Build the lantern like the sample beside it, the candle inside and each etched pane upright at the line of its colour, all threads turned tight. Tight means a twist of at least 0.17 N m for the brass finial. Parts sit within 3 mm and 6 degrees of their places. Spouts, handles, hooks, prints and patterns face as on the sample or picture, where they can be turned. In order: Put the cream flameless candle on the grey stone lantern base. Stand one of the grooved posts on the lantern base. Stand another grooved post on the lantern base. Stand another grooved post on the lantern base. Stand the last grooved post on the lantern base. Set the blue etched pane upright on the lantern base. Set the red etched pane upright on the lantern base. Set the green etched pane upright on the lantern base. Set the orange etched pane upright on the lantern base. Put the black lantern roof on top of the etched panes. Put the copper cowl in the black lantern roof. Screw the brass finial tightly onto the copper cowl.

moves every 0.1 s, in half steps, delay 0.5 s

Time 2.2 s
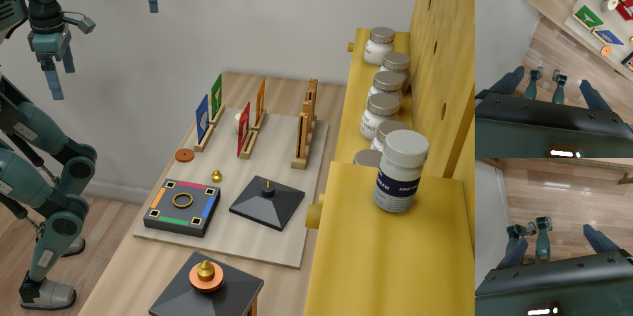C538 R407631488501600499507499400110e359554435 L449616565500600500506500400110e404567626

hold
B502499499
B506495496
B513489491
B520483486
B526479482
B531475479
B536470476
B539467473
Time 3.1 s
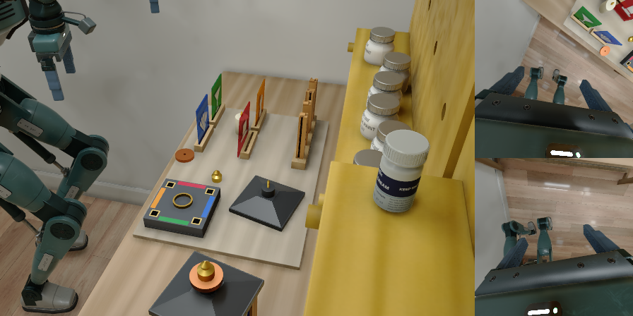C538 R408631486501600499507499400110e359554434 L450616563500600500505500400110e406567625

B542464471
B544462469
B546461469
B546462469
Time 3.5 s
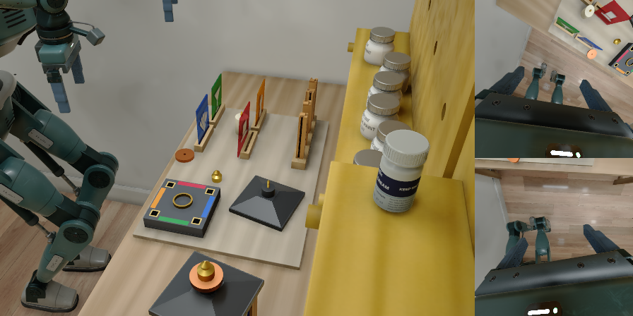C538 R416631473501600499501499400110e364554425 L463616547500600500500500400110e420567613

B545462469
B543463469
B541465472
B537469474
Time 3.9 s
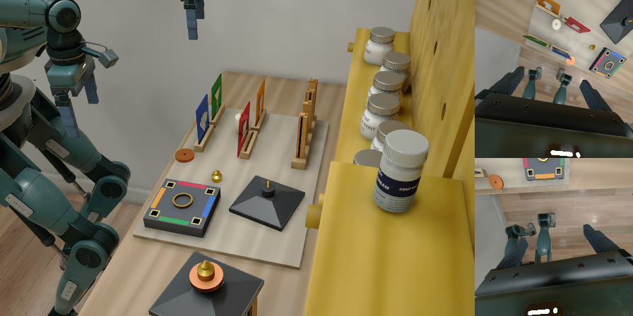C538 R429631447501600499491499400110e373554403 L483616517500600500490500401110e449567584

B533473477
B528477480
B523481485
B517486489
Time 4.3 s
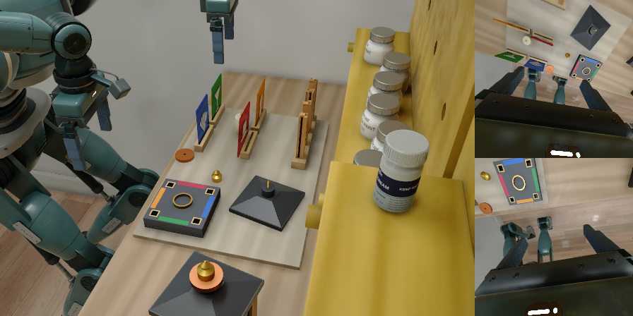C538 R439631423501600499482500402110e379554385 L499616488500600500481500402110e471567558

B510492493
hold
hold
hold
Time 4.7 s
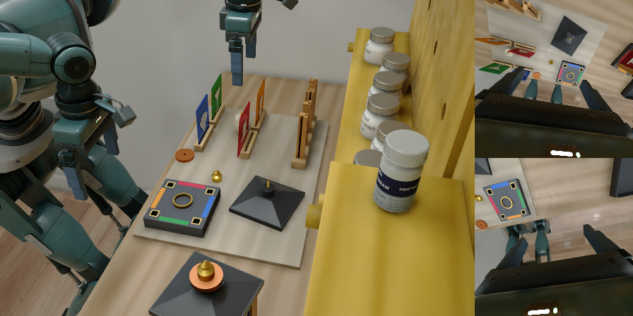C538 R444631407500600499476500403110e382554372 L508616468500600501475501403110e484567539

hold
hold
hold
R498500499 L500500503500500500460
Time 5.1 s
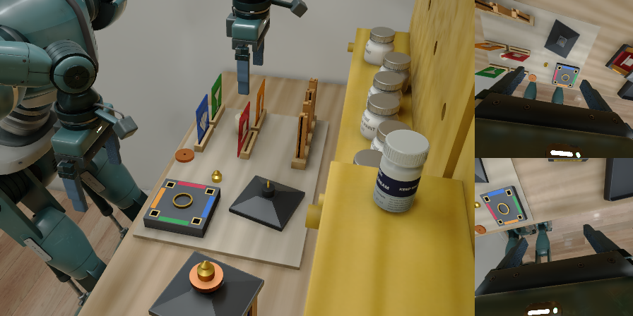C538 R445631404500600499475500403110e383554369 L509616464500600500474500403110e487567536

R493496486 L500504516498500499460
R485492471 L498508536500500497460
R473488448 L496516566500500494460
R465484433 L494522590498500493468
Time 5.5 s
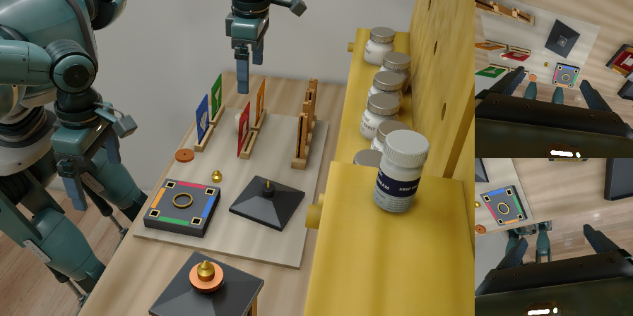C538 R445631404500600499475499403110e383554370 L509616464500600500474500403110e486567536

R467486443502500501500e441548489 L495526604498500493500
R479492461e463524497 L494530608498500493500
R489496480e483508501 L495538607498500493500
Re496502502 L495544604498500493500
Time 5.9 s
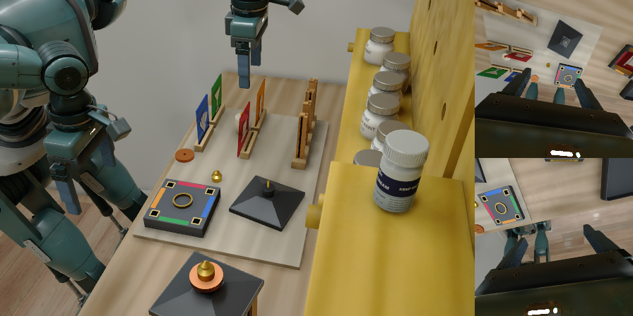C538 R442629398501600499475500403110e375559367 L509618472503600500474501403077e487567544

L495550598498500493500
L495558595499500492500
L495570585499500492500e462538581
L497582574498500493500e464540567
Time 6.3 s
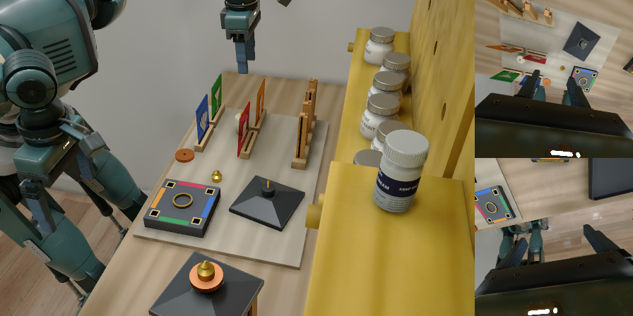C538 R437627389500600501475501403110e366567365 L508625494508600498474500403054e484570568

L497594558498500493500e471544552
L499602544499500492500e480546538
L500606531499500492500e490542521
L500604521498500493500
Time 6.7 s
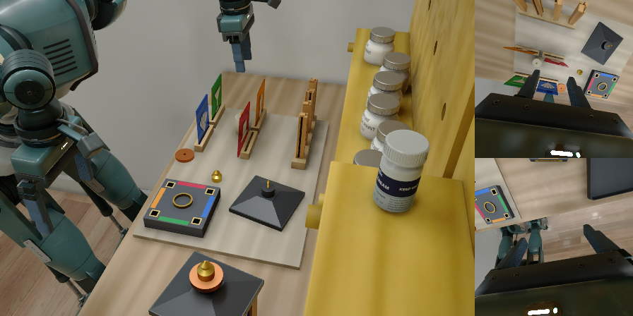C538 R437627389500600500475500403110e366567365 L507635512514599496474500403054e479576584

L501584511498500493500
L502560504
L500534500
L500516500
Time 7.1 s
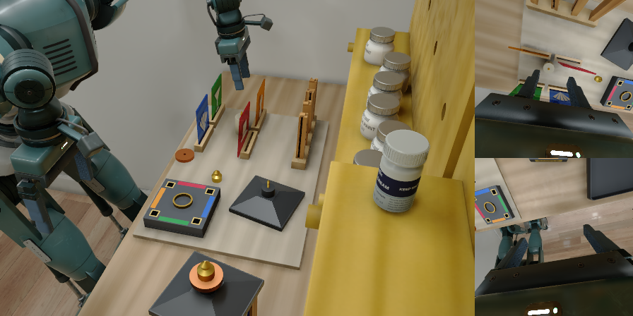C538 R437627389500600500475500403110e366567365 L506655523519598495474500404054e472585596

L502508501
L502508501
hold
hold
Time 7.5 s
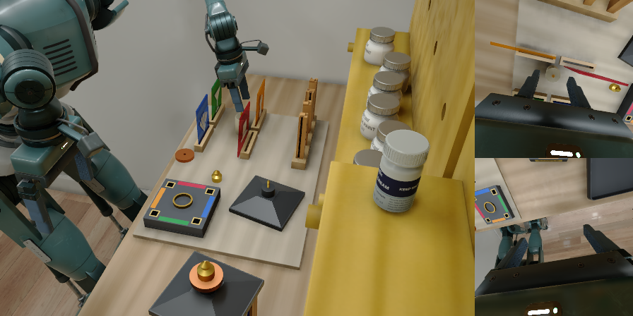C538 R437627389500600500475500403110e366567365 L506671526523597494474500404054e472592597

hold
L497512497
L494528498
L496544499
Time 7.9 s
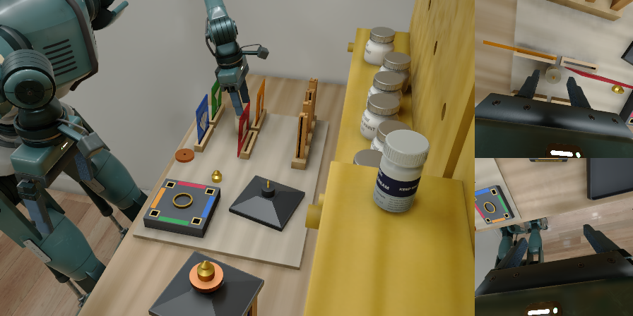C538 R437627389500600500475500403110e366567365 L506674526523597494474500404054e473594597

L499552502
L500542500
L500526500500500497500
L500510500
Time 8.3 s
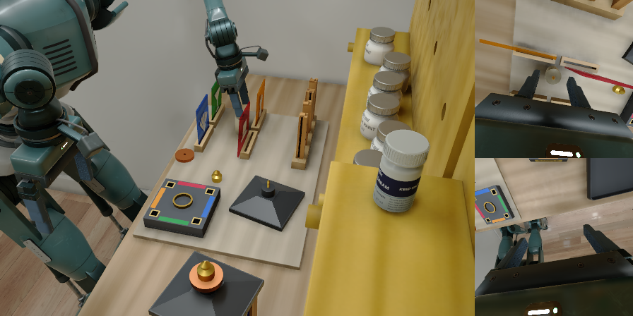C538 R437627389500600500475500403110e366567365 L506675525523597494474500404054e473594596

hold
L500500500
L500500500500500500476
hold
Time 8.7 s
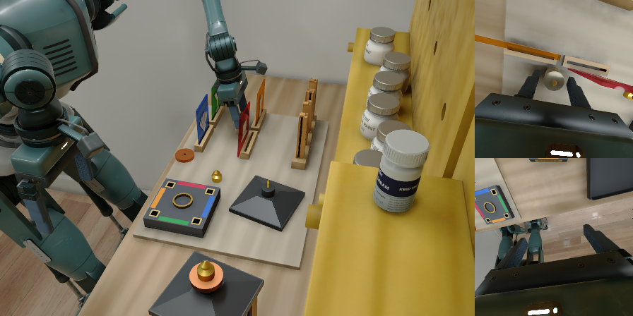C538 R437627389500600500475500403110e366567365 L506685525523597494474500404054e475598594

hold
hold
hold
hold
hold
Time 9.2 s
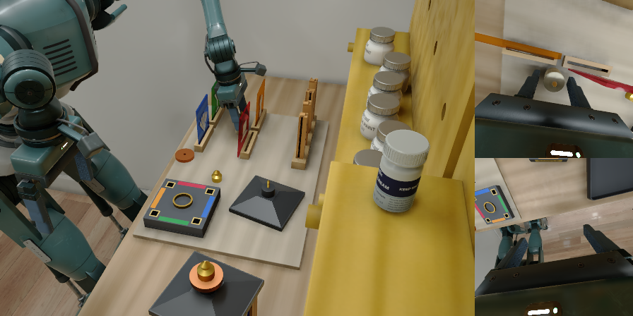C538 R437627389500600500475500403110e366567365 L505685525524597494474500404050e475599594

hold
L500484500
L500464500
L500434497e490466512
L498410493
L495396488
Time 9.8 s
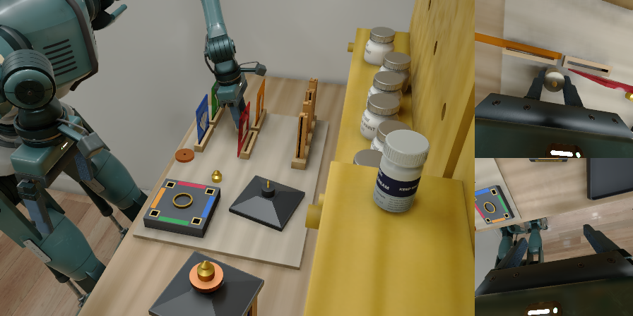C538 R437627389500600500475500403110e366567365 L505685525524597494474500404035e475599594

L492394482
L488394474499500502500
L483400464
L478408449e517450467
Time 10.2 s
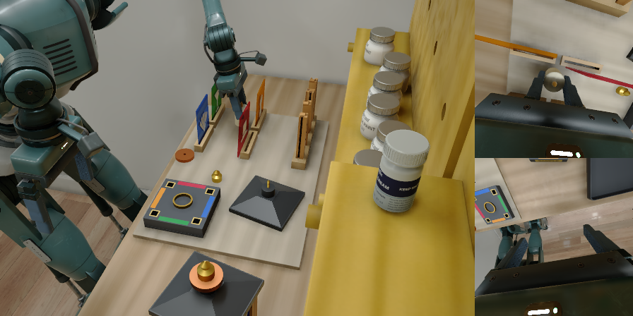C538 R437627389500600500475500403110e366566365 L505672525524597494474500404035e473593597

L471420436
L466440420
L461462411
L459484404e541464403
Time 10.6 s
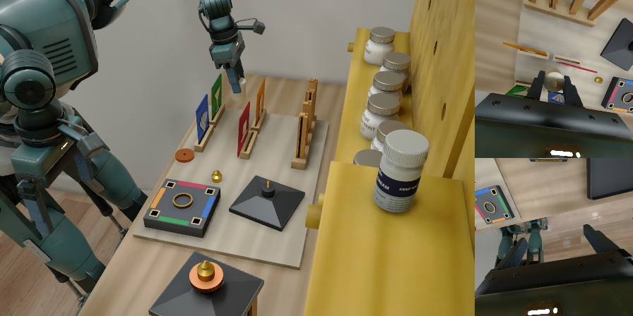C538 R437627389500600500475500403110e366566365 L503650520524597493474500404035e472585596

L457498400
L456512401
L457524403
L457534405
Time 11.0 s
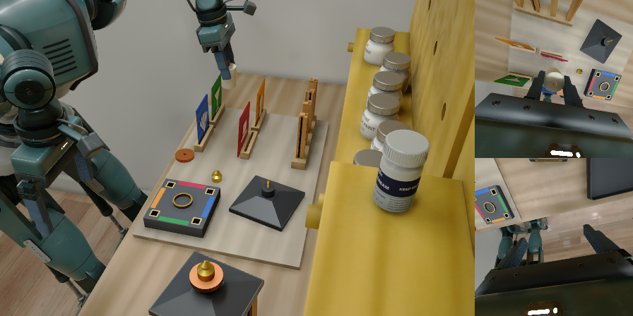C538 R437627389500600500475500403110e366566365 L497637506524597494474500404035e477577587

L459542407e514508388
L461548411e506514389
L462554415
L464562419
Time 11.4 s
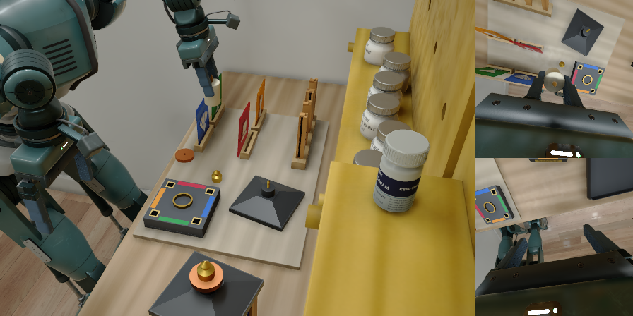C538 R437627389500600500475500403110e366566365 L487639483524597494474500403035e487571559

L467570424
L471578436
L476582448
L486570470
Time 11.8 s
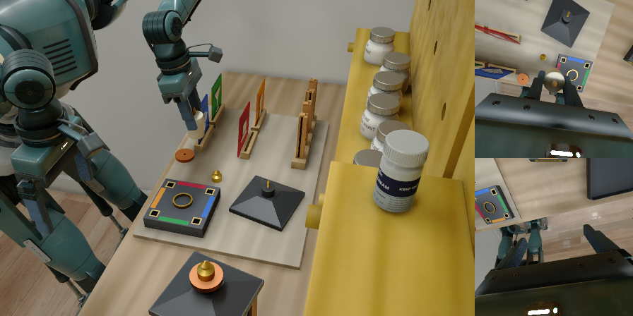C538 R437627389500600500475500403110e366566365 L479647466524597494474500403035e489573541

L495552488500500500500
L500530497
L500514500
L500508500
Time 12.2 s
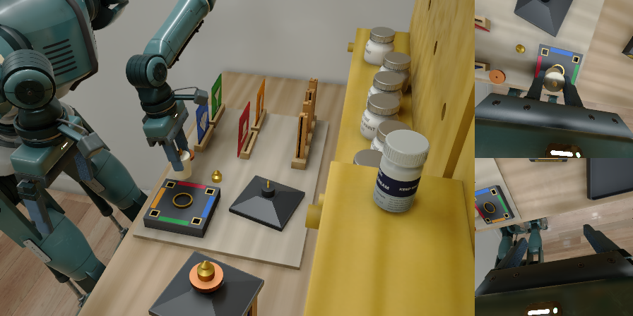C538 R437627389500600500475500403110e366566365 L472665450523597494474500404035e488585518

L500506500
L500504500
hold
hold
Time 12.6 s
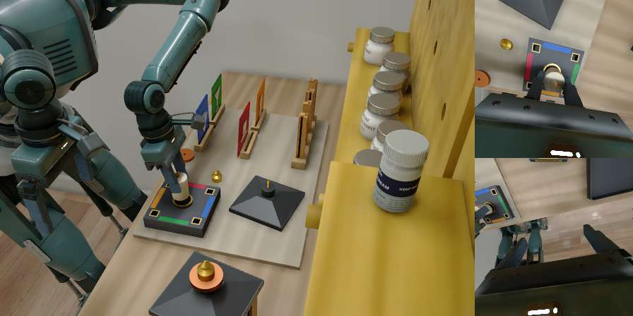C538 R437627389500600500475500403110e366566365 L471672448523597494474500404035e487590515

hold
L502502501498500496500
L503504503499500492500
L502504501499500492500
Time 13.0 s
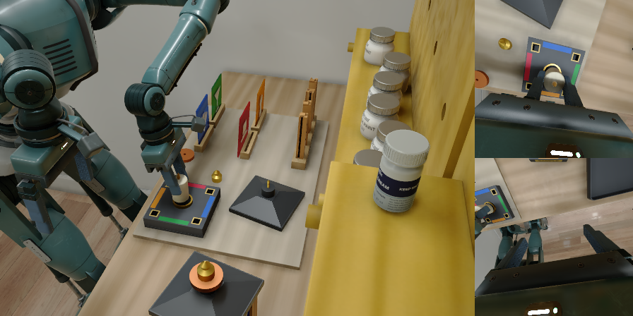C538 R437627389500600500475500403110e366567365 L471674448523597494474500404035e487590514

L502506501500500494500
L502510501500500497500
L500514500
L500514500
L500512500
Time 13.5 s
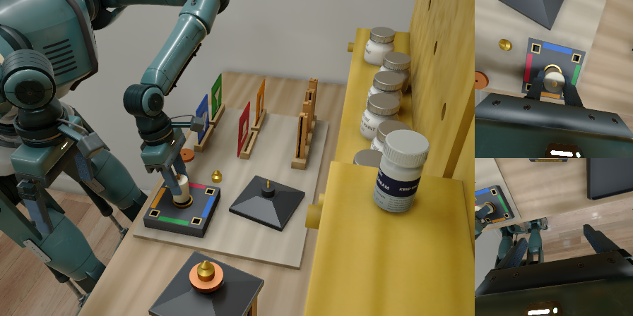C538 R437627389500600500475500403110e366567365 L471674448526596493474500404035e487590514

L500508500
hold
hold
L500502500500500500519
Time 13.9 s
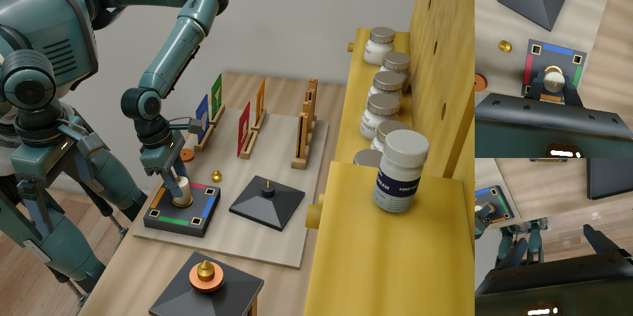C538 R437627389500600500475500403110e366567365 L471676448529595493474501404035e486591513

hold
hold
hold
hold
hold
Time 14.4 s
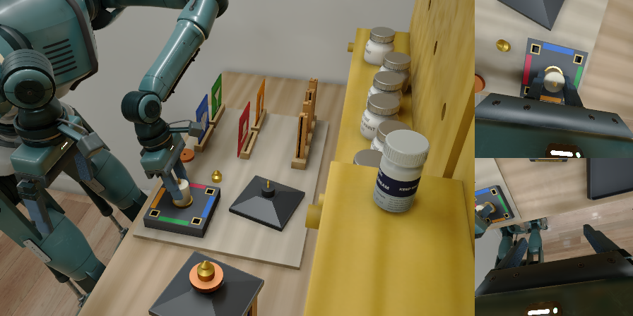C538 R437627389500600500475500403110e366567365 L471677448529595493474501404035e486592513

L500492500
L500476500
L500456500
L502438501
L519434511500500503477
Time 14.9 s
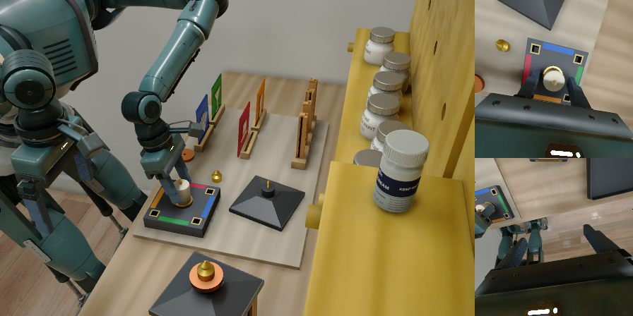C538 R437627389500600500475500403110e366567365 L471678448529595493474501404054e486592513

L551442530502500507500
L576456544502500510500
L588468551504500511500
L591474554504500511500
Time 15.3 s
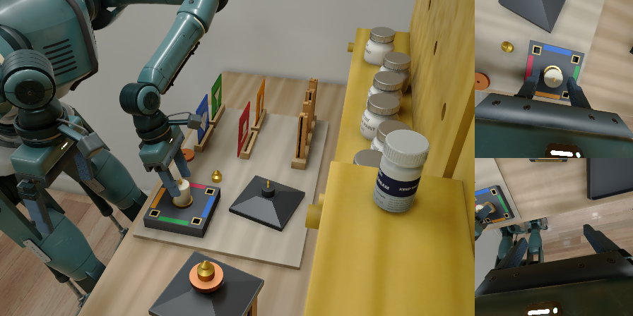C538 R437627389500600500475500403110e366567365 L471671448529595493474501404054e486589514

L591478554502500510500
L591480554502500510500
L591480554504500511500
L591480554504500511500
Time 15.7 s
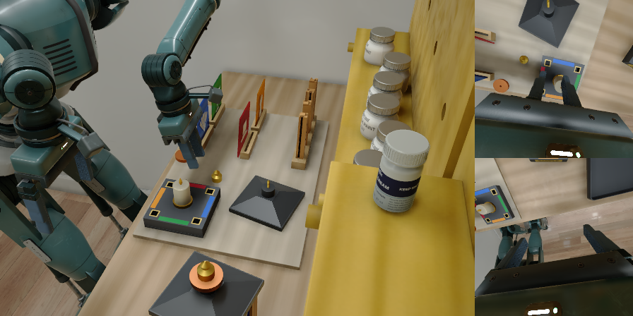C538 R437627389500600500475500403110e366567365 L485659456523597494474501404031e490582529

L592480555502500510500e500500537
L592480555502500510500
L591480554502500510500
L589486553504500511500
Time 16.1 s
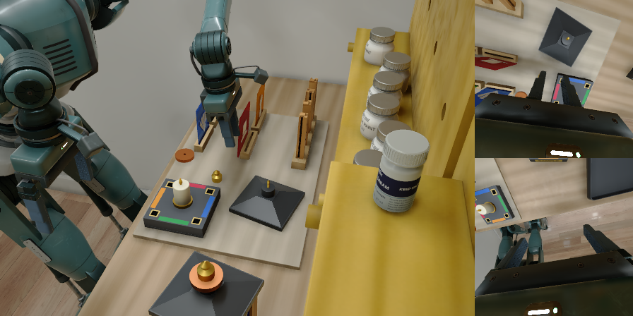C538 R437627389500600500475500403110e366567365 L505654468515599496474500404031e492583544

L591492554505500510500
L576502547503500508500
L551514530500500506500
L527520515500500503500
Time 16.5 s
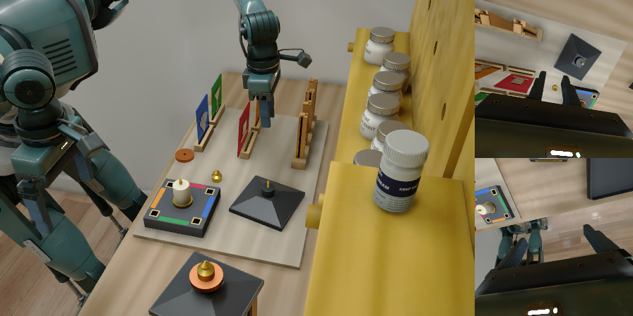C538 R437627389500600500475500403110e366566365 L522651478508600497474500404031e492583549

L510516506
L503510503
L500508500
L500506500
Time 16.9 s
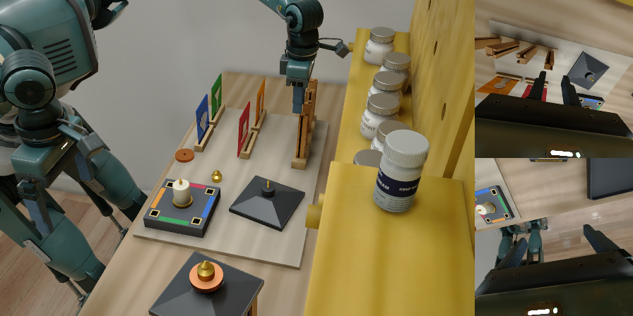C538 R437627389500600500475500403110e366566365 L539650489501600500474500403031e492586549

hold
hold
hold
L502510501
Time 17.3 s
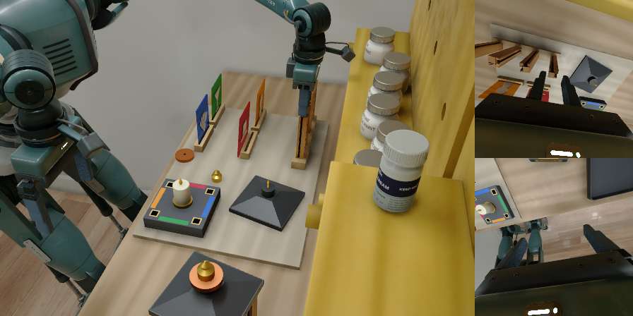C538 R437627389500600500475500403110e366566365 L541653490500600500474500403031e493589548

L502520501
L502532501
L502536501
L502532501
L500520500
hold
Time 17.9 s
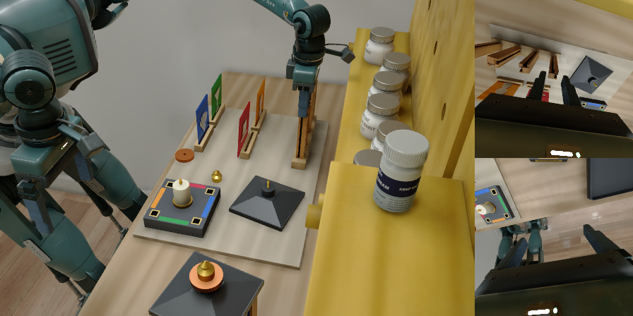C538 R437627389500600500475500403110e366566365 L541655490500600500474500403031e493590548

hold
L500500500
L500500500500500500469
hold
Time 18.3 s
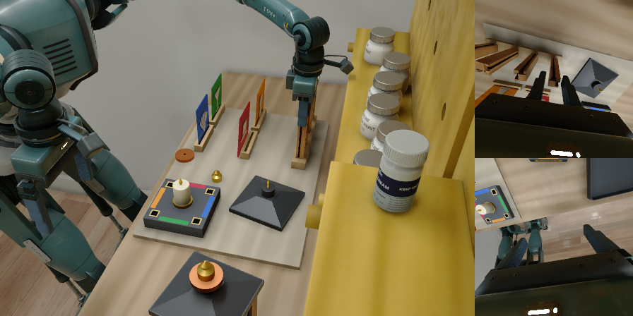C538 R437627389500600500475500403110e366566365 L541661490500600500474500403031e493593547

hold
hold
hold
hold
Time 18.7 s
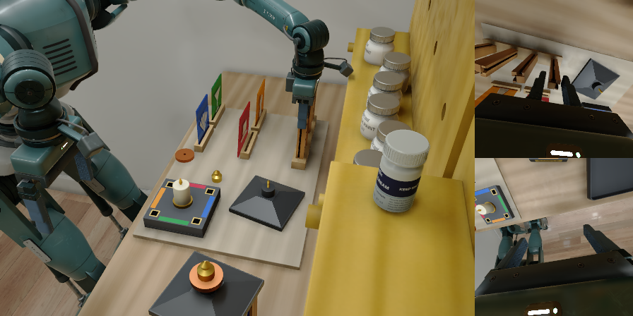C538 R437627389500600500475500403110e366566365 L541662490500600500474500403031e493594547

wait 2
L500484500
L500466500
L496444499
L488434495
L458440485
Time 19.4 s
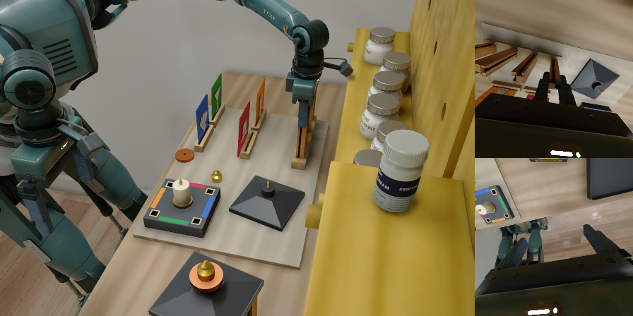C538 R437627389500600500475500403110e366566365 L541662490500600500474500403018e493594547

L423454473e493460520
L402472466e493464518
L398486465502500501500
L398496465
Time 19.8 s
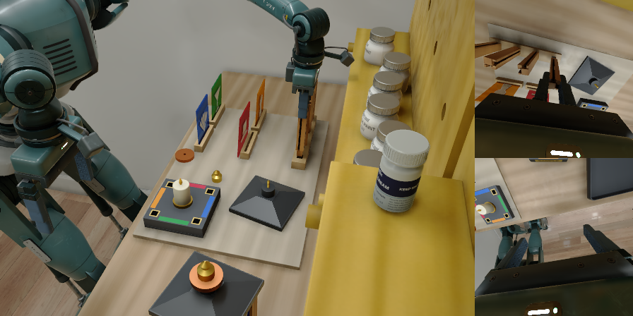C538 R437627389500600500475500403110e366566365 L540652490500600500474500403018e493589548

L397498464
L397500464
L397502464
L398502462
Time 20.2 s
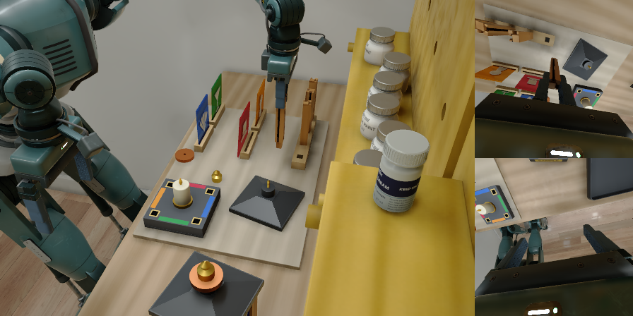C538 R437627389500600500475500403110e366567365 L522645484501600500474500403018e491581552

L398500462e497484466
L397502464e495480459
L398506465
L400512467
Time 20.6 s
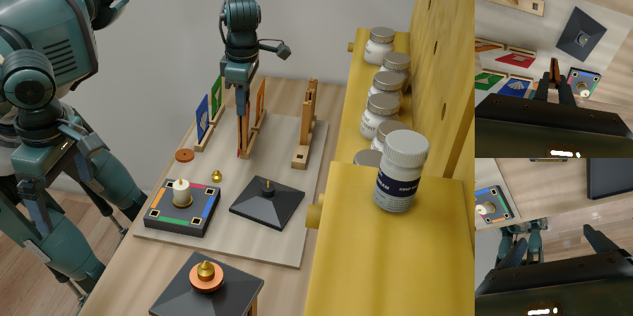C538 R437627389500600500475500403110e366567365 L500645476500600500474501403018e491579550

L407516467
L433522477
L462526486
L484522494
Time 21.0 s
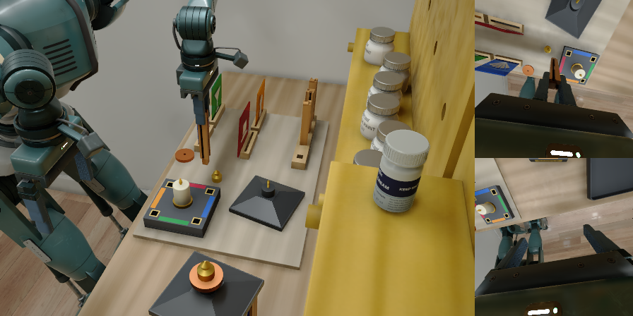C538 R437627389500600500475500403110e366566365 L478645468500600500474501403018e490575541

L496514499
L500508500
L500506500
L500504500
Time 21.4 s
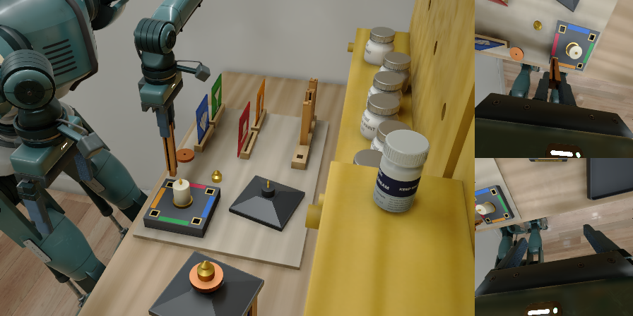C538 R437627389500600500475500403110e366567365 L464649463500600500474500404018e489576533

hold
hold
hold
L500506500
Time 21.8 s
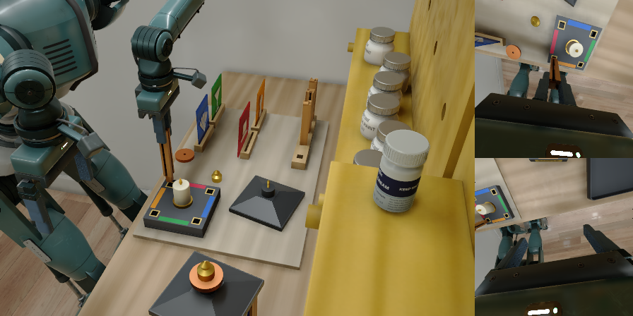C538 R437627389500600500475500403110e366567365 L463652463500600500474500403018e489577531

L500512500498500499500
L500514500
L500516500
L500522500
L500526500
L500536500
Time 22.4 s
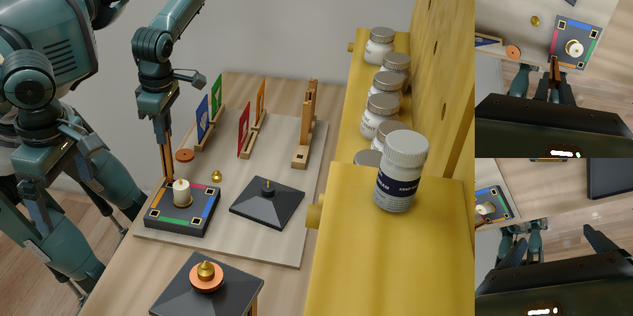C538 R437627389500600500475500403110e366567365 L463653463500600500474500403018e490578531

L502546501e501514490
L502546501e501516490
L502540501
L502538501
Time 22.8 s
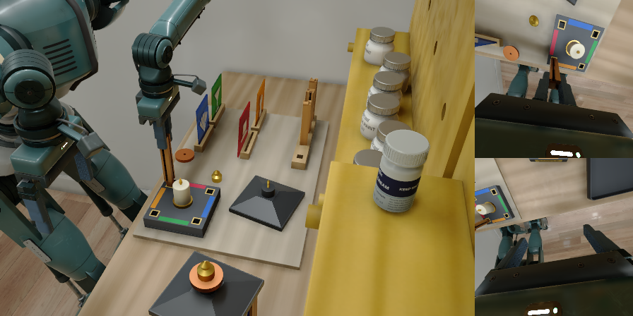C538 R437627389500600500475500403110e366566365 L463656463500600500474500403018e490580530

hold
L502532501
L502524501
L500516500
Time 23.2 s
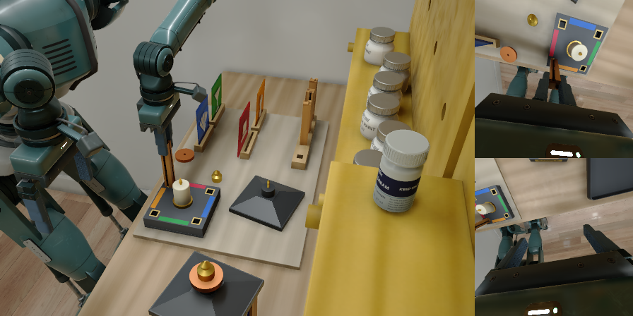C538 R437627389500600500475500403110e366566365 L463660463501600500474500404018e490581529

L500508500
hold
hold
hold
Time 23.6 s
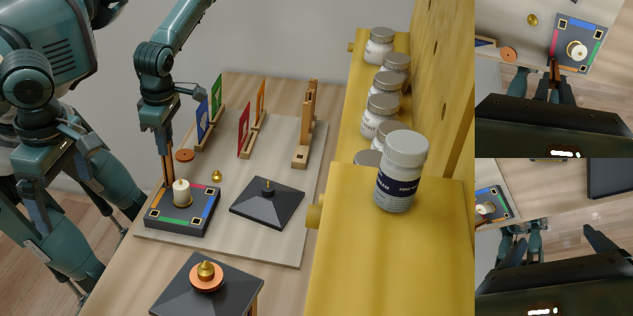C538 R437627389500600500475500403110e366567365 L463660463500600500474500403018e490581529

hold
L500506500500500500513
hold
hold
hold
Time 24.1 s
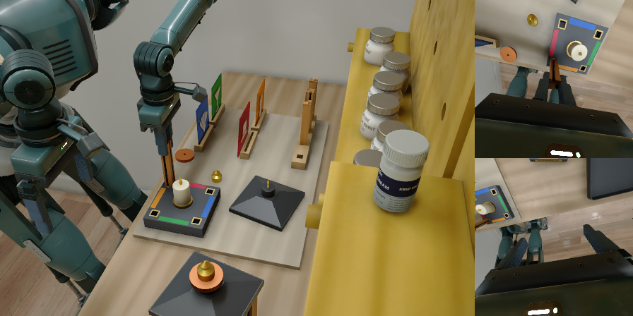C538 R437627389500600500475500403110e366567365 L463660463500600500474500403018e490581529

L500498500
L500484500
L503464503
L515442507
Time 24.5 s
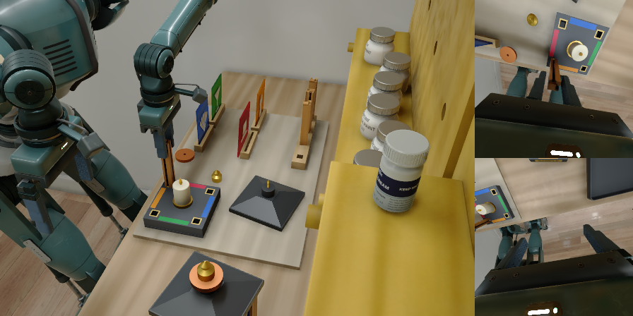C538 R437627389500600500475500403110e366567365 L463661463500600500474500403031e490581529

L531430516500498500500
L559438530
L585456542500496500500
L600474549
L602484550502498501500
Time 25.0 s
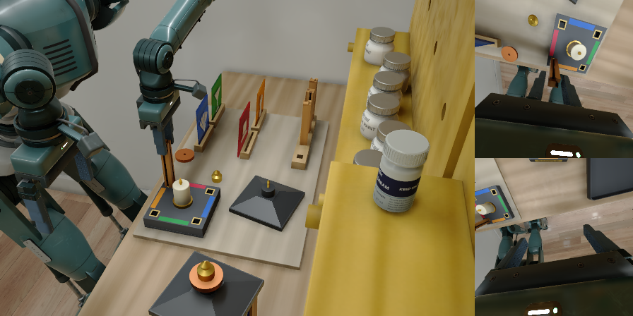C538 R437627389500600500475500403110e366567365 L463657463500600500474500403031e490579530

L602490550502498501500e499504557
L602494550500496500500
L603496552
L603500552501496498500
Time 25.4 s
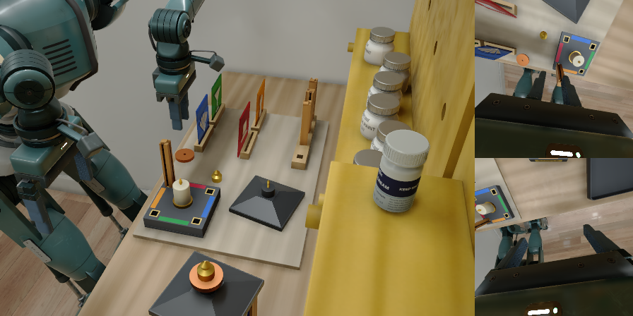C538 R437627389500600500475500403110e366567365 L477644470501600499476499403031e490575546

L603504552501496498500
L602508550
L602512550500496500500
L602514550
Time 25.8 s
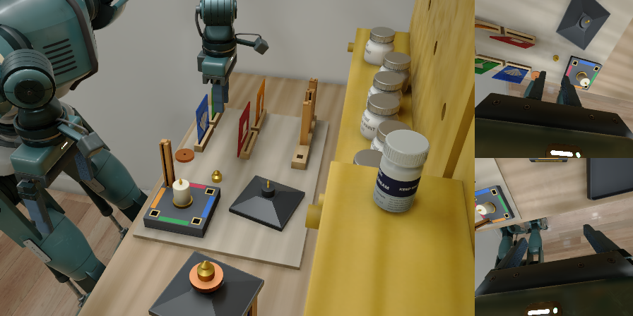C538 R437627389500600500475500403110e366566365 L499642481500600499478499402031e490577557

L600522552501496498500
L594528547
L571534534501498498500
L546536521
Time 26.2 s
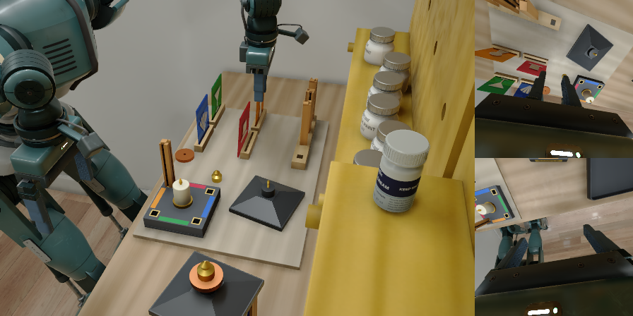C538 R437627389500600500475500403110e366566365 L518642491500600500480500402031e490580560

L522526508
L507516501
L501508498
L498508499
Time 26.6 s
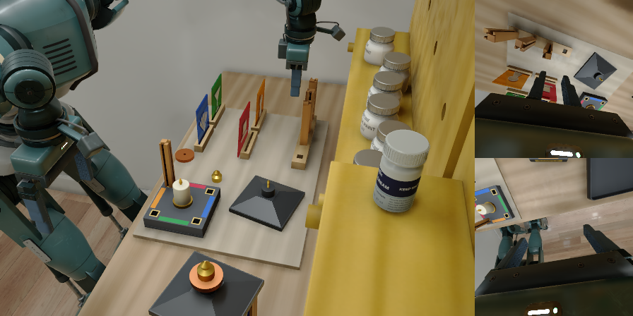C538 R437627389500600500475500403110e366566365 L539647502500600500482500402031e491585559

hold
L500502500
hold
hold
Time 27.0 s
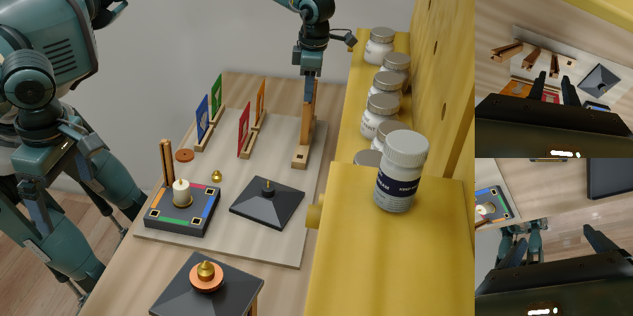C538 R437627389500600500475500403110e366566365 L545652505500600500483500402031e492589557

L498510499
L498520499500498500500e500500497
L499532502
L502534501
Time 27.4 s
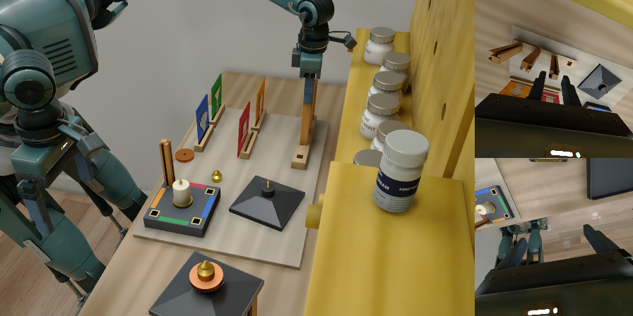C538 R437627389500600500475500403110e366566365 L545653504500600500483500402031e492589557

L500530500
L500520500
hold
hold
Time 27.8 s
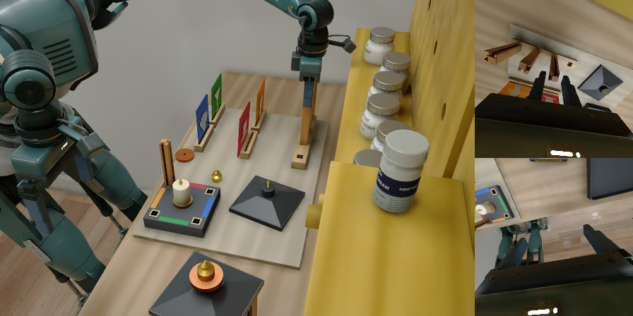C538 R437627389500600500475500403110e366567365 L545657504500600500484500401031e492590557

hold
L501500498500500500469
hold
L500500500
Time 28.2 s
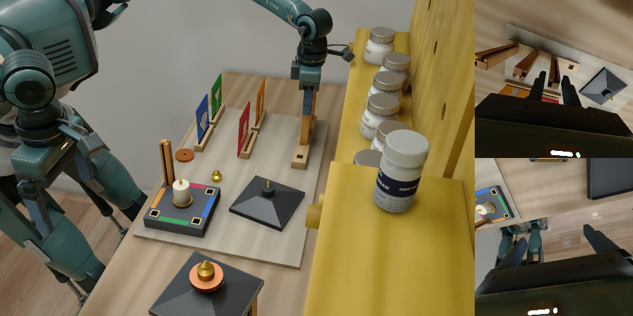C538 R437627389500600500475500403110e366567365 L545662504500600500484500401031e492592556

hold
hold
hold
hold
hold
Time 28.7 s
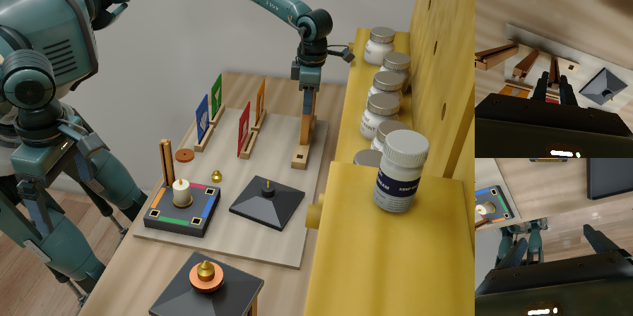C538 R437627389500600500475500403110e366567365 L545662504500600500484500401019e492592556

L500484500
L500466500500498500500
L497446497500496500500
L491436492500490500500
L475442474500480500500
L457456452499470502500
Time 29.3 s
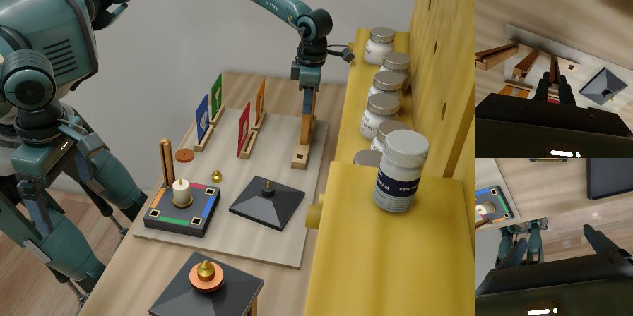C538 R437627389500600500475500403110e366567365 L545662504500600500484500401018e492592556

L444472439500464500500
L440484435500462500500
L438494434500462500500
L440498432499462502500
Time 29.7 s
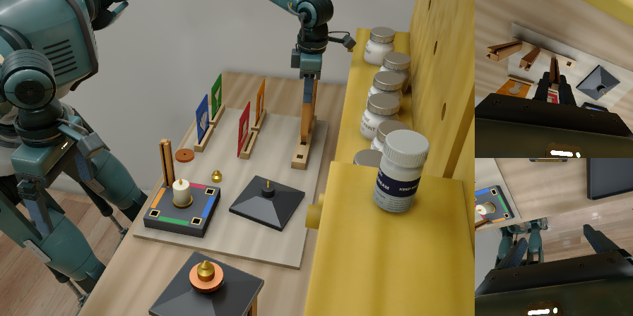C538 R437627389500600500475500403110e366567365 L544650503500600500489500401018e491586557

L440500432499462502500e500484463
L438500434500462500500
L438500434500462500500
L438502434499462502500
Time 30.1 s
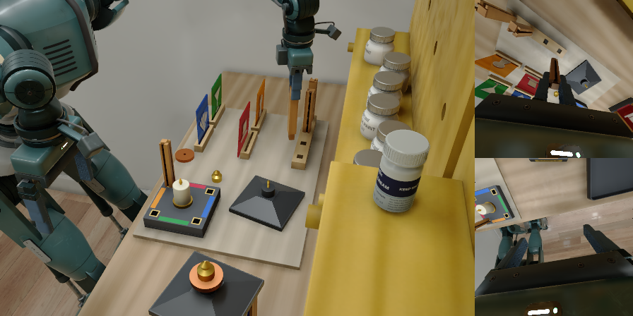C538 R437627389500600500475500403110e366567365 L534645492501600500512500401018e491583554

L438500434499462502500
L438500434500462500500
L441500434500462500500
L441502434500462500500
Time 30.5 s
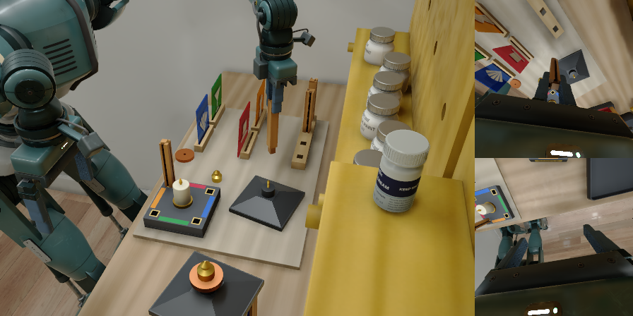C538 R437627389500600500475500403110e366566365 L521645478500600500538500408018e491580547

L440502435500462500500e484488439
L438502434500464500500e480486438
L438502434500464500500
L438506434499462502500
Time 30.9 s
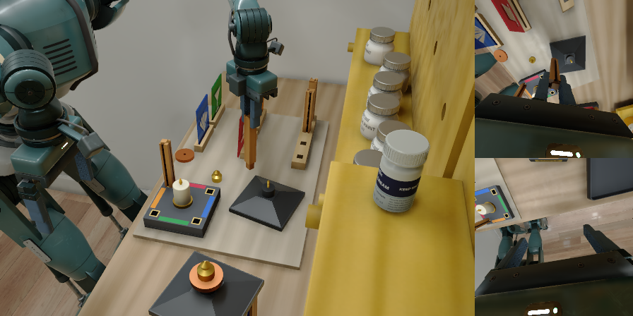C538 R437627389500600500475500403110e366566365 L508645464500600500562500422018e490578536

L441512436497462500500
L445518442498466499500
L460522458500474500500
L478524476500482500500
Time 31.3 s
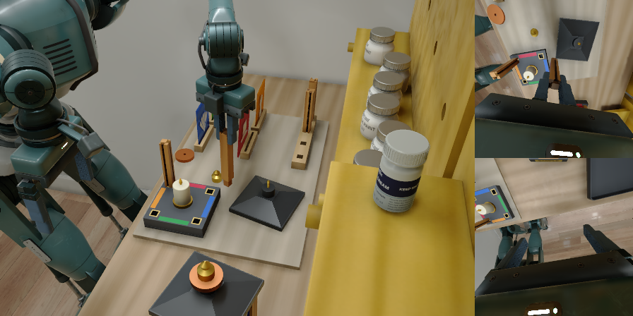C538 R437627389500600500475500403110e366566365 L493645448500600501583500444018e486576520

L492520491500490500500
L497514497
L500508500
L502506501
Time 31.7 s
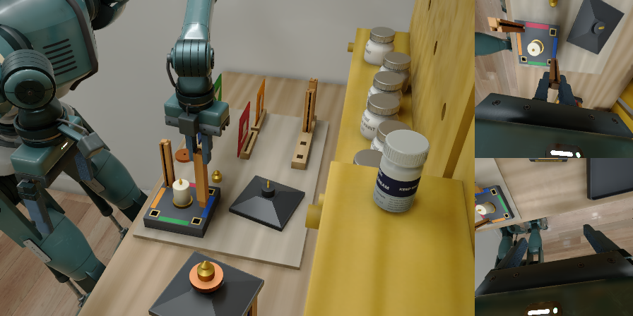C538 R437627389500600500475500403110e366566365 L482648436500600500594500465018e482576510

L502504501
hold
hold
L503504503
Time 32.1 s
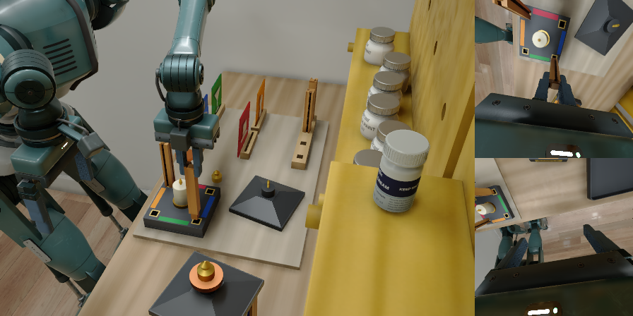C538 R437627389500600500475500403110e366566365 L479652433500600500596500474018e481579506

L503508505
L502512504
L502516501
L500522500
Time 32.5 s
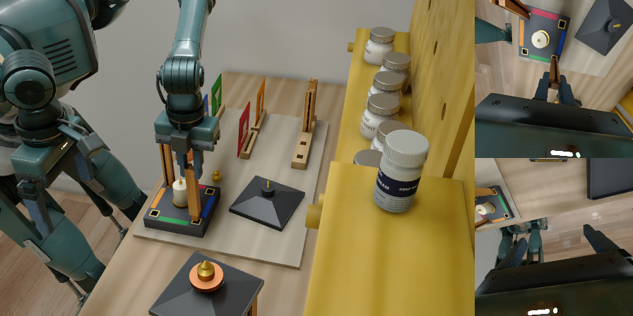C538 R437627389500600500475500403110e366566365 L479653433500600500596500473018e481579506

L500528500
L500538500500500500500
L502548501
L502550501
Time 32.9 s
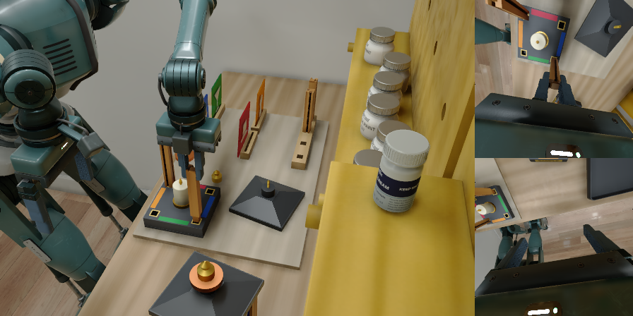C538 R437627389500600500475500403110e366566365 L480655434500600500596500473018e481580507

L502546501
L502540501
L502538501
L502532501
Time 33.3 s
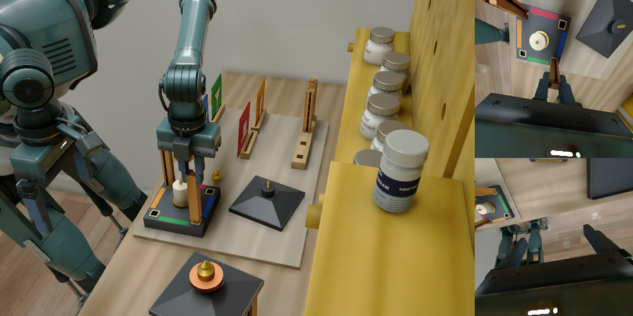C538 R437627389500600500475500403110e366566365 L480659434500600500596500474018e482582506

L502524501
L502516501
L502510501
L502508501
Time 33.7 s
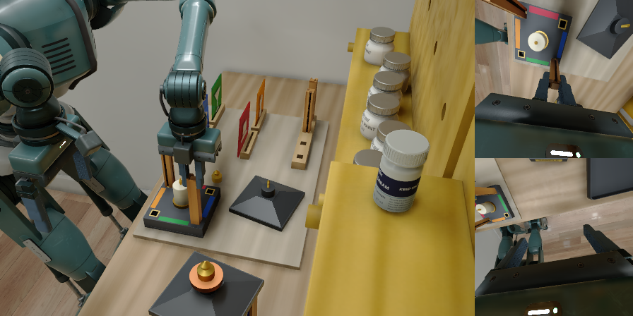C538 R436627389500600500475500403110e366566365 L480660434500600500596500474018e482583506

hold
hold
L502508501500500500513
hold
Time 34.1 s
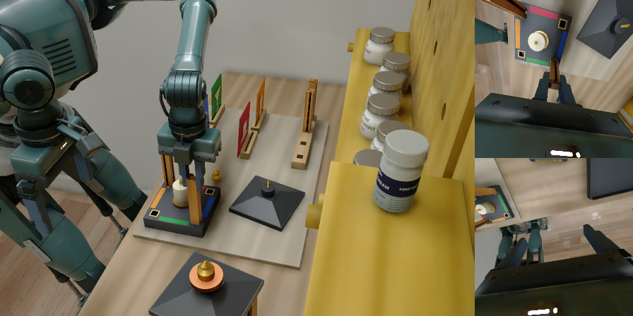C538 R437627389500600500475500403110e366567365 L480660434500600500596500474018e482583506

hold
hold
L500490500
L500476500
L505458504
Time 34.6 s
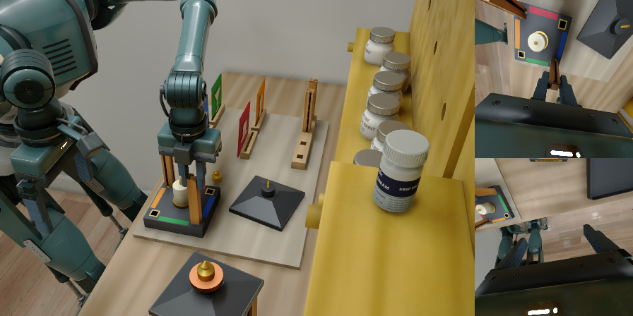C538 R437627389500600500475500403110e366567365 L480661434500600500596500474031e482583506

L513442516
L530440536500502500500
L549456560
L563476577502502501500e526482575
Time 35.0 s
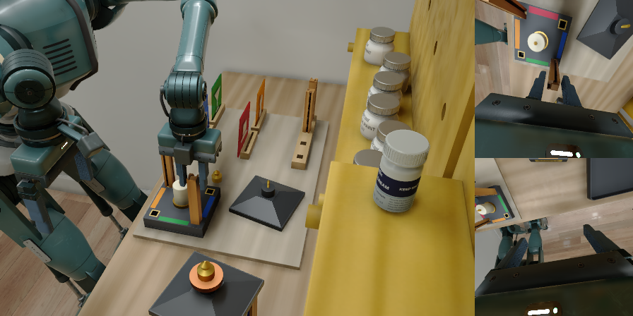C538 R437627389500600500475500403110e366566365 L480659434500600500596500474031e482583506

L569488583502504501500e523486578
L570494584
L570498584500502500500
L569500586500502500500
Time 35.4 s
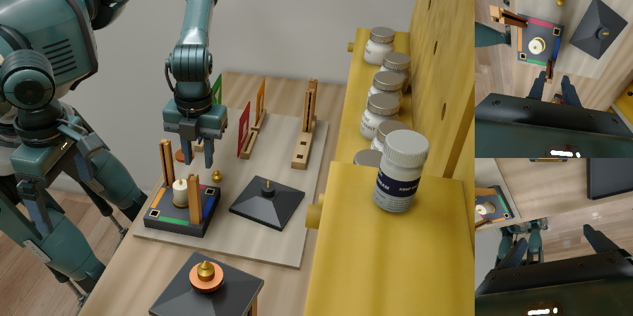C538 R437627389500600500475500403110e366566365 L484648439500600500596500473031e483577511

L567502584500504500500
L569502583
L569502583500502500500
L570500584501502498500
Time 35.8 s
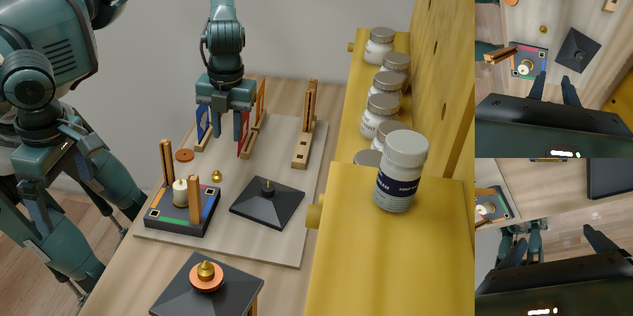C538 R437627389500600500475500403110e366566365 L501645459500600500596500471031e489574532

L569500586501504498500e497504553
L569500583e495502546
L569500583500502500500
L570500584500502500500
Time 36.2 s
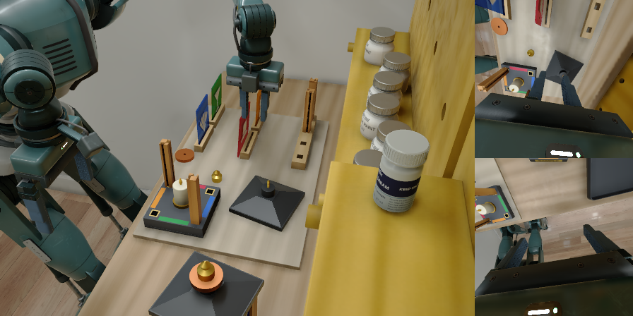C538 R437627389500600500475500403110e366566365 L513646475500600500595500469031e490576544

L569504586500504500500
L567508581
L566514580501502498500
L555520565
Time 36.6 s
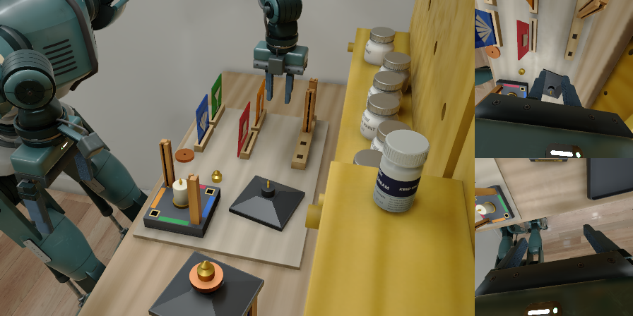C538 R437627389500600500475500403110e366567365 L528645493500600500594500467031e490577555

L534526543500502500500
L517524520
L508516507
L502510501501500498500
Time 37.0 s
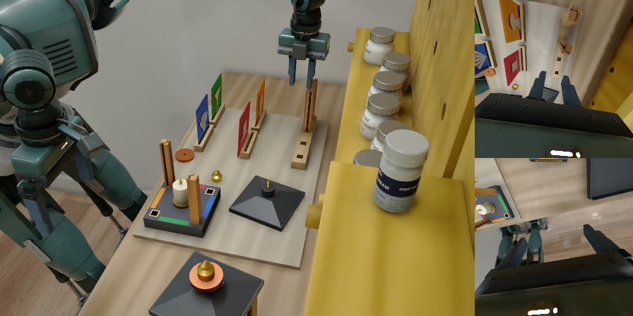C538 R437627389500600500475500403110e366567365 L542647510500600499594500465031e489581563

L498508499
L500506500
hold
hold
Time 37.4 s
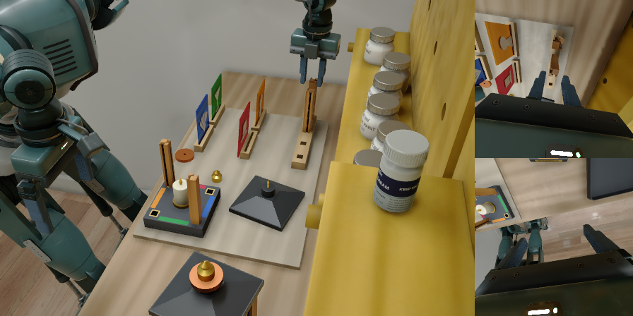C538 R437627389500600500475500403110e366567365 L549652519500600499593500464031e490586564

hold
L498510499
L498522499
L500534500
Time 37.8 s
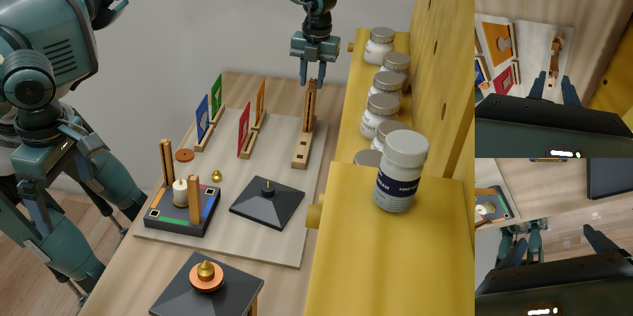C538 R437627389500600500475500403110e366567365 L549653519500600500593500464031e490586564

L500538500
L500532500
L500520500
L500508500
hold
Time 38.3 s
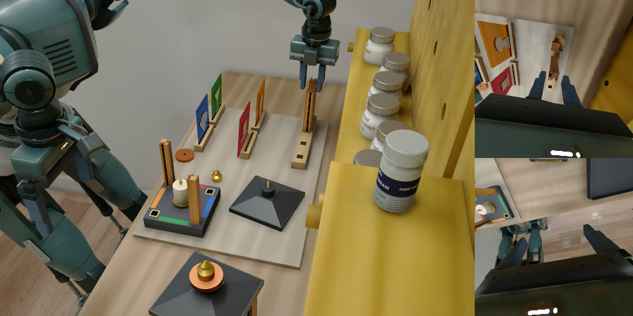C538 R437627389500600500475500403110e366567365 L549656519500600500593500464031e490587564

hold
L500500500500500500469
hold
hold
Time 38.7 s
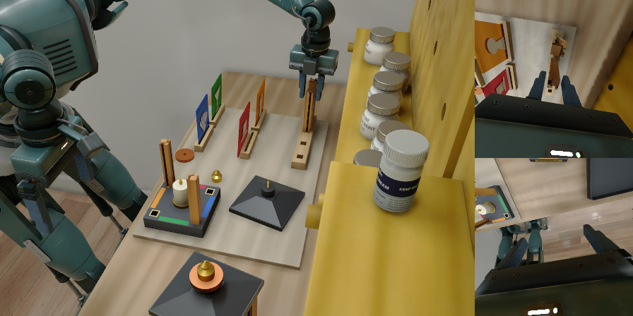C538 R437627389500600500475500403110e366567365 L549662518500600500593500464031e491590563

hold
hold
hold
L500484500
L500464500
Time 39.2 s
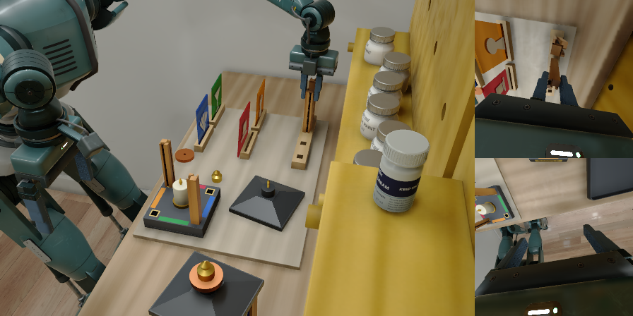C538 R437627389500600500475500403110e366567365 L549662518500600500593500464019e491590563

L497438497
L491426489e493458502
L468428467500498500500
L442444442
L425464428502496501500
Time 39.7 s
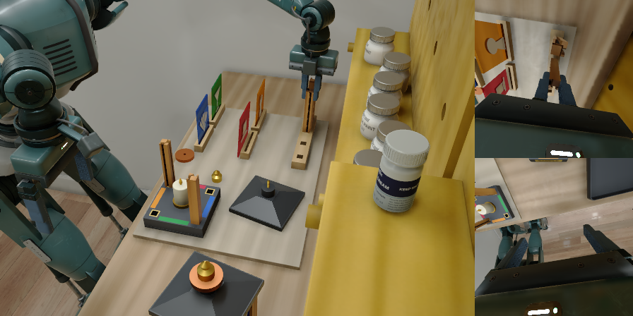C538 R437627389500600500475500403110e366567365 L549661518500600500593500464018e490590563

L420482424
L419494420499496502500
L419500420499496502500e501482472
L419504420499496502500e501480462
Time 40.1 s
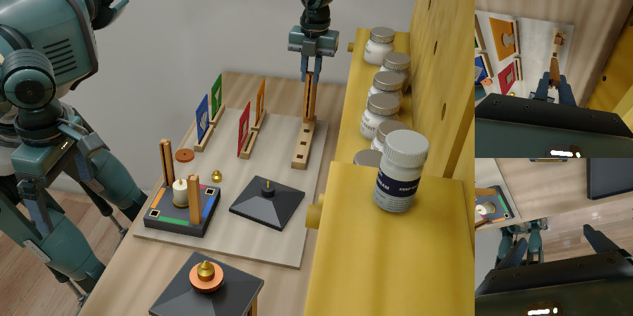C538 R437627389500600500475500403110e366566365 L544645514500600500594500465018e489580564

L417506421500496500500
L417508421500496500500
L419508420
L420508421499496502500
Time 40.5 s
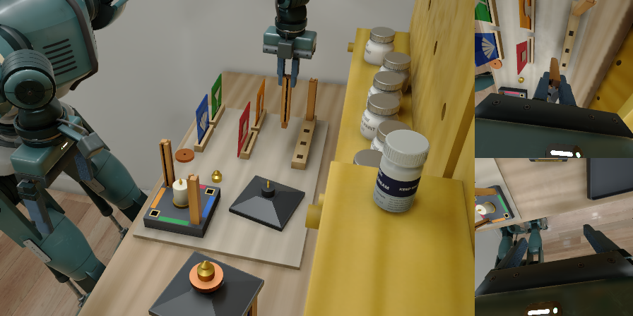C538 R437627389500600500475500403110e366566365 L530642499500600500594500467018e488577562

L419510420
L420514421500496500500
L423522426500496500500e492496427
L442530445
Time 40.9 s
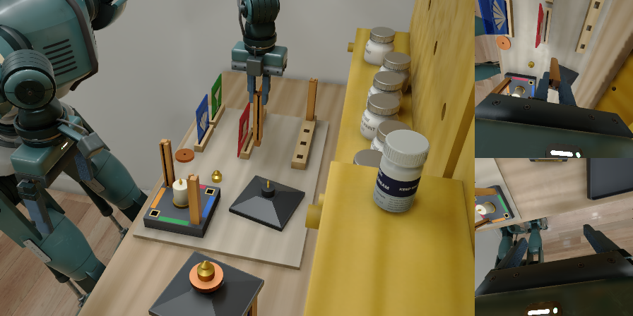C538 R437627389500600500475500403110e366567365 L510643480500600500595500470018e489573549

L465532464
L483524483
L494514495500498500500
L500508500
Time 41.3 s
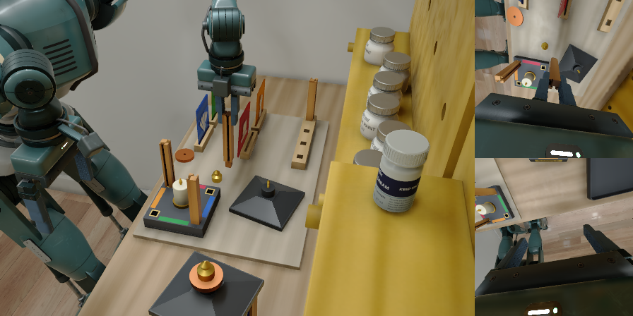C538 R437627389500600500475500403110e366567365 L493646464500600501596500472018e488572534

L502506501
hold
L500502500
hold
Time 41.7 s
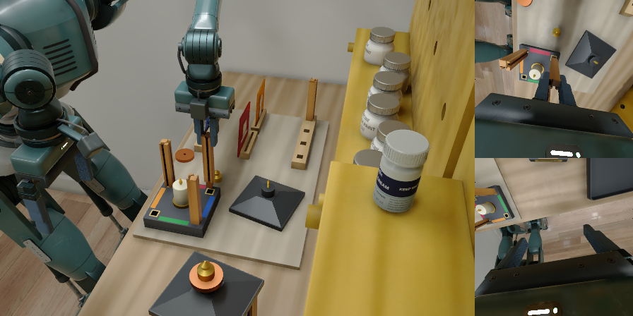C538 R437627389500600500475500403110e366567365 L486652457500600500596500473018e488574529

hold
hold
L500504500
L500508500498500499500
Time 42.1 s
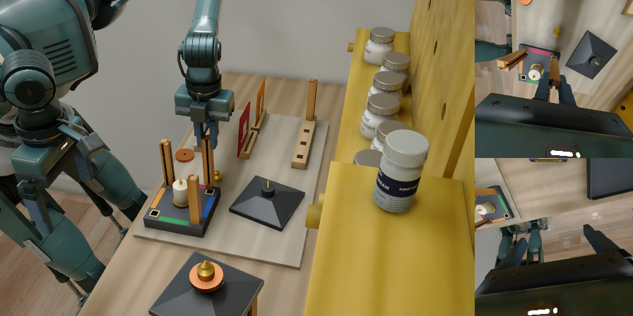C538 R437627389500600500475500403110e366567365 L486653457500600500597500474018e488574529

L499512502
L499516502
L500522500
L501526498
L500538500
L502548501
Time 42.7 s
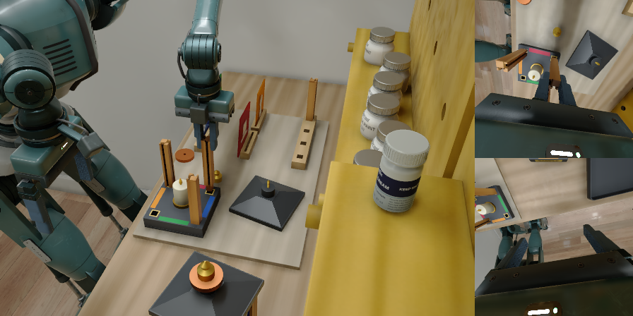C538 R437627389500600500475500403110e366567365 L486654457500600500596499474018e488575529

L502554501
L502550501
L500540500
L500538500
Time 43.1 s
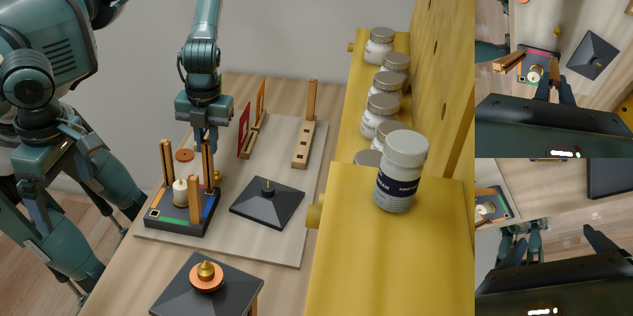C538 R437627389500600500475500403110e366566365 L486656457501600500597499474018e489576528

L500532500
L500524500
L500516500
L500510500
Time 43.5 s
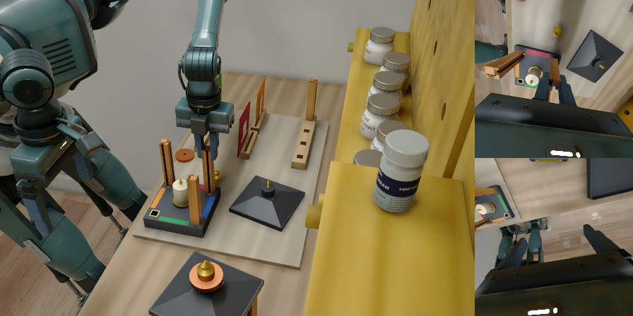C538 R437627389500600500475500403110e366566365 L486660457500600500597500474018e489579527

L500508500
hold
hold
L500508500500500500513
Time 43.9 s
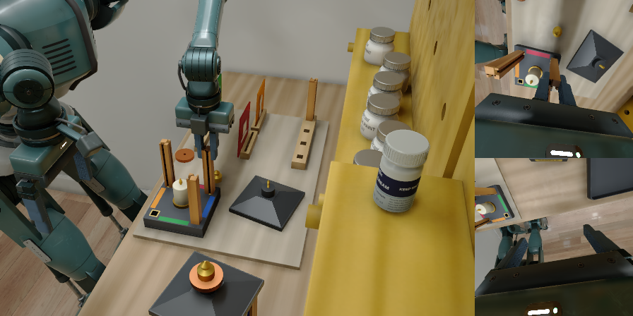C538 R437627389500600500475500403110e366567365 L486660457500600500597499474018e489579527

hold
hold
hold
L500490500
L500474500
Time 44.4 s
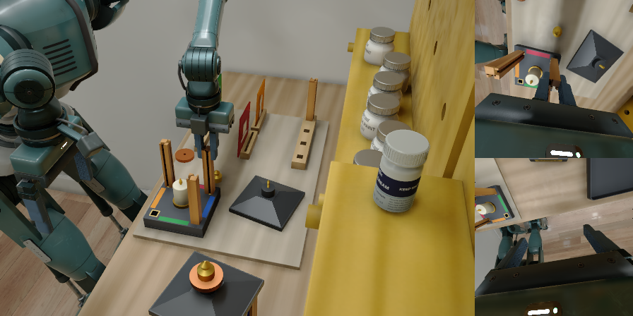C538 R437627389500600500475500403110e366567365 L486660457500600500597499474018e489578528

L505456507
L514440517499502502500
L533440536
L554456560500502500500e501476564
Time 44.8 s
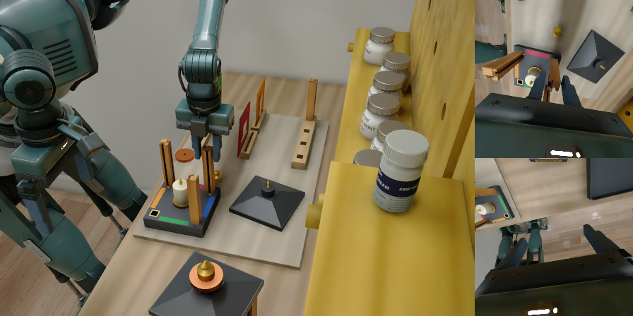C538 R437627389500600500475500403110e366567365 L486661457500600500597500474031e489579527

L568476577500504500500
L574488582
L574496582502502501500
L573500584503502500500
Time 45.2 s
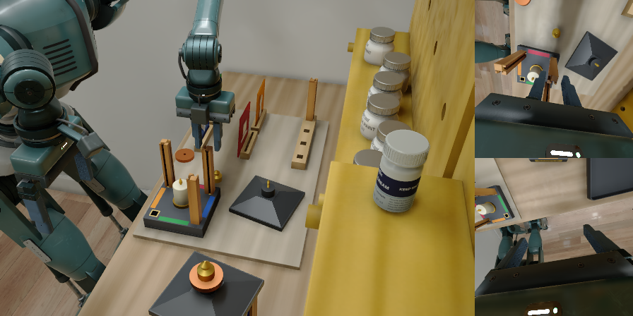C538 R437627389500600500475500403110e366567365 L488651459500600499596500473031e489574534

L573500584501504498500
L576500584
L574502582500502500500e492508549
L573502584500504500500
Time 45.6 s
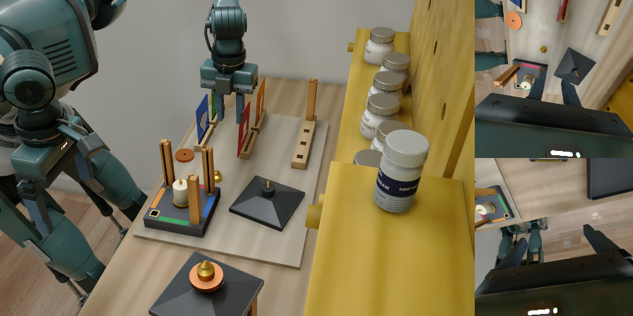C538 R437627389500600500475500403110e366567365 L502646475500600499596500471031e489573550

L573500584
L574502582500502500500
L573502581502502501500
L574502582503504500500
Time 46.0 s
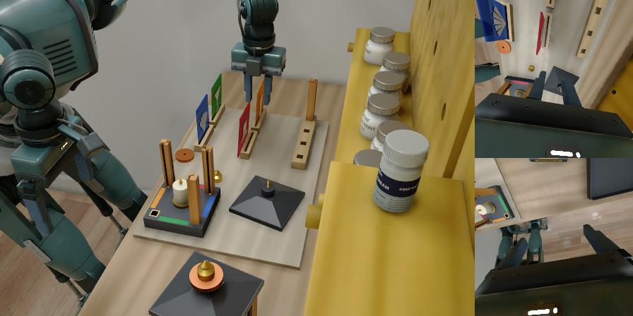C538 R437627389500600500475500403110e366567365 L518646493500600499595500470031e488576562

L573506581501504498500
L571512580
L560520568
L540526545501502498500
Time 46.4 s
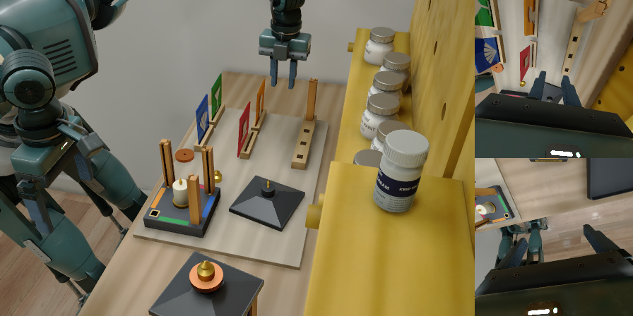C538 R437627389500600500475500403110e366567365 L532646509500600499595500468031e487578569

L522526524
L509518508
L502510501
L498508499
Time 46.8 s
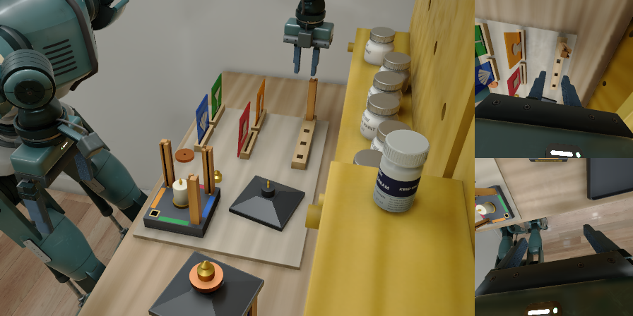C538 R437627389500600500475500403110e366567365 L549648528499600500594500466031e487584570

L500506500
hold
hold
hold
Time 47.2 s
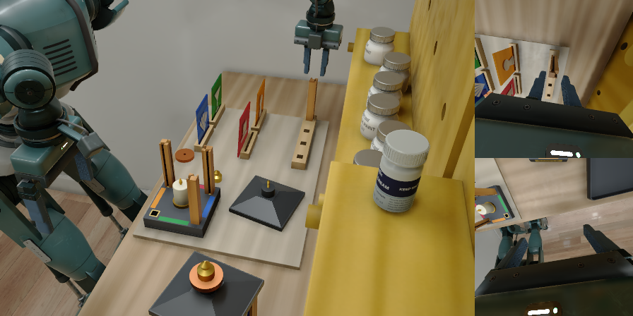C538 R437627389500600500475500403110e366567365 L553652533500600500594500465031e488587570

L498510499
L498522499
L500534500e504510495
L500538500e504512495
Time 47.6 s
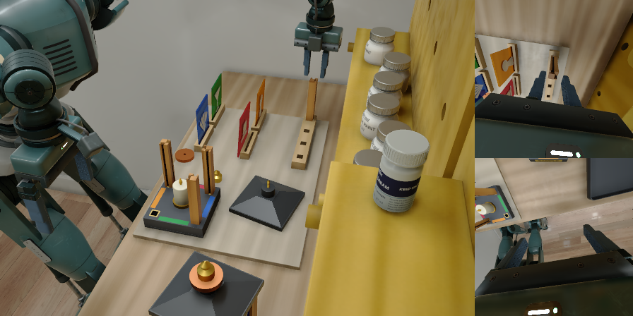C538 R437627389500600500475500403110e366567365 L553653533500600500594500465031e488587570

L500530500e503510497
L500520500
L500508500
hold
L500500500
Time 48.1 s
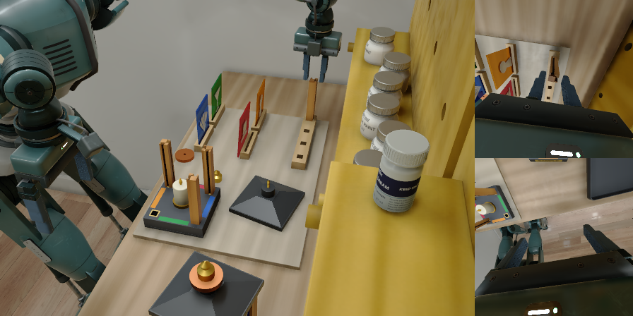C538 R437627389500600500475500403110e366566365 L553658532500600500594500465031e489589569

L500500500500502500469
hold
hold
hold
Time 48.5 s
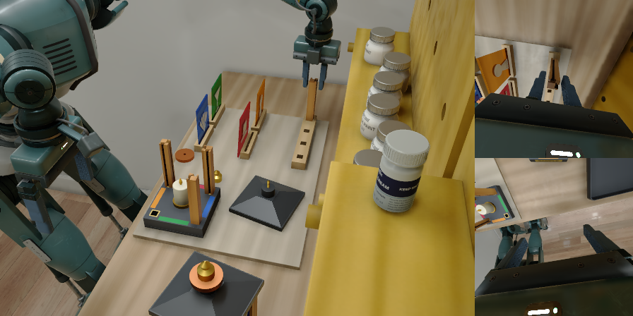C538 R437627389500600500475500403110e366566365 L553662532500600500594500465031e489590569

hold
hold
hold
hold
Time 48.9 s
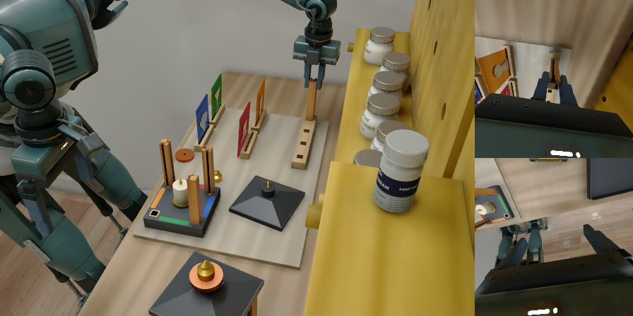C538 R437627389500600500475500403110e366566365 L553662532500600500593500464019e489590569

L500482500
L500464500
L498440499
L495424496500498500500
L483410483
L465406467499498502500
L449414451
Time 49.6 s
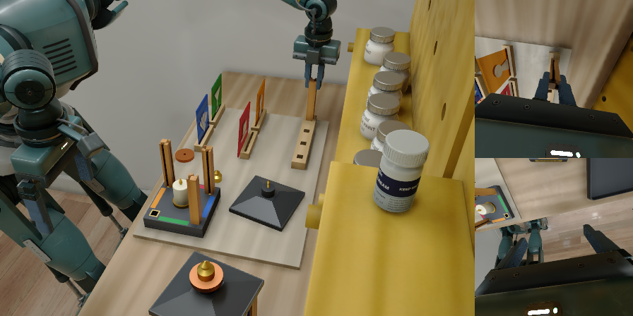C538 R437627389500600500475500403110e366566365 L553661533500600500593500464018e489590569

L437428441e485454503
L430442432500498500500e486456498
L427452429
L423460426
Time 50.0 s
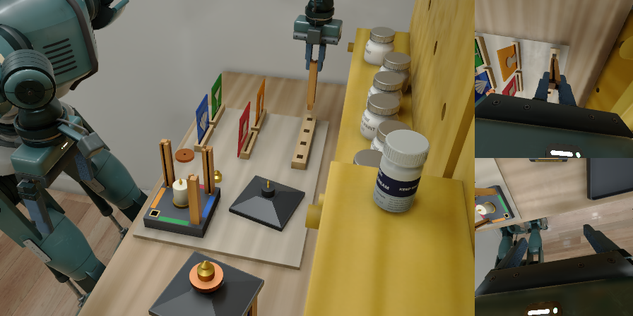C538 R437627389500600500475500403110e366566365 L551646531500600500594500465018e487583570

L421466427500498503500
L422470425
L420474424500498500500
L419476422e496468465
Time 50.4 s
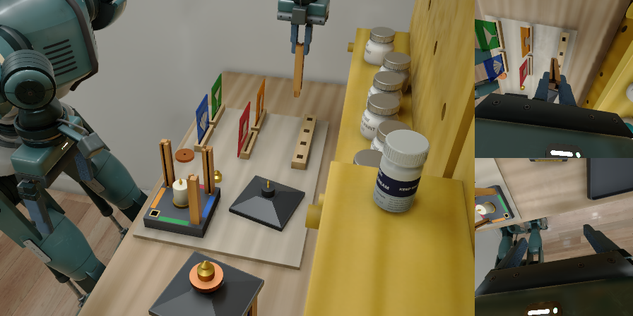C538 R437627389500600500475500403110e366567365 L537628517501600500594499466018e484571571

L419480422499498502500e495468459
L419484422499498502500e496472452
L419488422e497476448
L419492422500498500500e495476441
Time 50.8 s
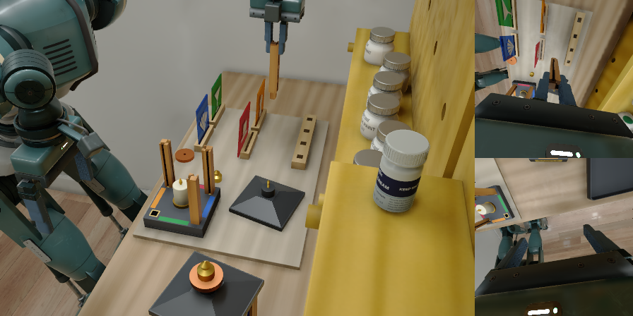C538 R437627389500600500475500403110e366567365 L520621501500600500595500467018e483566566

L417498421e494478437
L417504421499498502500
L419508422499498502500
L420516424
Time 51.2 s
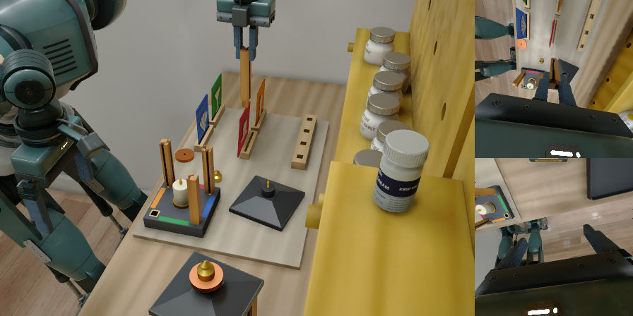C538 R437627389500600500475500403110e366567365 L503617485500600500595500469018e482559556

L420522424500498500500
L422534425
L425546431500498500500e480502419
L434560436
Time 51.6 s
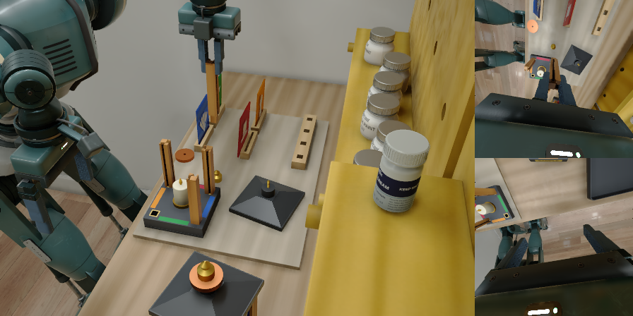C538 R437627389500600500475500403110e366567365 L488617470500600500595500470018e481556545

L443574443497498500500
L456590457497498500500
L468596470500498500500
L482582484500498500500
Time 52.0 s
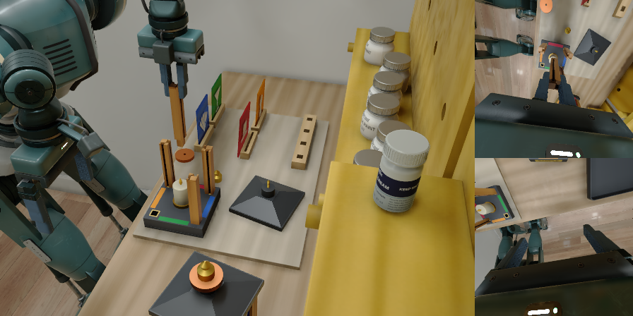C538 R437627389500600500475500403110e366566365 L469623452500600500596500471018e478556524

L494560495
L500536500
L500518500
L500508500
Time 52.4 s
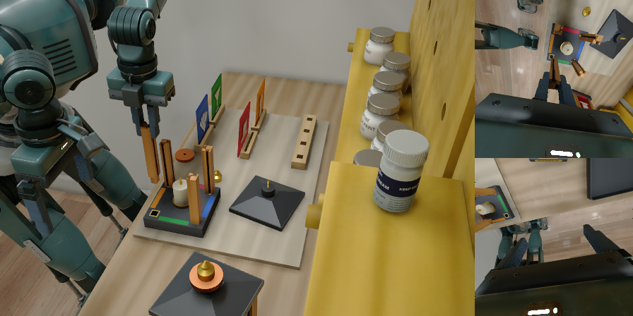C538 R437627389500600500475500403110e366566365 L457640441500600500596500473018e476563509

L500506500
L500504500
hold
hold
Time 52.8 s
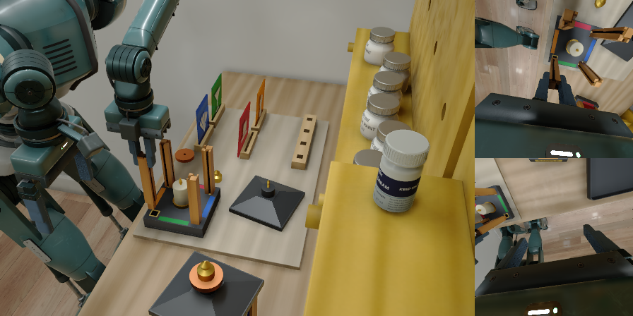C538 R437627389500600500475500403110e366566365 L456652440500600500596500473018e476567506

L503506500
L504512501
L503514500
L500516500
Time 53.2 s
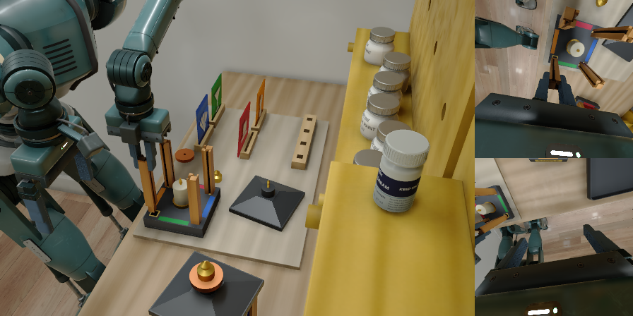C538 R437627389500600500475500403110e366566365 L456653440500600500596500473018e476567506

L500522500
L500526500
L500538500
L500546500500500500500
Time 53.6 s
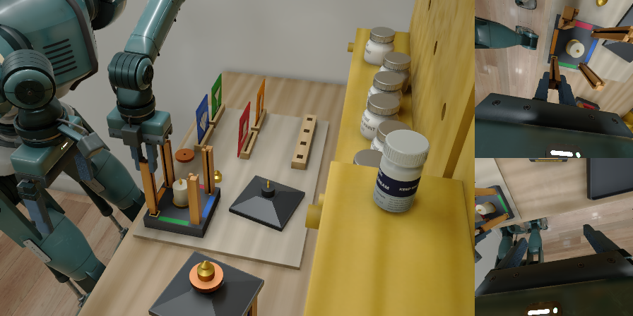C538 R437627389500600500475500403110e366566365 L456655440500600500596500473018e477568506

L500546500
L500540500
L500540500e496512489
hold
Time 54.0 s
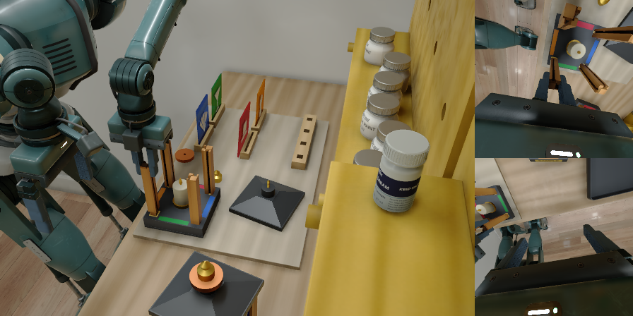C538 R437627389500600500475500403110e366566365 L456657440500600500596500473018e477569505

L500532500
L500524500
L500516500
L500510500
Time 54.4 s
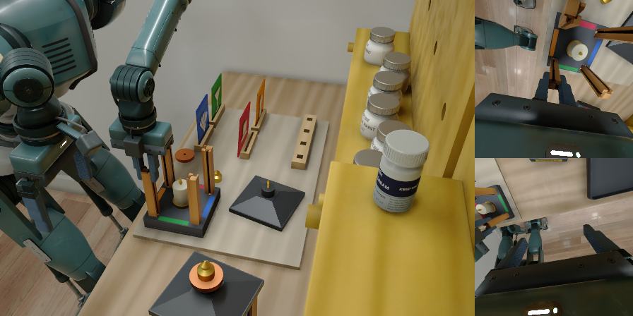C538 R437627389500600500475500403110e366566365 L456660440500600500597500474018e476571504

L500508500
hold
hold
L500508500500500500513
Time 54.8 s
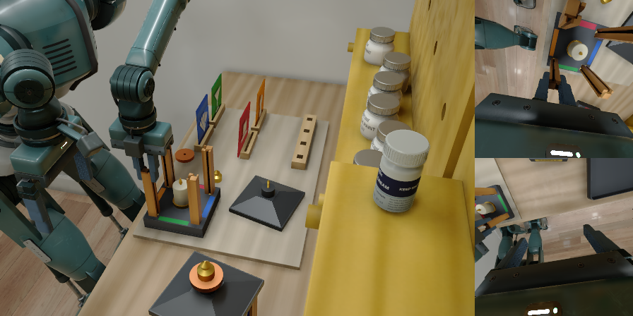C538 R437627389500600500475500403110e366567365 L456660440500600500597500474018e476570504

hold
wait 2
L500490500
L500476500
L504460511
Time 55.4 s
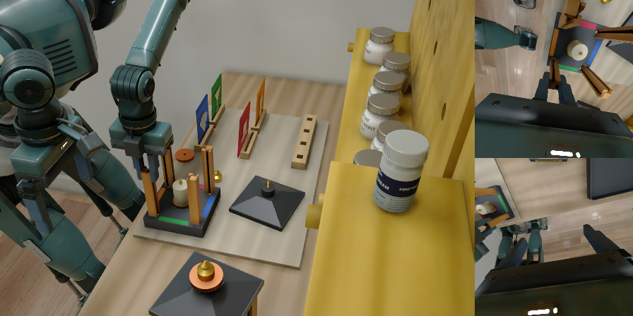C538 R437627389500600500475500403110e366567365 L456660440500600500597500474020e476570504

L508448531
L517454557500500500491
L526474583
L532492601
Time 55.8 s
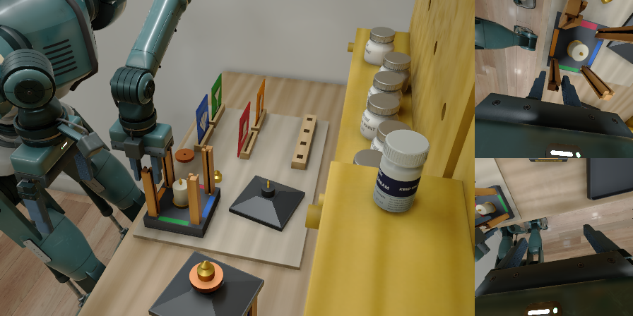C538 R437627389500600500475500403110e366567365 L456661440500600500597500474031e476571504

L534500608
L532504607e518484602
L532506607e511486601
L532504607e505492605
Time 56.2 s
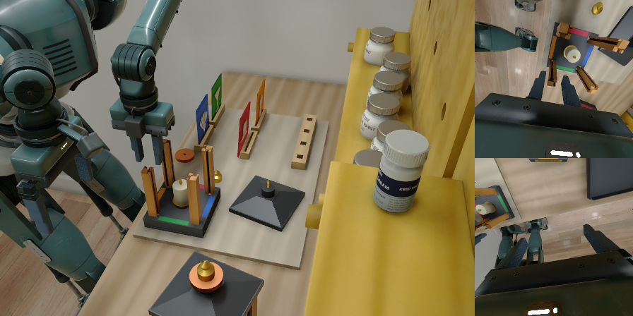C538 R437627389500600500475500403110e366567365 L459651448501600500596499474025e479563517

L532504607e498498609
L532506607e491504611
L532508607e485510613
L534510605e478520615
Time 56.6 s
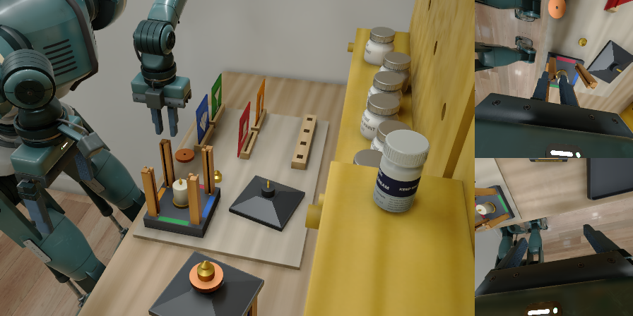C538 R437627389500600500475500403110e366567365 L465650468500600499596500474022e483560533

L532516604e478550621
L527524589e481568608
L519530561e489566575
L511528533e496548539
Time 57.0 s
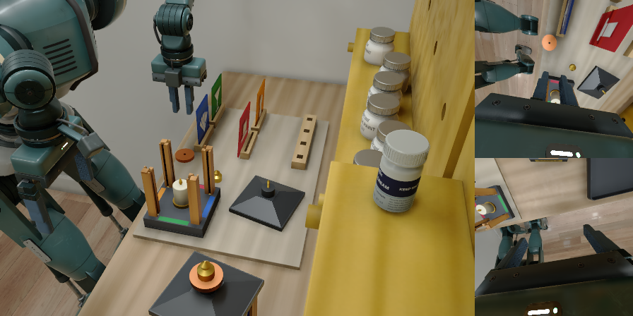C538 R437627389500600500475500403110e366567365 L472651491500600499597500474022e482560556

L505518512e501532517
L502510501e505520504
L501508498e504508498
L501506498
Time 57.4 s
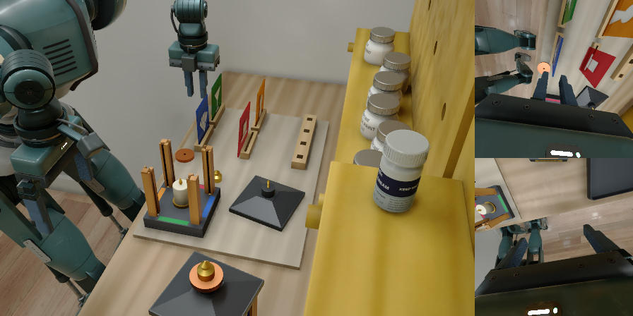C538 R437627389500600500475500403110e366567365 L478655514500600499596500474022e477572585

hold
hold
L498510499
L500522497
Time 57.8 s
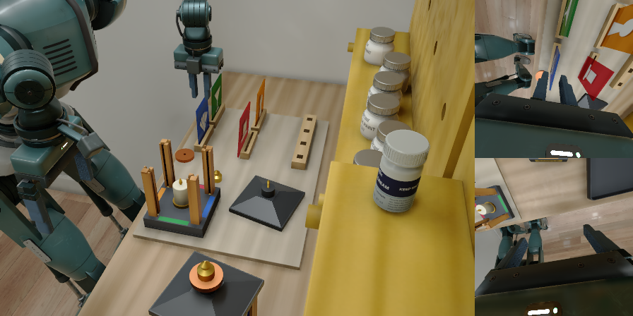C538 R437627389500600500475500403110e366567365 L479659516500600500596500474022e477577587

L500532497
L500536500e511526491
L499530502e507530501
L500520500e505526504
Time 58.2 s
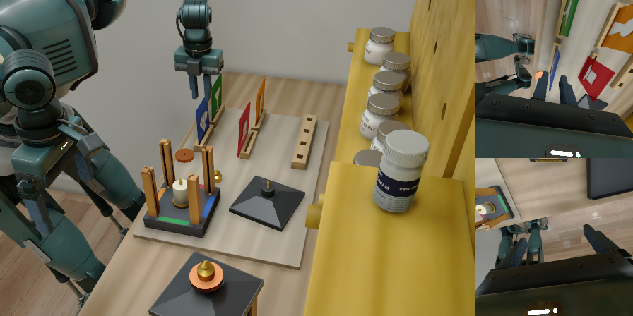C538 R437627389500600500475500403110e366567365 L479660516500600500596500474022e477577587

hold
L500502500
hold
L500500500500500500478
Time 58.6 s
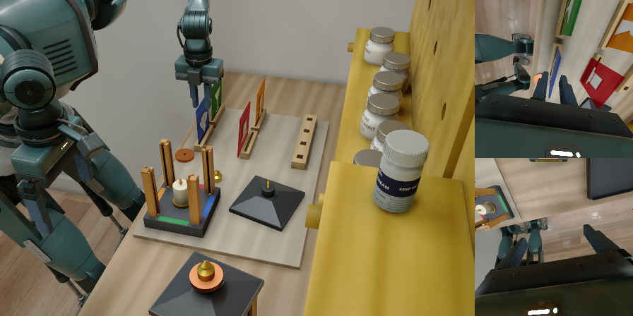C538 R437627389500600500475500403110e366567365 L479666516500600500596500474022e479580585

hold
hold
hold
hold
hold
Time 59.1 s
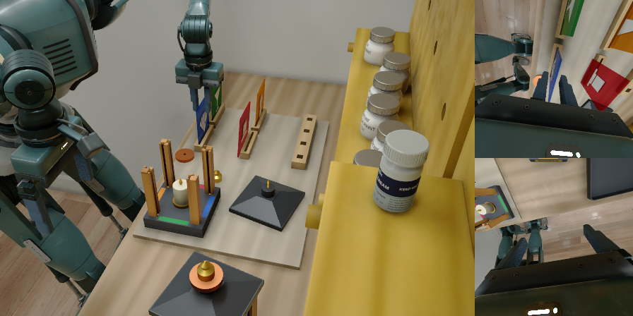C538 R437627389500600500475500403110e366566365 L479668516500600500596500474022e480584585

hold
hold
L500486500
L500466500
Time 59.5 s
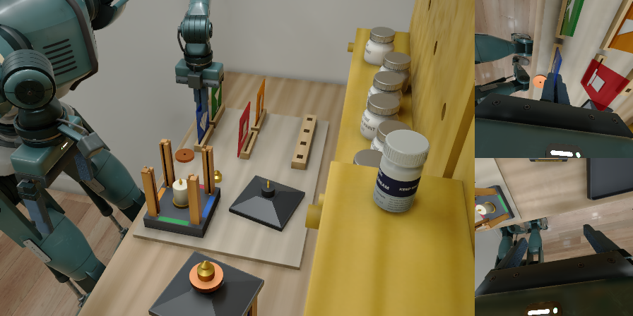C538 R437627389500600500475500403110e366566365 L479668516500600500596500474003e480584585

L500444500
L500428494
L501416477
L502412457e505452467
L504418434e515446442
L505428420e520450428
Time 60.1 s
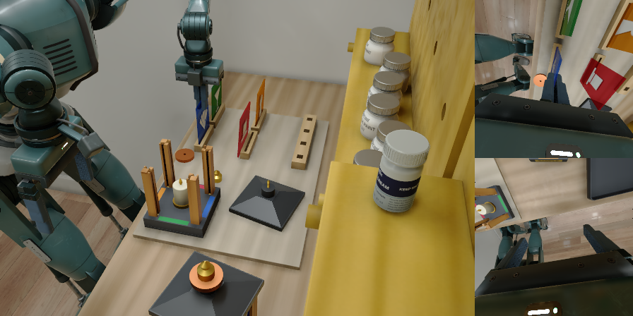C538 R437627389500600500475500403110e366566365 L479663516500600500596500474003e478581587

L505438412e521458418
L504444409e518466415
L505450405e514470410
L505456402e511476407
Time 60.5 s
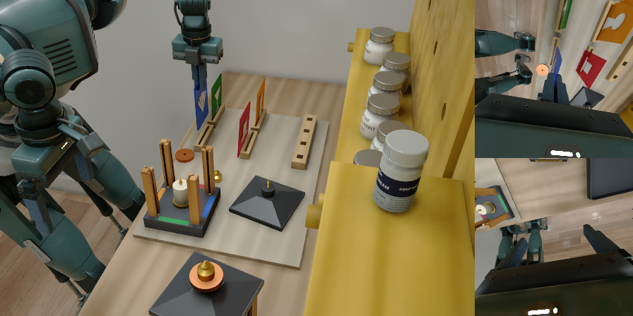C538 R437627389500600500475500403110e366566365 L480646510500600500596500474003e479571581

L505462399e507482406
L506466397e501486403
L506472397e497492402
L505476396e492498401
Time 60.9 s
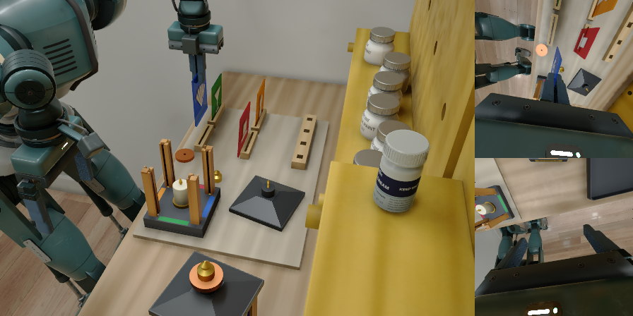C538 R437627389500600500475500403110e366567365 L481634493500600501597500474003e482565567

L506486397e490506402
L505496405e486510409
L505510430e489514433
L503520460e494514461
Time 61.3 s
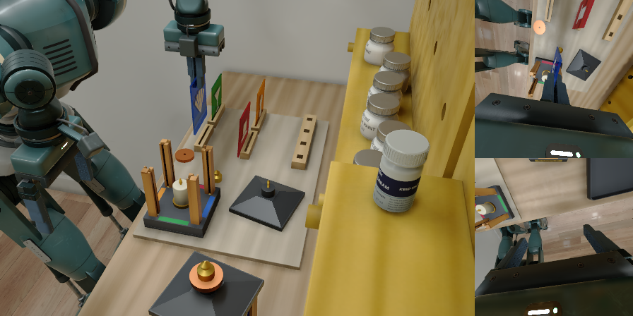C538 R437627389500600500475500403110e366567365 L482626472500600501597500474003e484561547

L503518484
L501512496499500502500
L500508500
L502506501
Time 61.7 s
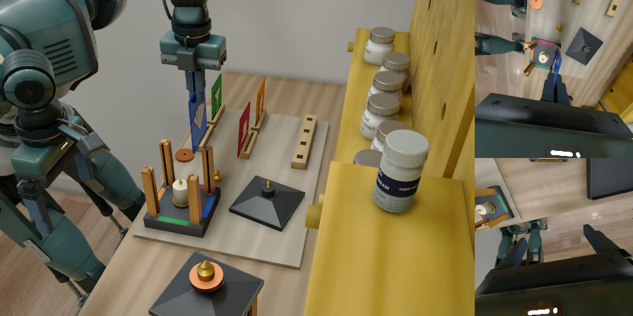C538 R437627389500600500475500403110e366566365 L483623448500600501596500474003e481562522

L502504501
hold
hold
hold
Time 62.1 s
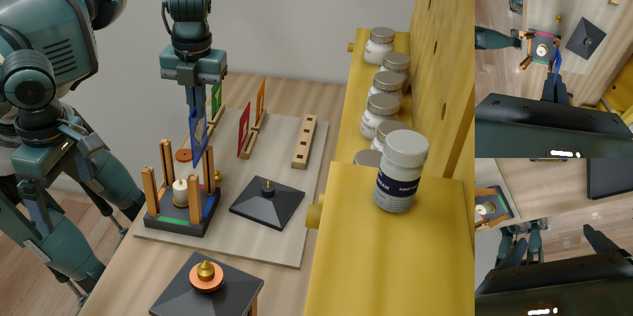C538 R437627389500600500475500403110e366567365 L483626445500600500597500474003e482564520

L500504500
L498508499500500497500
L498514499
L500520500
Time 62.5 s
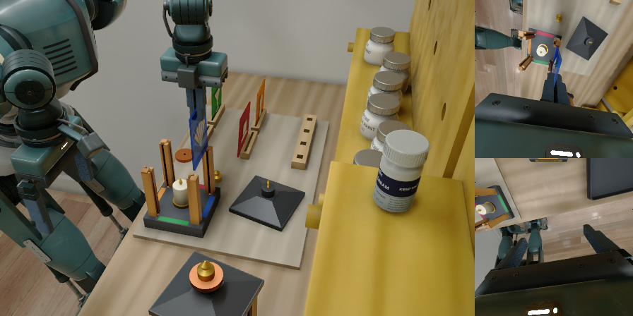C538 R437627389500600500475500403110e366567365 L484627445500600500596500474003e482565520

L500528500
L500538500
L500558500
L500578500
L500590500
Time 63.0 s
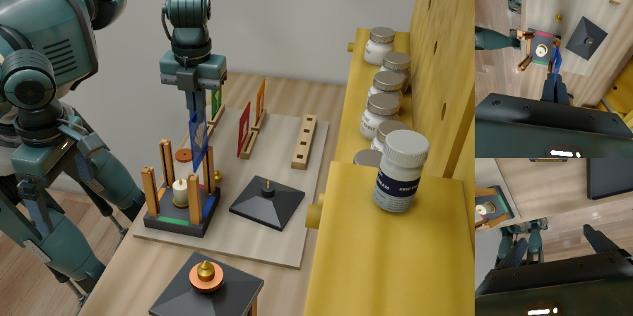C538 R437627389500600500475500403110e366567365 L483629445501600500596499474003e482565520

L502590501
L500572500
L500554500
L502536501
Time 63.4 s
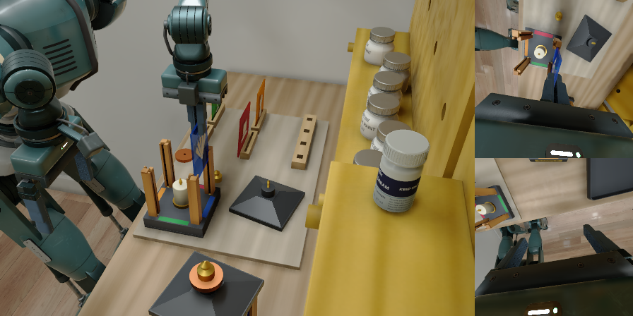C538 R437627389500600500475500403110e366567365 L483637445501600500596499474003e483569519

L502522501
L502510501
hold
hold
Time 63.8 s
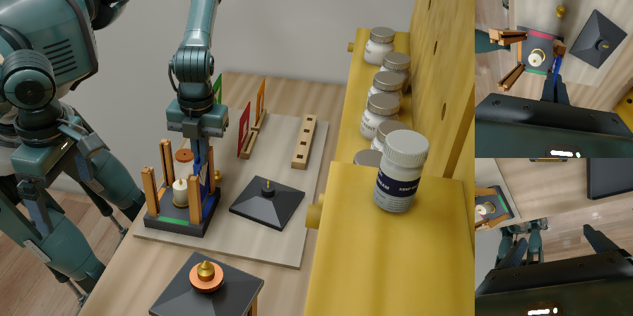C538 R437627389500600500475500403110e366567365 L483655445501600500596499474003e486578517

L500504500500500500519
hold
hold
hold
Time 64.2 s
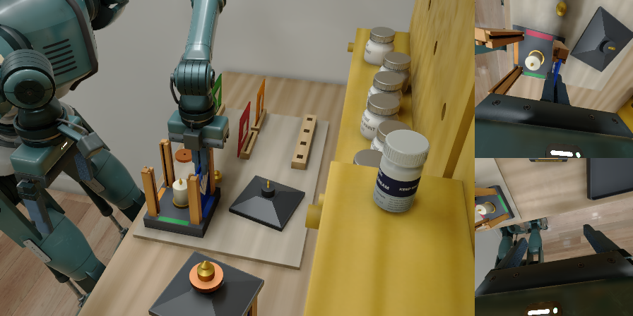C538 R437627389500600500475500403110e366566365 L483660445500600500596499474003e486581516

L500490500e497488500
L500476500
L503460508
L511450528
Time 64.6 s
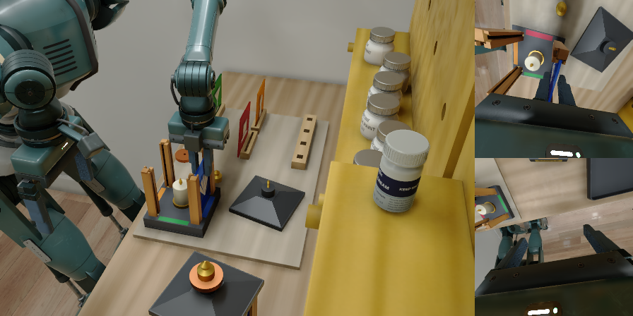C538 R437627389500600500475500403110e366567365 L484661445500600500596500474022e486581516

L523454554502500501500
L530474581502502504500
L537492598
L540500603500502503500
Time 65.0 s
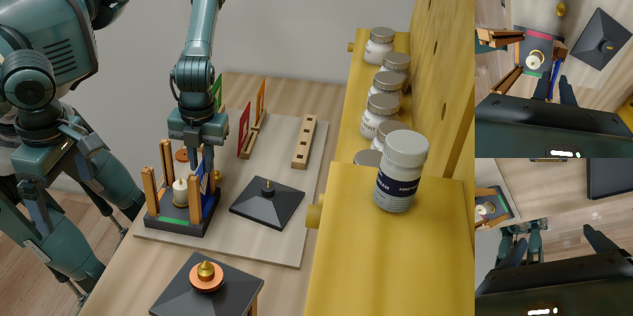C538 R437627389500600500475500403110e366566365 L483658445501600500596499474022e486579516

L539502602e506494595
L539506602503502503500e498494591
L540508600503502503500
L540508600
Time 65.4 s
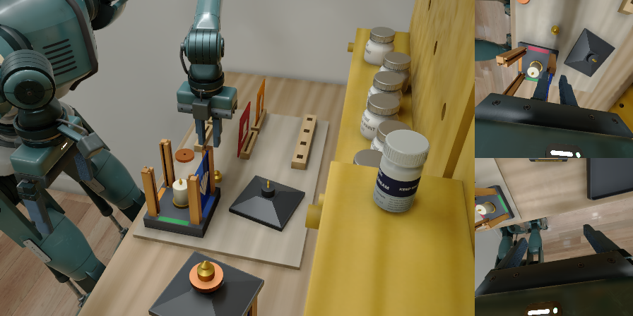C538 R437627389500600500475500403110e366567365 L489650458499600500596501473022e488574528

L539510602500502503500
L539518599502502504500
L532526580
L521530552
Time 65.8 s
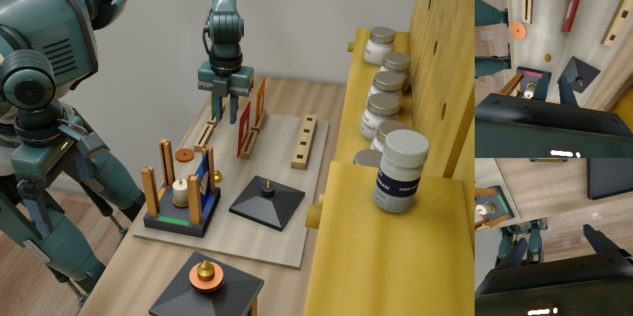C538 R437627389500600500475500403110e366567365 L498651483497600501596503472022e489573553

L509526526
L503516508
L502508501
L500508500
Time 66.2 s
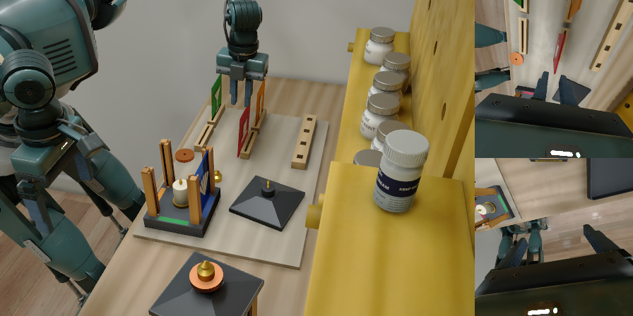C538 R437627389500600500475500403110e366567365 L506655503495600501595505471022e486577571

L500506500
hold
hold
L500510500
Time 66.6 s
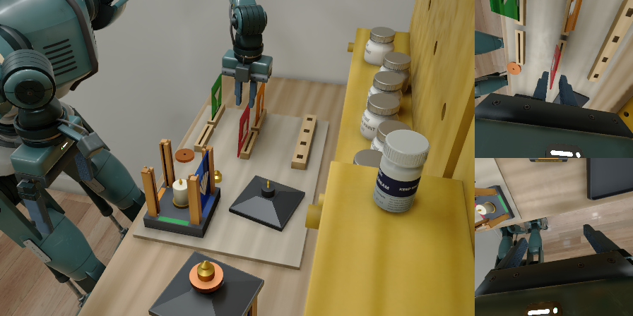C538 R437627389500600500475500403110e366567365 L507659506495600501595505471022e486579573

L502522501500500503500e504504493
L499534502
L497538500502502501500
L497532500
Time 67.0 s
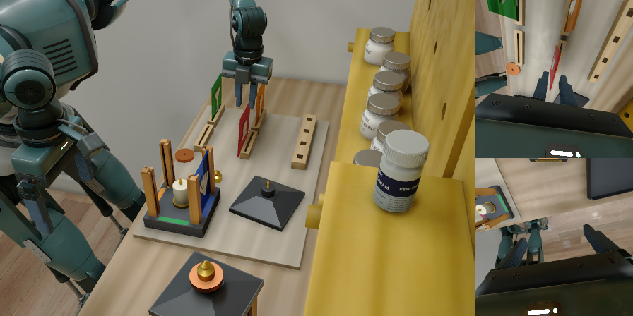C538 R437627389500600500475500403110e366567365 L507659506495600502595505471022e486580573

L500520500
hold
hold
L500500500500498500478
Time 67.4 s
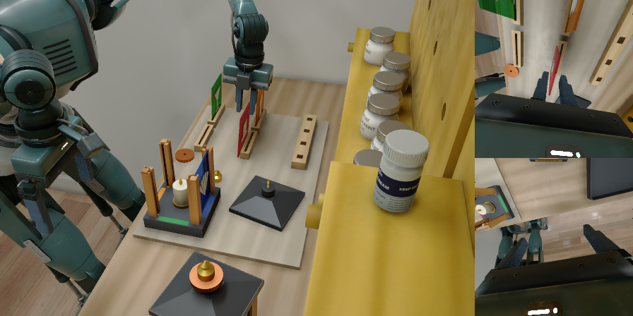C538 R437627389500600500475500403110e366567365 L507665506494600502595506470022e486581572

hold
hold
hold
hold
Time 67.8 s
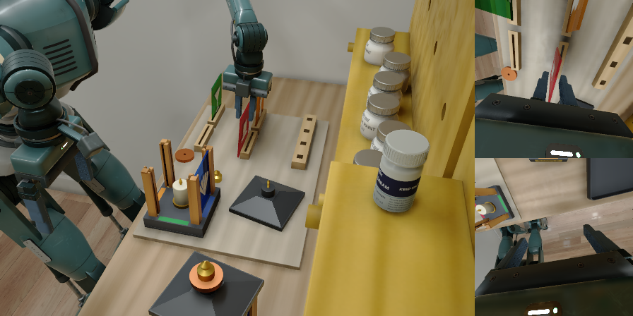C538 R437627389500600500475500403110e366567365 L507668506494600502595506470022e487583570

hold
hold
hold
L500484500
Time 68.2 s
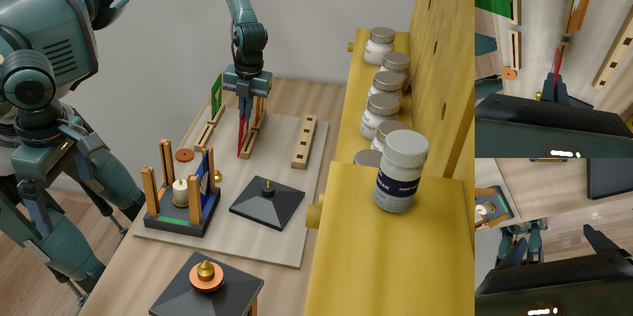C538 R437627389500600500475500403110e366567365 L507668506494600502595506471003e487583570

L503464500500502500500
L504446498500506500500
L501438496499512502500
L495436490499522502500
L487440484499532502500
L482446474498538499500
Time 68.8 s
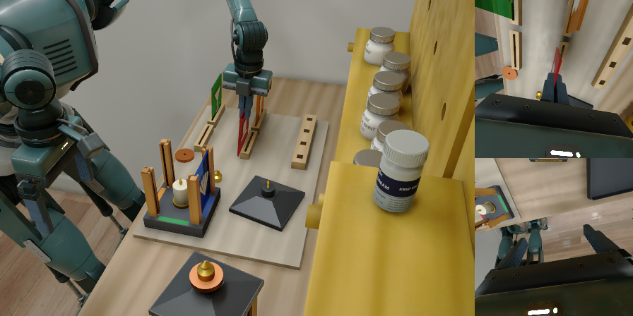C538 R437627389500600500475500403110e366567365 L507666506494600502595507471003e487583571

L476452469498540499500e498474480
L475458465497538500500e500474476
L472460462499538502500
L471464460497538500500
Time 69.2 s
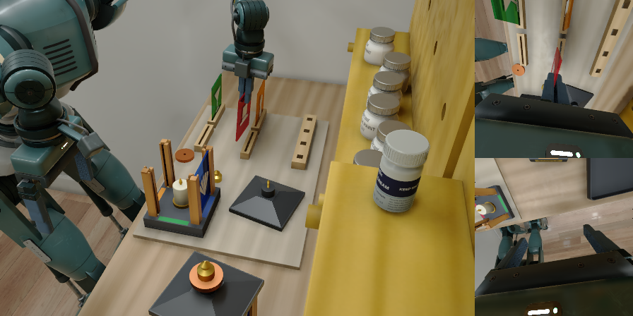C538 R437627389500600500475500403110e366567365 L506652505493600503590507456003e485577572

L470466458498538499500
L468468457498538499500
L467470456497540500500
L467472456497538500500
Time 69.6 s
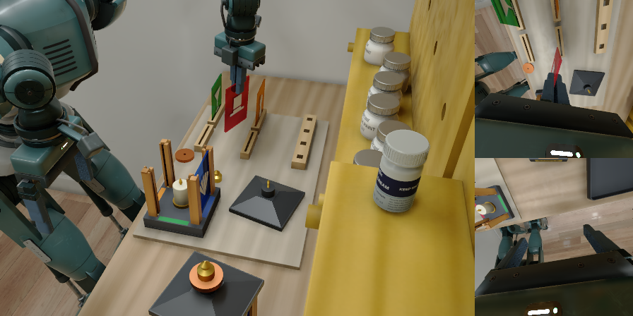C538 R437627389500600500475500403110e366567365 L501643497495600503573506432003e485572567

L468474454497538500500
L468474454498538499500
L468474454498538499500
L468474454497538500500
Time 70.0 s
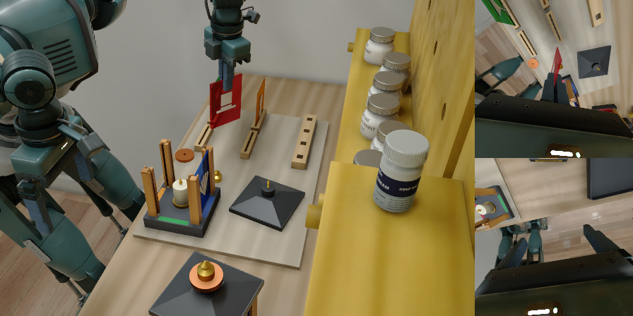C538 R437627389500600500475500403110e366567365 L494636488496600503551505414003e486569561

L467474456497538500500e497486458
L465476454498538499500e495484456
L467478453497538497500e495488456
L467482453497538497500
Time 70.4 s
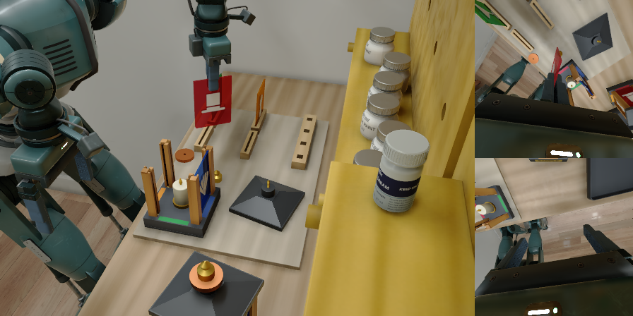C538 R437627389500600500475500403110e366567365 L488631480497600503528503404003e487568554

L468488454497536497500
L475500465497528500500
L484512479497520500500
L494514489498512499500
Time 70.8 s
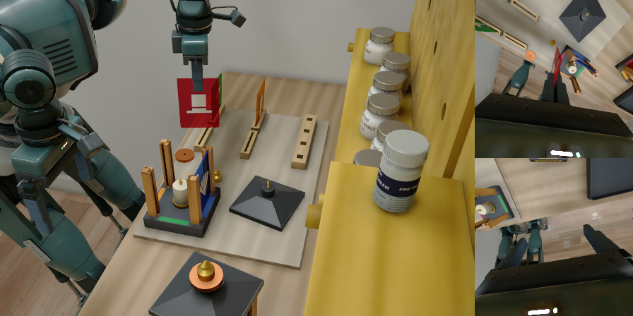C538 R437627389500600500475500403110e366566365 L481626470499600502500502400003e486565545

L498510496
L500508500
L500506503
L502504501
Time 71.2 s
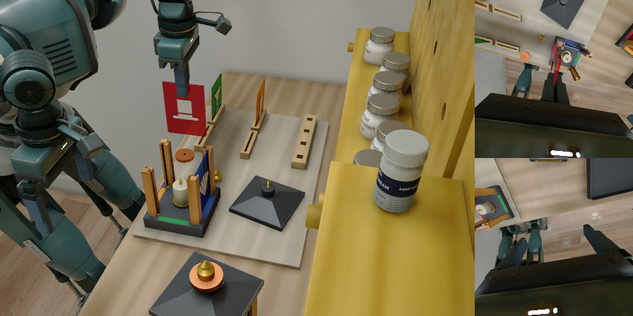C538 R437627389500600500475500403110e366566365 L475625461500600500476500403003e486565536

hold
hold
hold
L498502499
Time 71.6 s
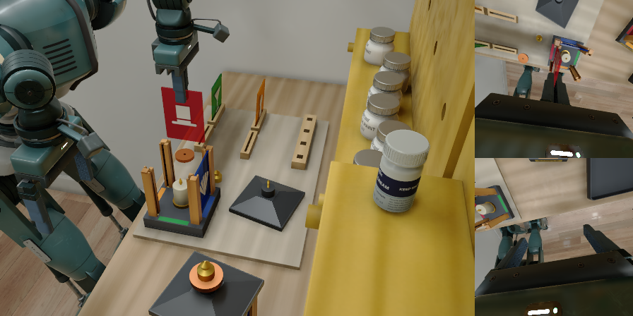C538 R437627389500600500475500403110e366566365 L475627461500600500473500404003e486566535

L498508496502498501500
L498516496
L498520499
L499528502
L500538500
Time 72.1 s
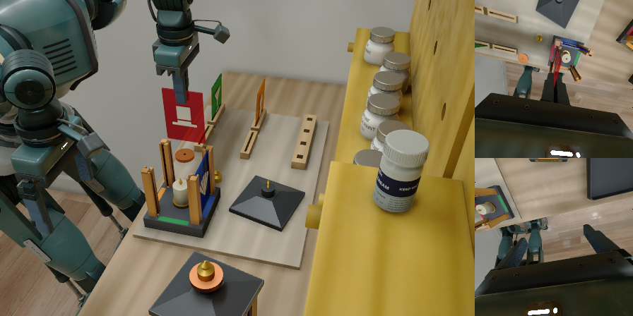C538 R437627389500600500475500403110e366566365 L475627461500600500474500404003e486566535

L500558500
L500578500e509530492
L500590500
L500588500
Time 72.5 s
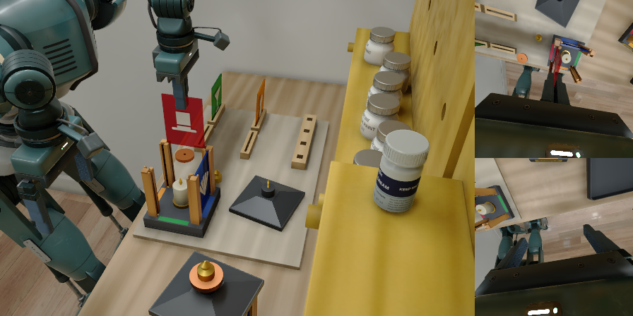C538 R437627389500600500475500403110e366566365 L475632460500600501474500403003e487568534

L500574500
L502554501
L502534501
L500522500
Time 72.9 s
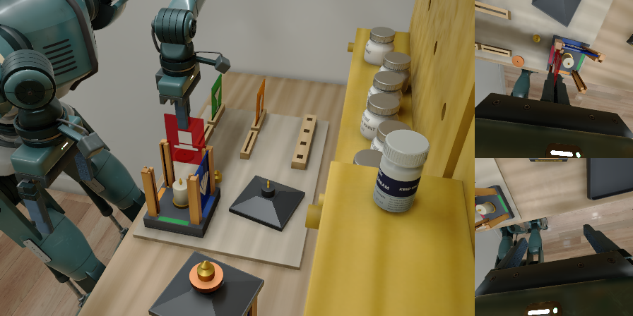C538 R437627389500600500475500403110e366567365 L475647460500600501474500403003e489575532

hold
hold
L500502500500500500500
hold
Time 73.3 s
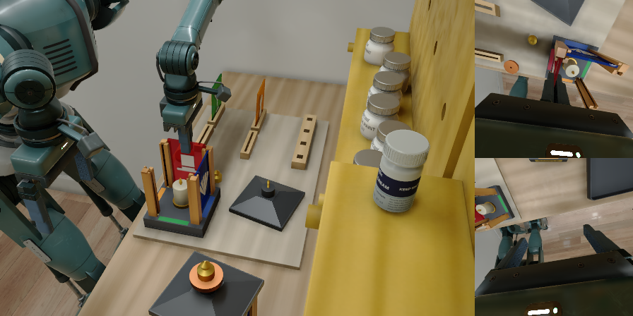C538 R437627389500600500475500403110e366567365 L475660460500600500474500403003e490582531

L500504500500500500519
hold
L500502500
hold
L500496500
L500482500
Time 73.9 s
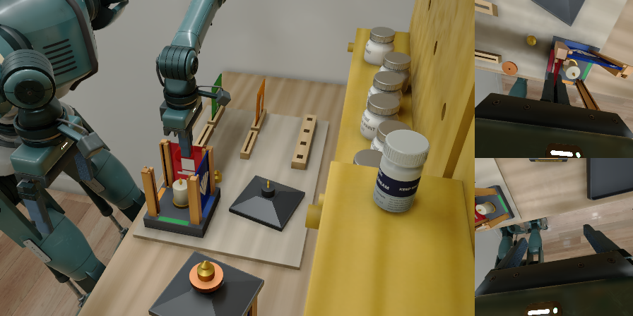C538 R437627389500600500475500403110e366567365 L475661460500600500474500403003e490582530

L500466503
L502454513500492500500
L505448525500482500500
L508458546502472501500e497466550
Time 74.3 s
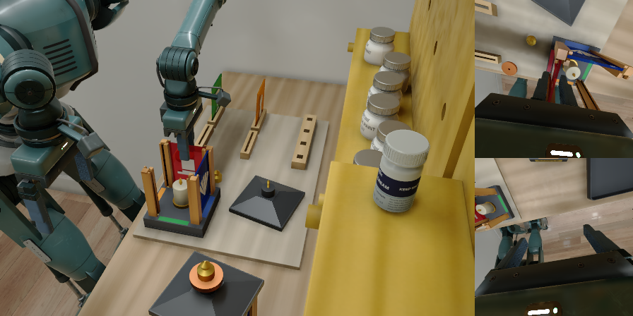C538 R437627389500600500475500403110e366567365 L475661460500600500474500403022e490582530

L511472564500464503500e496472566
L511484573500460503500
L513490574502462501500
L514492576502462501500
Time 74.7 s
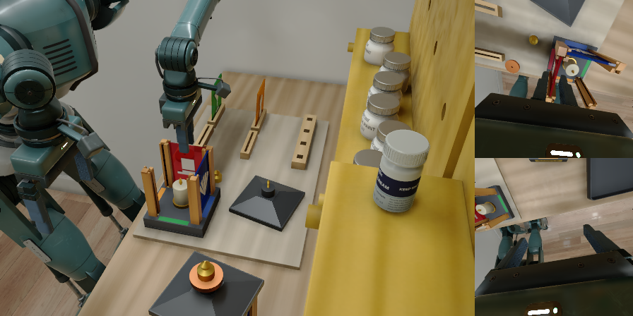C538 R437627389500600500475500403110e366567365 L475655461500600500476500403022e490579532

L514494576502462501500
L511496576502462501500
L511498576502462501500e479492574
L513500574502462501500e476496574
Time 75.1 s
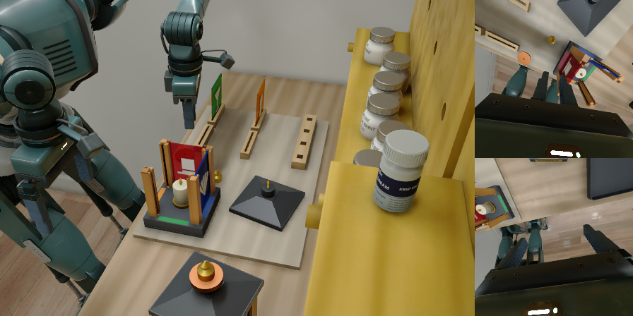C538 R437627389500600500475500403110e366567365 L477648473499600500501500400022e489574545

L513502574503462500500
L513504574503462500500
L513504574502462501500
L514506576502462501500
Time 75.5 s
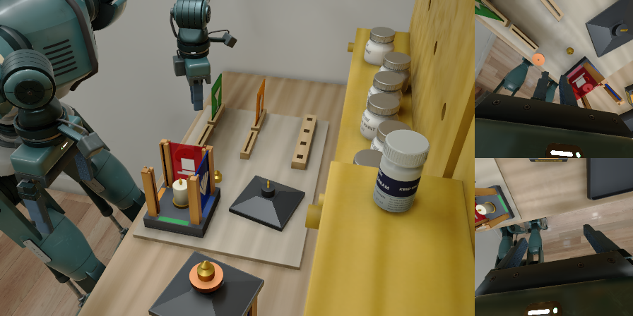C538 R437627389500600500475500403110e366567365 L480647492498600500532501405022e486572566

L514508576502462501500
L513512574502462501500e457518563
L513514574503462500500
L511514573503462500500
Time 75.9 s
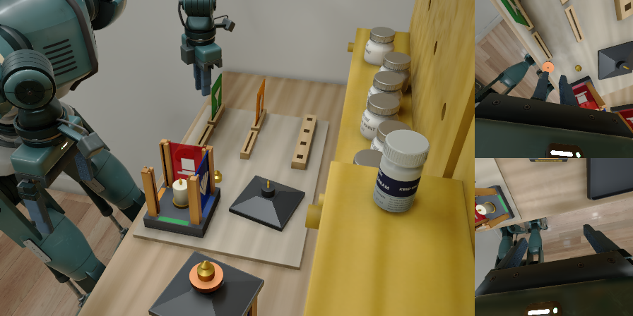C538 R437627389500600500475500403110e366567365 L482647507498600500557502418022e479574582

L511518573503462500500
L513524571502462501500
L512528566502464501500
L508530546503470500500
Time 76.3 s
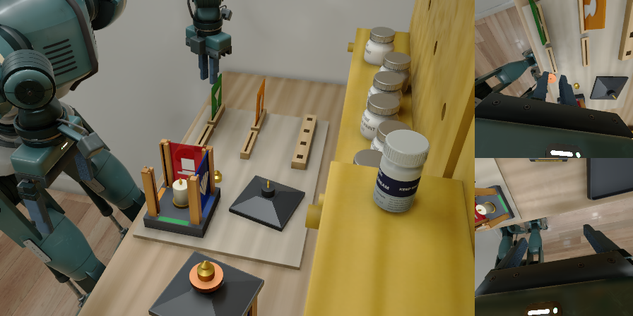C538 R437627389500600500475500403110e366567365 L485649521497600500576503435022e472578594

L503528527503478500500
L502520510
L502512504
L500508500
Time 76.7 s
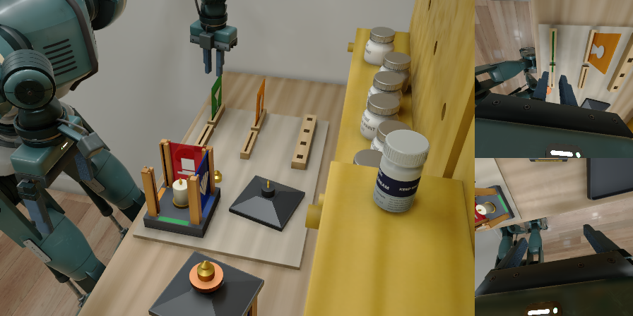C538 R437627389500600500475500403110e366567365 L487653537496600500591503458022e461585606

L500508500
hold
hold
hold
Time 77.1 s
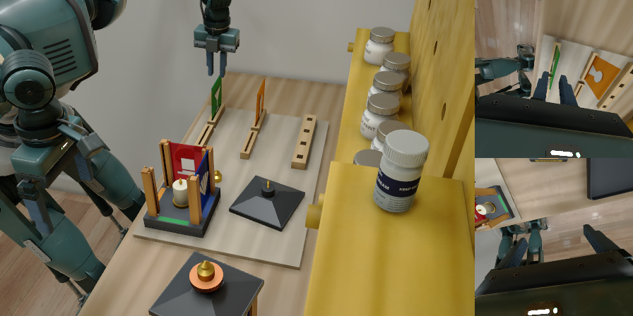C538 R437627389500600500475500403110e366567365 L488658544496600501596504474022e457589609

L500508497
L497520497
L497532500
L497536500e507518495
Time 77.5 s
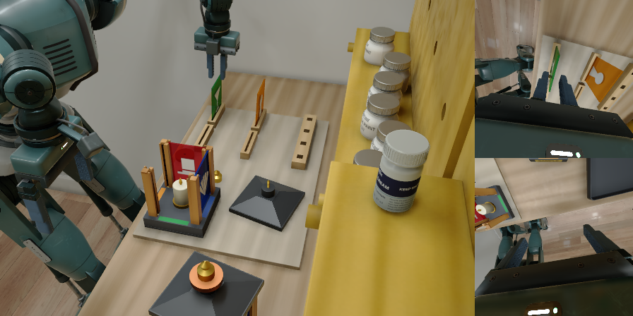C538 R437627389500600500475500403110e366567365 L488660544496600501596504474022e457589609

L500530500e505520497
L500518500e502512501
Le500506500
hold
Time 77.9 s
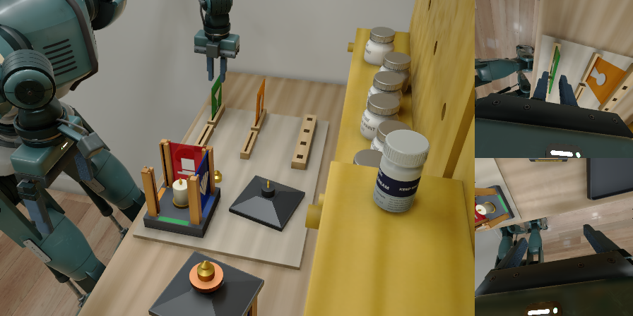C538 R437627389500600500475500403110e366567365 L488662544496600501596504474022e458589609

L500502500
L500500500500500500478
hold
hold
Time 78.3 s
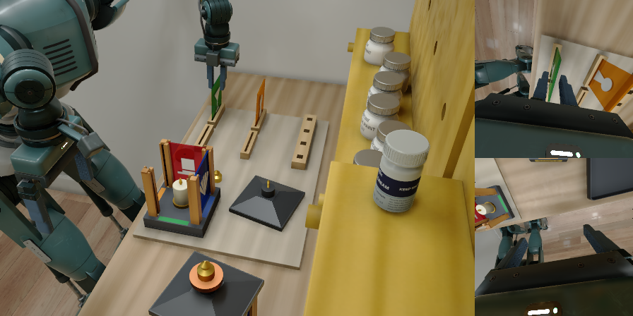C538 R437627389500600500475500403110e366566365 L488668544496600501596504474022e459592609

hold
hold
hold
hold
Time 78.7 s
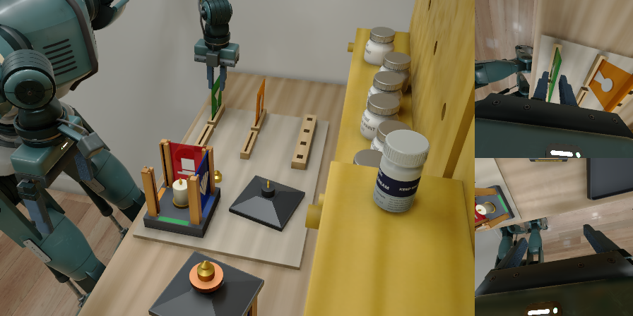C538 R437627389500600500475500403110e366567365 L488668544496600501596504474017e459593609

hold
L500482500
L501462498
L501440496500506500500
L501424490500512500500
L495416469500524500500
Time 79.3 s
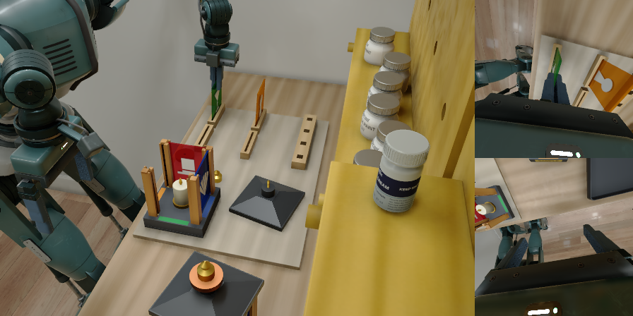C538 R437627389500600500475500403110e366567365 L488668544496600501596504474003e459593609

L490414447500534500500
L486422427500538500500e549448452
L484432418497538500500e552444439
L483440412497538500500
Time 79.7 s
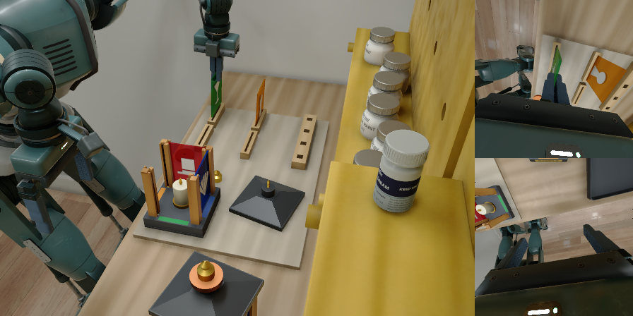C538 R437627389500600500475500403110e366567365 L488656543496600501595504470003e457591609

L483446406497540500500
L481452405498540499500
L481456402498538499500
L480460401497538500500e538460406
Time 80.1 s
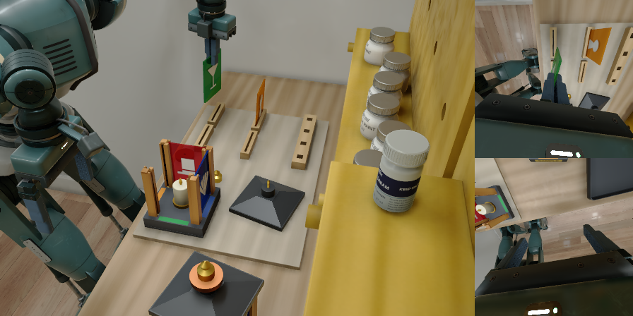C538 R437627389500600500475500403110e366566365 L486642531497600502586504449003e464584604

L481464399499540502500e532462401
L481468399498540499500e526470399
L481474397498538499500e522478398
L479480395497538500500e516484395
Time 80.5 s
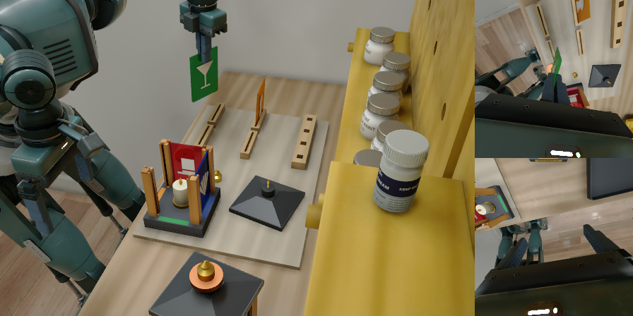C538 R437627389500600500475500403110e366567365 L482631511497600502567503426003e475574588

L479482395497538500500
L479486395498540499500
L481490394498540499500
L481496394497538500500
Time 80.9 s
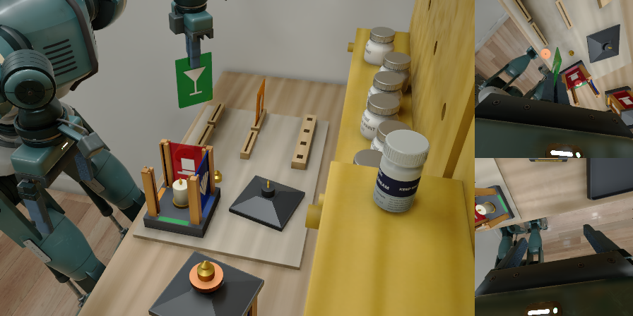C538 R437627389500600500475500403110e366567365 L478623490498600502543503410003e483566567

L481500394496538499500e484506399
L481506397497538497500
L483512401497538497500
L487522423498530499500
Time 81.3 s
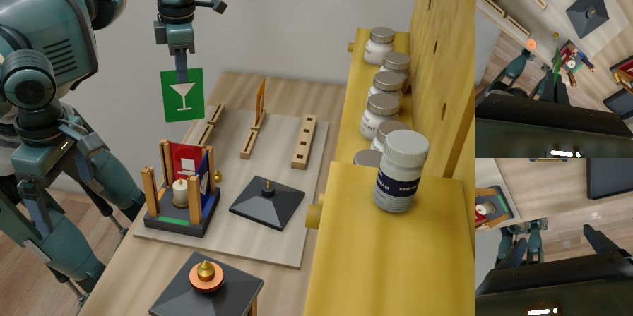C538 R437627389500600500475500403110e366566365 L473620464499600502512502401003e485564538

L494528452498522499500
L498522480498512499500
L501512496
L502508501
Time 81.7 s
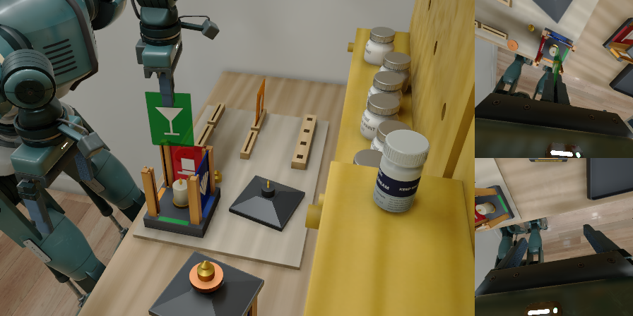C538 R437627389500600500475500403110e366566365 L469621442499600501484501401003e481567517

L502508501
hold
L500500500
hold
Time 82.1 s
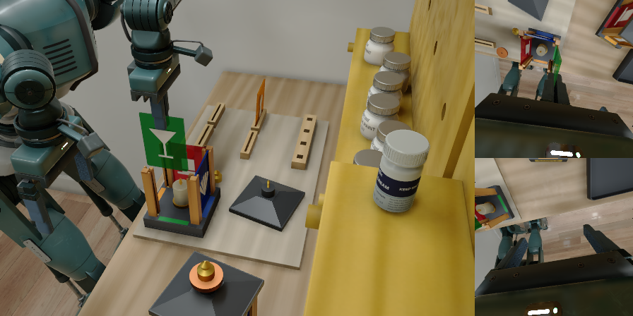C538 R437627389500600500475500403110e366566365 L468626436500600500474500404003e480570510

hold
L500502500
L500508500502498501500
L500514500
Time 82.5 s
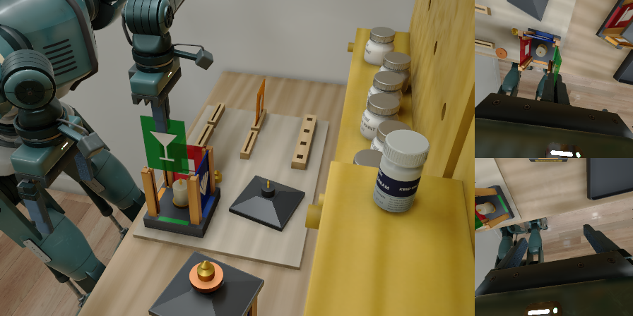C538 R437627389500600500475500403110e366567365 L468627436500600500474500403003e480571510

L500520500
L500528500
L500538500
L500558500
L500578500
L500590500
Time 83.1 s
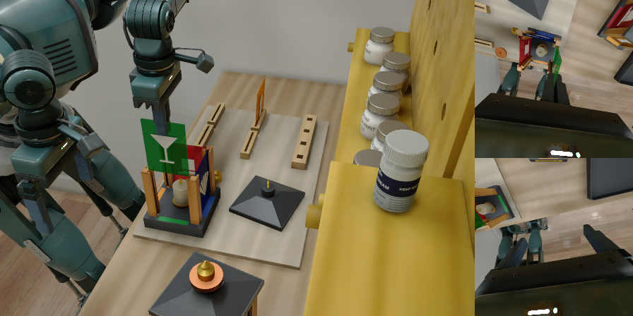C538 R437627389500600500475500403110e366567365 L468630436499600501475501403003e480572510

L500588500e505538491
L500572500e502530491
L500554500
L502536501
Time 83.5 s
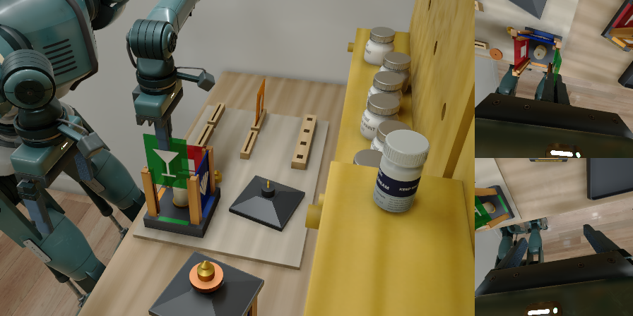C538 R437627389500600500475500403110e366567365 L468642436499600501475500403003e482578509

L500522500
hold
L500502500500502500500
hold
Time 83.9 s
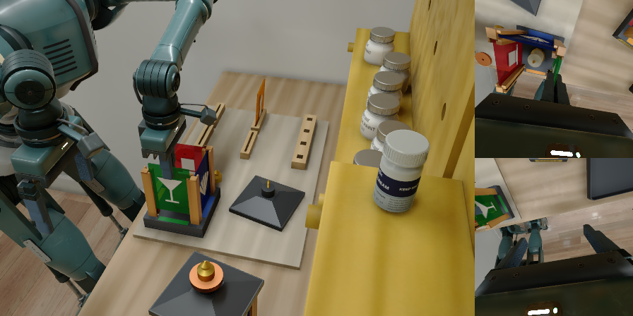C538 R437627389500600500475500403110e366567365 L468657436499600501475500403003e483584508

hold
L500502500500500500519
hold
hold
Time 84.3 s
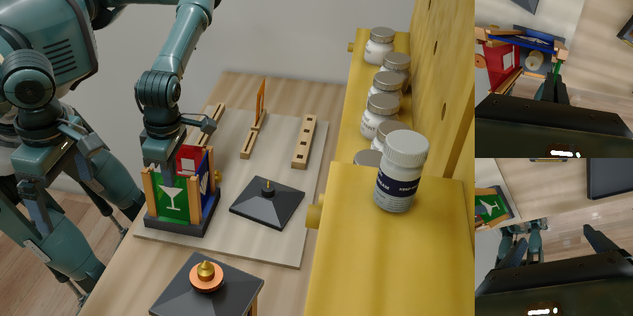C538 R437627389500600500475500403110e366567365 L468660436500600501474500403003e483587507

hold
hold
hold
L500498500
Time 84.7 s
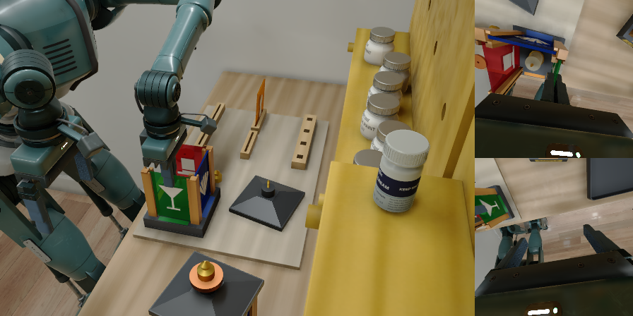C538 R437627389500600500475500403110e366567365 L468661436500600500474500403007e483587507

L500484500
L500466503500498500500
L507450516500490500500
L517442533500482500500
L530450557500472500500
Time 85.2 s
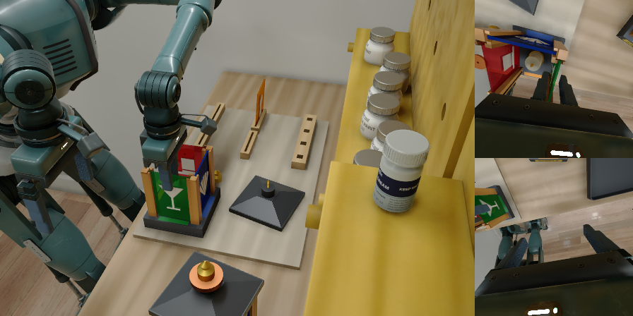C538 R437627389500600500475500403110e366567365 L468661436500600500474500403022e483587507

L540462576500464503500
L545472586500462503500
L545478586502462501500e515472590
L544482587502462501500
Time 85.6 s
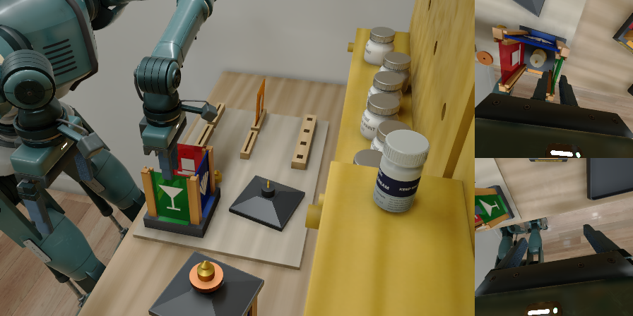C538 R437627389500600500475500403110e366567365 L469653438500600500478500402022e483583509

L544484587502462501500
L547490590502462501500
L547492590503462500500
L545496589503462500500
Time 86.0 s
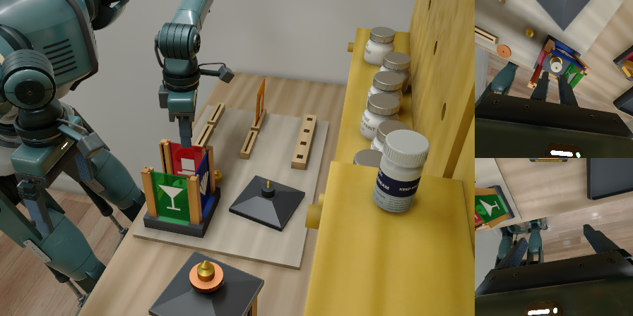C538 R437627389500600500475500403110e366567365 L479645456499600500507500400022e489575530

L545500589502462501500
L548504589502462501500e485502579
L548506589503460500500e480500575
L545510589503462500500e479508574
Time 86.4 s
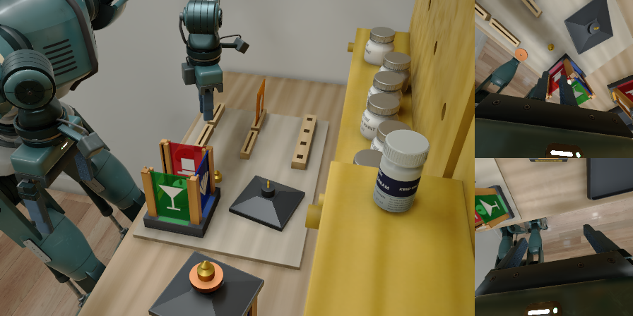C538 R437627389500600500475500403110e366567365 L487642473498600500532500405022e489574545

L545514589502462501500e477512570
L545518589502462501500
L545520586503462500500
L545526586503462500500
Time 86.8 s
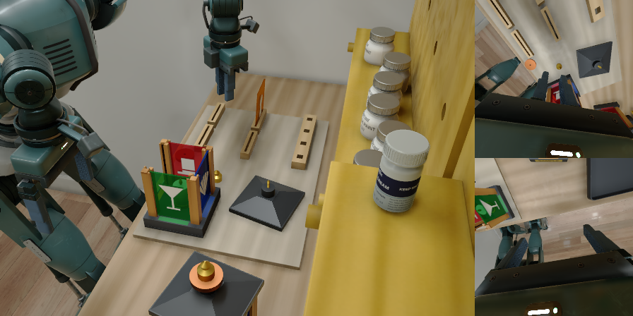C538 R437627389500600500475500403110e366567365 L498642494498600500560502420022e486574567

L545530586502462501500
L542534583502462501500
L539538578503464500500
L530538554501470498500
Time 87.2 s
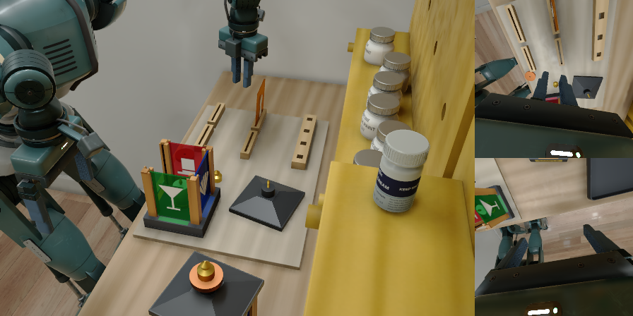C538 R437627389500600500475500403110e366567365 L507646513497600501580503440022e481577581

L517536533501480498500e495508509
L507524514501490498500
L505512504
L501508498500500500500
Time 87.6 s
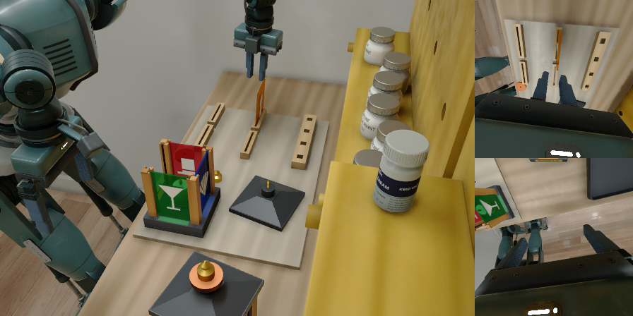C538 R437627389500600500475500403110e366567365 L516653531496600501593504464022e476583591

L500508500
hold
hold
hold
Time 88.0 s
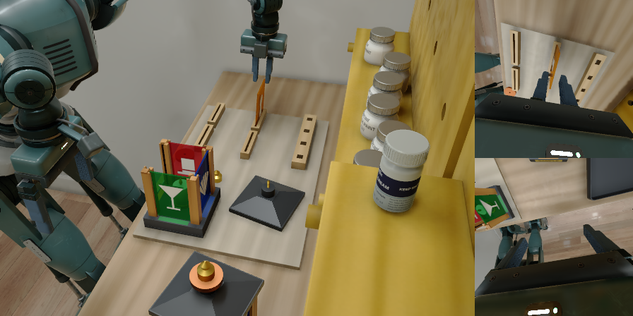C538 R437627389500600500475500403110e366567365 L519658535497600501597503474022e475584592

L500510500
L499520502
L497532503
L499536502
L499530502
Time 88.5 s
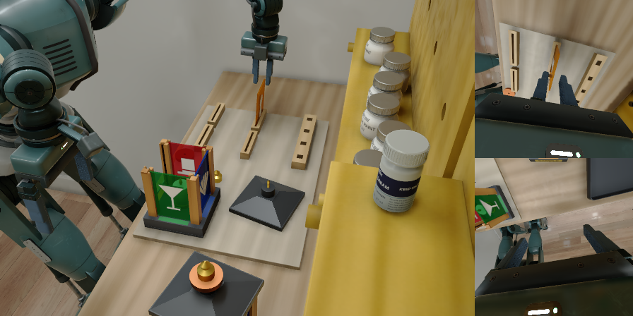C538 R437627389500600500475500403110e366567365 L519659535497600501596504474022e475585592

L500518500
L500508500
hold
hold
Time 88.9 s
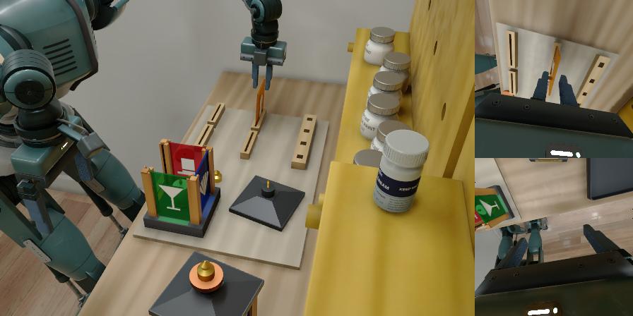C538 R437627389500600500475500403110e366567365 L518664535496600501596504474022e476586592

L500500500502500501478
hold
hold
hold
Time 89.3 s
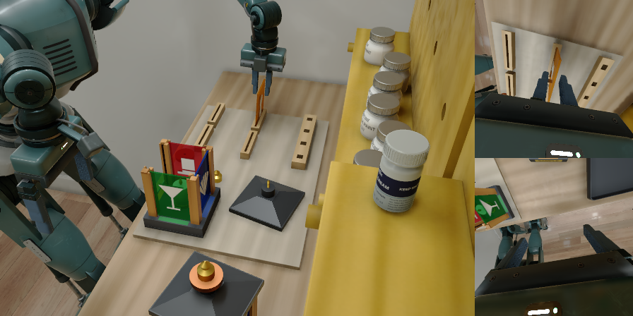C538 R437627389500600500475500403110e366567365 L518668535497600501596504474022e476588591

hold
hold
L500484500
L500464500
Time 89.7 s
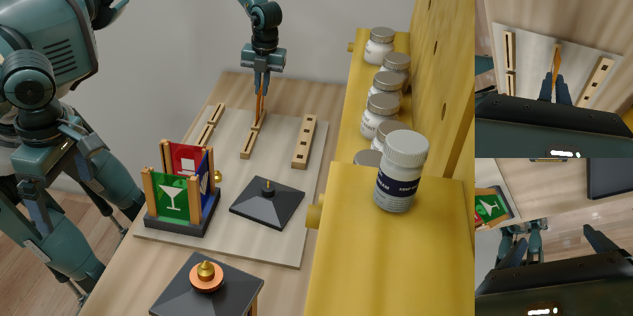C538 R437627389500600500475500403110e366567365 L518668535496600501596504474004e477588591

L498442496
L495428488
L479422466498500499500e497468495
L462426443e503464484
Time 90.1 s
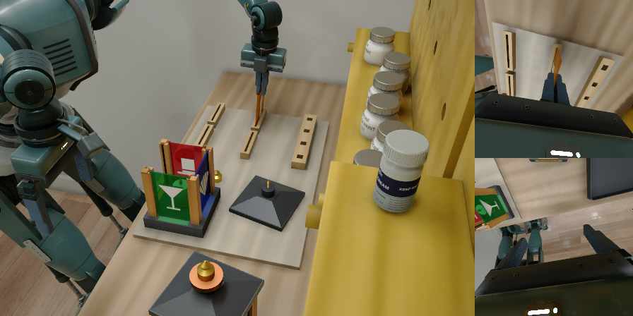C538 R437627389500600500475500403110e366567365 L518668536496600501596504474003e477588591

L448436429e509464474
L445446423e514466465
L443454419500500500500e517464456
L441458415
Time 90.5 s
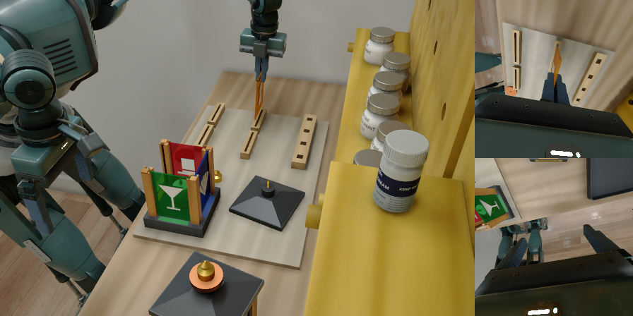C538 R437627389500600500475500403110e366567365 L517655534496600501596504474003e475584592

L440460414498500499500
L438462415
L440464417
L440466414e513462424
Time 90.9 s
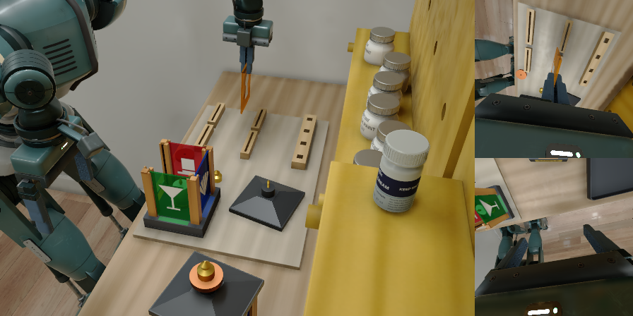C538 R437627389500600500475500403110e366567365 L507642519497600501596503474003e477577587

L438468413498500499500
L438470413
L438472413
L438474413500500500500
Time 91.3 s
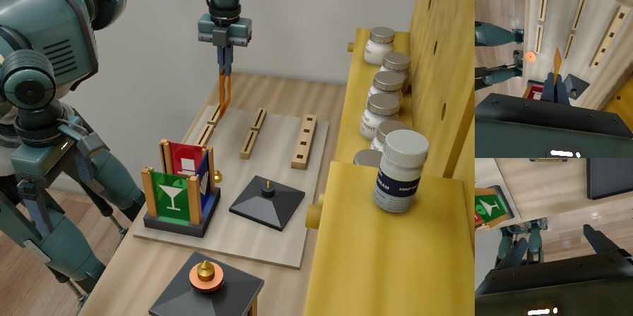C538 R437627389500600500475500403110e366567365 L494634501498600501596502474003e481570576

L438478413e487470407
L438480413498500499500
L438486413
L440494417
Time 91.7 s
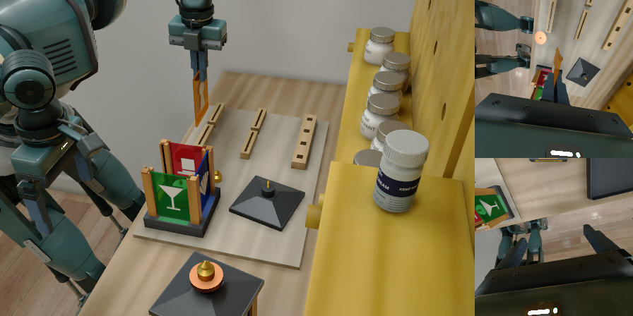C538 R437627389500600500475500403110e366566365 L481627482499600501597501474003e483562559

L456508438
L472518462498500499500
L489518482
L498512496
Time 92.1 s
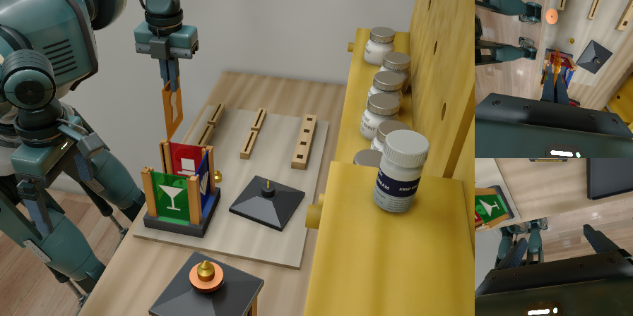C538 R437627389500600500475500403110e366567365 L468623463499600501597501474003e481556539

L502510501
L502508501
L500504500
hold
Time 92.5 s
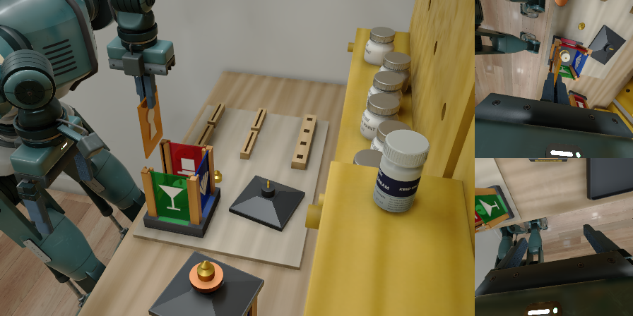C538 R437627389500600500475500403110e366567365 L459625452500600500597500474003e478556524

hold
L500506500
L500512500
L500518500
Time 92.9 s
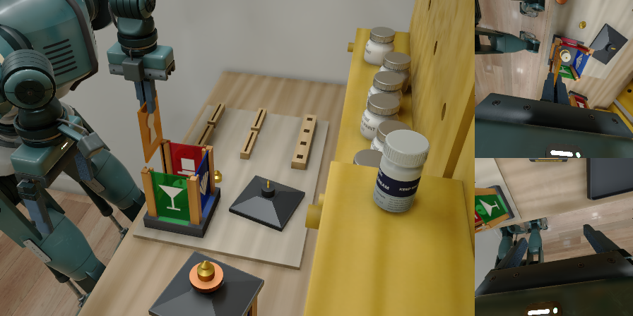C538 R437627389500600500475500403110e366567365 L459627451500600500597500474003e478557523

L500522500
L502528501
L502538501
L500558500
L500578500e507526480
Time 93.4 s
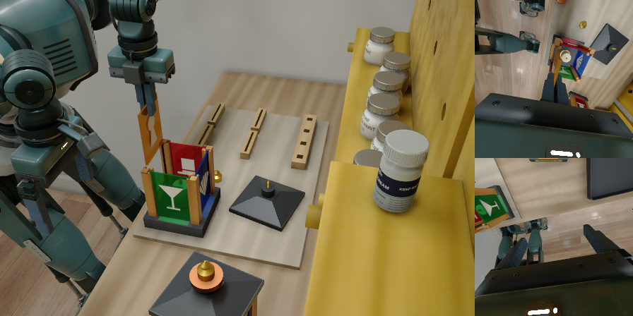C538 R437627389500600500475500403110e366567365 L459629451500600500597500474003e479558523

L502588501
L502588501501500498500
L502574501
L500556500
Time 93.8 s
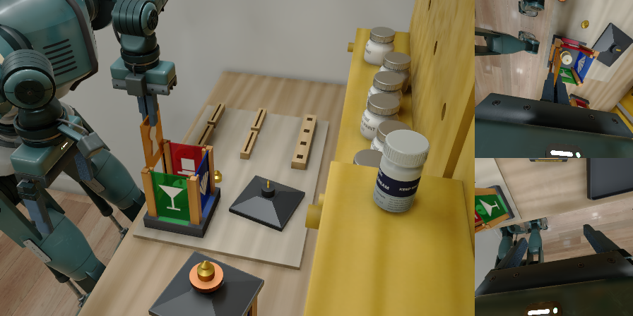C538 R437627389500600500475500403110e366567365 L459636452500600500597500474003e480560522

L502536501
L502522501
hold
L500508500
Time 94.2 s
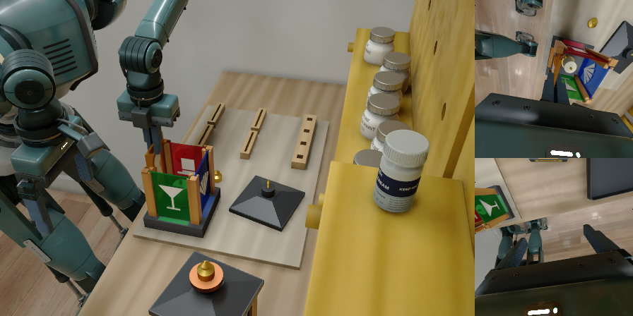C538 R437627389500600500475500403110e366567365 L459654452500600501597500474003e482567517

hold
hold
L502508501500500500519
hold
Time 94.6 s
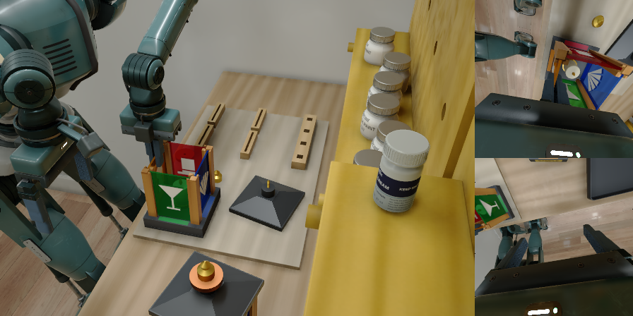C538 R437627389500600500475500403110e366566365 L459660452500600500597500474003e482571515

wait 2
L498498499
hold
L500490500
L500474500
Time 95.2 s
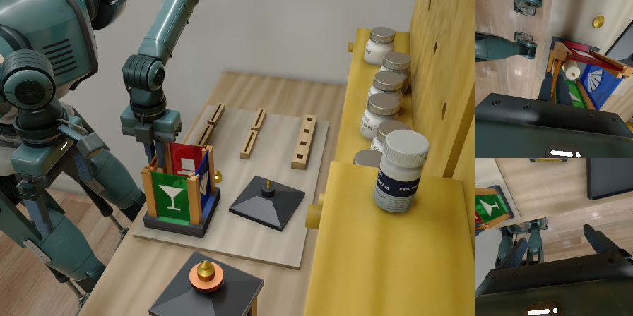C538 R437627389500600500475500403110e366567365 L459661452500600501597500474014e483572515

L506456500500496500500
L516446500500486500500
L536448502500476500523
L553460503500468500500
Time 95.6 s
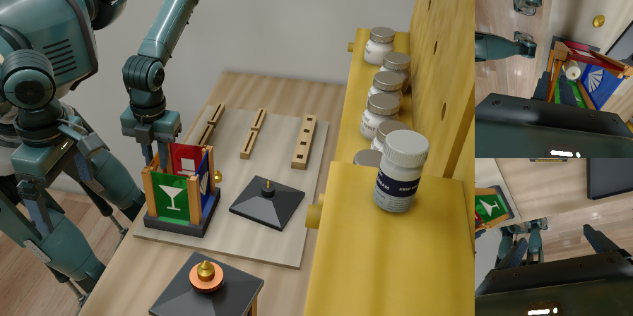C538 R437627389500600500475500403110e366567365 L459661452500600500597500474022e482571515

L568472503500462500500
L574480503500460500500
L575486501500460500500e504498517
L575492501500460500500e504500511
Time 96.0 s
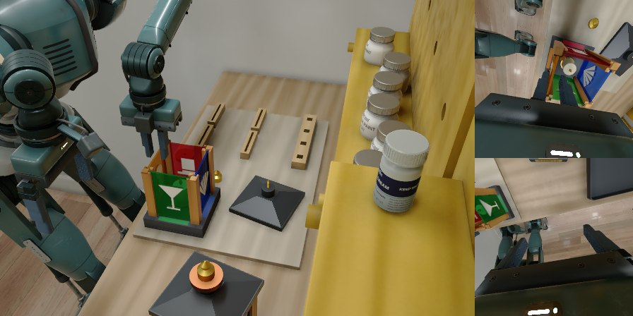C538 R437627389500600500475500403110e366567365 L461653452500600500598500478022e482568517

L577500503500460500500e505506507
L574510503500462500500
L572522502500462500500
L570530502500460500500
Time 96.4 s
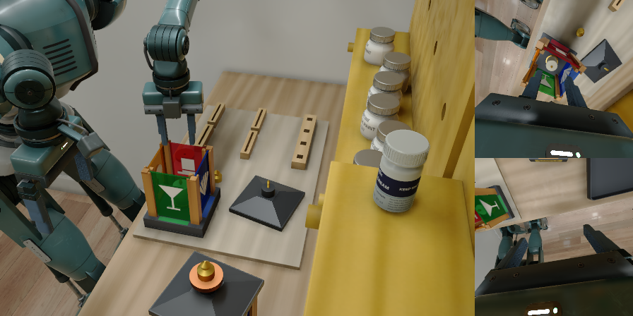C538 R437627389500600500475500403110e366567365 L474646452500600500600500504045e483566523

L567536502500460500500
L564540502500462500500
L561546502500462497500
L558550503500462497500
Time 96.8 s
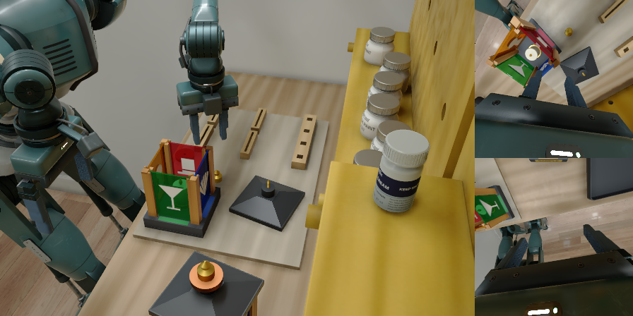C538 R437627389500600500475500403110e366567365 L490646453500600500594500533045e484567524

L552554500500462500500
L547558501500460500500
L536556502500464500500
L520548501498474499500
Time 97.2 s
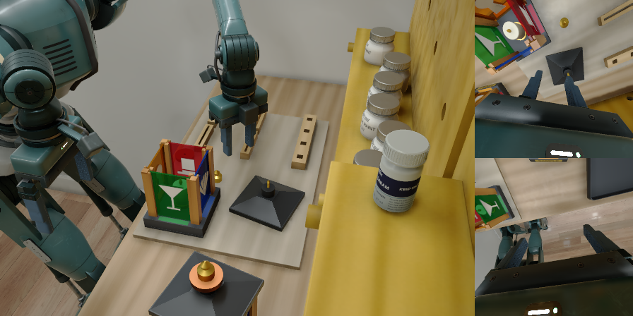C538 R437627389500600500475500403110e366567365 L504653453499600500581501559045e486574522

L508534499498484499500
L503518500
L500510500
L500508500
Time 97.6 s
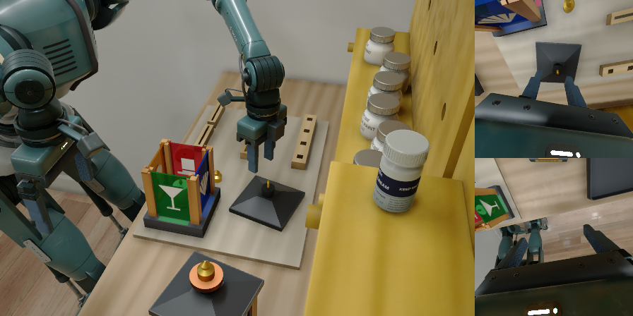C538 R437627389500600500475500403110e366567365 L517666454499600500558500581045e488586517

L500506500500500500500
hold
hold
L502512501
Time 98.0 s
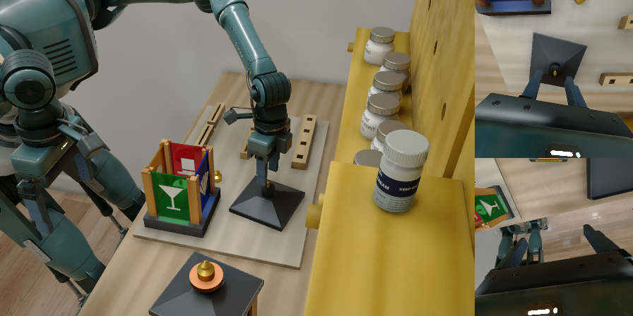C538 R437627389500600500475500403110e366567365 L519673454500600500550500587045e488589517

L503528503
L503544503
L502548501501500498500
L500540500
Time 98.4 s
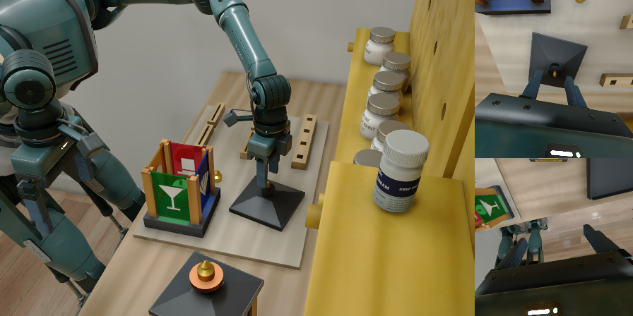C538 R437627389500600500475500403110e366567365 L519674454500600500549500587045e488590517

L500524500
L502510501
hold
hold
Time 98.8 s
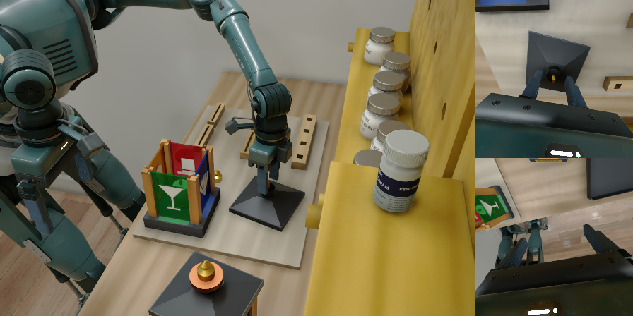C538 R437627389500600500475500403110e366567365 L519682454500600500550500587045e488595515

L500500500500500500474
hold
hold
hold
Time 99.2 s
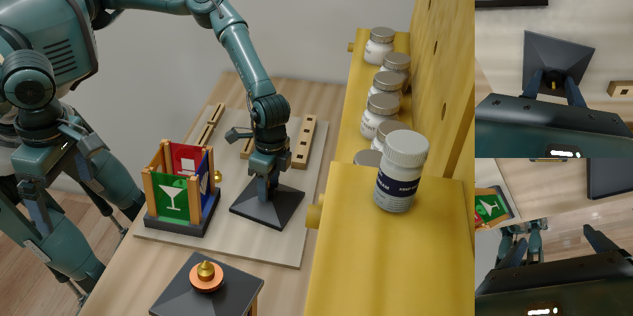C538 R437627389500600500475500403110e366567365 L519685454500600500549500587045e487597515

hold
hold
hold
hold
L500486500
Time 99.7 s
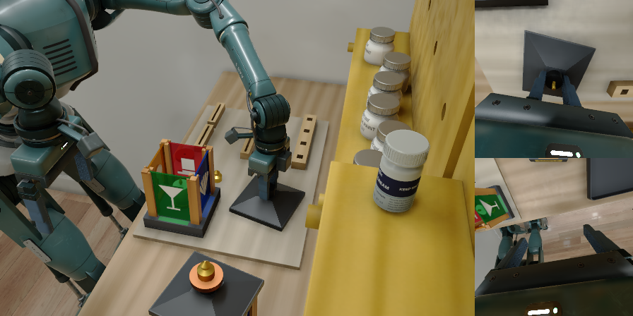C538 R437627389500600500475500403110e366567365 L519685454500600500549500587030e487597515

L500466500500498500500
L498432499500496500500
L496406499500494500500
L493392499500492500500
L489390498499492502500
L486392498499492502500
L477394496500492500500
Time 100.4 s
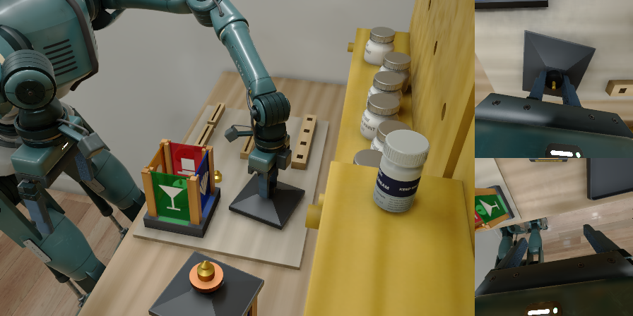C538 R437627389500600500475500403110e366567365 L519682454500600500549500587030e488595515

L466398497500492500500
L453404496500492500500
L433422495500492500500
L414444492500492500500
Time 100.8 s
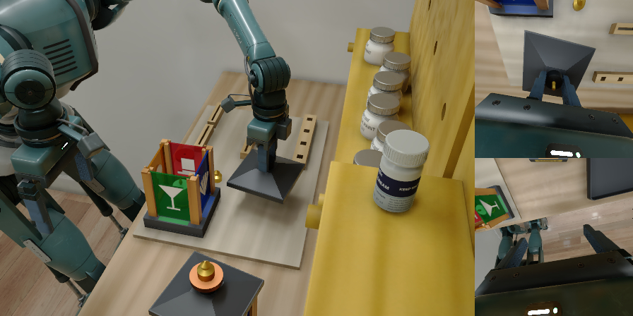C538 R437627389500600500475500403110e366567365 L518661454500600500544500590030e487582519

L402468492500492500500
L396484492500492500500e474456499
L394502491502492501500e474464491
L394512491500492503500e476472485
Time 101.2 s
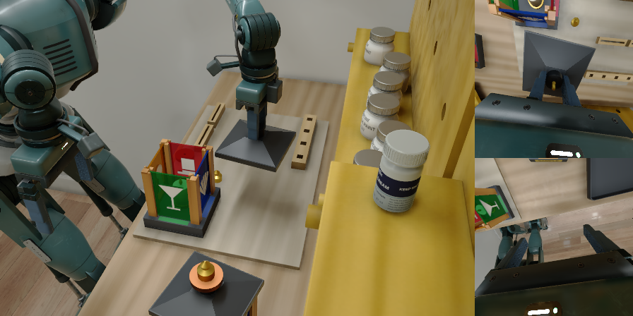C538 R437627389500600500475500403110e366567365 L511640454500600500539500592030e485569523

L400524491499492502500
L410530494500494500500
L437534496500496500500
L469530497500496500500
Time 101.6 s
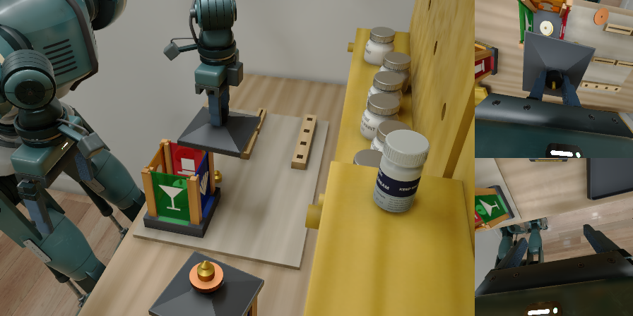C538 R437627389500600500475500403110e366567365 L491633452501600500533500594030e480558524

L490520499
L497510500
L500506500
L500504500
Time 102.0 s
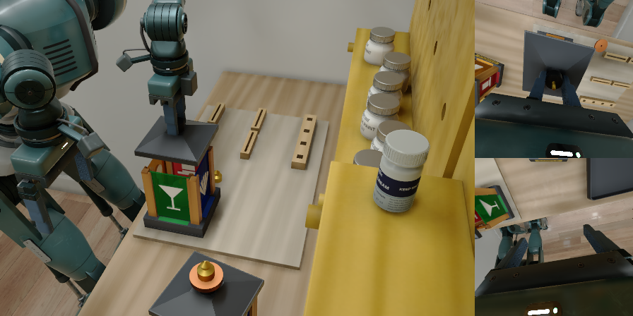C538 R437627389500600500475500403110e366567365 L470638450500600500528500596030e475554520

L500502500
hold
hold
hold
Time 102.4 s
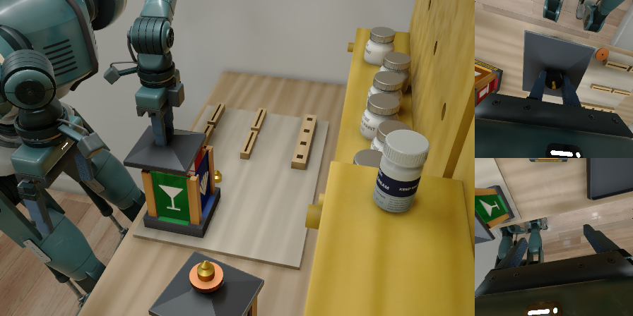C538 R437627389500600500475500403110e366567365 L466643450500600500526500597030e474554517

L517500496
L531502492
L531504492
L519506493
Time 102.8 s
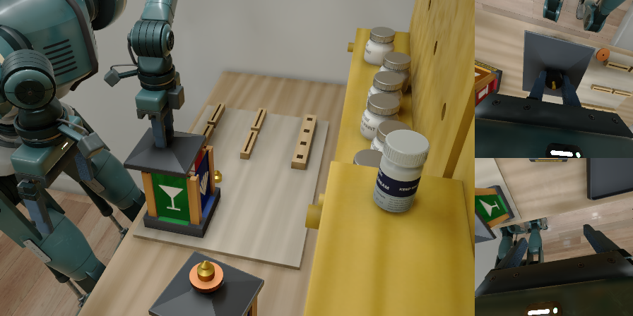C538 R437627389500600500475500403110e366567365 L466644450500600500526500597030e474555517

L510508495
L503512500501500498500
L499512502
L499510502
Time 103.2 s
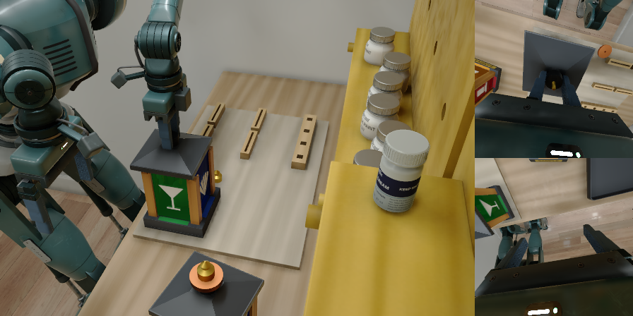C538 R437627389500600500475500403110e366567365 L470645449500600500526500597030e476557517

L499504502
hold
hold
L500500500
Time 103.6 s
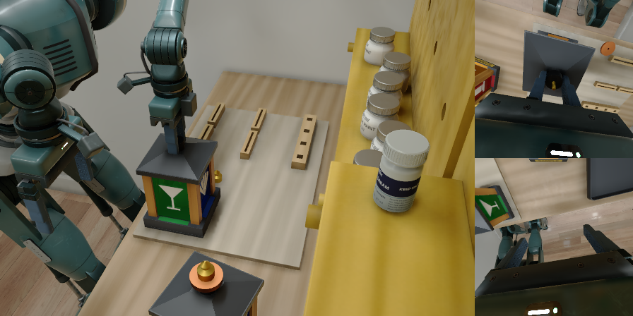C538 R437627389500600500475500403110e366567365 L472647448501600501526499596030e476558516

hold
L500502500
L500504500
L500506500
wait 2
L500504500
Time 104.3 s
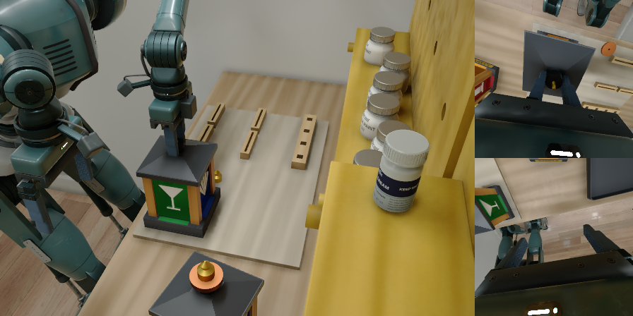C538 R437627389500600500475500403110e366567365 L471648448501600500526500597030e476559515

L500504500500500500515
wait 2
L500500500
L500496500
L500482500
L500466500
L499446504
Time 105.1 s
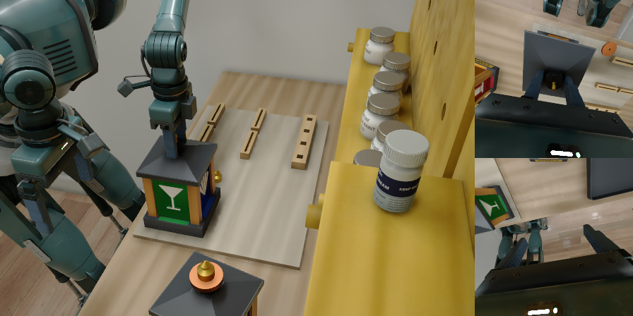C538 R437627389500600500475500403110e366567365 L471648448500600500526500596045e476559515

L498436514500498500521
L495444549500496500500
L494466584500492500500
L495488604500490500500
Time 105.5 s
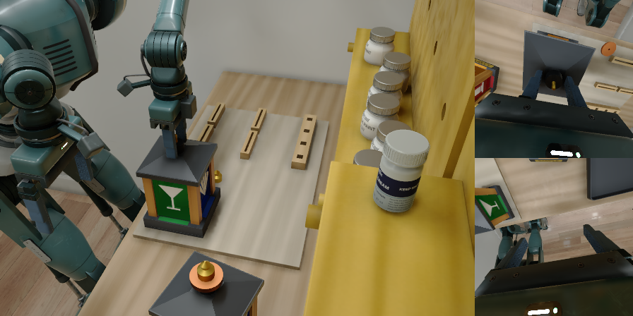C538 R437627389500600500475500403110e366567365 L471646448501600500526499596045e476558516

L494506608502490501500
L494530603502492501500e499486581
L493550594502492501500
L494566584500490500500
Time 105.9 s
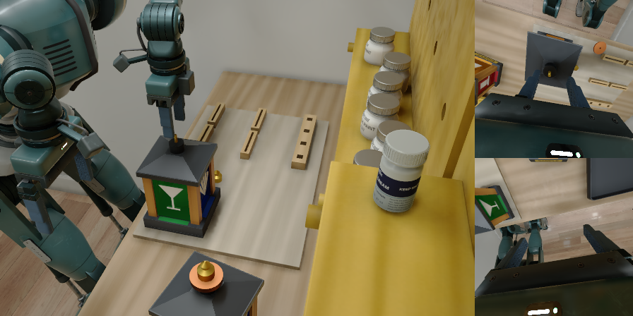C538 R437627389500600500475500403110e366567365 L471635455501600500524500597061e475550528

L496578575500490500500
L496588566500490500500
L496594554502490501500e535550512
L496600541502492501500e554582514
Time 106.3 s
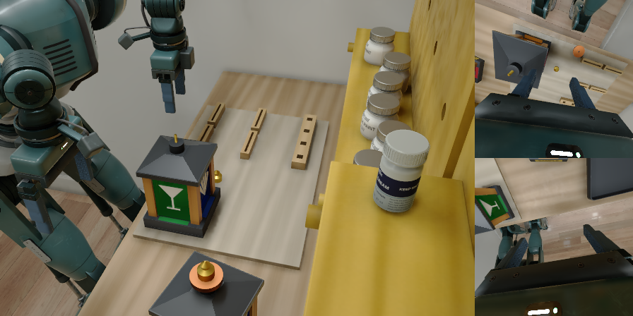C538 R437627389500600500475500403110e366567365 L470636475500600500518500598066e475547542

L498604533500492500500e558610515
L502606523501490498500e554620517
L501602514501490498500e543626518
L501582508e527606521
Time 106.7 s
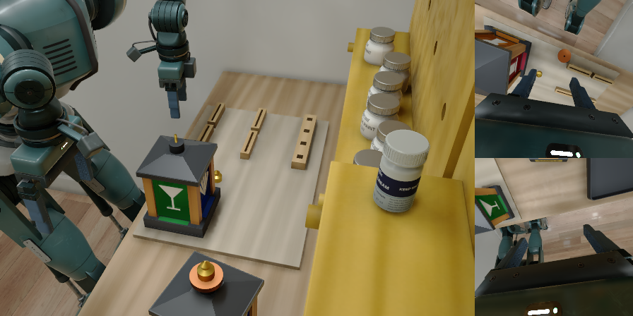C538 R437627389500600500475500403110e366567365 L468652491500600500511500599066e477550550

L502556504498496499500e513578519
L502530501e504550511
L500514500e501530508
L500508500e499524507
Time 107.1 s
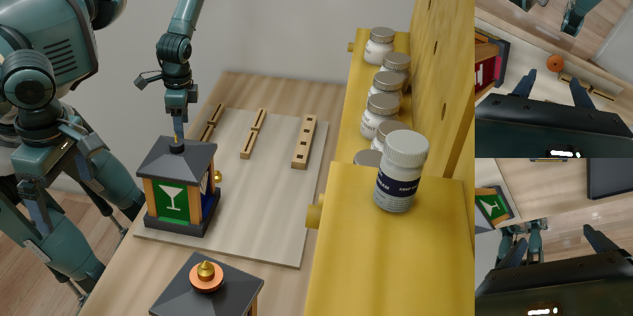C538 R437627389500600500475500403110e366567365 L467674499499600500504500600066e488571553

L500506500500500500500e499522507
L500504500
hold
hold
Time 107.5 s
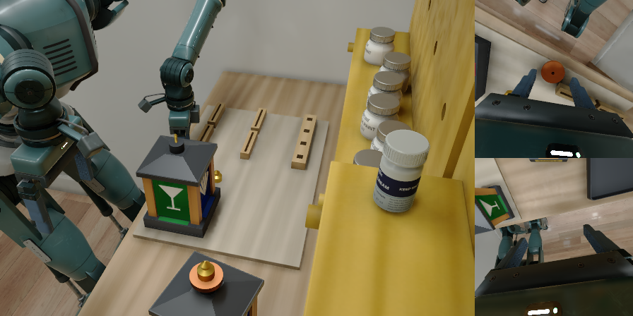C538 R437627389500600500475500403110e366567365 L467687500500600500501500600066e492589557

hold
L500510497
L498520496
L497522497
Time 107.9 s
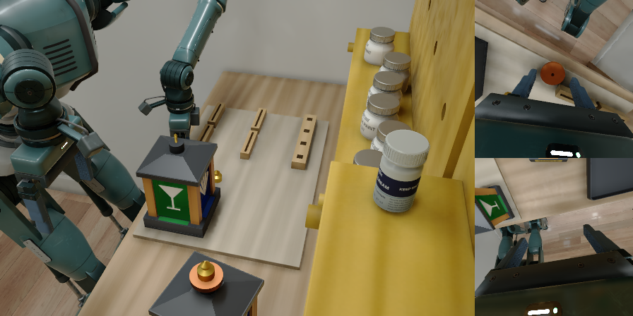C538 R437627389500600500475500403110e366567365 L468689500500600500501500600066e492593558

L498516499e502524504
L500508500
hold
hold
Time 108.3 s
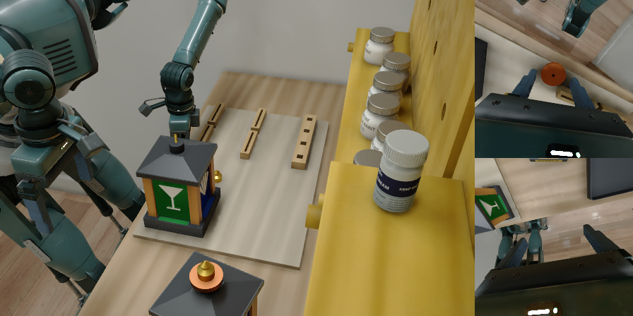C538 R437627389500600500475500403110e366567365 L467691499500600500501500600066e492595557

L500500500500500500476
hold
hold
hold
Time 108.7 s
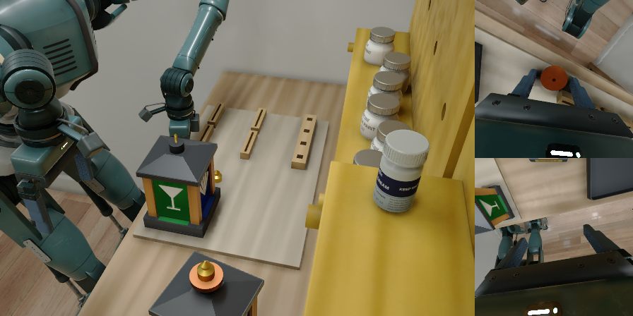C538 R437627389500600500475500403110e366567365 L467693499500600500501500600066e492598558

hold
hold
hold
hold
L500484500
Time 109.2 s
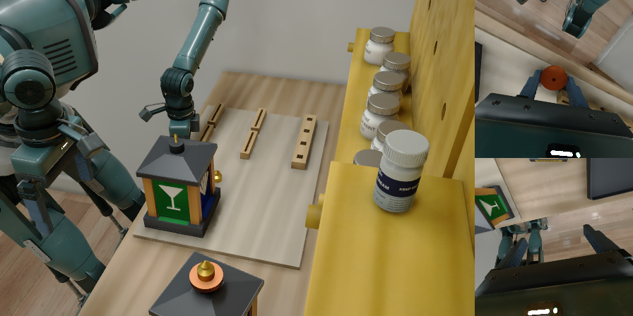C538 R437627389500600500475500403110e366567365 L467693499500600500501500600049e492598558

L500464500500498500500
L501436496500494500500
L501412490500492500500e494442513
L500398482500492500500e492432506
L499396473500490500500e490436497
L501400462502490501500e492442485
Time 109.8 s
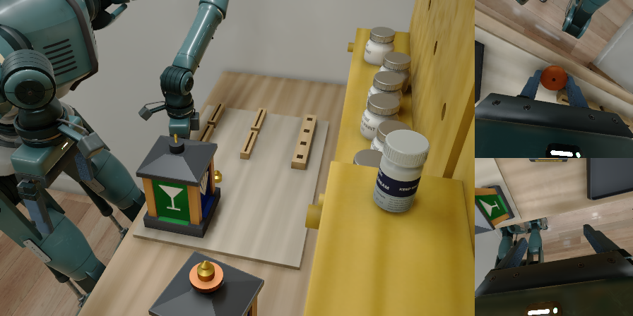C538 R437627389500600500475500403110e366567365 L467691499500600500501500600049e492597558

L504404453502492501500e492448472
L505410439500492500500e494454461
L506418429500490500500e495460448
L505428420500490500500e494466437
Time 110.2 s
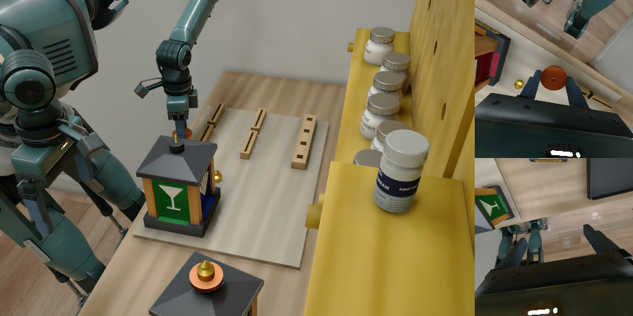C538 R437627389500600500475500403110e366567365 L467672496500600499495501600049e491586561

L506434416499490502500e492470433
L506440410499490502500
L507446406498490499500
L508458404498492499500
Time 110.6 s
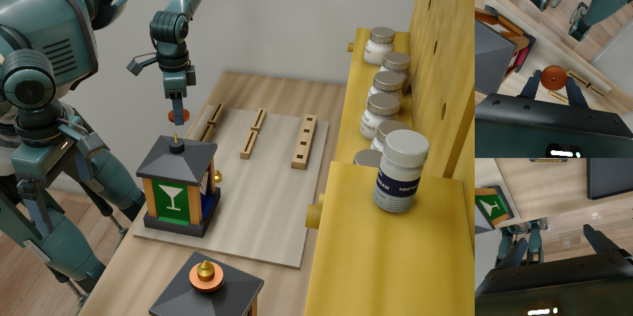C538 R437627389500600500475500403110e366566365 L468650483500600500487500599049e489573552

L509470407500492500500
L505492430500492500500
L502510457
L503516481
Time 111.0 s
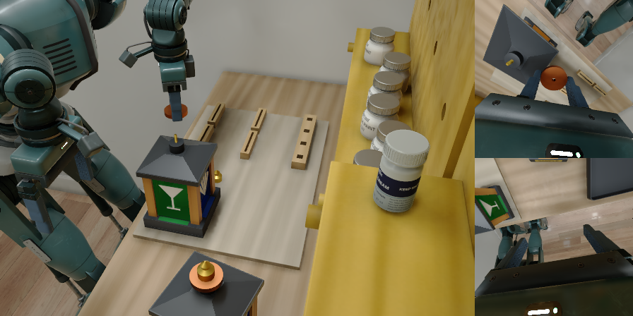C538 R437627389500600500475500403110e366566365 L470638467499600500481500598049e487568541

L502512494
L502508501
L500508503
hold
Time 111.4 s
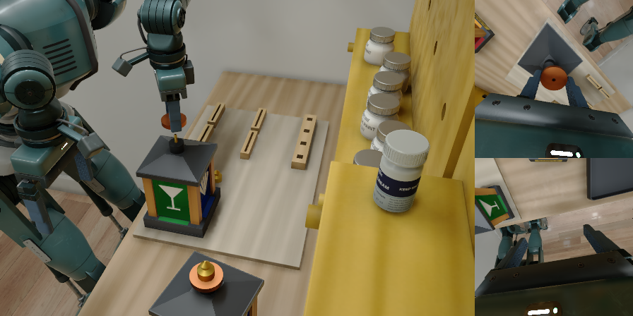C538 R437627389500600500475500403110e366566365 L471634449500600501475499597049e484568523

L500502500
hold
hold
L501504498
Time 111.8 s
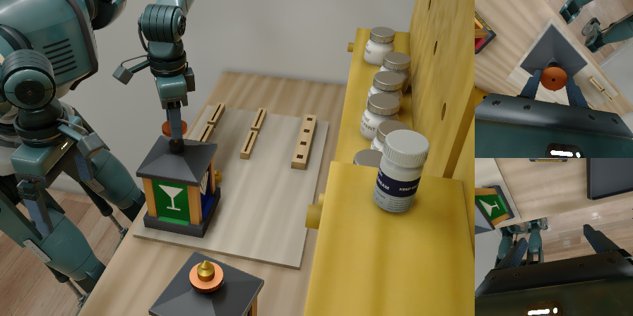C538 R437627389500600500475500403110e366566365 L471636449500600500475500597049e484568522

L500508497
L500512497
L500514500
L500520500
L500524500
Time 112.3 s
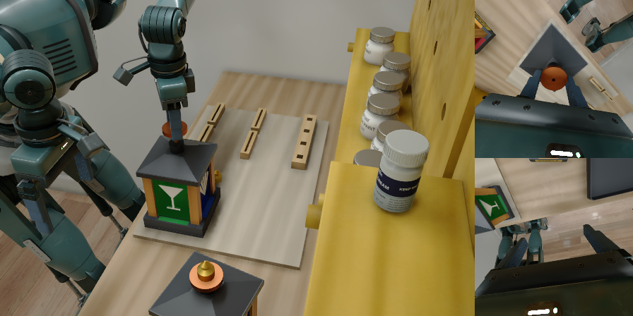C538 R437627389500600500475500403110e366566365 L471637448500600500475500597049e484569522

L500520500
L500514500
L500508500
hold
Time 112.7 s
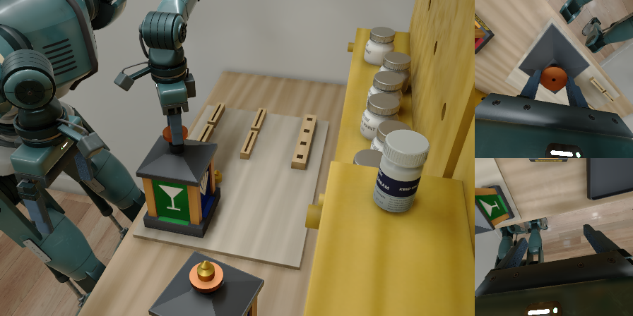C538 R437627389500600500475500403110e366566365 L471640448500600500475500597049e485570521

hold
L500502500500500500518
hold
hold
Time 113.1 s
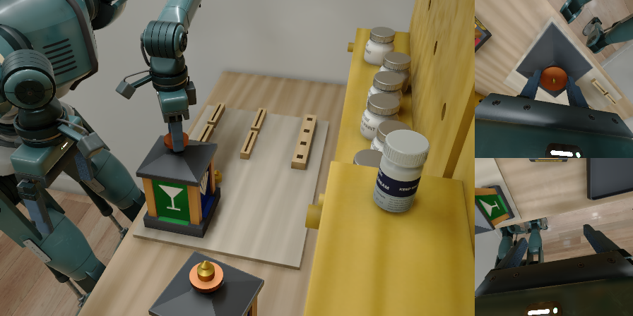C538 R437627389500600500475500403110e366566365 L471643448500600500475500597049e485572521

hold
hold
hold
L500490500
L500474500500498500500
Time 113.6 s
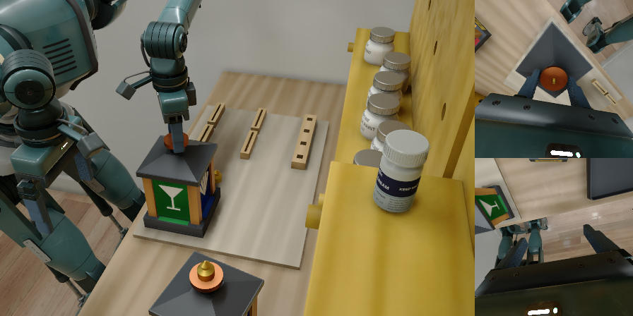C538 R437627389500600500475500403110e366566365 L471644448500600500475500597058e485572521

L510456516500492500474
L527444542500486500500
L543450566500482500500
L555472584500478500500
L555510584500478500500
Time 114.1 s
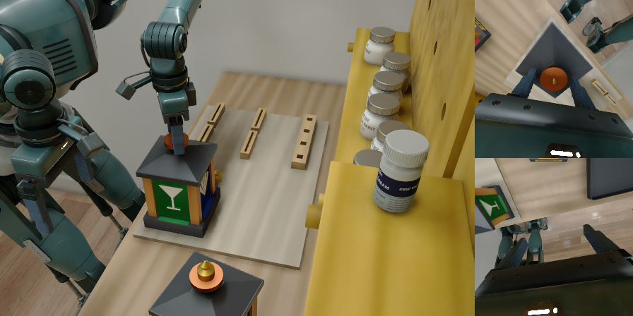C538 R437627389500600500475500403110e366566365 L471643448500600500475500597067e485572521

L547550572500478500500
L534584553502478501500
L524602536502478501500
L515608523501478498500
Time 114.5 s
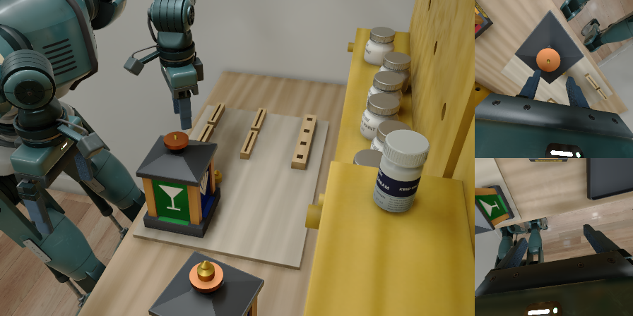C538 R437627389500600500475500403110e366566365 L476633456500600500466500594046e486567530

L511610515501478498500
L506612508500478500500e512548486
L505612507500480500500
L502598504498482499500
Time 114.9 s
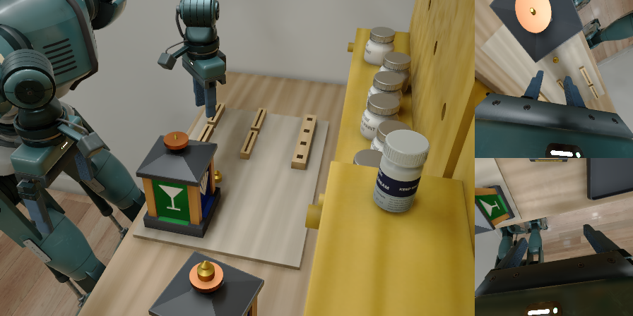C538 R437627389500600500475500403110e366566365 L486641471500600500451500587041e488571545

L500574503498486499500
L500548500500490500500
L501524498
L500510500
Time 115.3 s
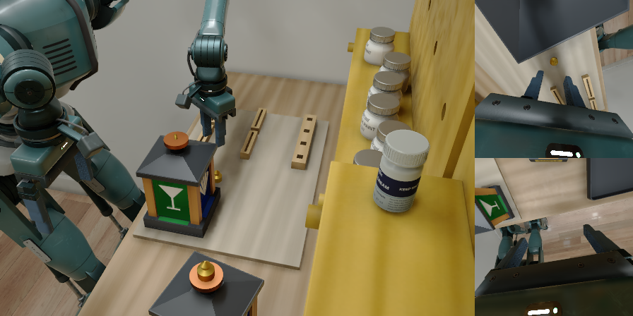C538 R437627389500600500475500403110e366567365 L489668475499600500436500577041e492584544

L500506500
L500506500
hold
hold
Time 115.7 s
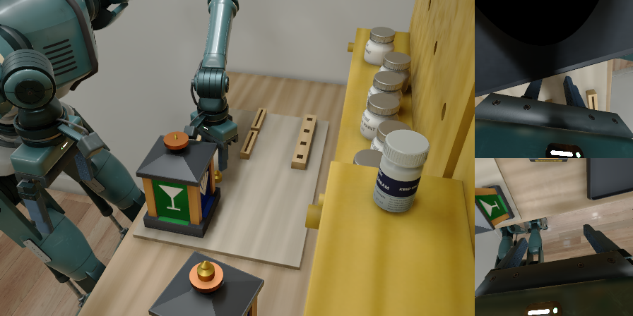C538 R437627389500600500475500403110e366567365 L489682475500600500429500571041e493591541

hold
L502504501500496500500
L502508501500490500500
L500516503500482500500
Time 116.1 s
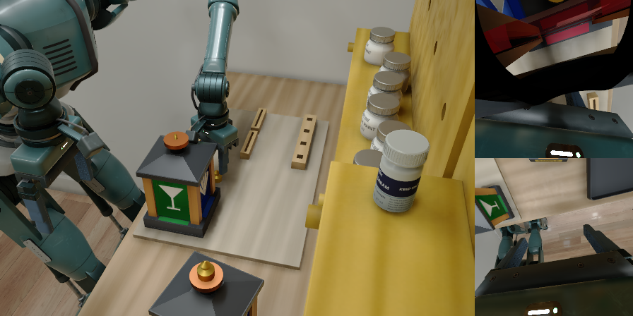C538 R437627389500600500475500403110e366567365 L489684475500600500429500571041e493591541

L500524503500476500500
L502530501501478498500
L500530500501484498500
L500526500498492499500
L500520500
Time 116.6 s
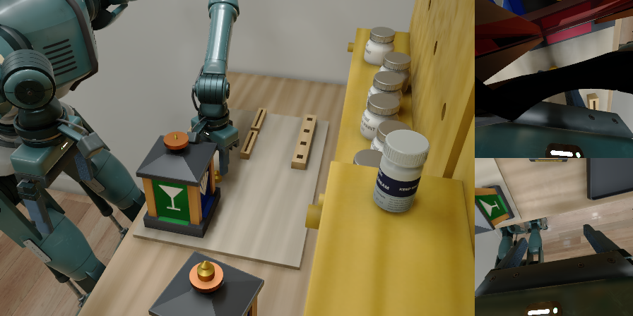C538 R437627389500600500475500403110e366567365 L489684476500600500427500568041e493592541

hold
hold
L500500500500500500473
hold
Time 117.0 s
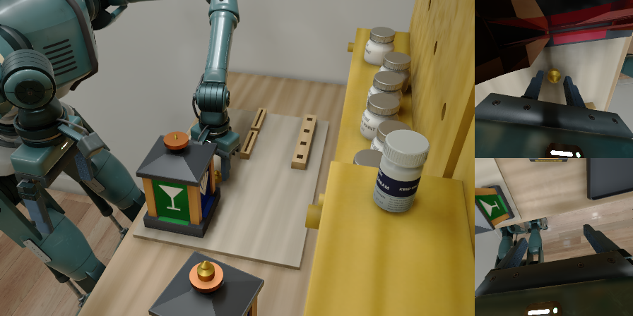C538 R437627389500600500475500403110e366567365 L489690476500600500418500557041e493595540

hold
hold
hold
hold
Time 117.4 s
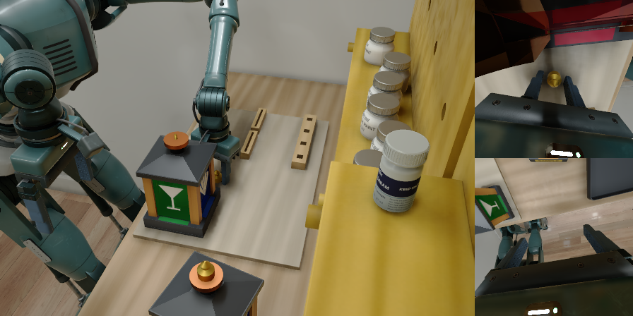C538 R437627389500600500475500403110e366567365 L489693476500600500417501556040e493597540

hold
hold
L498484499500502500500
L498462499500504500500
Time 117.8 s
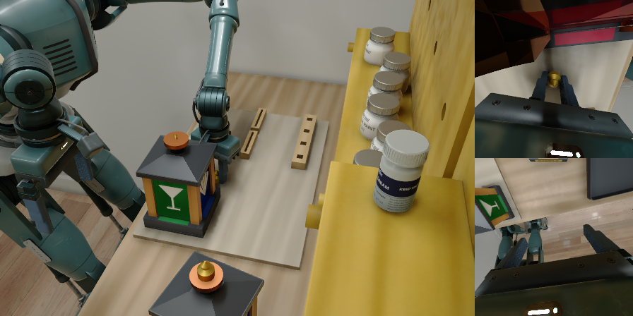C538 R437627389500600500475500403110e366567365 L489693476500600500417501556024e493597540

L498430499500514500500e498452511
L498408499502524501500
L497392495502528501500
L494390492500530500500
L490390487500530500500
L487392481500530500500
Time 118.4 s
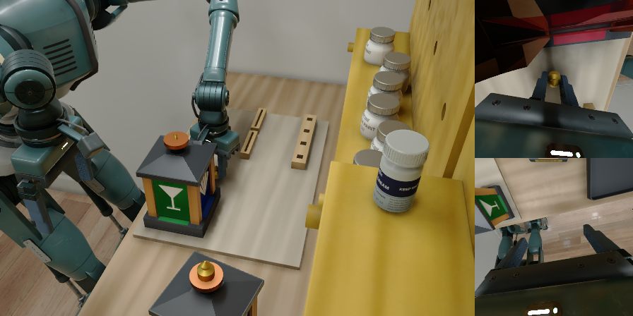C538 R437627389500600500475500403110e366567365 L489687476500600500418501558024e493595541

L482394472500530500500
L476400464500530500500
L466416447502530501500
L456430431502530501500
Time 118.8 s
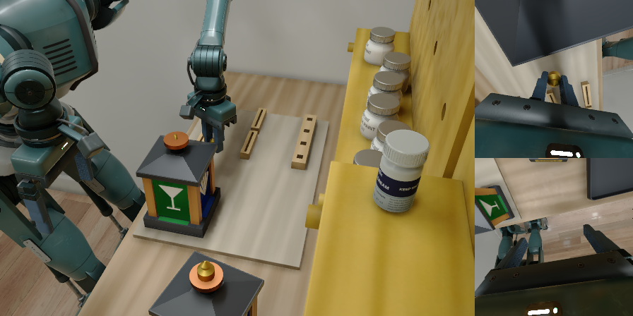C538 R437627389500600500475500403110e366567365 L488662474501600500434501575024e491579545

L450446420500528500500
L447462420499528502500
L458488438499522502500
L474508459498516499500
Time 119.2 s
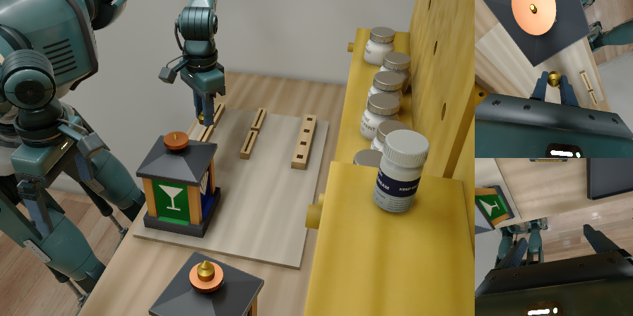C538 R437627389500600500475500403110e366567365 L484643468501600500450501587024e489572543

L490516481
L497512495
L500510500
L502508501
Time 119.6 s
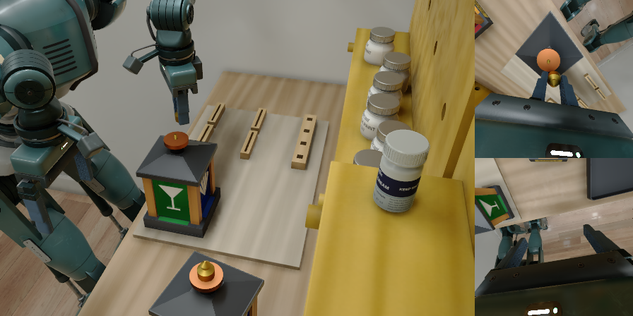C538 R437627389500600500475500403110e366566365 L473633451500600500471500596024e485568525

hold
hold
L500500500
hold
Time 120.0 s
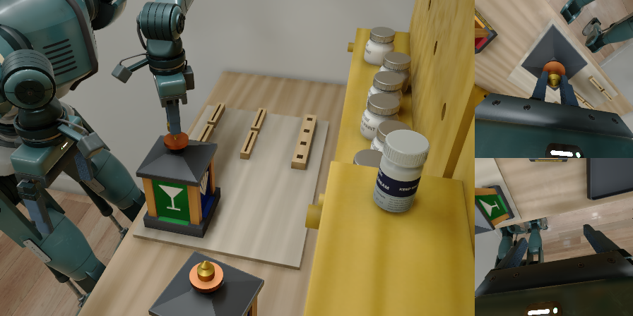C538 R437627389500600500475500403110e366566365 L471635448500600500474500597024e484569522

hold
L500504500
L500508500
L500512500
L501514498
L502514501
L502514501
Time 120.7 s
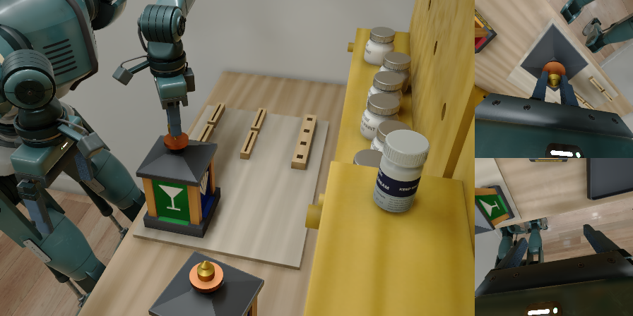C538 R437627389500600500475500403110e366567365 L471636448500600500474500597024e485570522

L500508500
hold
hold
L500502500
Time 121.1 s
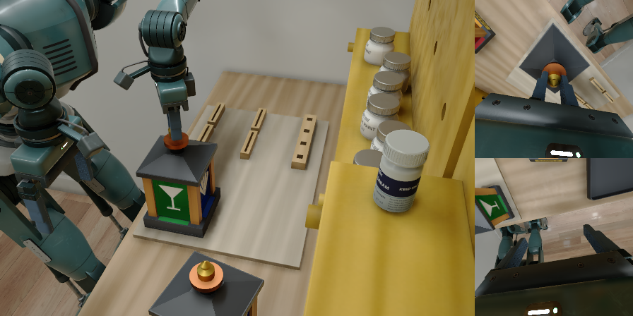C538 R437627389500600500475500403110e366567365 L471639448500600500474500597024e485571522

L500504500500508500500
L500504500500546500500
L500504500500588500500
L500504500500610500500e506518500
L500504500500614500500
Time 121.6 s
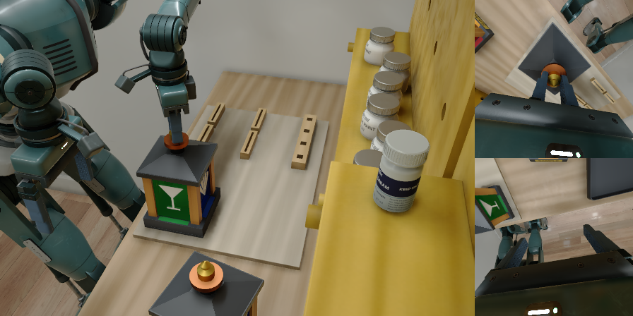C538 R437627389500600500475500403110e366567365 L472640448500600500474501597024e485572522

L500504500500614500500
L500504500500616500500
L502506501500616500500
L502506501501614498500
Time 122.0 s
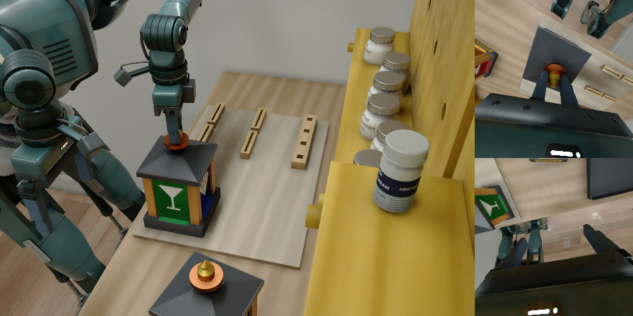C538 R437627389500600500475500403110e366567365 L472640448500600499516501599024e486574522

L502506501501614498500
L502506501500614500500
L502506501498614499500
L502506501498616499500
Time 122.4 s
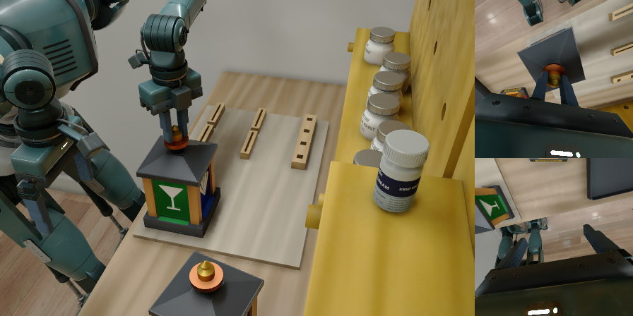C538 R437627389500600500475500403110e366567365 L471640448500600500589501546024e488579522

L502506501500616500500
L503506503501614498500
L503506503500614497500e501508498
L503506503498614499500
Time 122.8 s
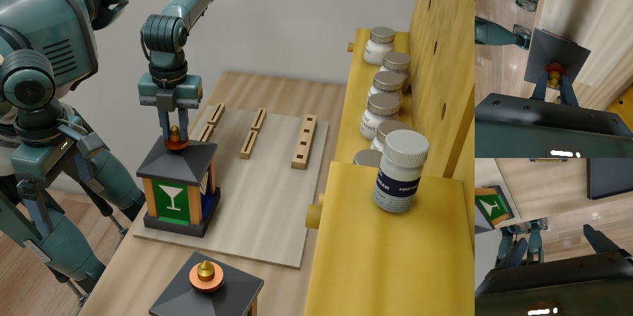C538 R437627389500600500475500403110e366567365 L471640448500600500594500466024e488582522

L503506500498614499500
L503506500498614499500
L503506500498616499500
L503506500498616499500
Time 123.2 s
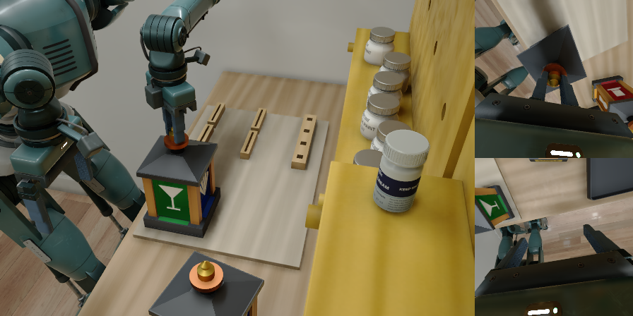C538 R437627389500600500475500403110e366567365 L471640448500600500547500412024e489585522

L503506500498614499500
L503506500498614499500
L503506500498614499500
L503506500498608499500
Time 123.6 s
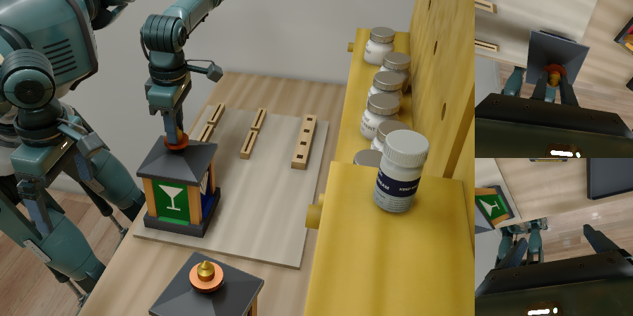C538 R437627389500600500475500403110e366567365 L471640448500600500467500406024e489587522

L501506498500570500500
hold
hold
hold
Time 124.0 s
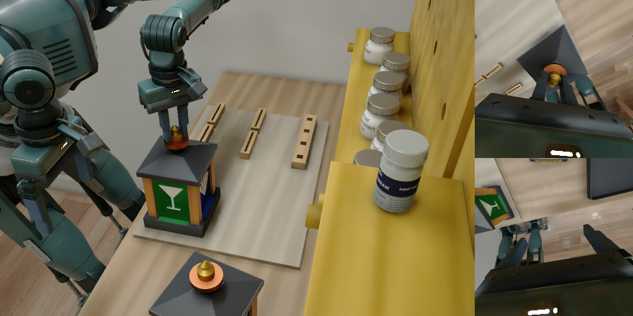C538 R437627389500600500475500403110e366567365 L471640448500600500404500470024e489589522

L502506501500500500510
hold
hold
hold
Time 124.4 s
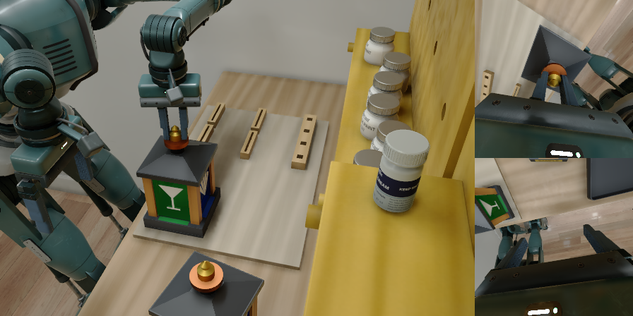C538 R437627389500600500475500403110e366567365 L471640448500600500400500501024e489590521

L500500500500476500500
L500500500500432500500
L501500498500400500500
L498500499500390500500e499486502
L498500499500388500500
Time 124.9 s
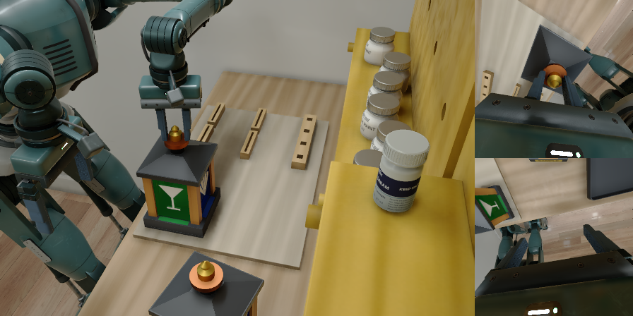C538 R437627389500600500475500403110e366567365 L472641448500600500400500501034e490590522

L500500500500388500500
L500498500500388500500
L500498500500386500500
L500500500500386500500
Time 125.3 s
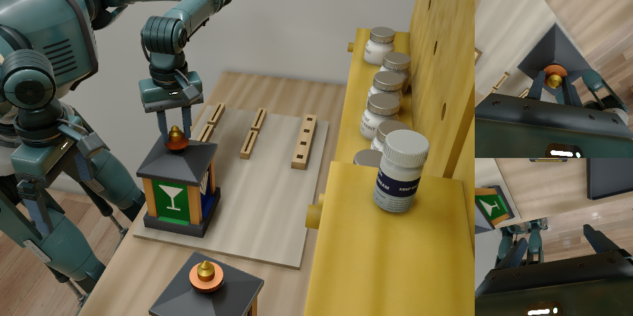C538 R437627389500600500475500403110e366567365 L472641448500600500413500451034e489589522

L501500498500388500500
L501500498500388500500
L500500500500388500500
L500500500499388502500
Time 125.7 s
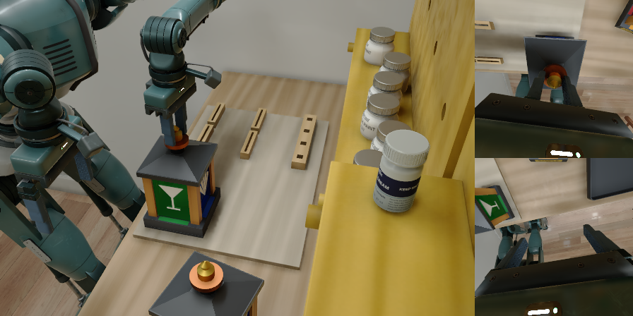C538 R437627389500600500475500403110e366567365 L471641448500600500477500403034e489586522

L500498500500388500500e497482503
L500498500500386500500
L500500500500386500500
L500500500500388500500
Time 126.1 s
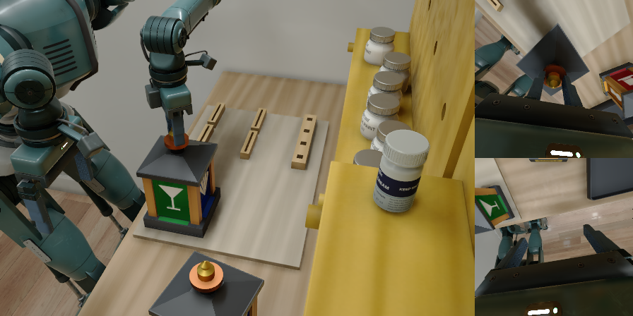C538 R437627389500600500475500403110e366567365 L472641448500600500547500412034e489585521

L500500500500388500500
L498500499500388500500
L500498500500388500500
L500498500500388500500e493476499
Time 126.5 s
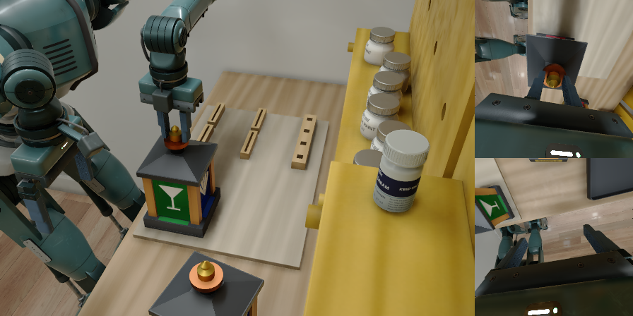C538 R437627389500600500475500403110e366567365 L471641448500600500599500484034e488581522

L500500500500388500500
L500500500500388500500
L500500500499386502500
L500498500499386502500
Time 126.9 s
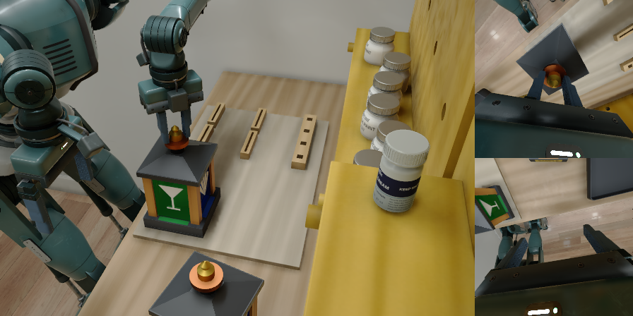C538 R437627389500600500475500403110e366567365 L471641448500600500585500553034e488579522

L500498500502388501500
L498500499502388501500
L500500497500388500500
L500500500500412500500
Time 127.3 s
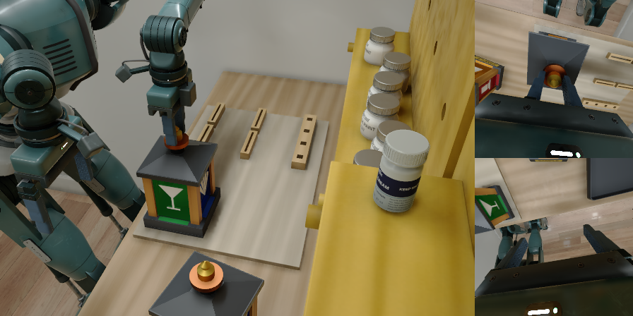C538 R437627389500600500475500403110e366567365 L472641448500600500508500600034e486573522

L500498500500456500500
L500500500
hold
L500500500500502500496
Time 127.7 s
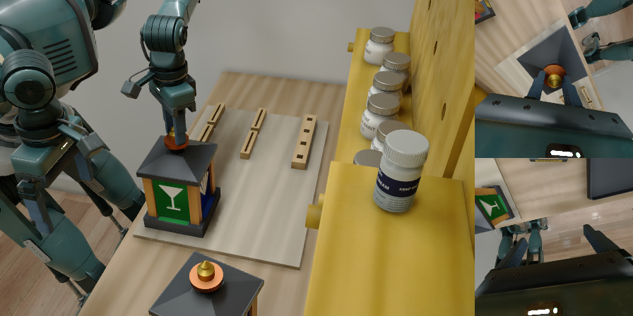C538 R437627389500600500475500403110e366567365 L472641448500600500440500580034e484570521

hold
L500500500500500500500
L500500500500500500496
hold
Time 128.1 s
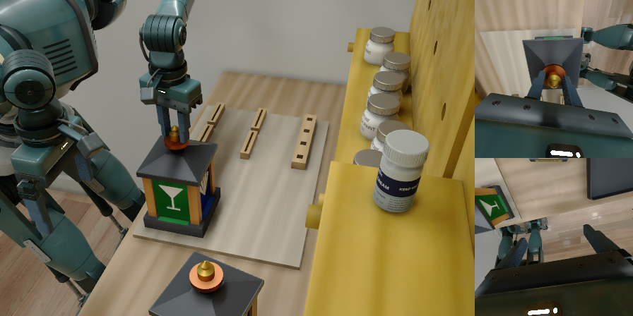C538 R437627389500600500475500403110e366567365 L471640448500600500414500550034e483567520

L500500500500500500496
hold
hold
L500500500500524500500
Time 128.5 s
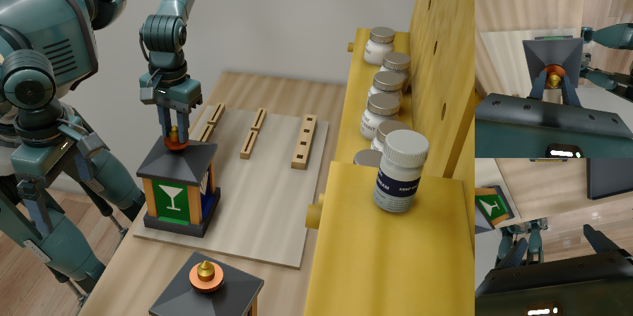C538 R437627389500600500475500403110e366567365 L471640448500600500414500551030e483567520

L500500500500568500500
L502500501500600500500
L503500500500610500500
L501500498500612500500
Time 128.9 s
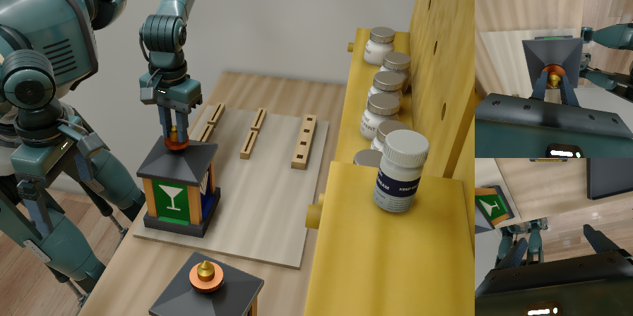C538 R437627389500600500475500403110e366567365 L471640448500600500414500551025e483567520

L501502498498614499500
L500502500498614499500
L500502500500612500500
L501502498500612500500e503510500
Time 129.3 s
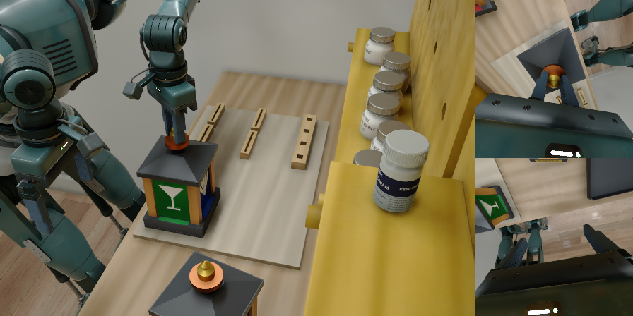C538 R437627389500600500475500403110e366567365 L471640448500600500460500592025e485571521

L501502498498612499500
L501502498498612499500
L500502500500612500500
L500502500500612500500
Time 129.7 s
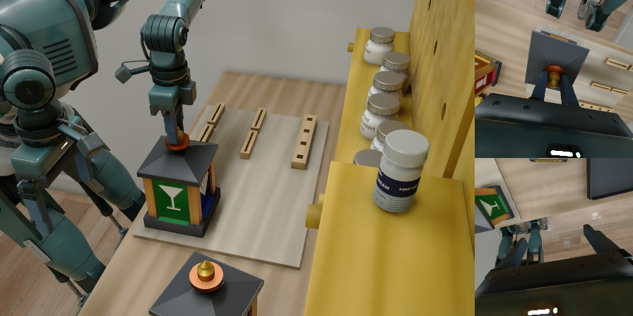C538 R437627389500600500475500403110e366567365 L471640448500600500540500592025e487576522

L498502499498612499500
L498502499498614499500
L498502499500614500500
L498502499500614500500
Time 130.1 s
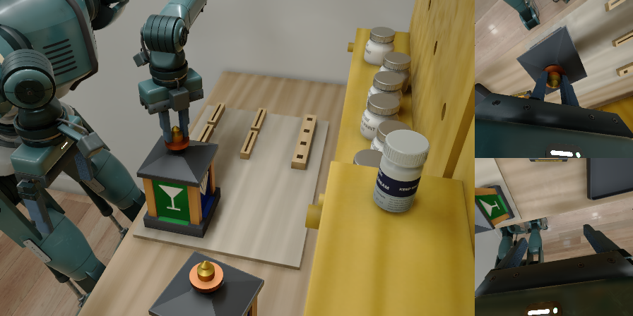C538 R437627389500600500475500403110e366567365 L472640448500600500590500543025e487578522

L498502499500612500500
L498502499500612500500
L498502499500612500500
L497502500500612500500
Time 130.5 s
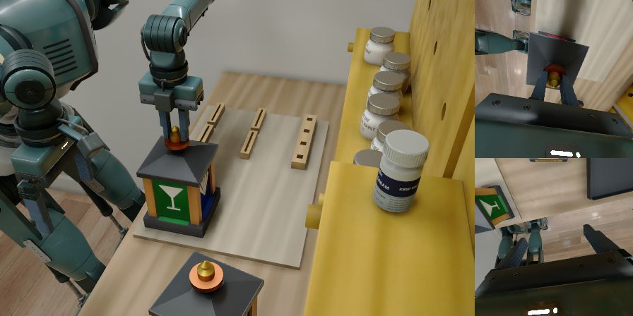C538 R437627389500600500475500403110e366567365 L472640448500600500593500463025e488582522

L497502500498614499500
L499502502498614499500
L500502500500612500500
L500502500500612500500
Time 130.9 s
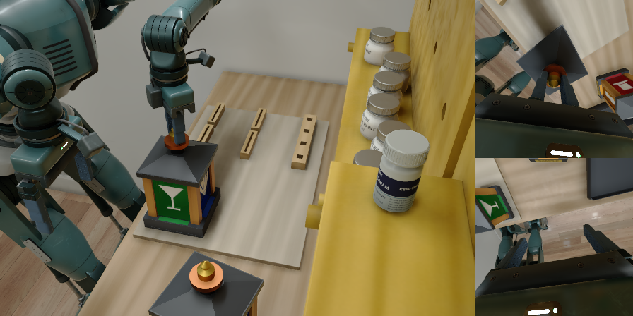C538 R437627389500600500475500403110e366567365 L472640448500600500536500407025e489585522

L500502500500612500500
L502502501500612500500
L502504501500614500500
L502504501500588500500
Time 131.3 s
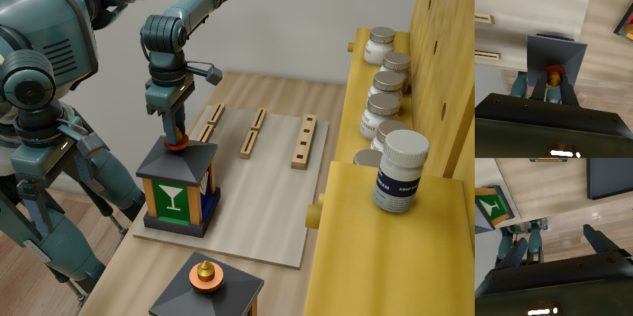C538 R437627389500600500475500403110e366567365 L472640448500600499456500410025e489588522

L502502501500544500500
hold
hold
L502502501500500500510
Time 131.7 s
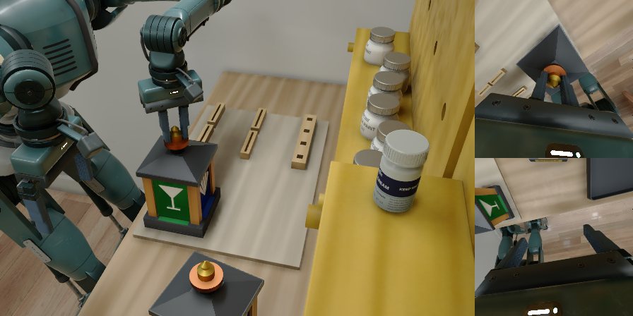C538 R437627389500600500475500403110e366567365 L471640448500600499404500471025e489590521

L502502501500500500509
hold
L500500500
L500500500500492500500
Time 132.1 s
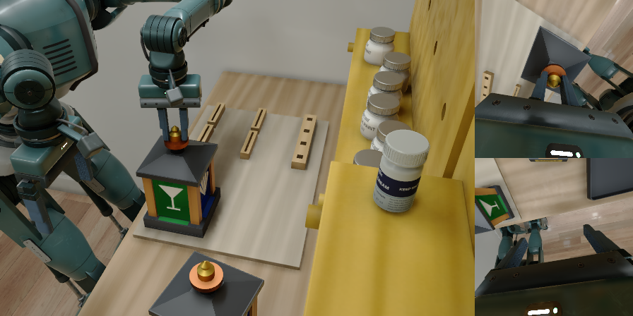C538 R437627389500600500475500403110e366567365 L471640448500600499400500501025e489591521

L500500500500454500500e498488499
L500500500500412500500
L500500500500392500500
L500500500500388500500
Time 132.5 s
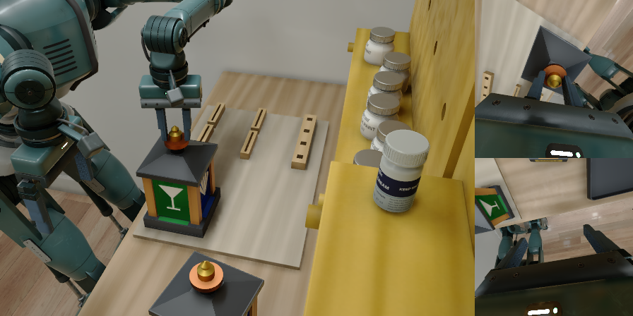C538 R437627389500600500475500403110e366567365 L472641448500600499400500501034e490591521

L500500500500388500500
L500500500500388500500
L500500500500388500500
L500500500500386500500
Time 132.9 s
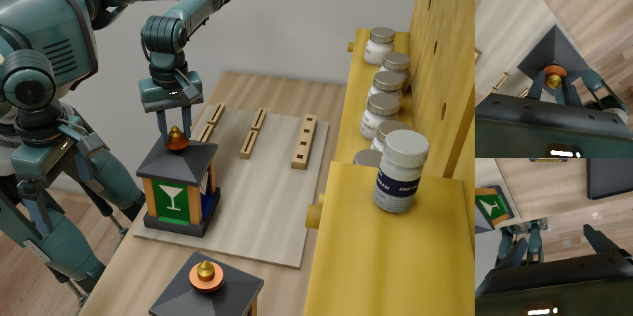C538 R437627389500600500475500403110e366567365 L472641448500600499413500451034e489589522

L500500500499386502500
L500500500499388502500
L500500500500388500500
L500500500500388500500
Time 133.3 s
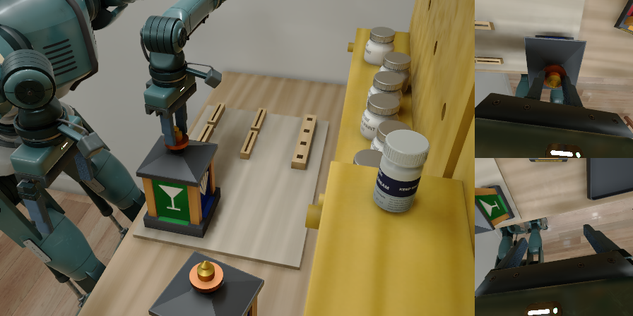C538 R437627389500600500475500403110e366567365 L472641448501600500477500403034e489587522

L500500500500388500500
L499500502502388501500e496480499
L500498500500388500500
L500498500500388500500
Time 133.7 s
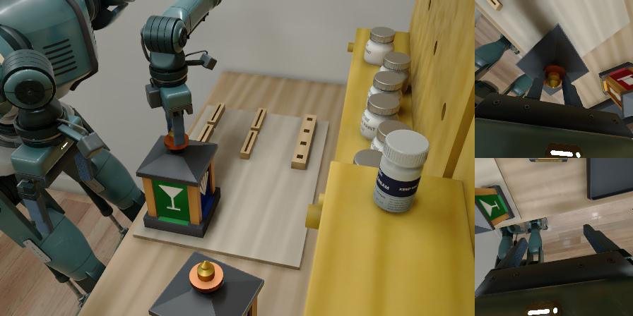C538 R437627389500600500475500403110e366567365 L472641448500600500556500417034e489585522

L500500500500386500500
L500500500499386502500
L500500500500388500500
L500500500500388500500
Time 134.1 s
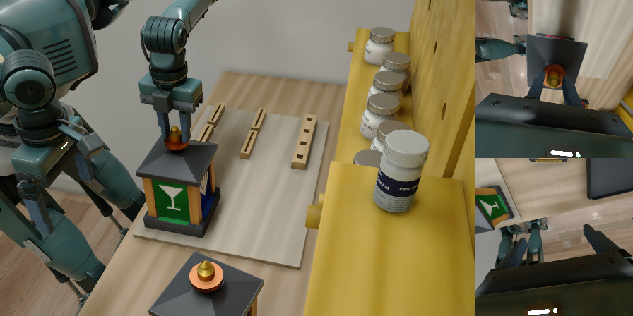C538 R437627389500600500475500403110e366567365 L471641448500600500599500484034e488581522

L500500500500388500500
L500500500500388500500
L500500500500386500500
L500500500499386502500
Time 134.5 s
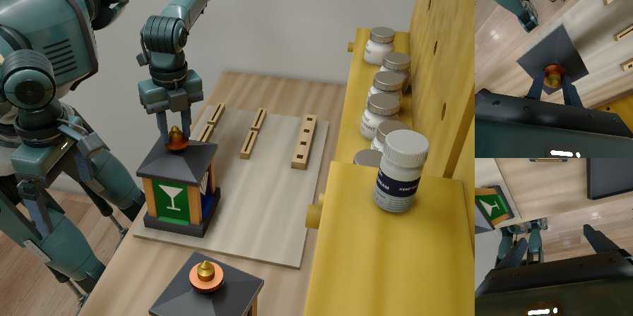C538 R437627389500600500475500403110e366567365 L472641448500600500585500553034e488579522

L500500500499388502500
L499500502502388501500e488472495
L500498500502388501500
L500498500500396500500
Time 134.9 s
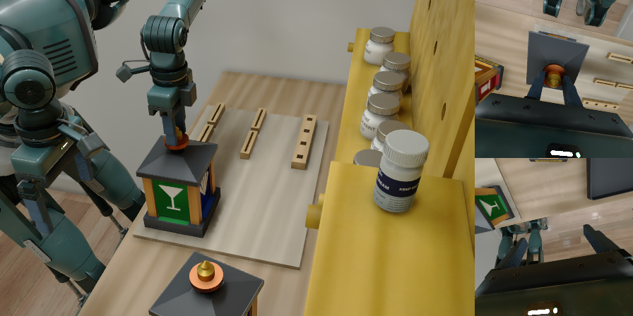C538 R437627389500600500475500403110e366567365 L472641448500600500519500598034e487576522

L500500500500434500500
L500500500500474500500
hold
L500500500500500500496
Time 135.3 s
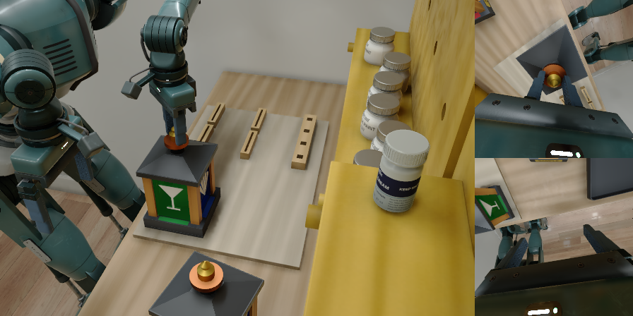C538 R437627389500600500475500403110e366566365 L472641448500600500433500574034e484569521

hold
L500500500500502500496
hold
L500500500500500500496
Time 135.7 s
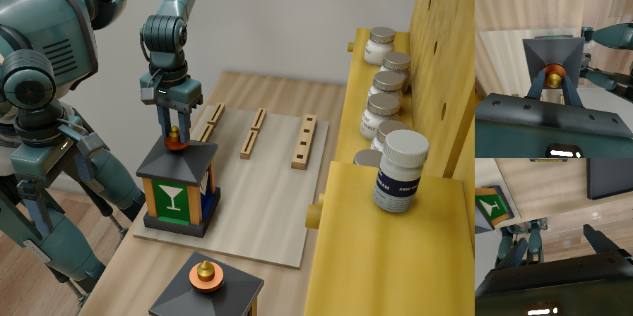C538 R437627389500600500475500403110e366567365 L472641448500600499414500550034e483567521

hold
L500500500500508500496
L500500500500546500500
L500500500500586500500
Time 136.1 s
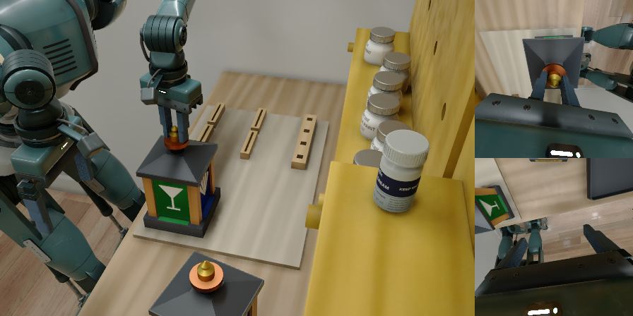C538 R437627389500600500475500403110e366567365 L472641448500600499414500551027e483567521

L500500500500606500500
L500502500500610500500
L500502500500612500500
L500502500500612500500
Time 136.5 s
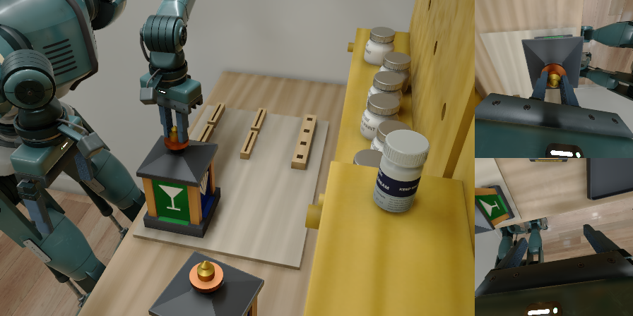C538 R437627389500600500475500403110e366567365 L472641448500600500417500556025e483567521

L499502502500612500500
L499502502498612499500
L499502502498612499500
L500502500500612500500
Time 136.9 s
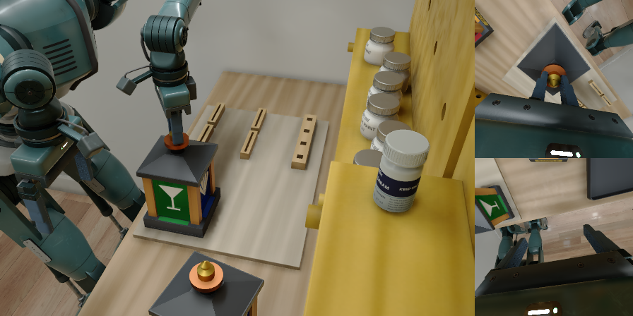C538 R437627389500600500475500403110e366567365 L472641448500600500479500598025e485572521

L500502500500612500500
L502502501500612500500
L502502501500612500500
L502502501500612500500
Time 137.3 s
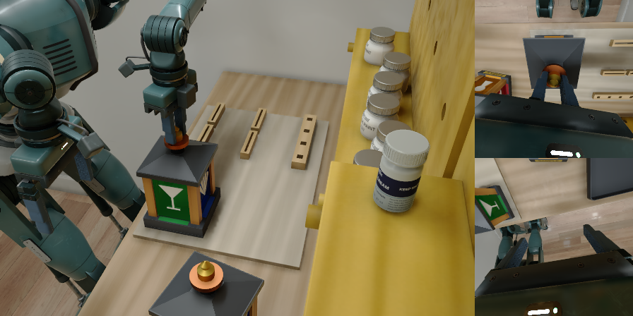C538 R437627389500600500475500403110e366567365 L472641448500600499565500576025e487578522

L502502501498612499500
L502502501498612499500
L502502501500612497500
L502502501501612498500e500504497
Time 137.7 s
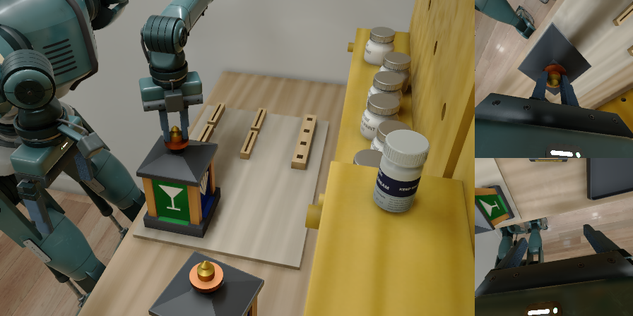C538 R437627389500600500475500403110e366567365 L471641448500600500599500515025e488581522

L500502500500612500500
L500502500500604500500
L500502500500566500500
L500502500500526500500
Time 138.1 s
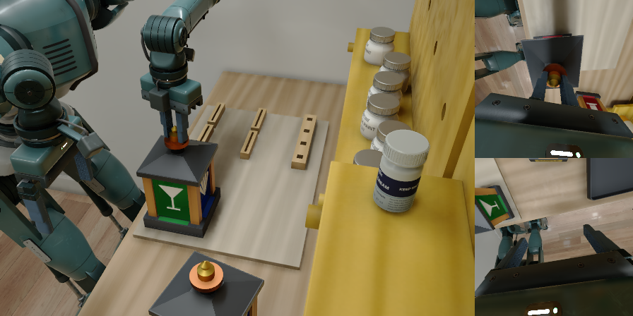C538 R437627389500600500475500403110e366567365 L471641448500600500578500438025e489584522

hold
hold
L500502500500544500500
L500502500500588500500
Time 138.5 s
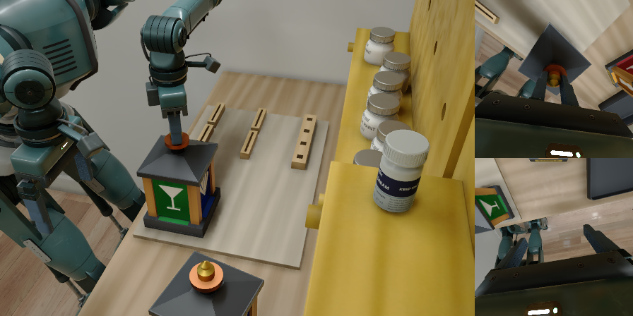C538 R437627389500600500475500403110e366567365 L471641448500600500511500401025e489586522

L500502500500608500500
L500504500498610499500
L500504500498610499500
L500504500500610500500
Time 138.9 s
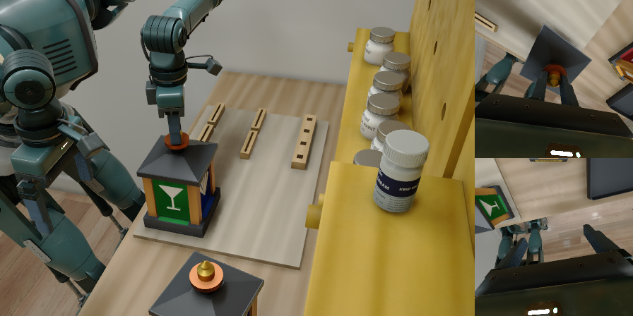C538 R437627389500600500475500403110e366567365 L471641448500600500497500400025e489587522

L500504500500610500500
L500504500500602500500
L500504500500566500500
hold
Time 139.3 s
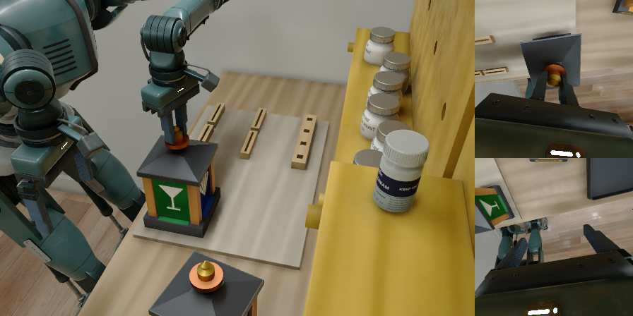C538 R437627389500600500475500403110e366567365 L471641448500600499434500425025e489588522

hold
hold
L500504500500500500510
L500504500500500500509
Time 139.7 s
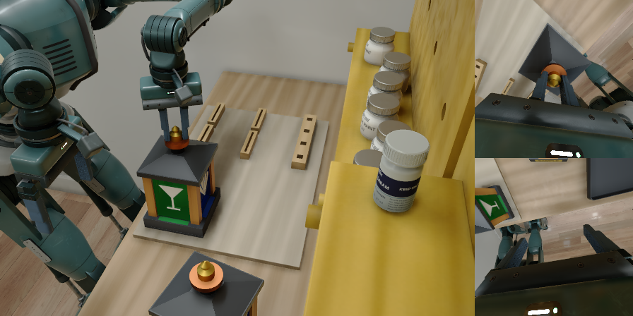C538 R437627389500600500475500403110e366567365 L472641448500600499400500493025e490590522

hold
hold
L500500500500476500500
L500500500500432500500
L500500500500400500500
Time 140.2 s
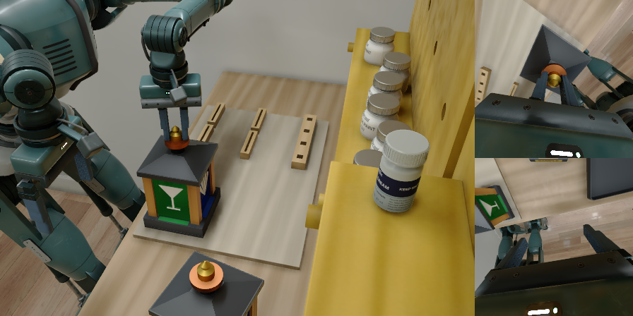C538 R437627389500600500475500403110e366567365 L472641448500600499400500495032e490591522

L498500499500388500500
L498500499500388500500e499486502
L500500500500388500500
L500500500500388500500
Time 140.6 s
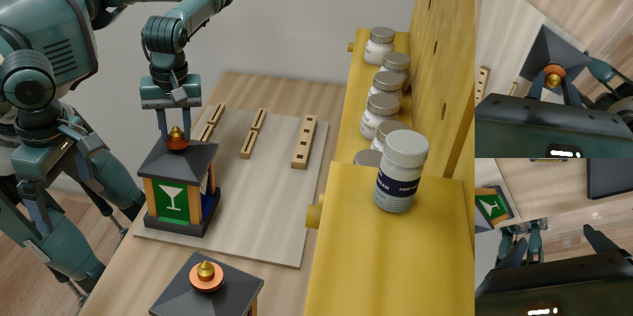C538 R437627389500600500475500403110e366567365 L472641448500600499402500482034e490590522

L500500500499386502500
L500500500499386502500
L500500500500388500500
L500500500500388500500
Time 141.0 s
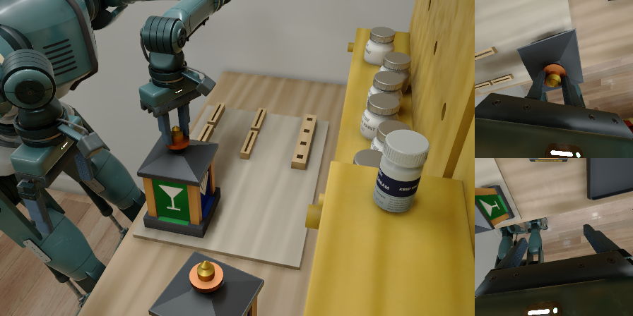C538 R437627389500600500475500403110e366567365 L471641448501600500444500417034e489588522

L501500498500388500500
L500500500499388502500e497484500
L500500500499388502500
L500500500500386500500
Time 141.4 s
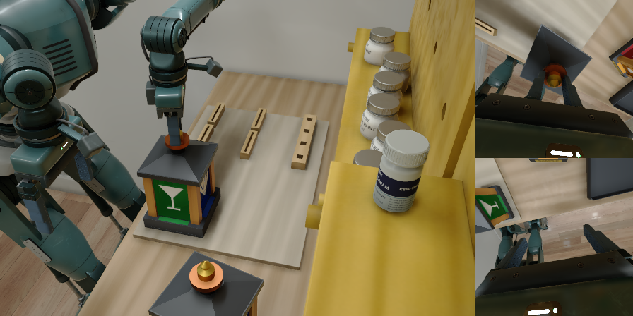C538 R437627389500600500475500403110e366567365 L472641448500600499514499401034e489587522

L500500500502386501500
L500500500502388501500
L500500500500388500500
L500500500500388500500
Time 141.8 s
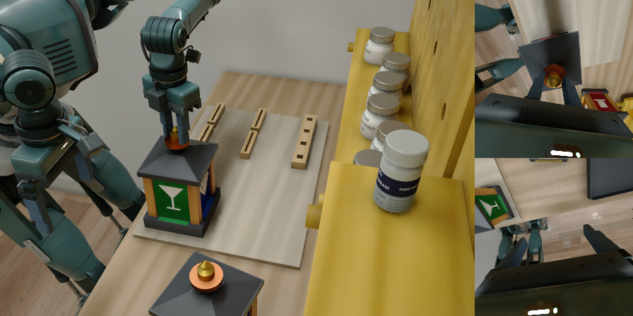C538 R437627389500600500475500403110e366567365 L471641448500600500587500451034e489583522

L500500500500388500500
L500500500500388500500
L498500499500388500500
L500500500500388500500e491474498
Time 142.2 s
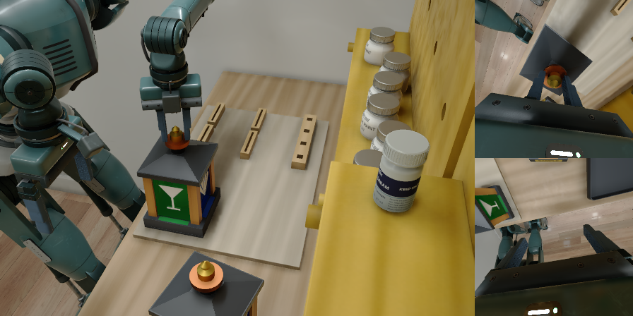C538 R437627389500600500475500403110e366567365 L472641448500600500598500521034e488581522

L500500500500386500500
L500500500500386500500
L500500500499388502500
L500500500499388502500
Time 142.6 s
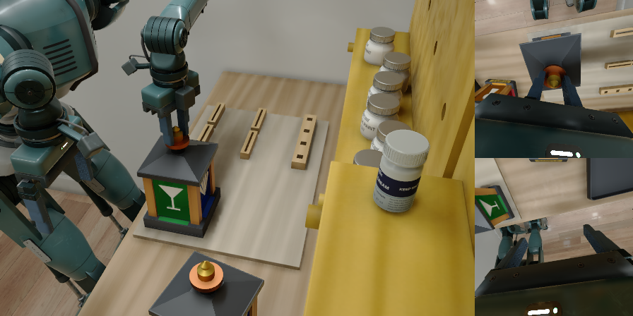C538 R437627389500600500475500403110e366567365 L472641448500600500552500586034e487578522

L500500500502388501500
L498500499502412501500
L498498499500456500500
hold
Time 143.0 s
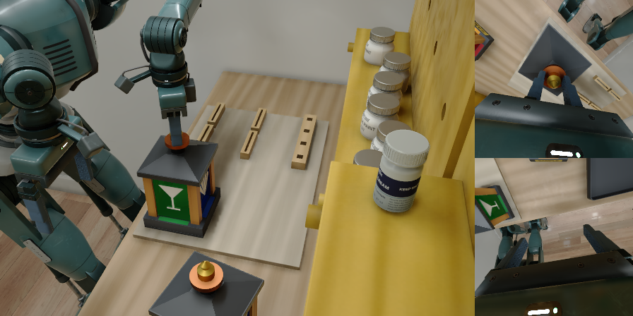C538 R437627389500600500475500403110e366567365 L472641448500600500462500593034e485572522

hold
L500502500500500500496
hold
L500500500500500500496
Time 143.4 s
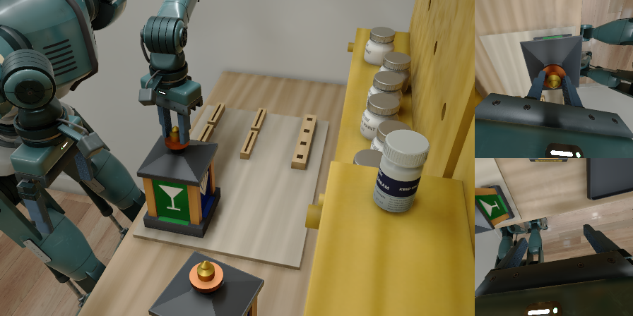C538 R437627389500600500475500403110e366567365 L471641448500600500414500550034e484569521

hold
L500500500500500500496
hold
hold
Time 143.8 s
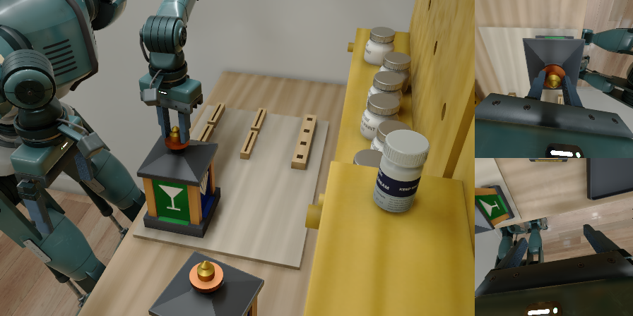C538 R437627389500600500475500403110e366567365 L471641448500600499411500545030e483568521

hold
L500500500500526500496
L500500500500570500500
L500500500500602500500
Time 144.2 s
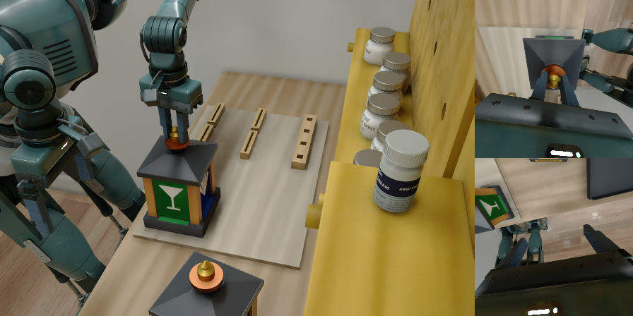C538 R437627389500600500475500403110e366567365 L472641448500600500411500545025e483568521

L502500501500612500500
L502500501500614500500
L500500500500616500506
L500502500498616499500
L500502500498616499500
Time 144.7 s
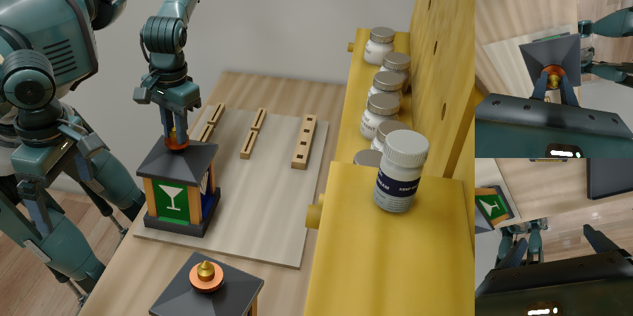C538 R437627389500600500475500403110e366567365 L471641448500600500430500571025e484570521

L500502500498616499500
L500502500500616500500
L500502500498592499500
L500500500498546499500
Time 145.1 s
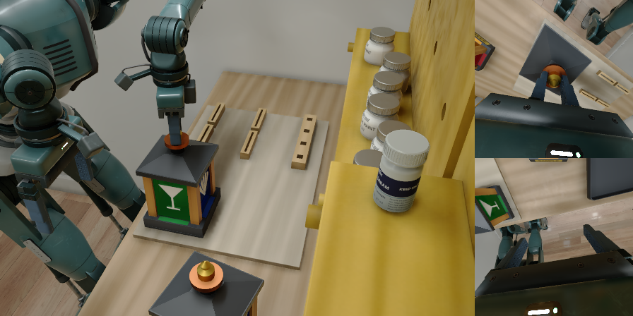C538 R437627389500600500475500403110e366567365 L471641448499600500515500599026e487576522

L500500500500514500500
hold
L500500500500502500506
L500500500500498500500
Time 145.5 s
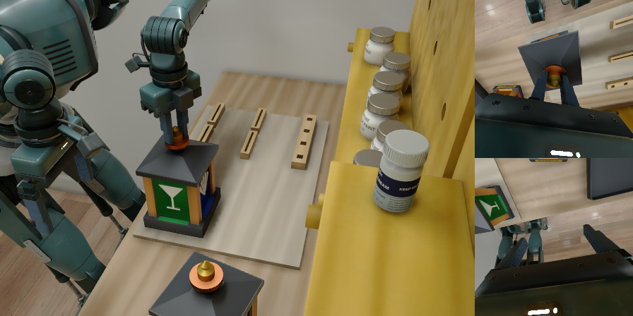C538 R437627389500600500475500403110e366567365 L472641448500600500580500561025e488580522

L500500500500492500500
L500500500500490500500
hold
hold
L500500500500498500516
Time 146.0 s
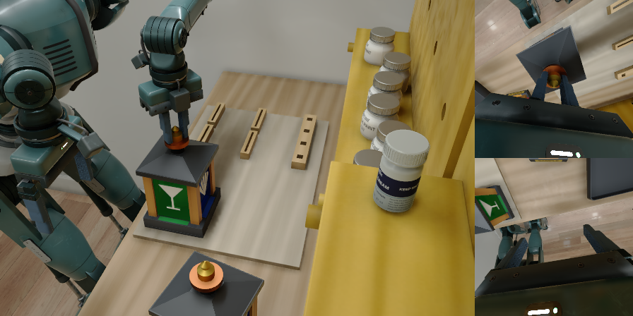C538 R437627389500600500475500403110e366567365 L472641448500600500583500556025e488580522

hold
L500500500500500500500
hold
L500498500
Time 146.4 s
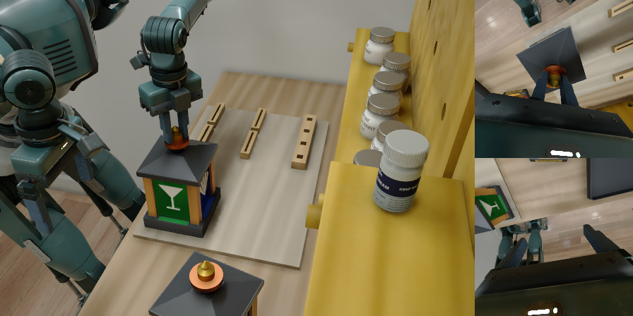C538 R437627389500600500475500403110e366567365 L471641448500600500580500559025e488580522

L500484500
L500468503
L500448513
L498436530
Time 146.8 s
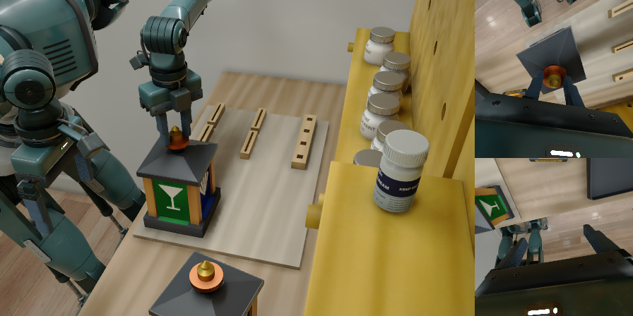C538 R437627389500600500475500403110e366567365 L471641448500600500580500560041e488580522

L495442561
L491460590e508472586
L489472602e506478597
L490478597
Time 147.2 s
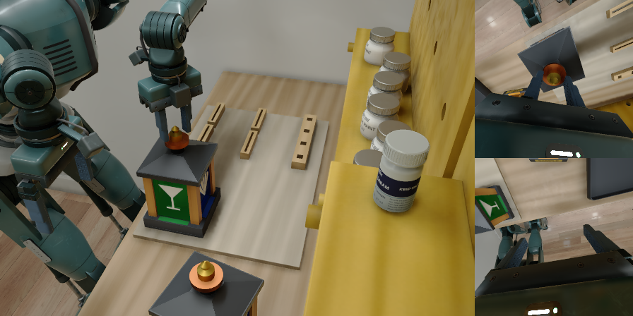C538 R437627389500600500475500403110e366567365 L472637449500600500580500560041e487577523

L493484576
L495490549
L499496523
L499498507
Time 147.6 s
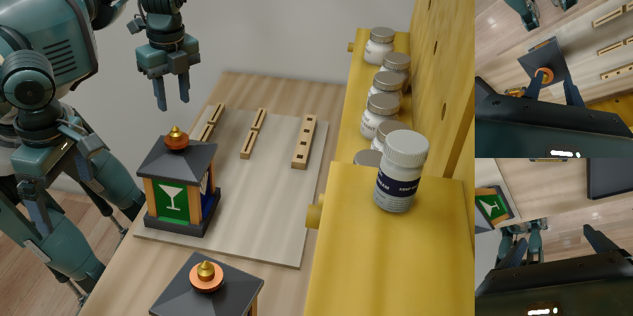C538 R437627389500600500475500403110e366567365 L470627460500600499580500560041e488572534

L500500500
hold
hold
hold
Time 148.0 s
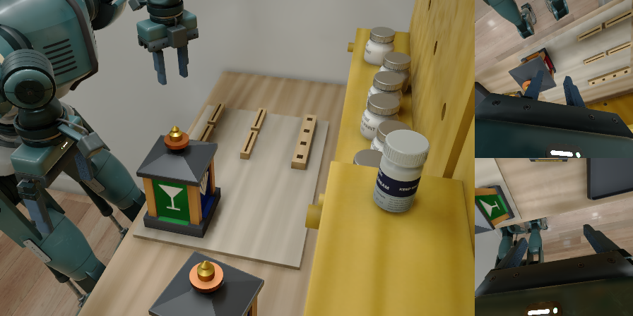C538 R437627389500600500475500403110e366567365 L469623476500600499580500560041e488570550

hold
hold
hold
hold
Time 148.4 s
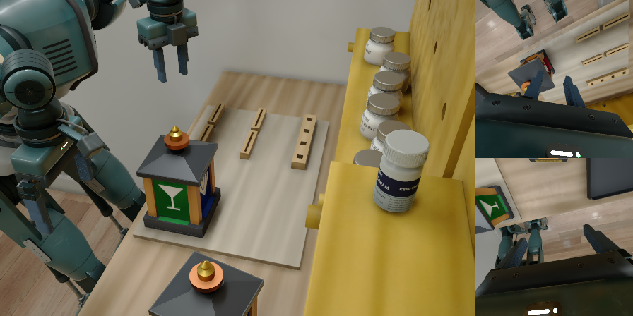C538 R437627389500600500475500403110e366567365 L469622477500600500580500560041e488570551

hold
hold
hold
hold
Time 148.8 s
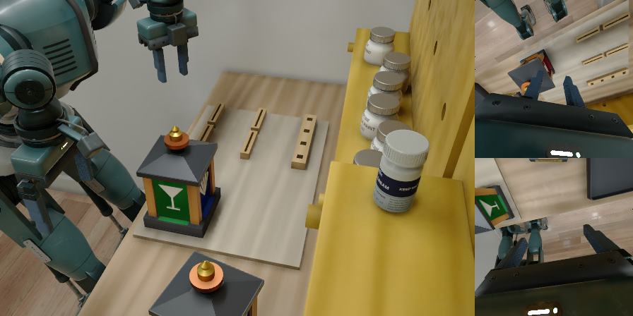C538 R437627389500600500475500403110e366567365 L469623477500600500580500560041e488570550

done
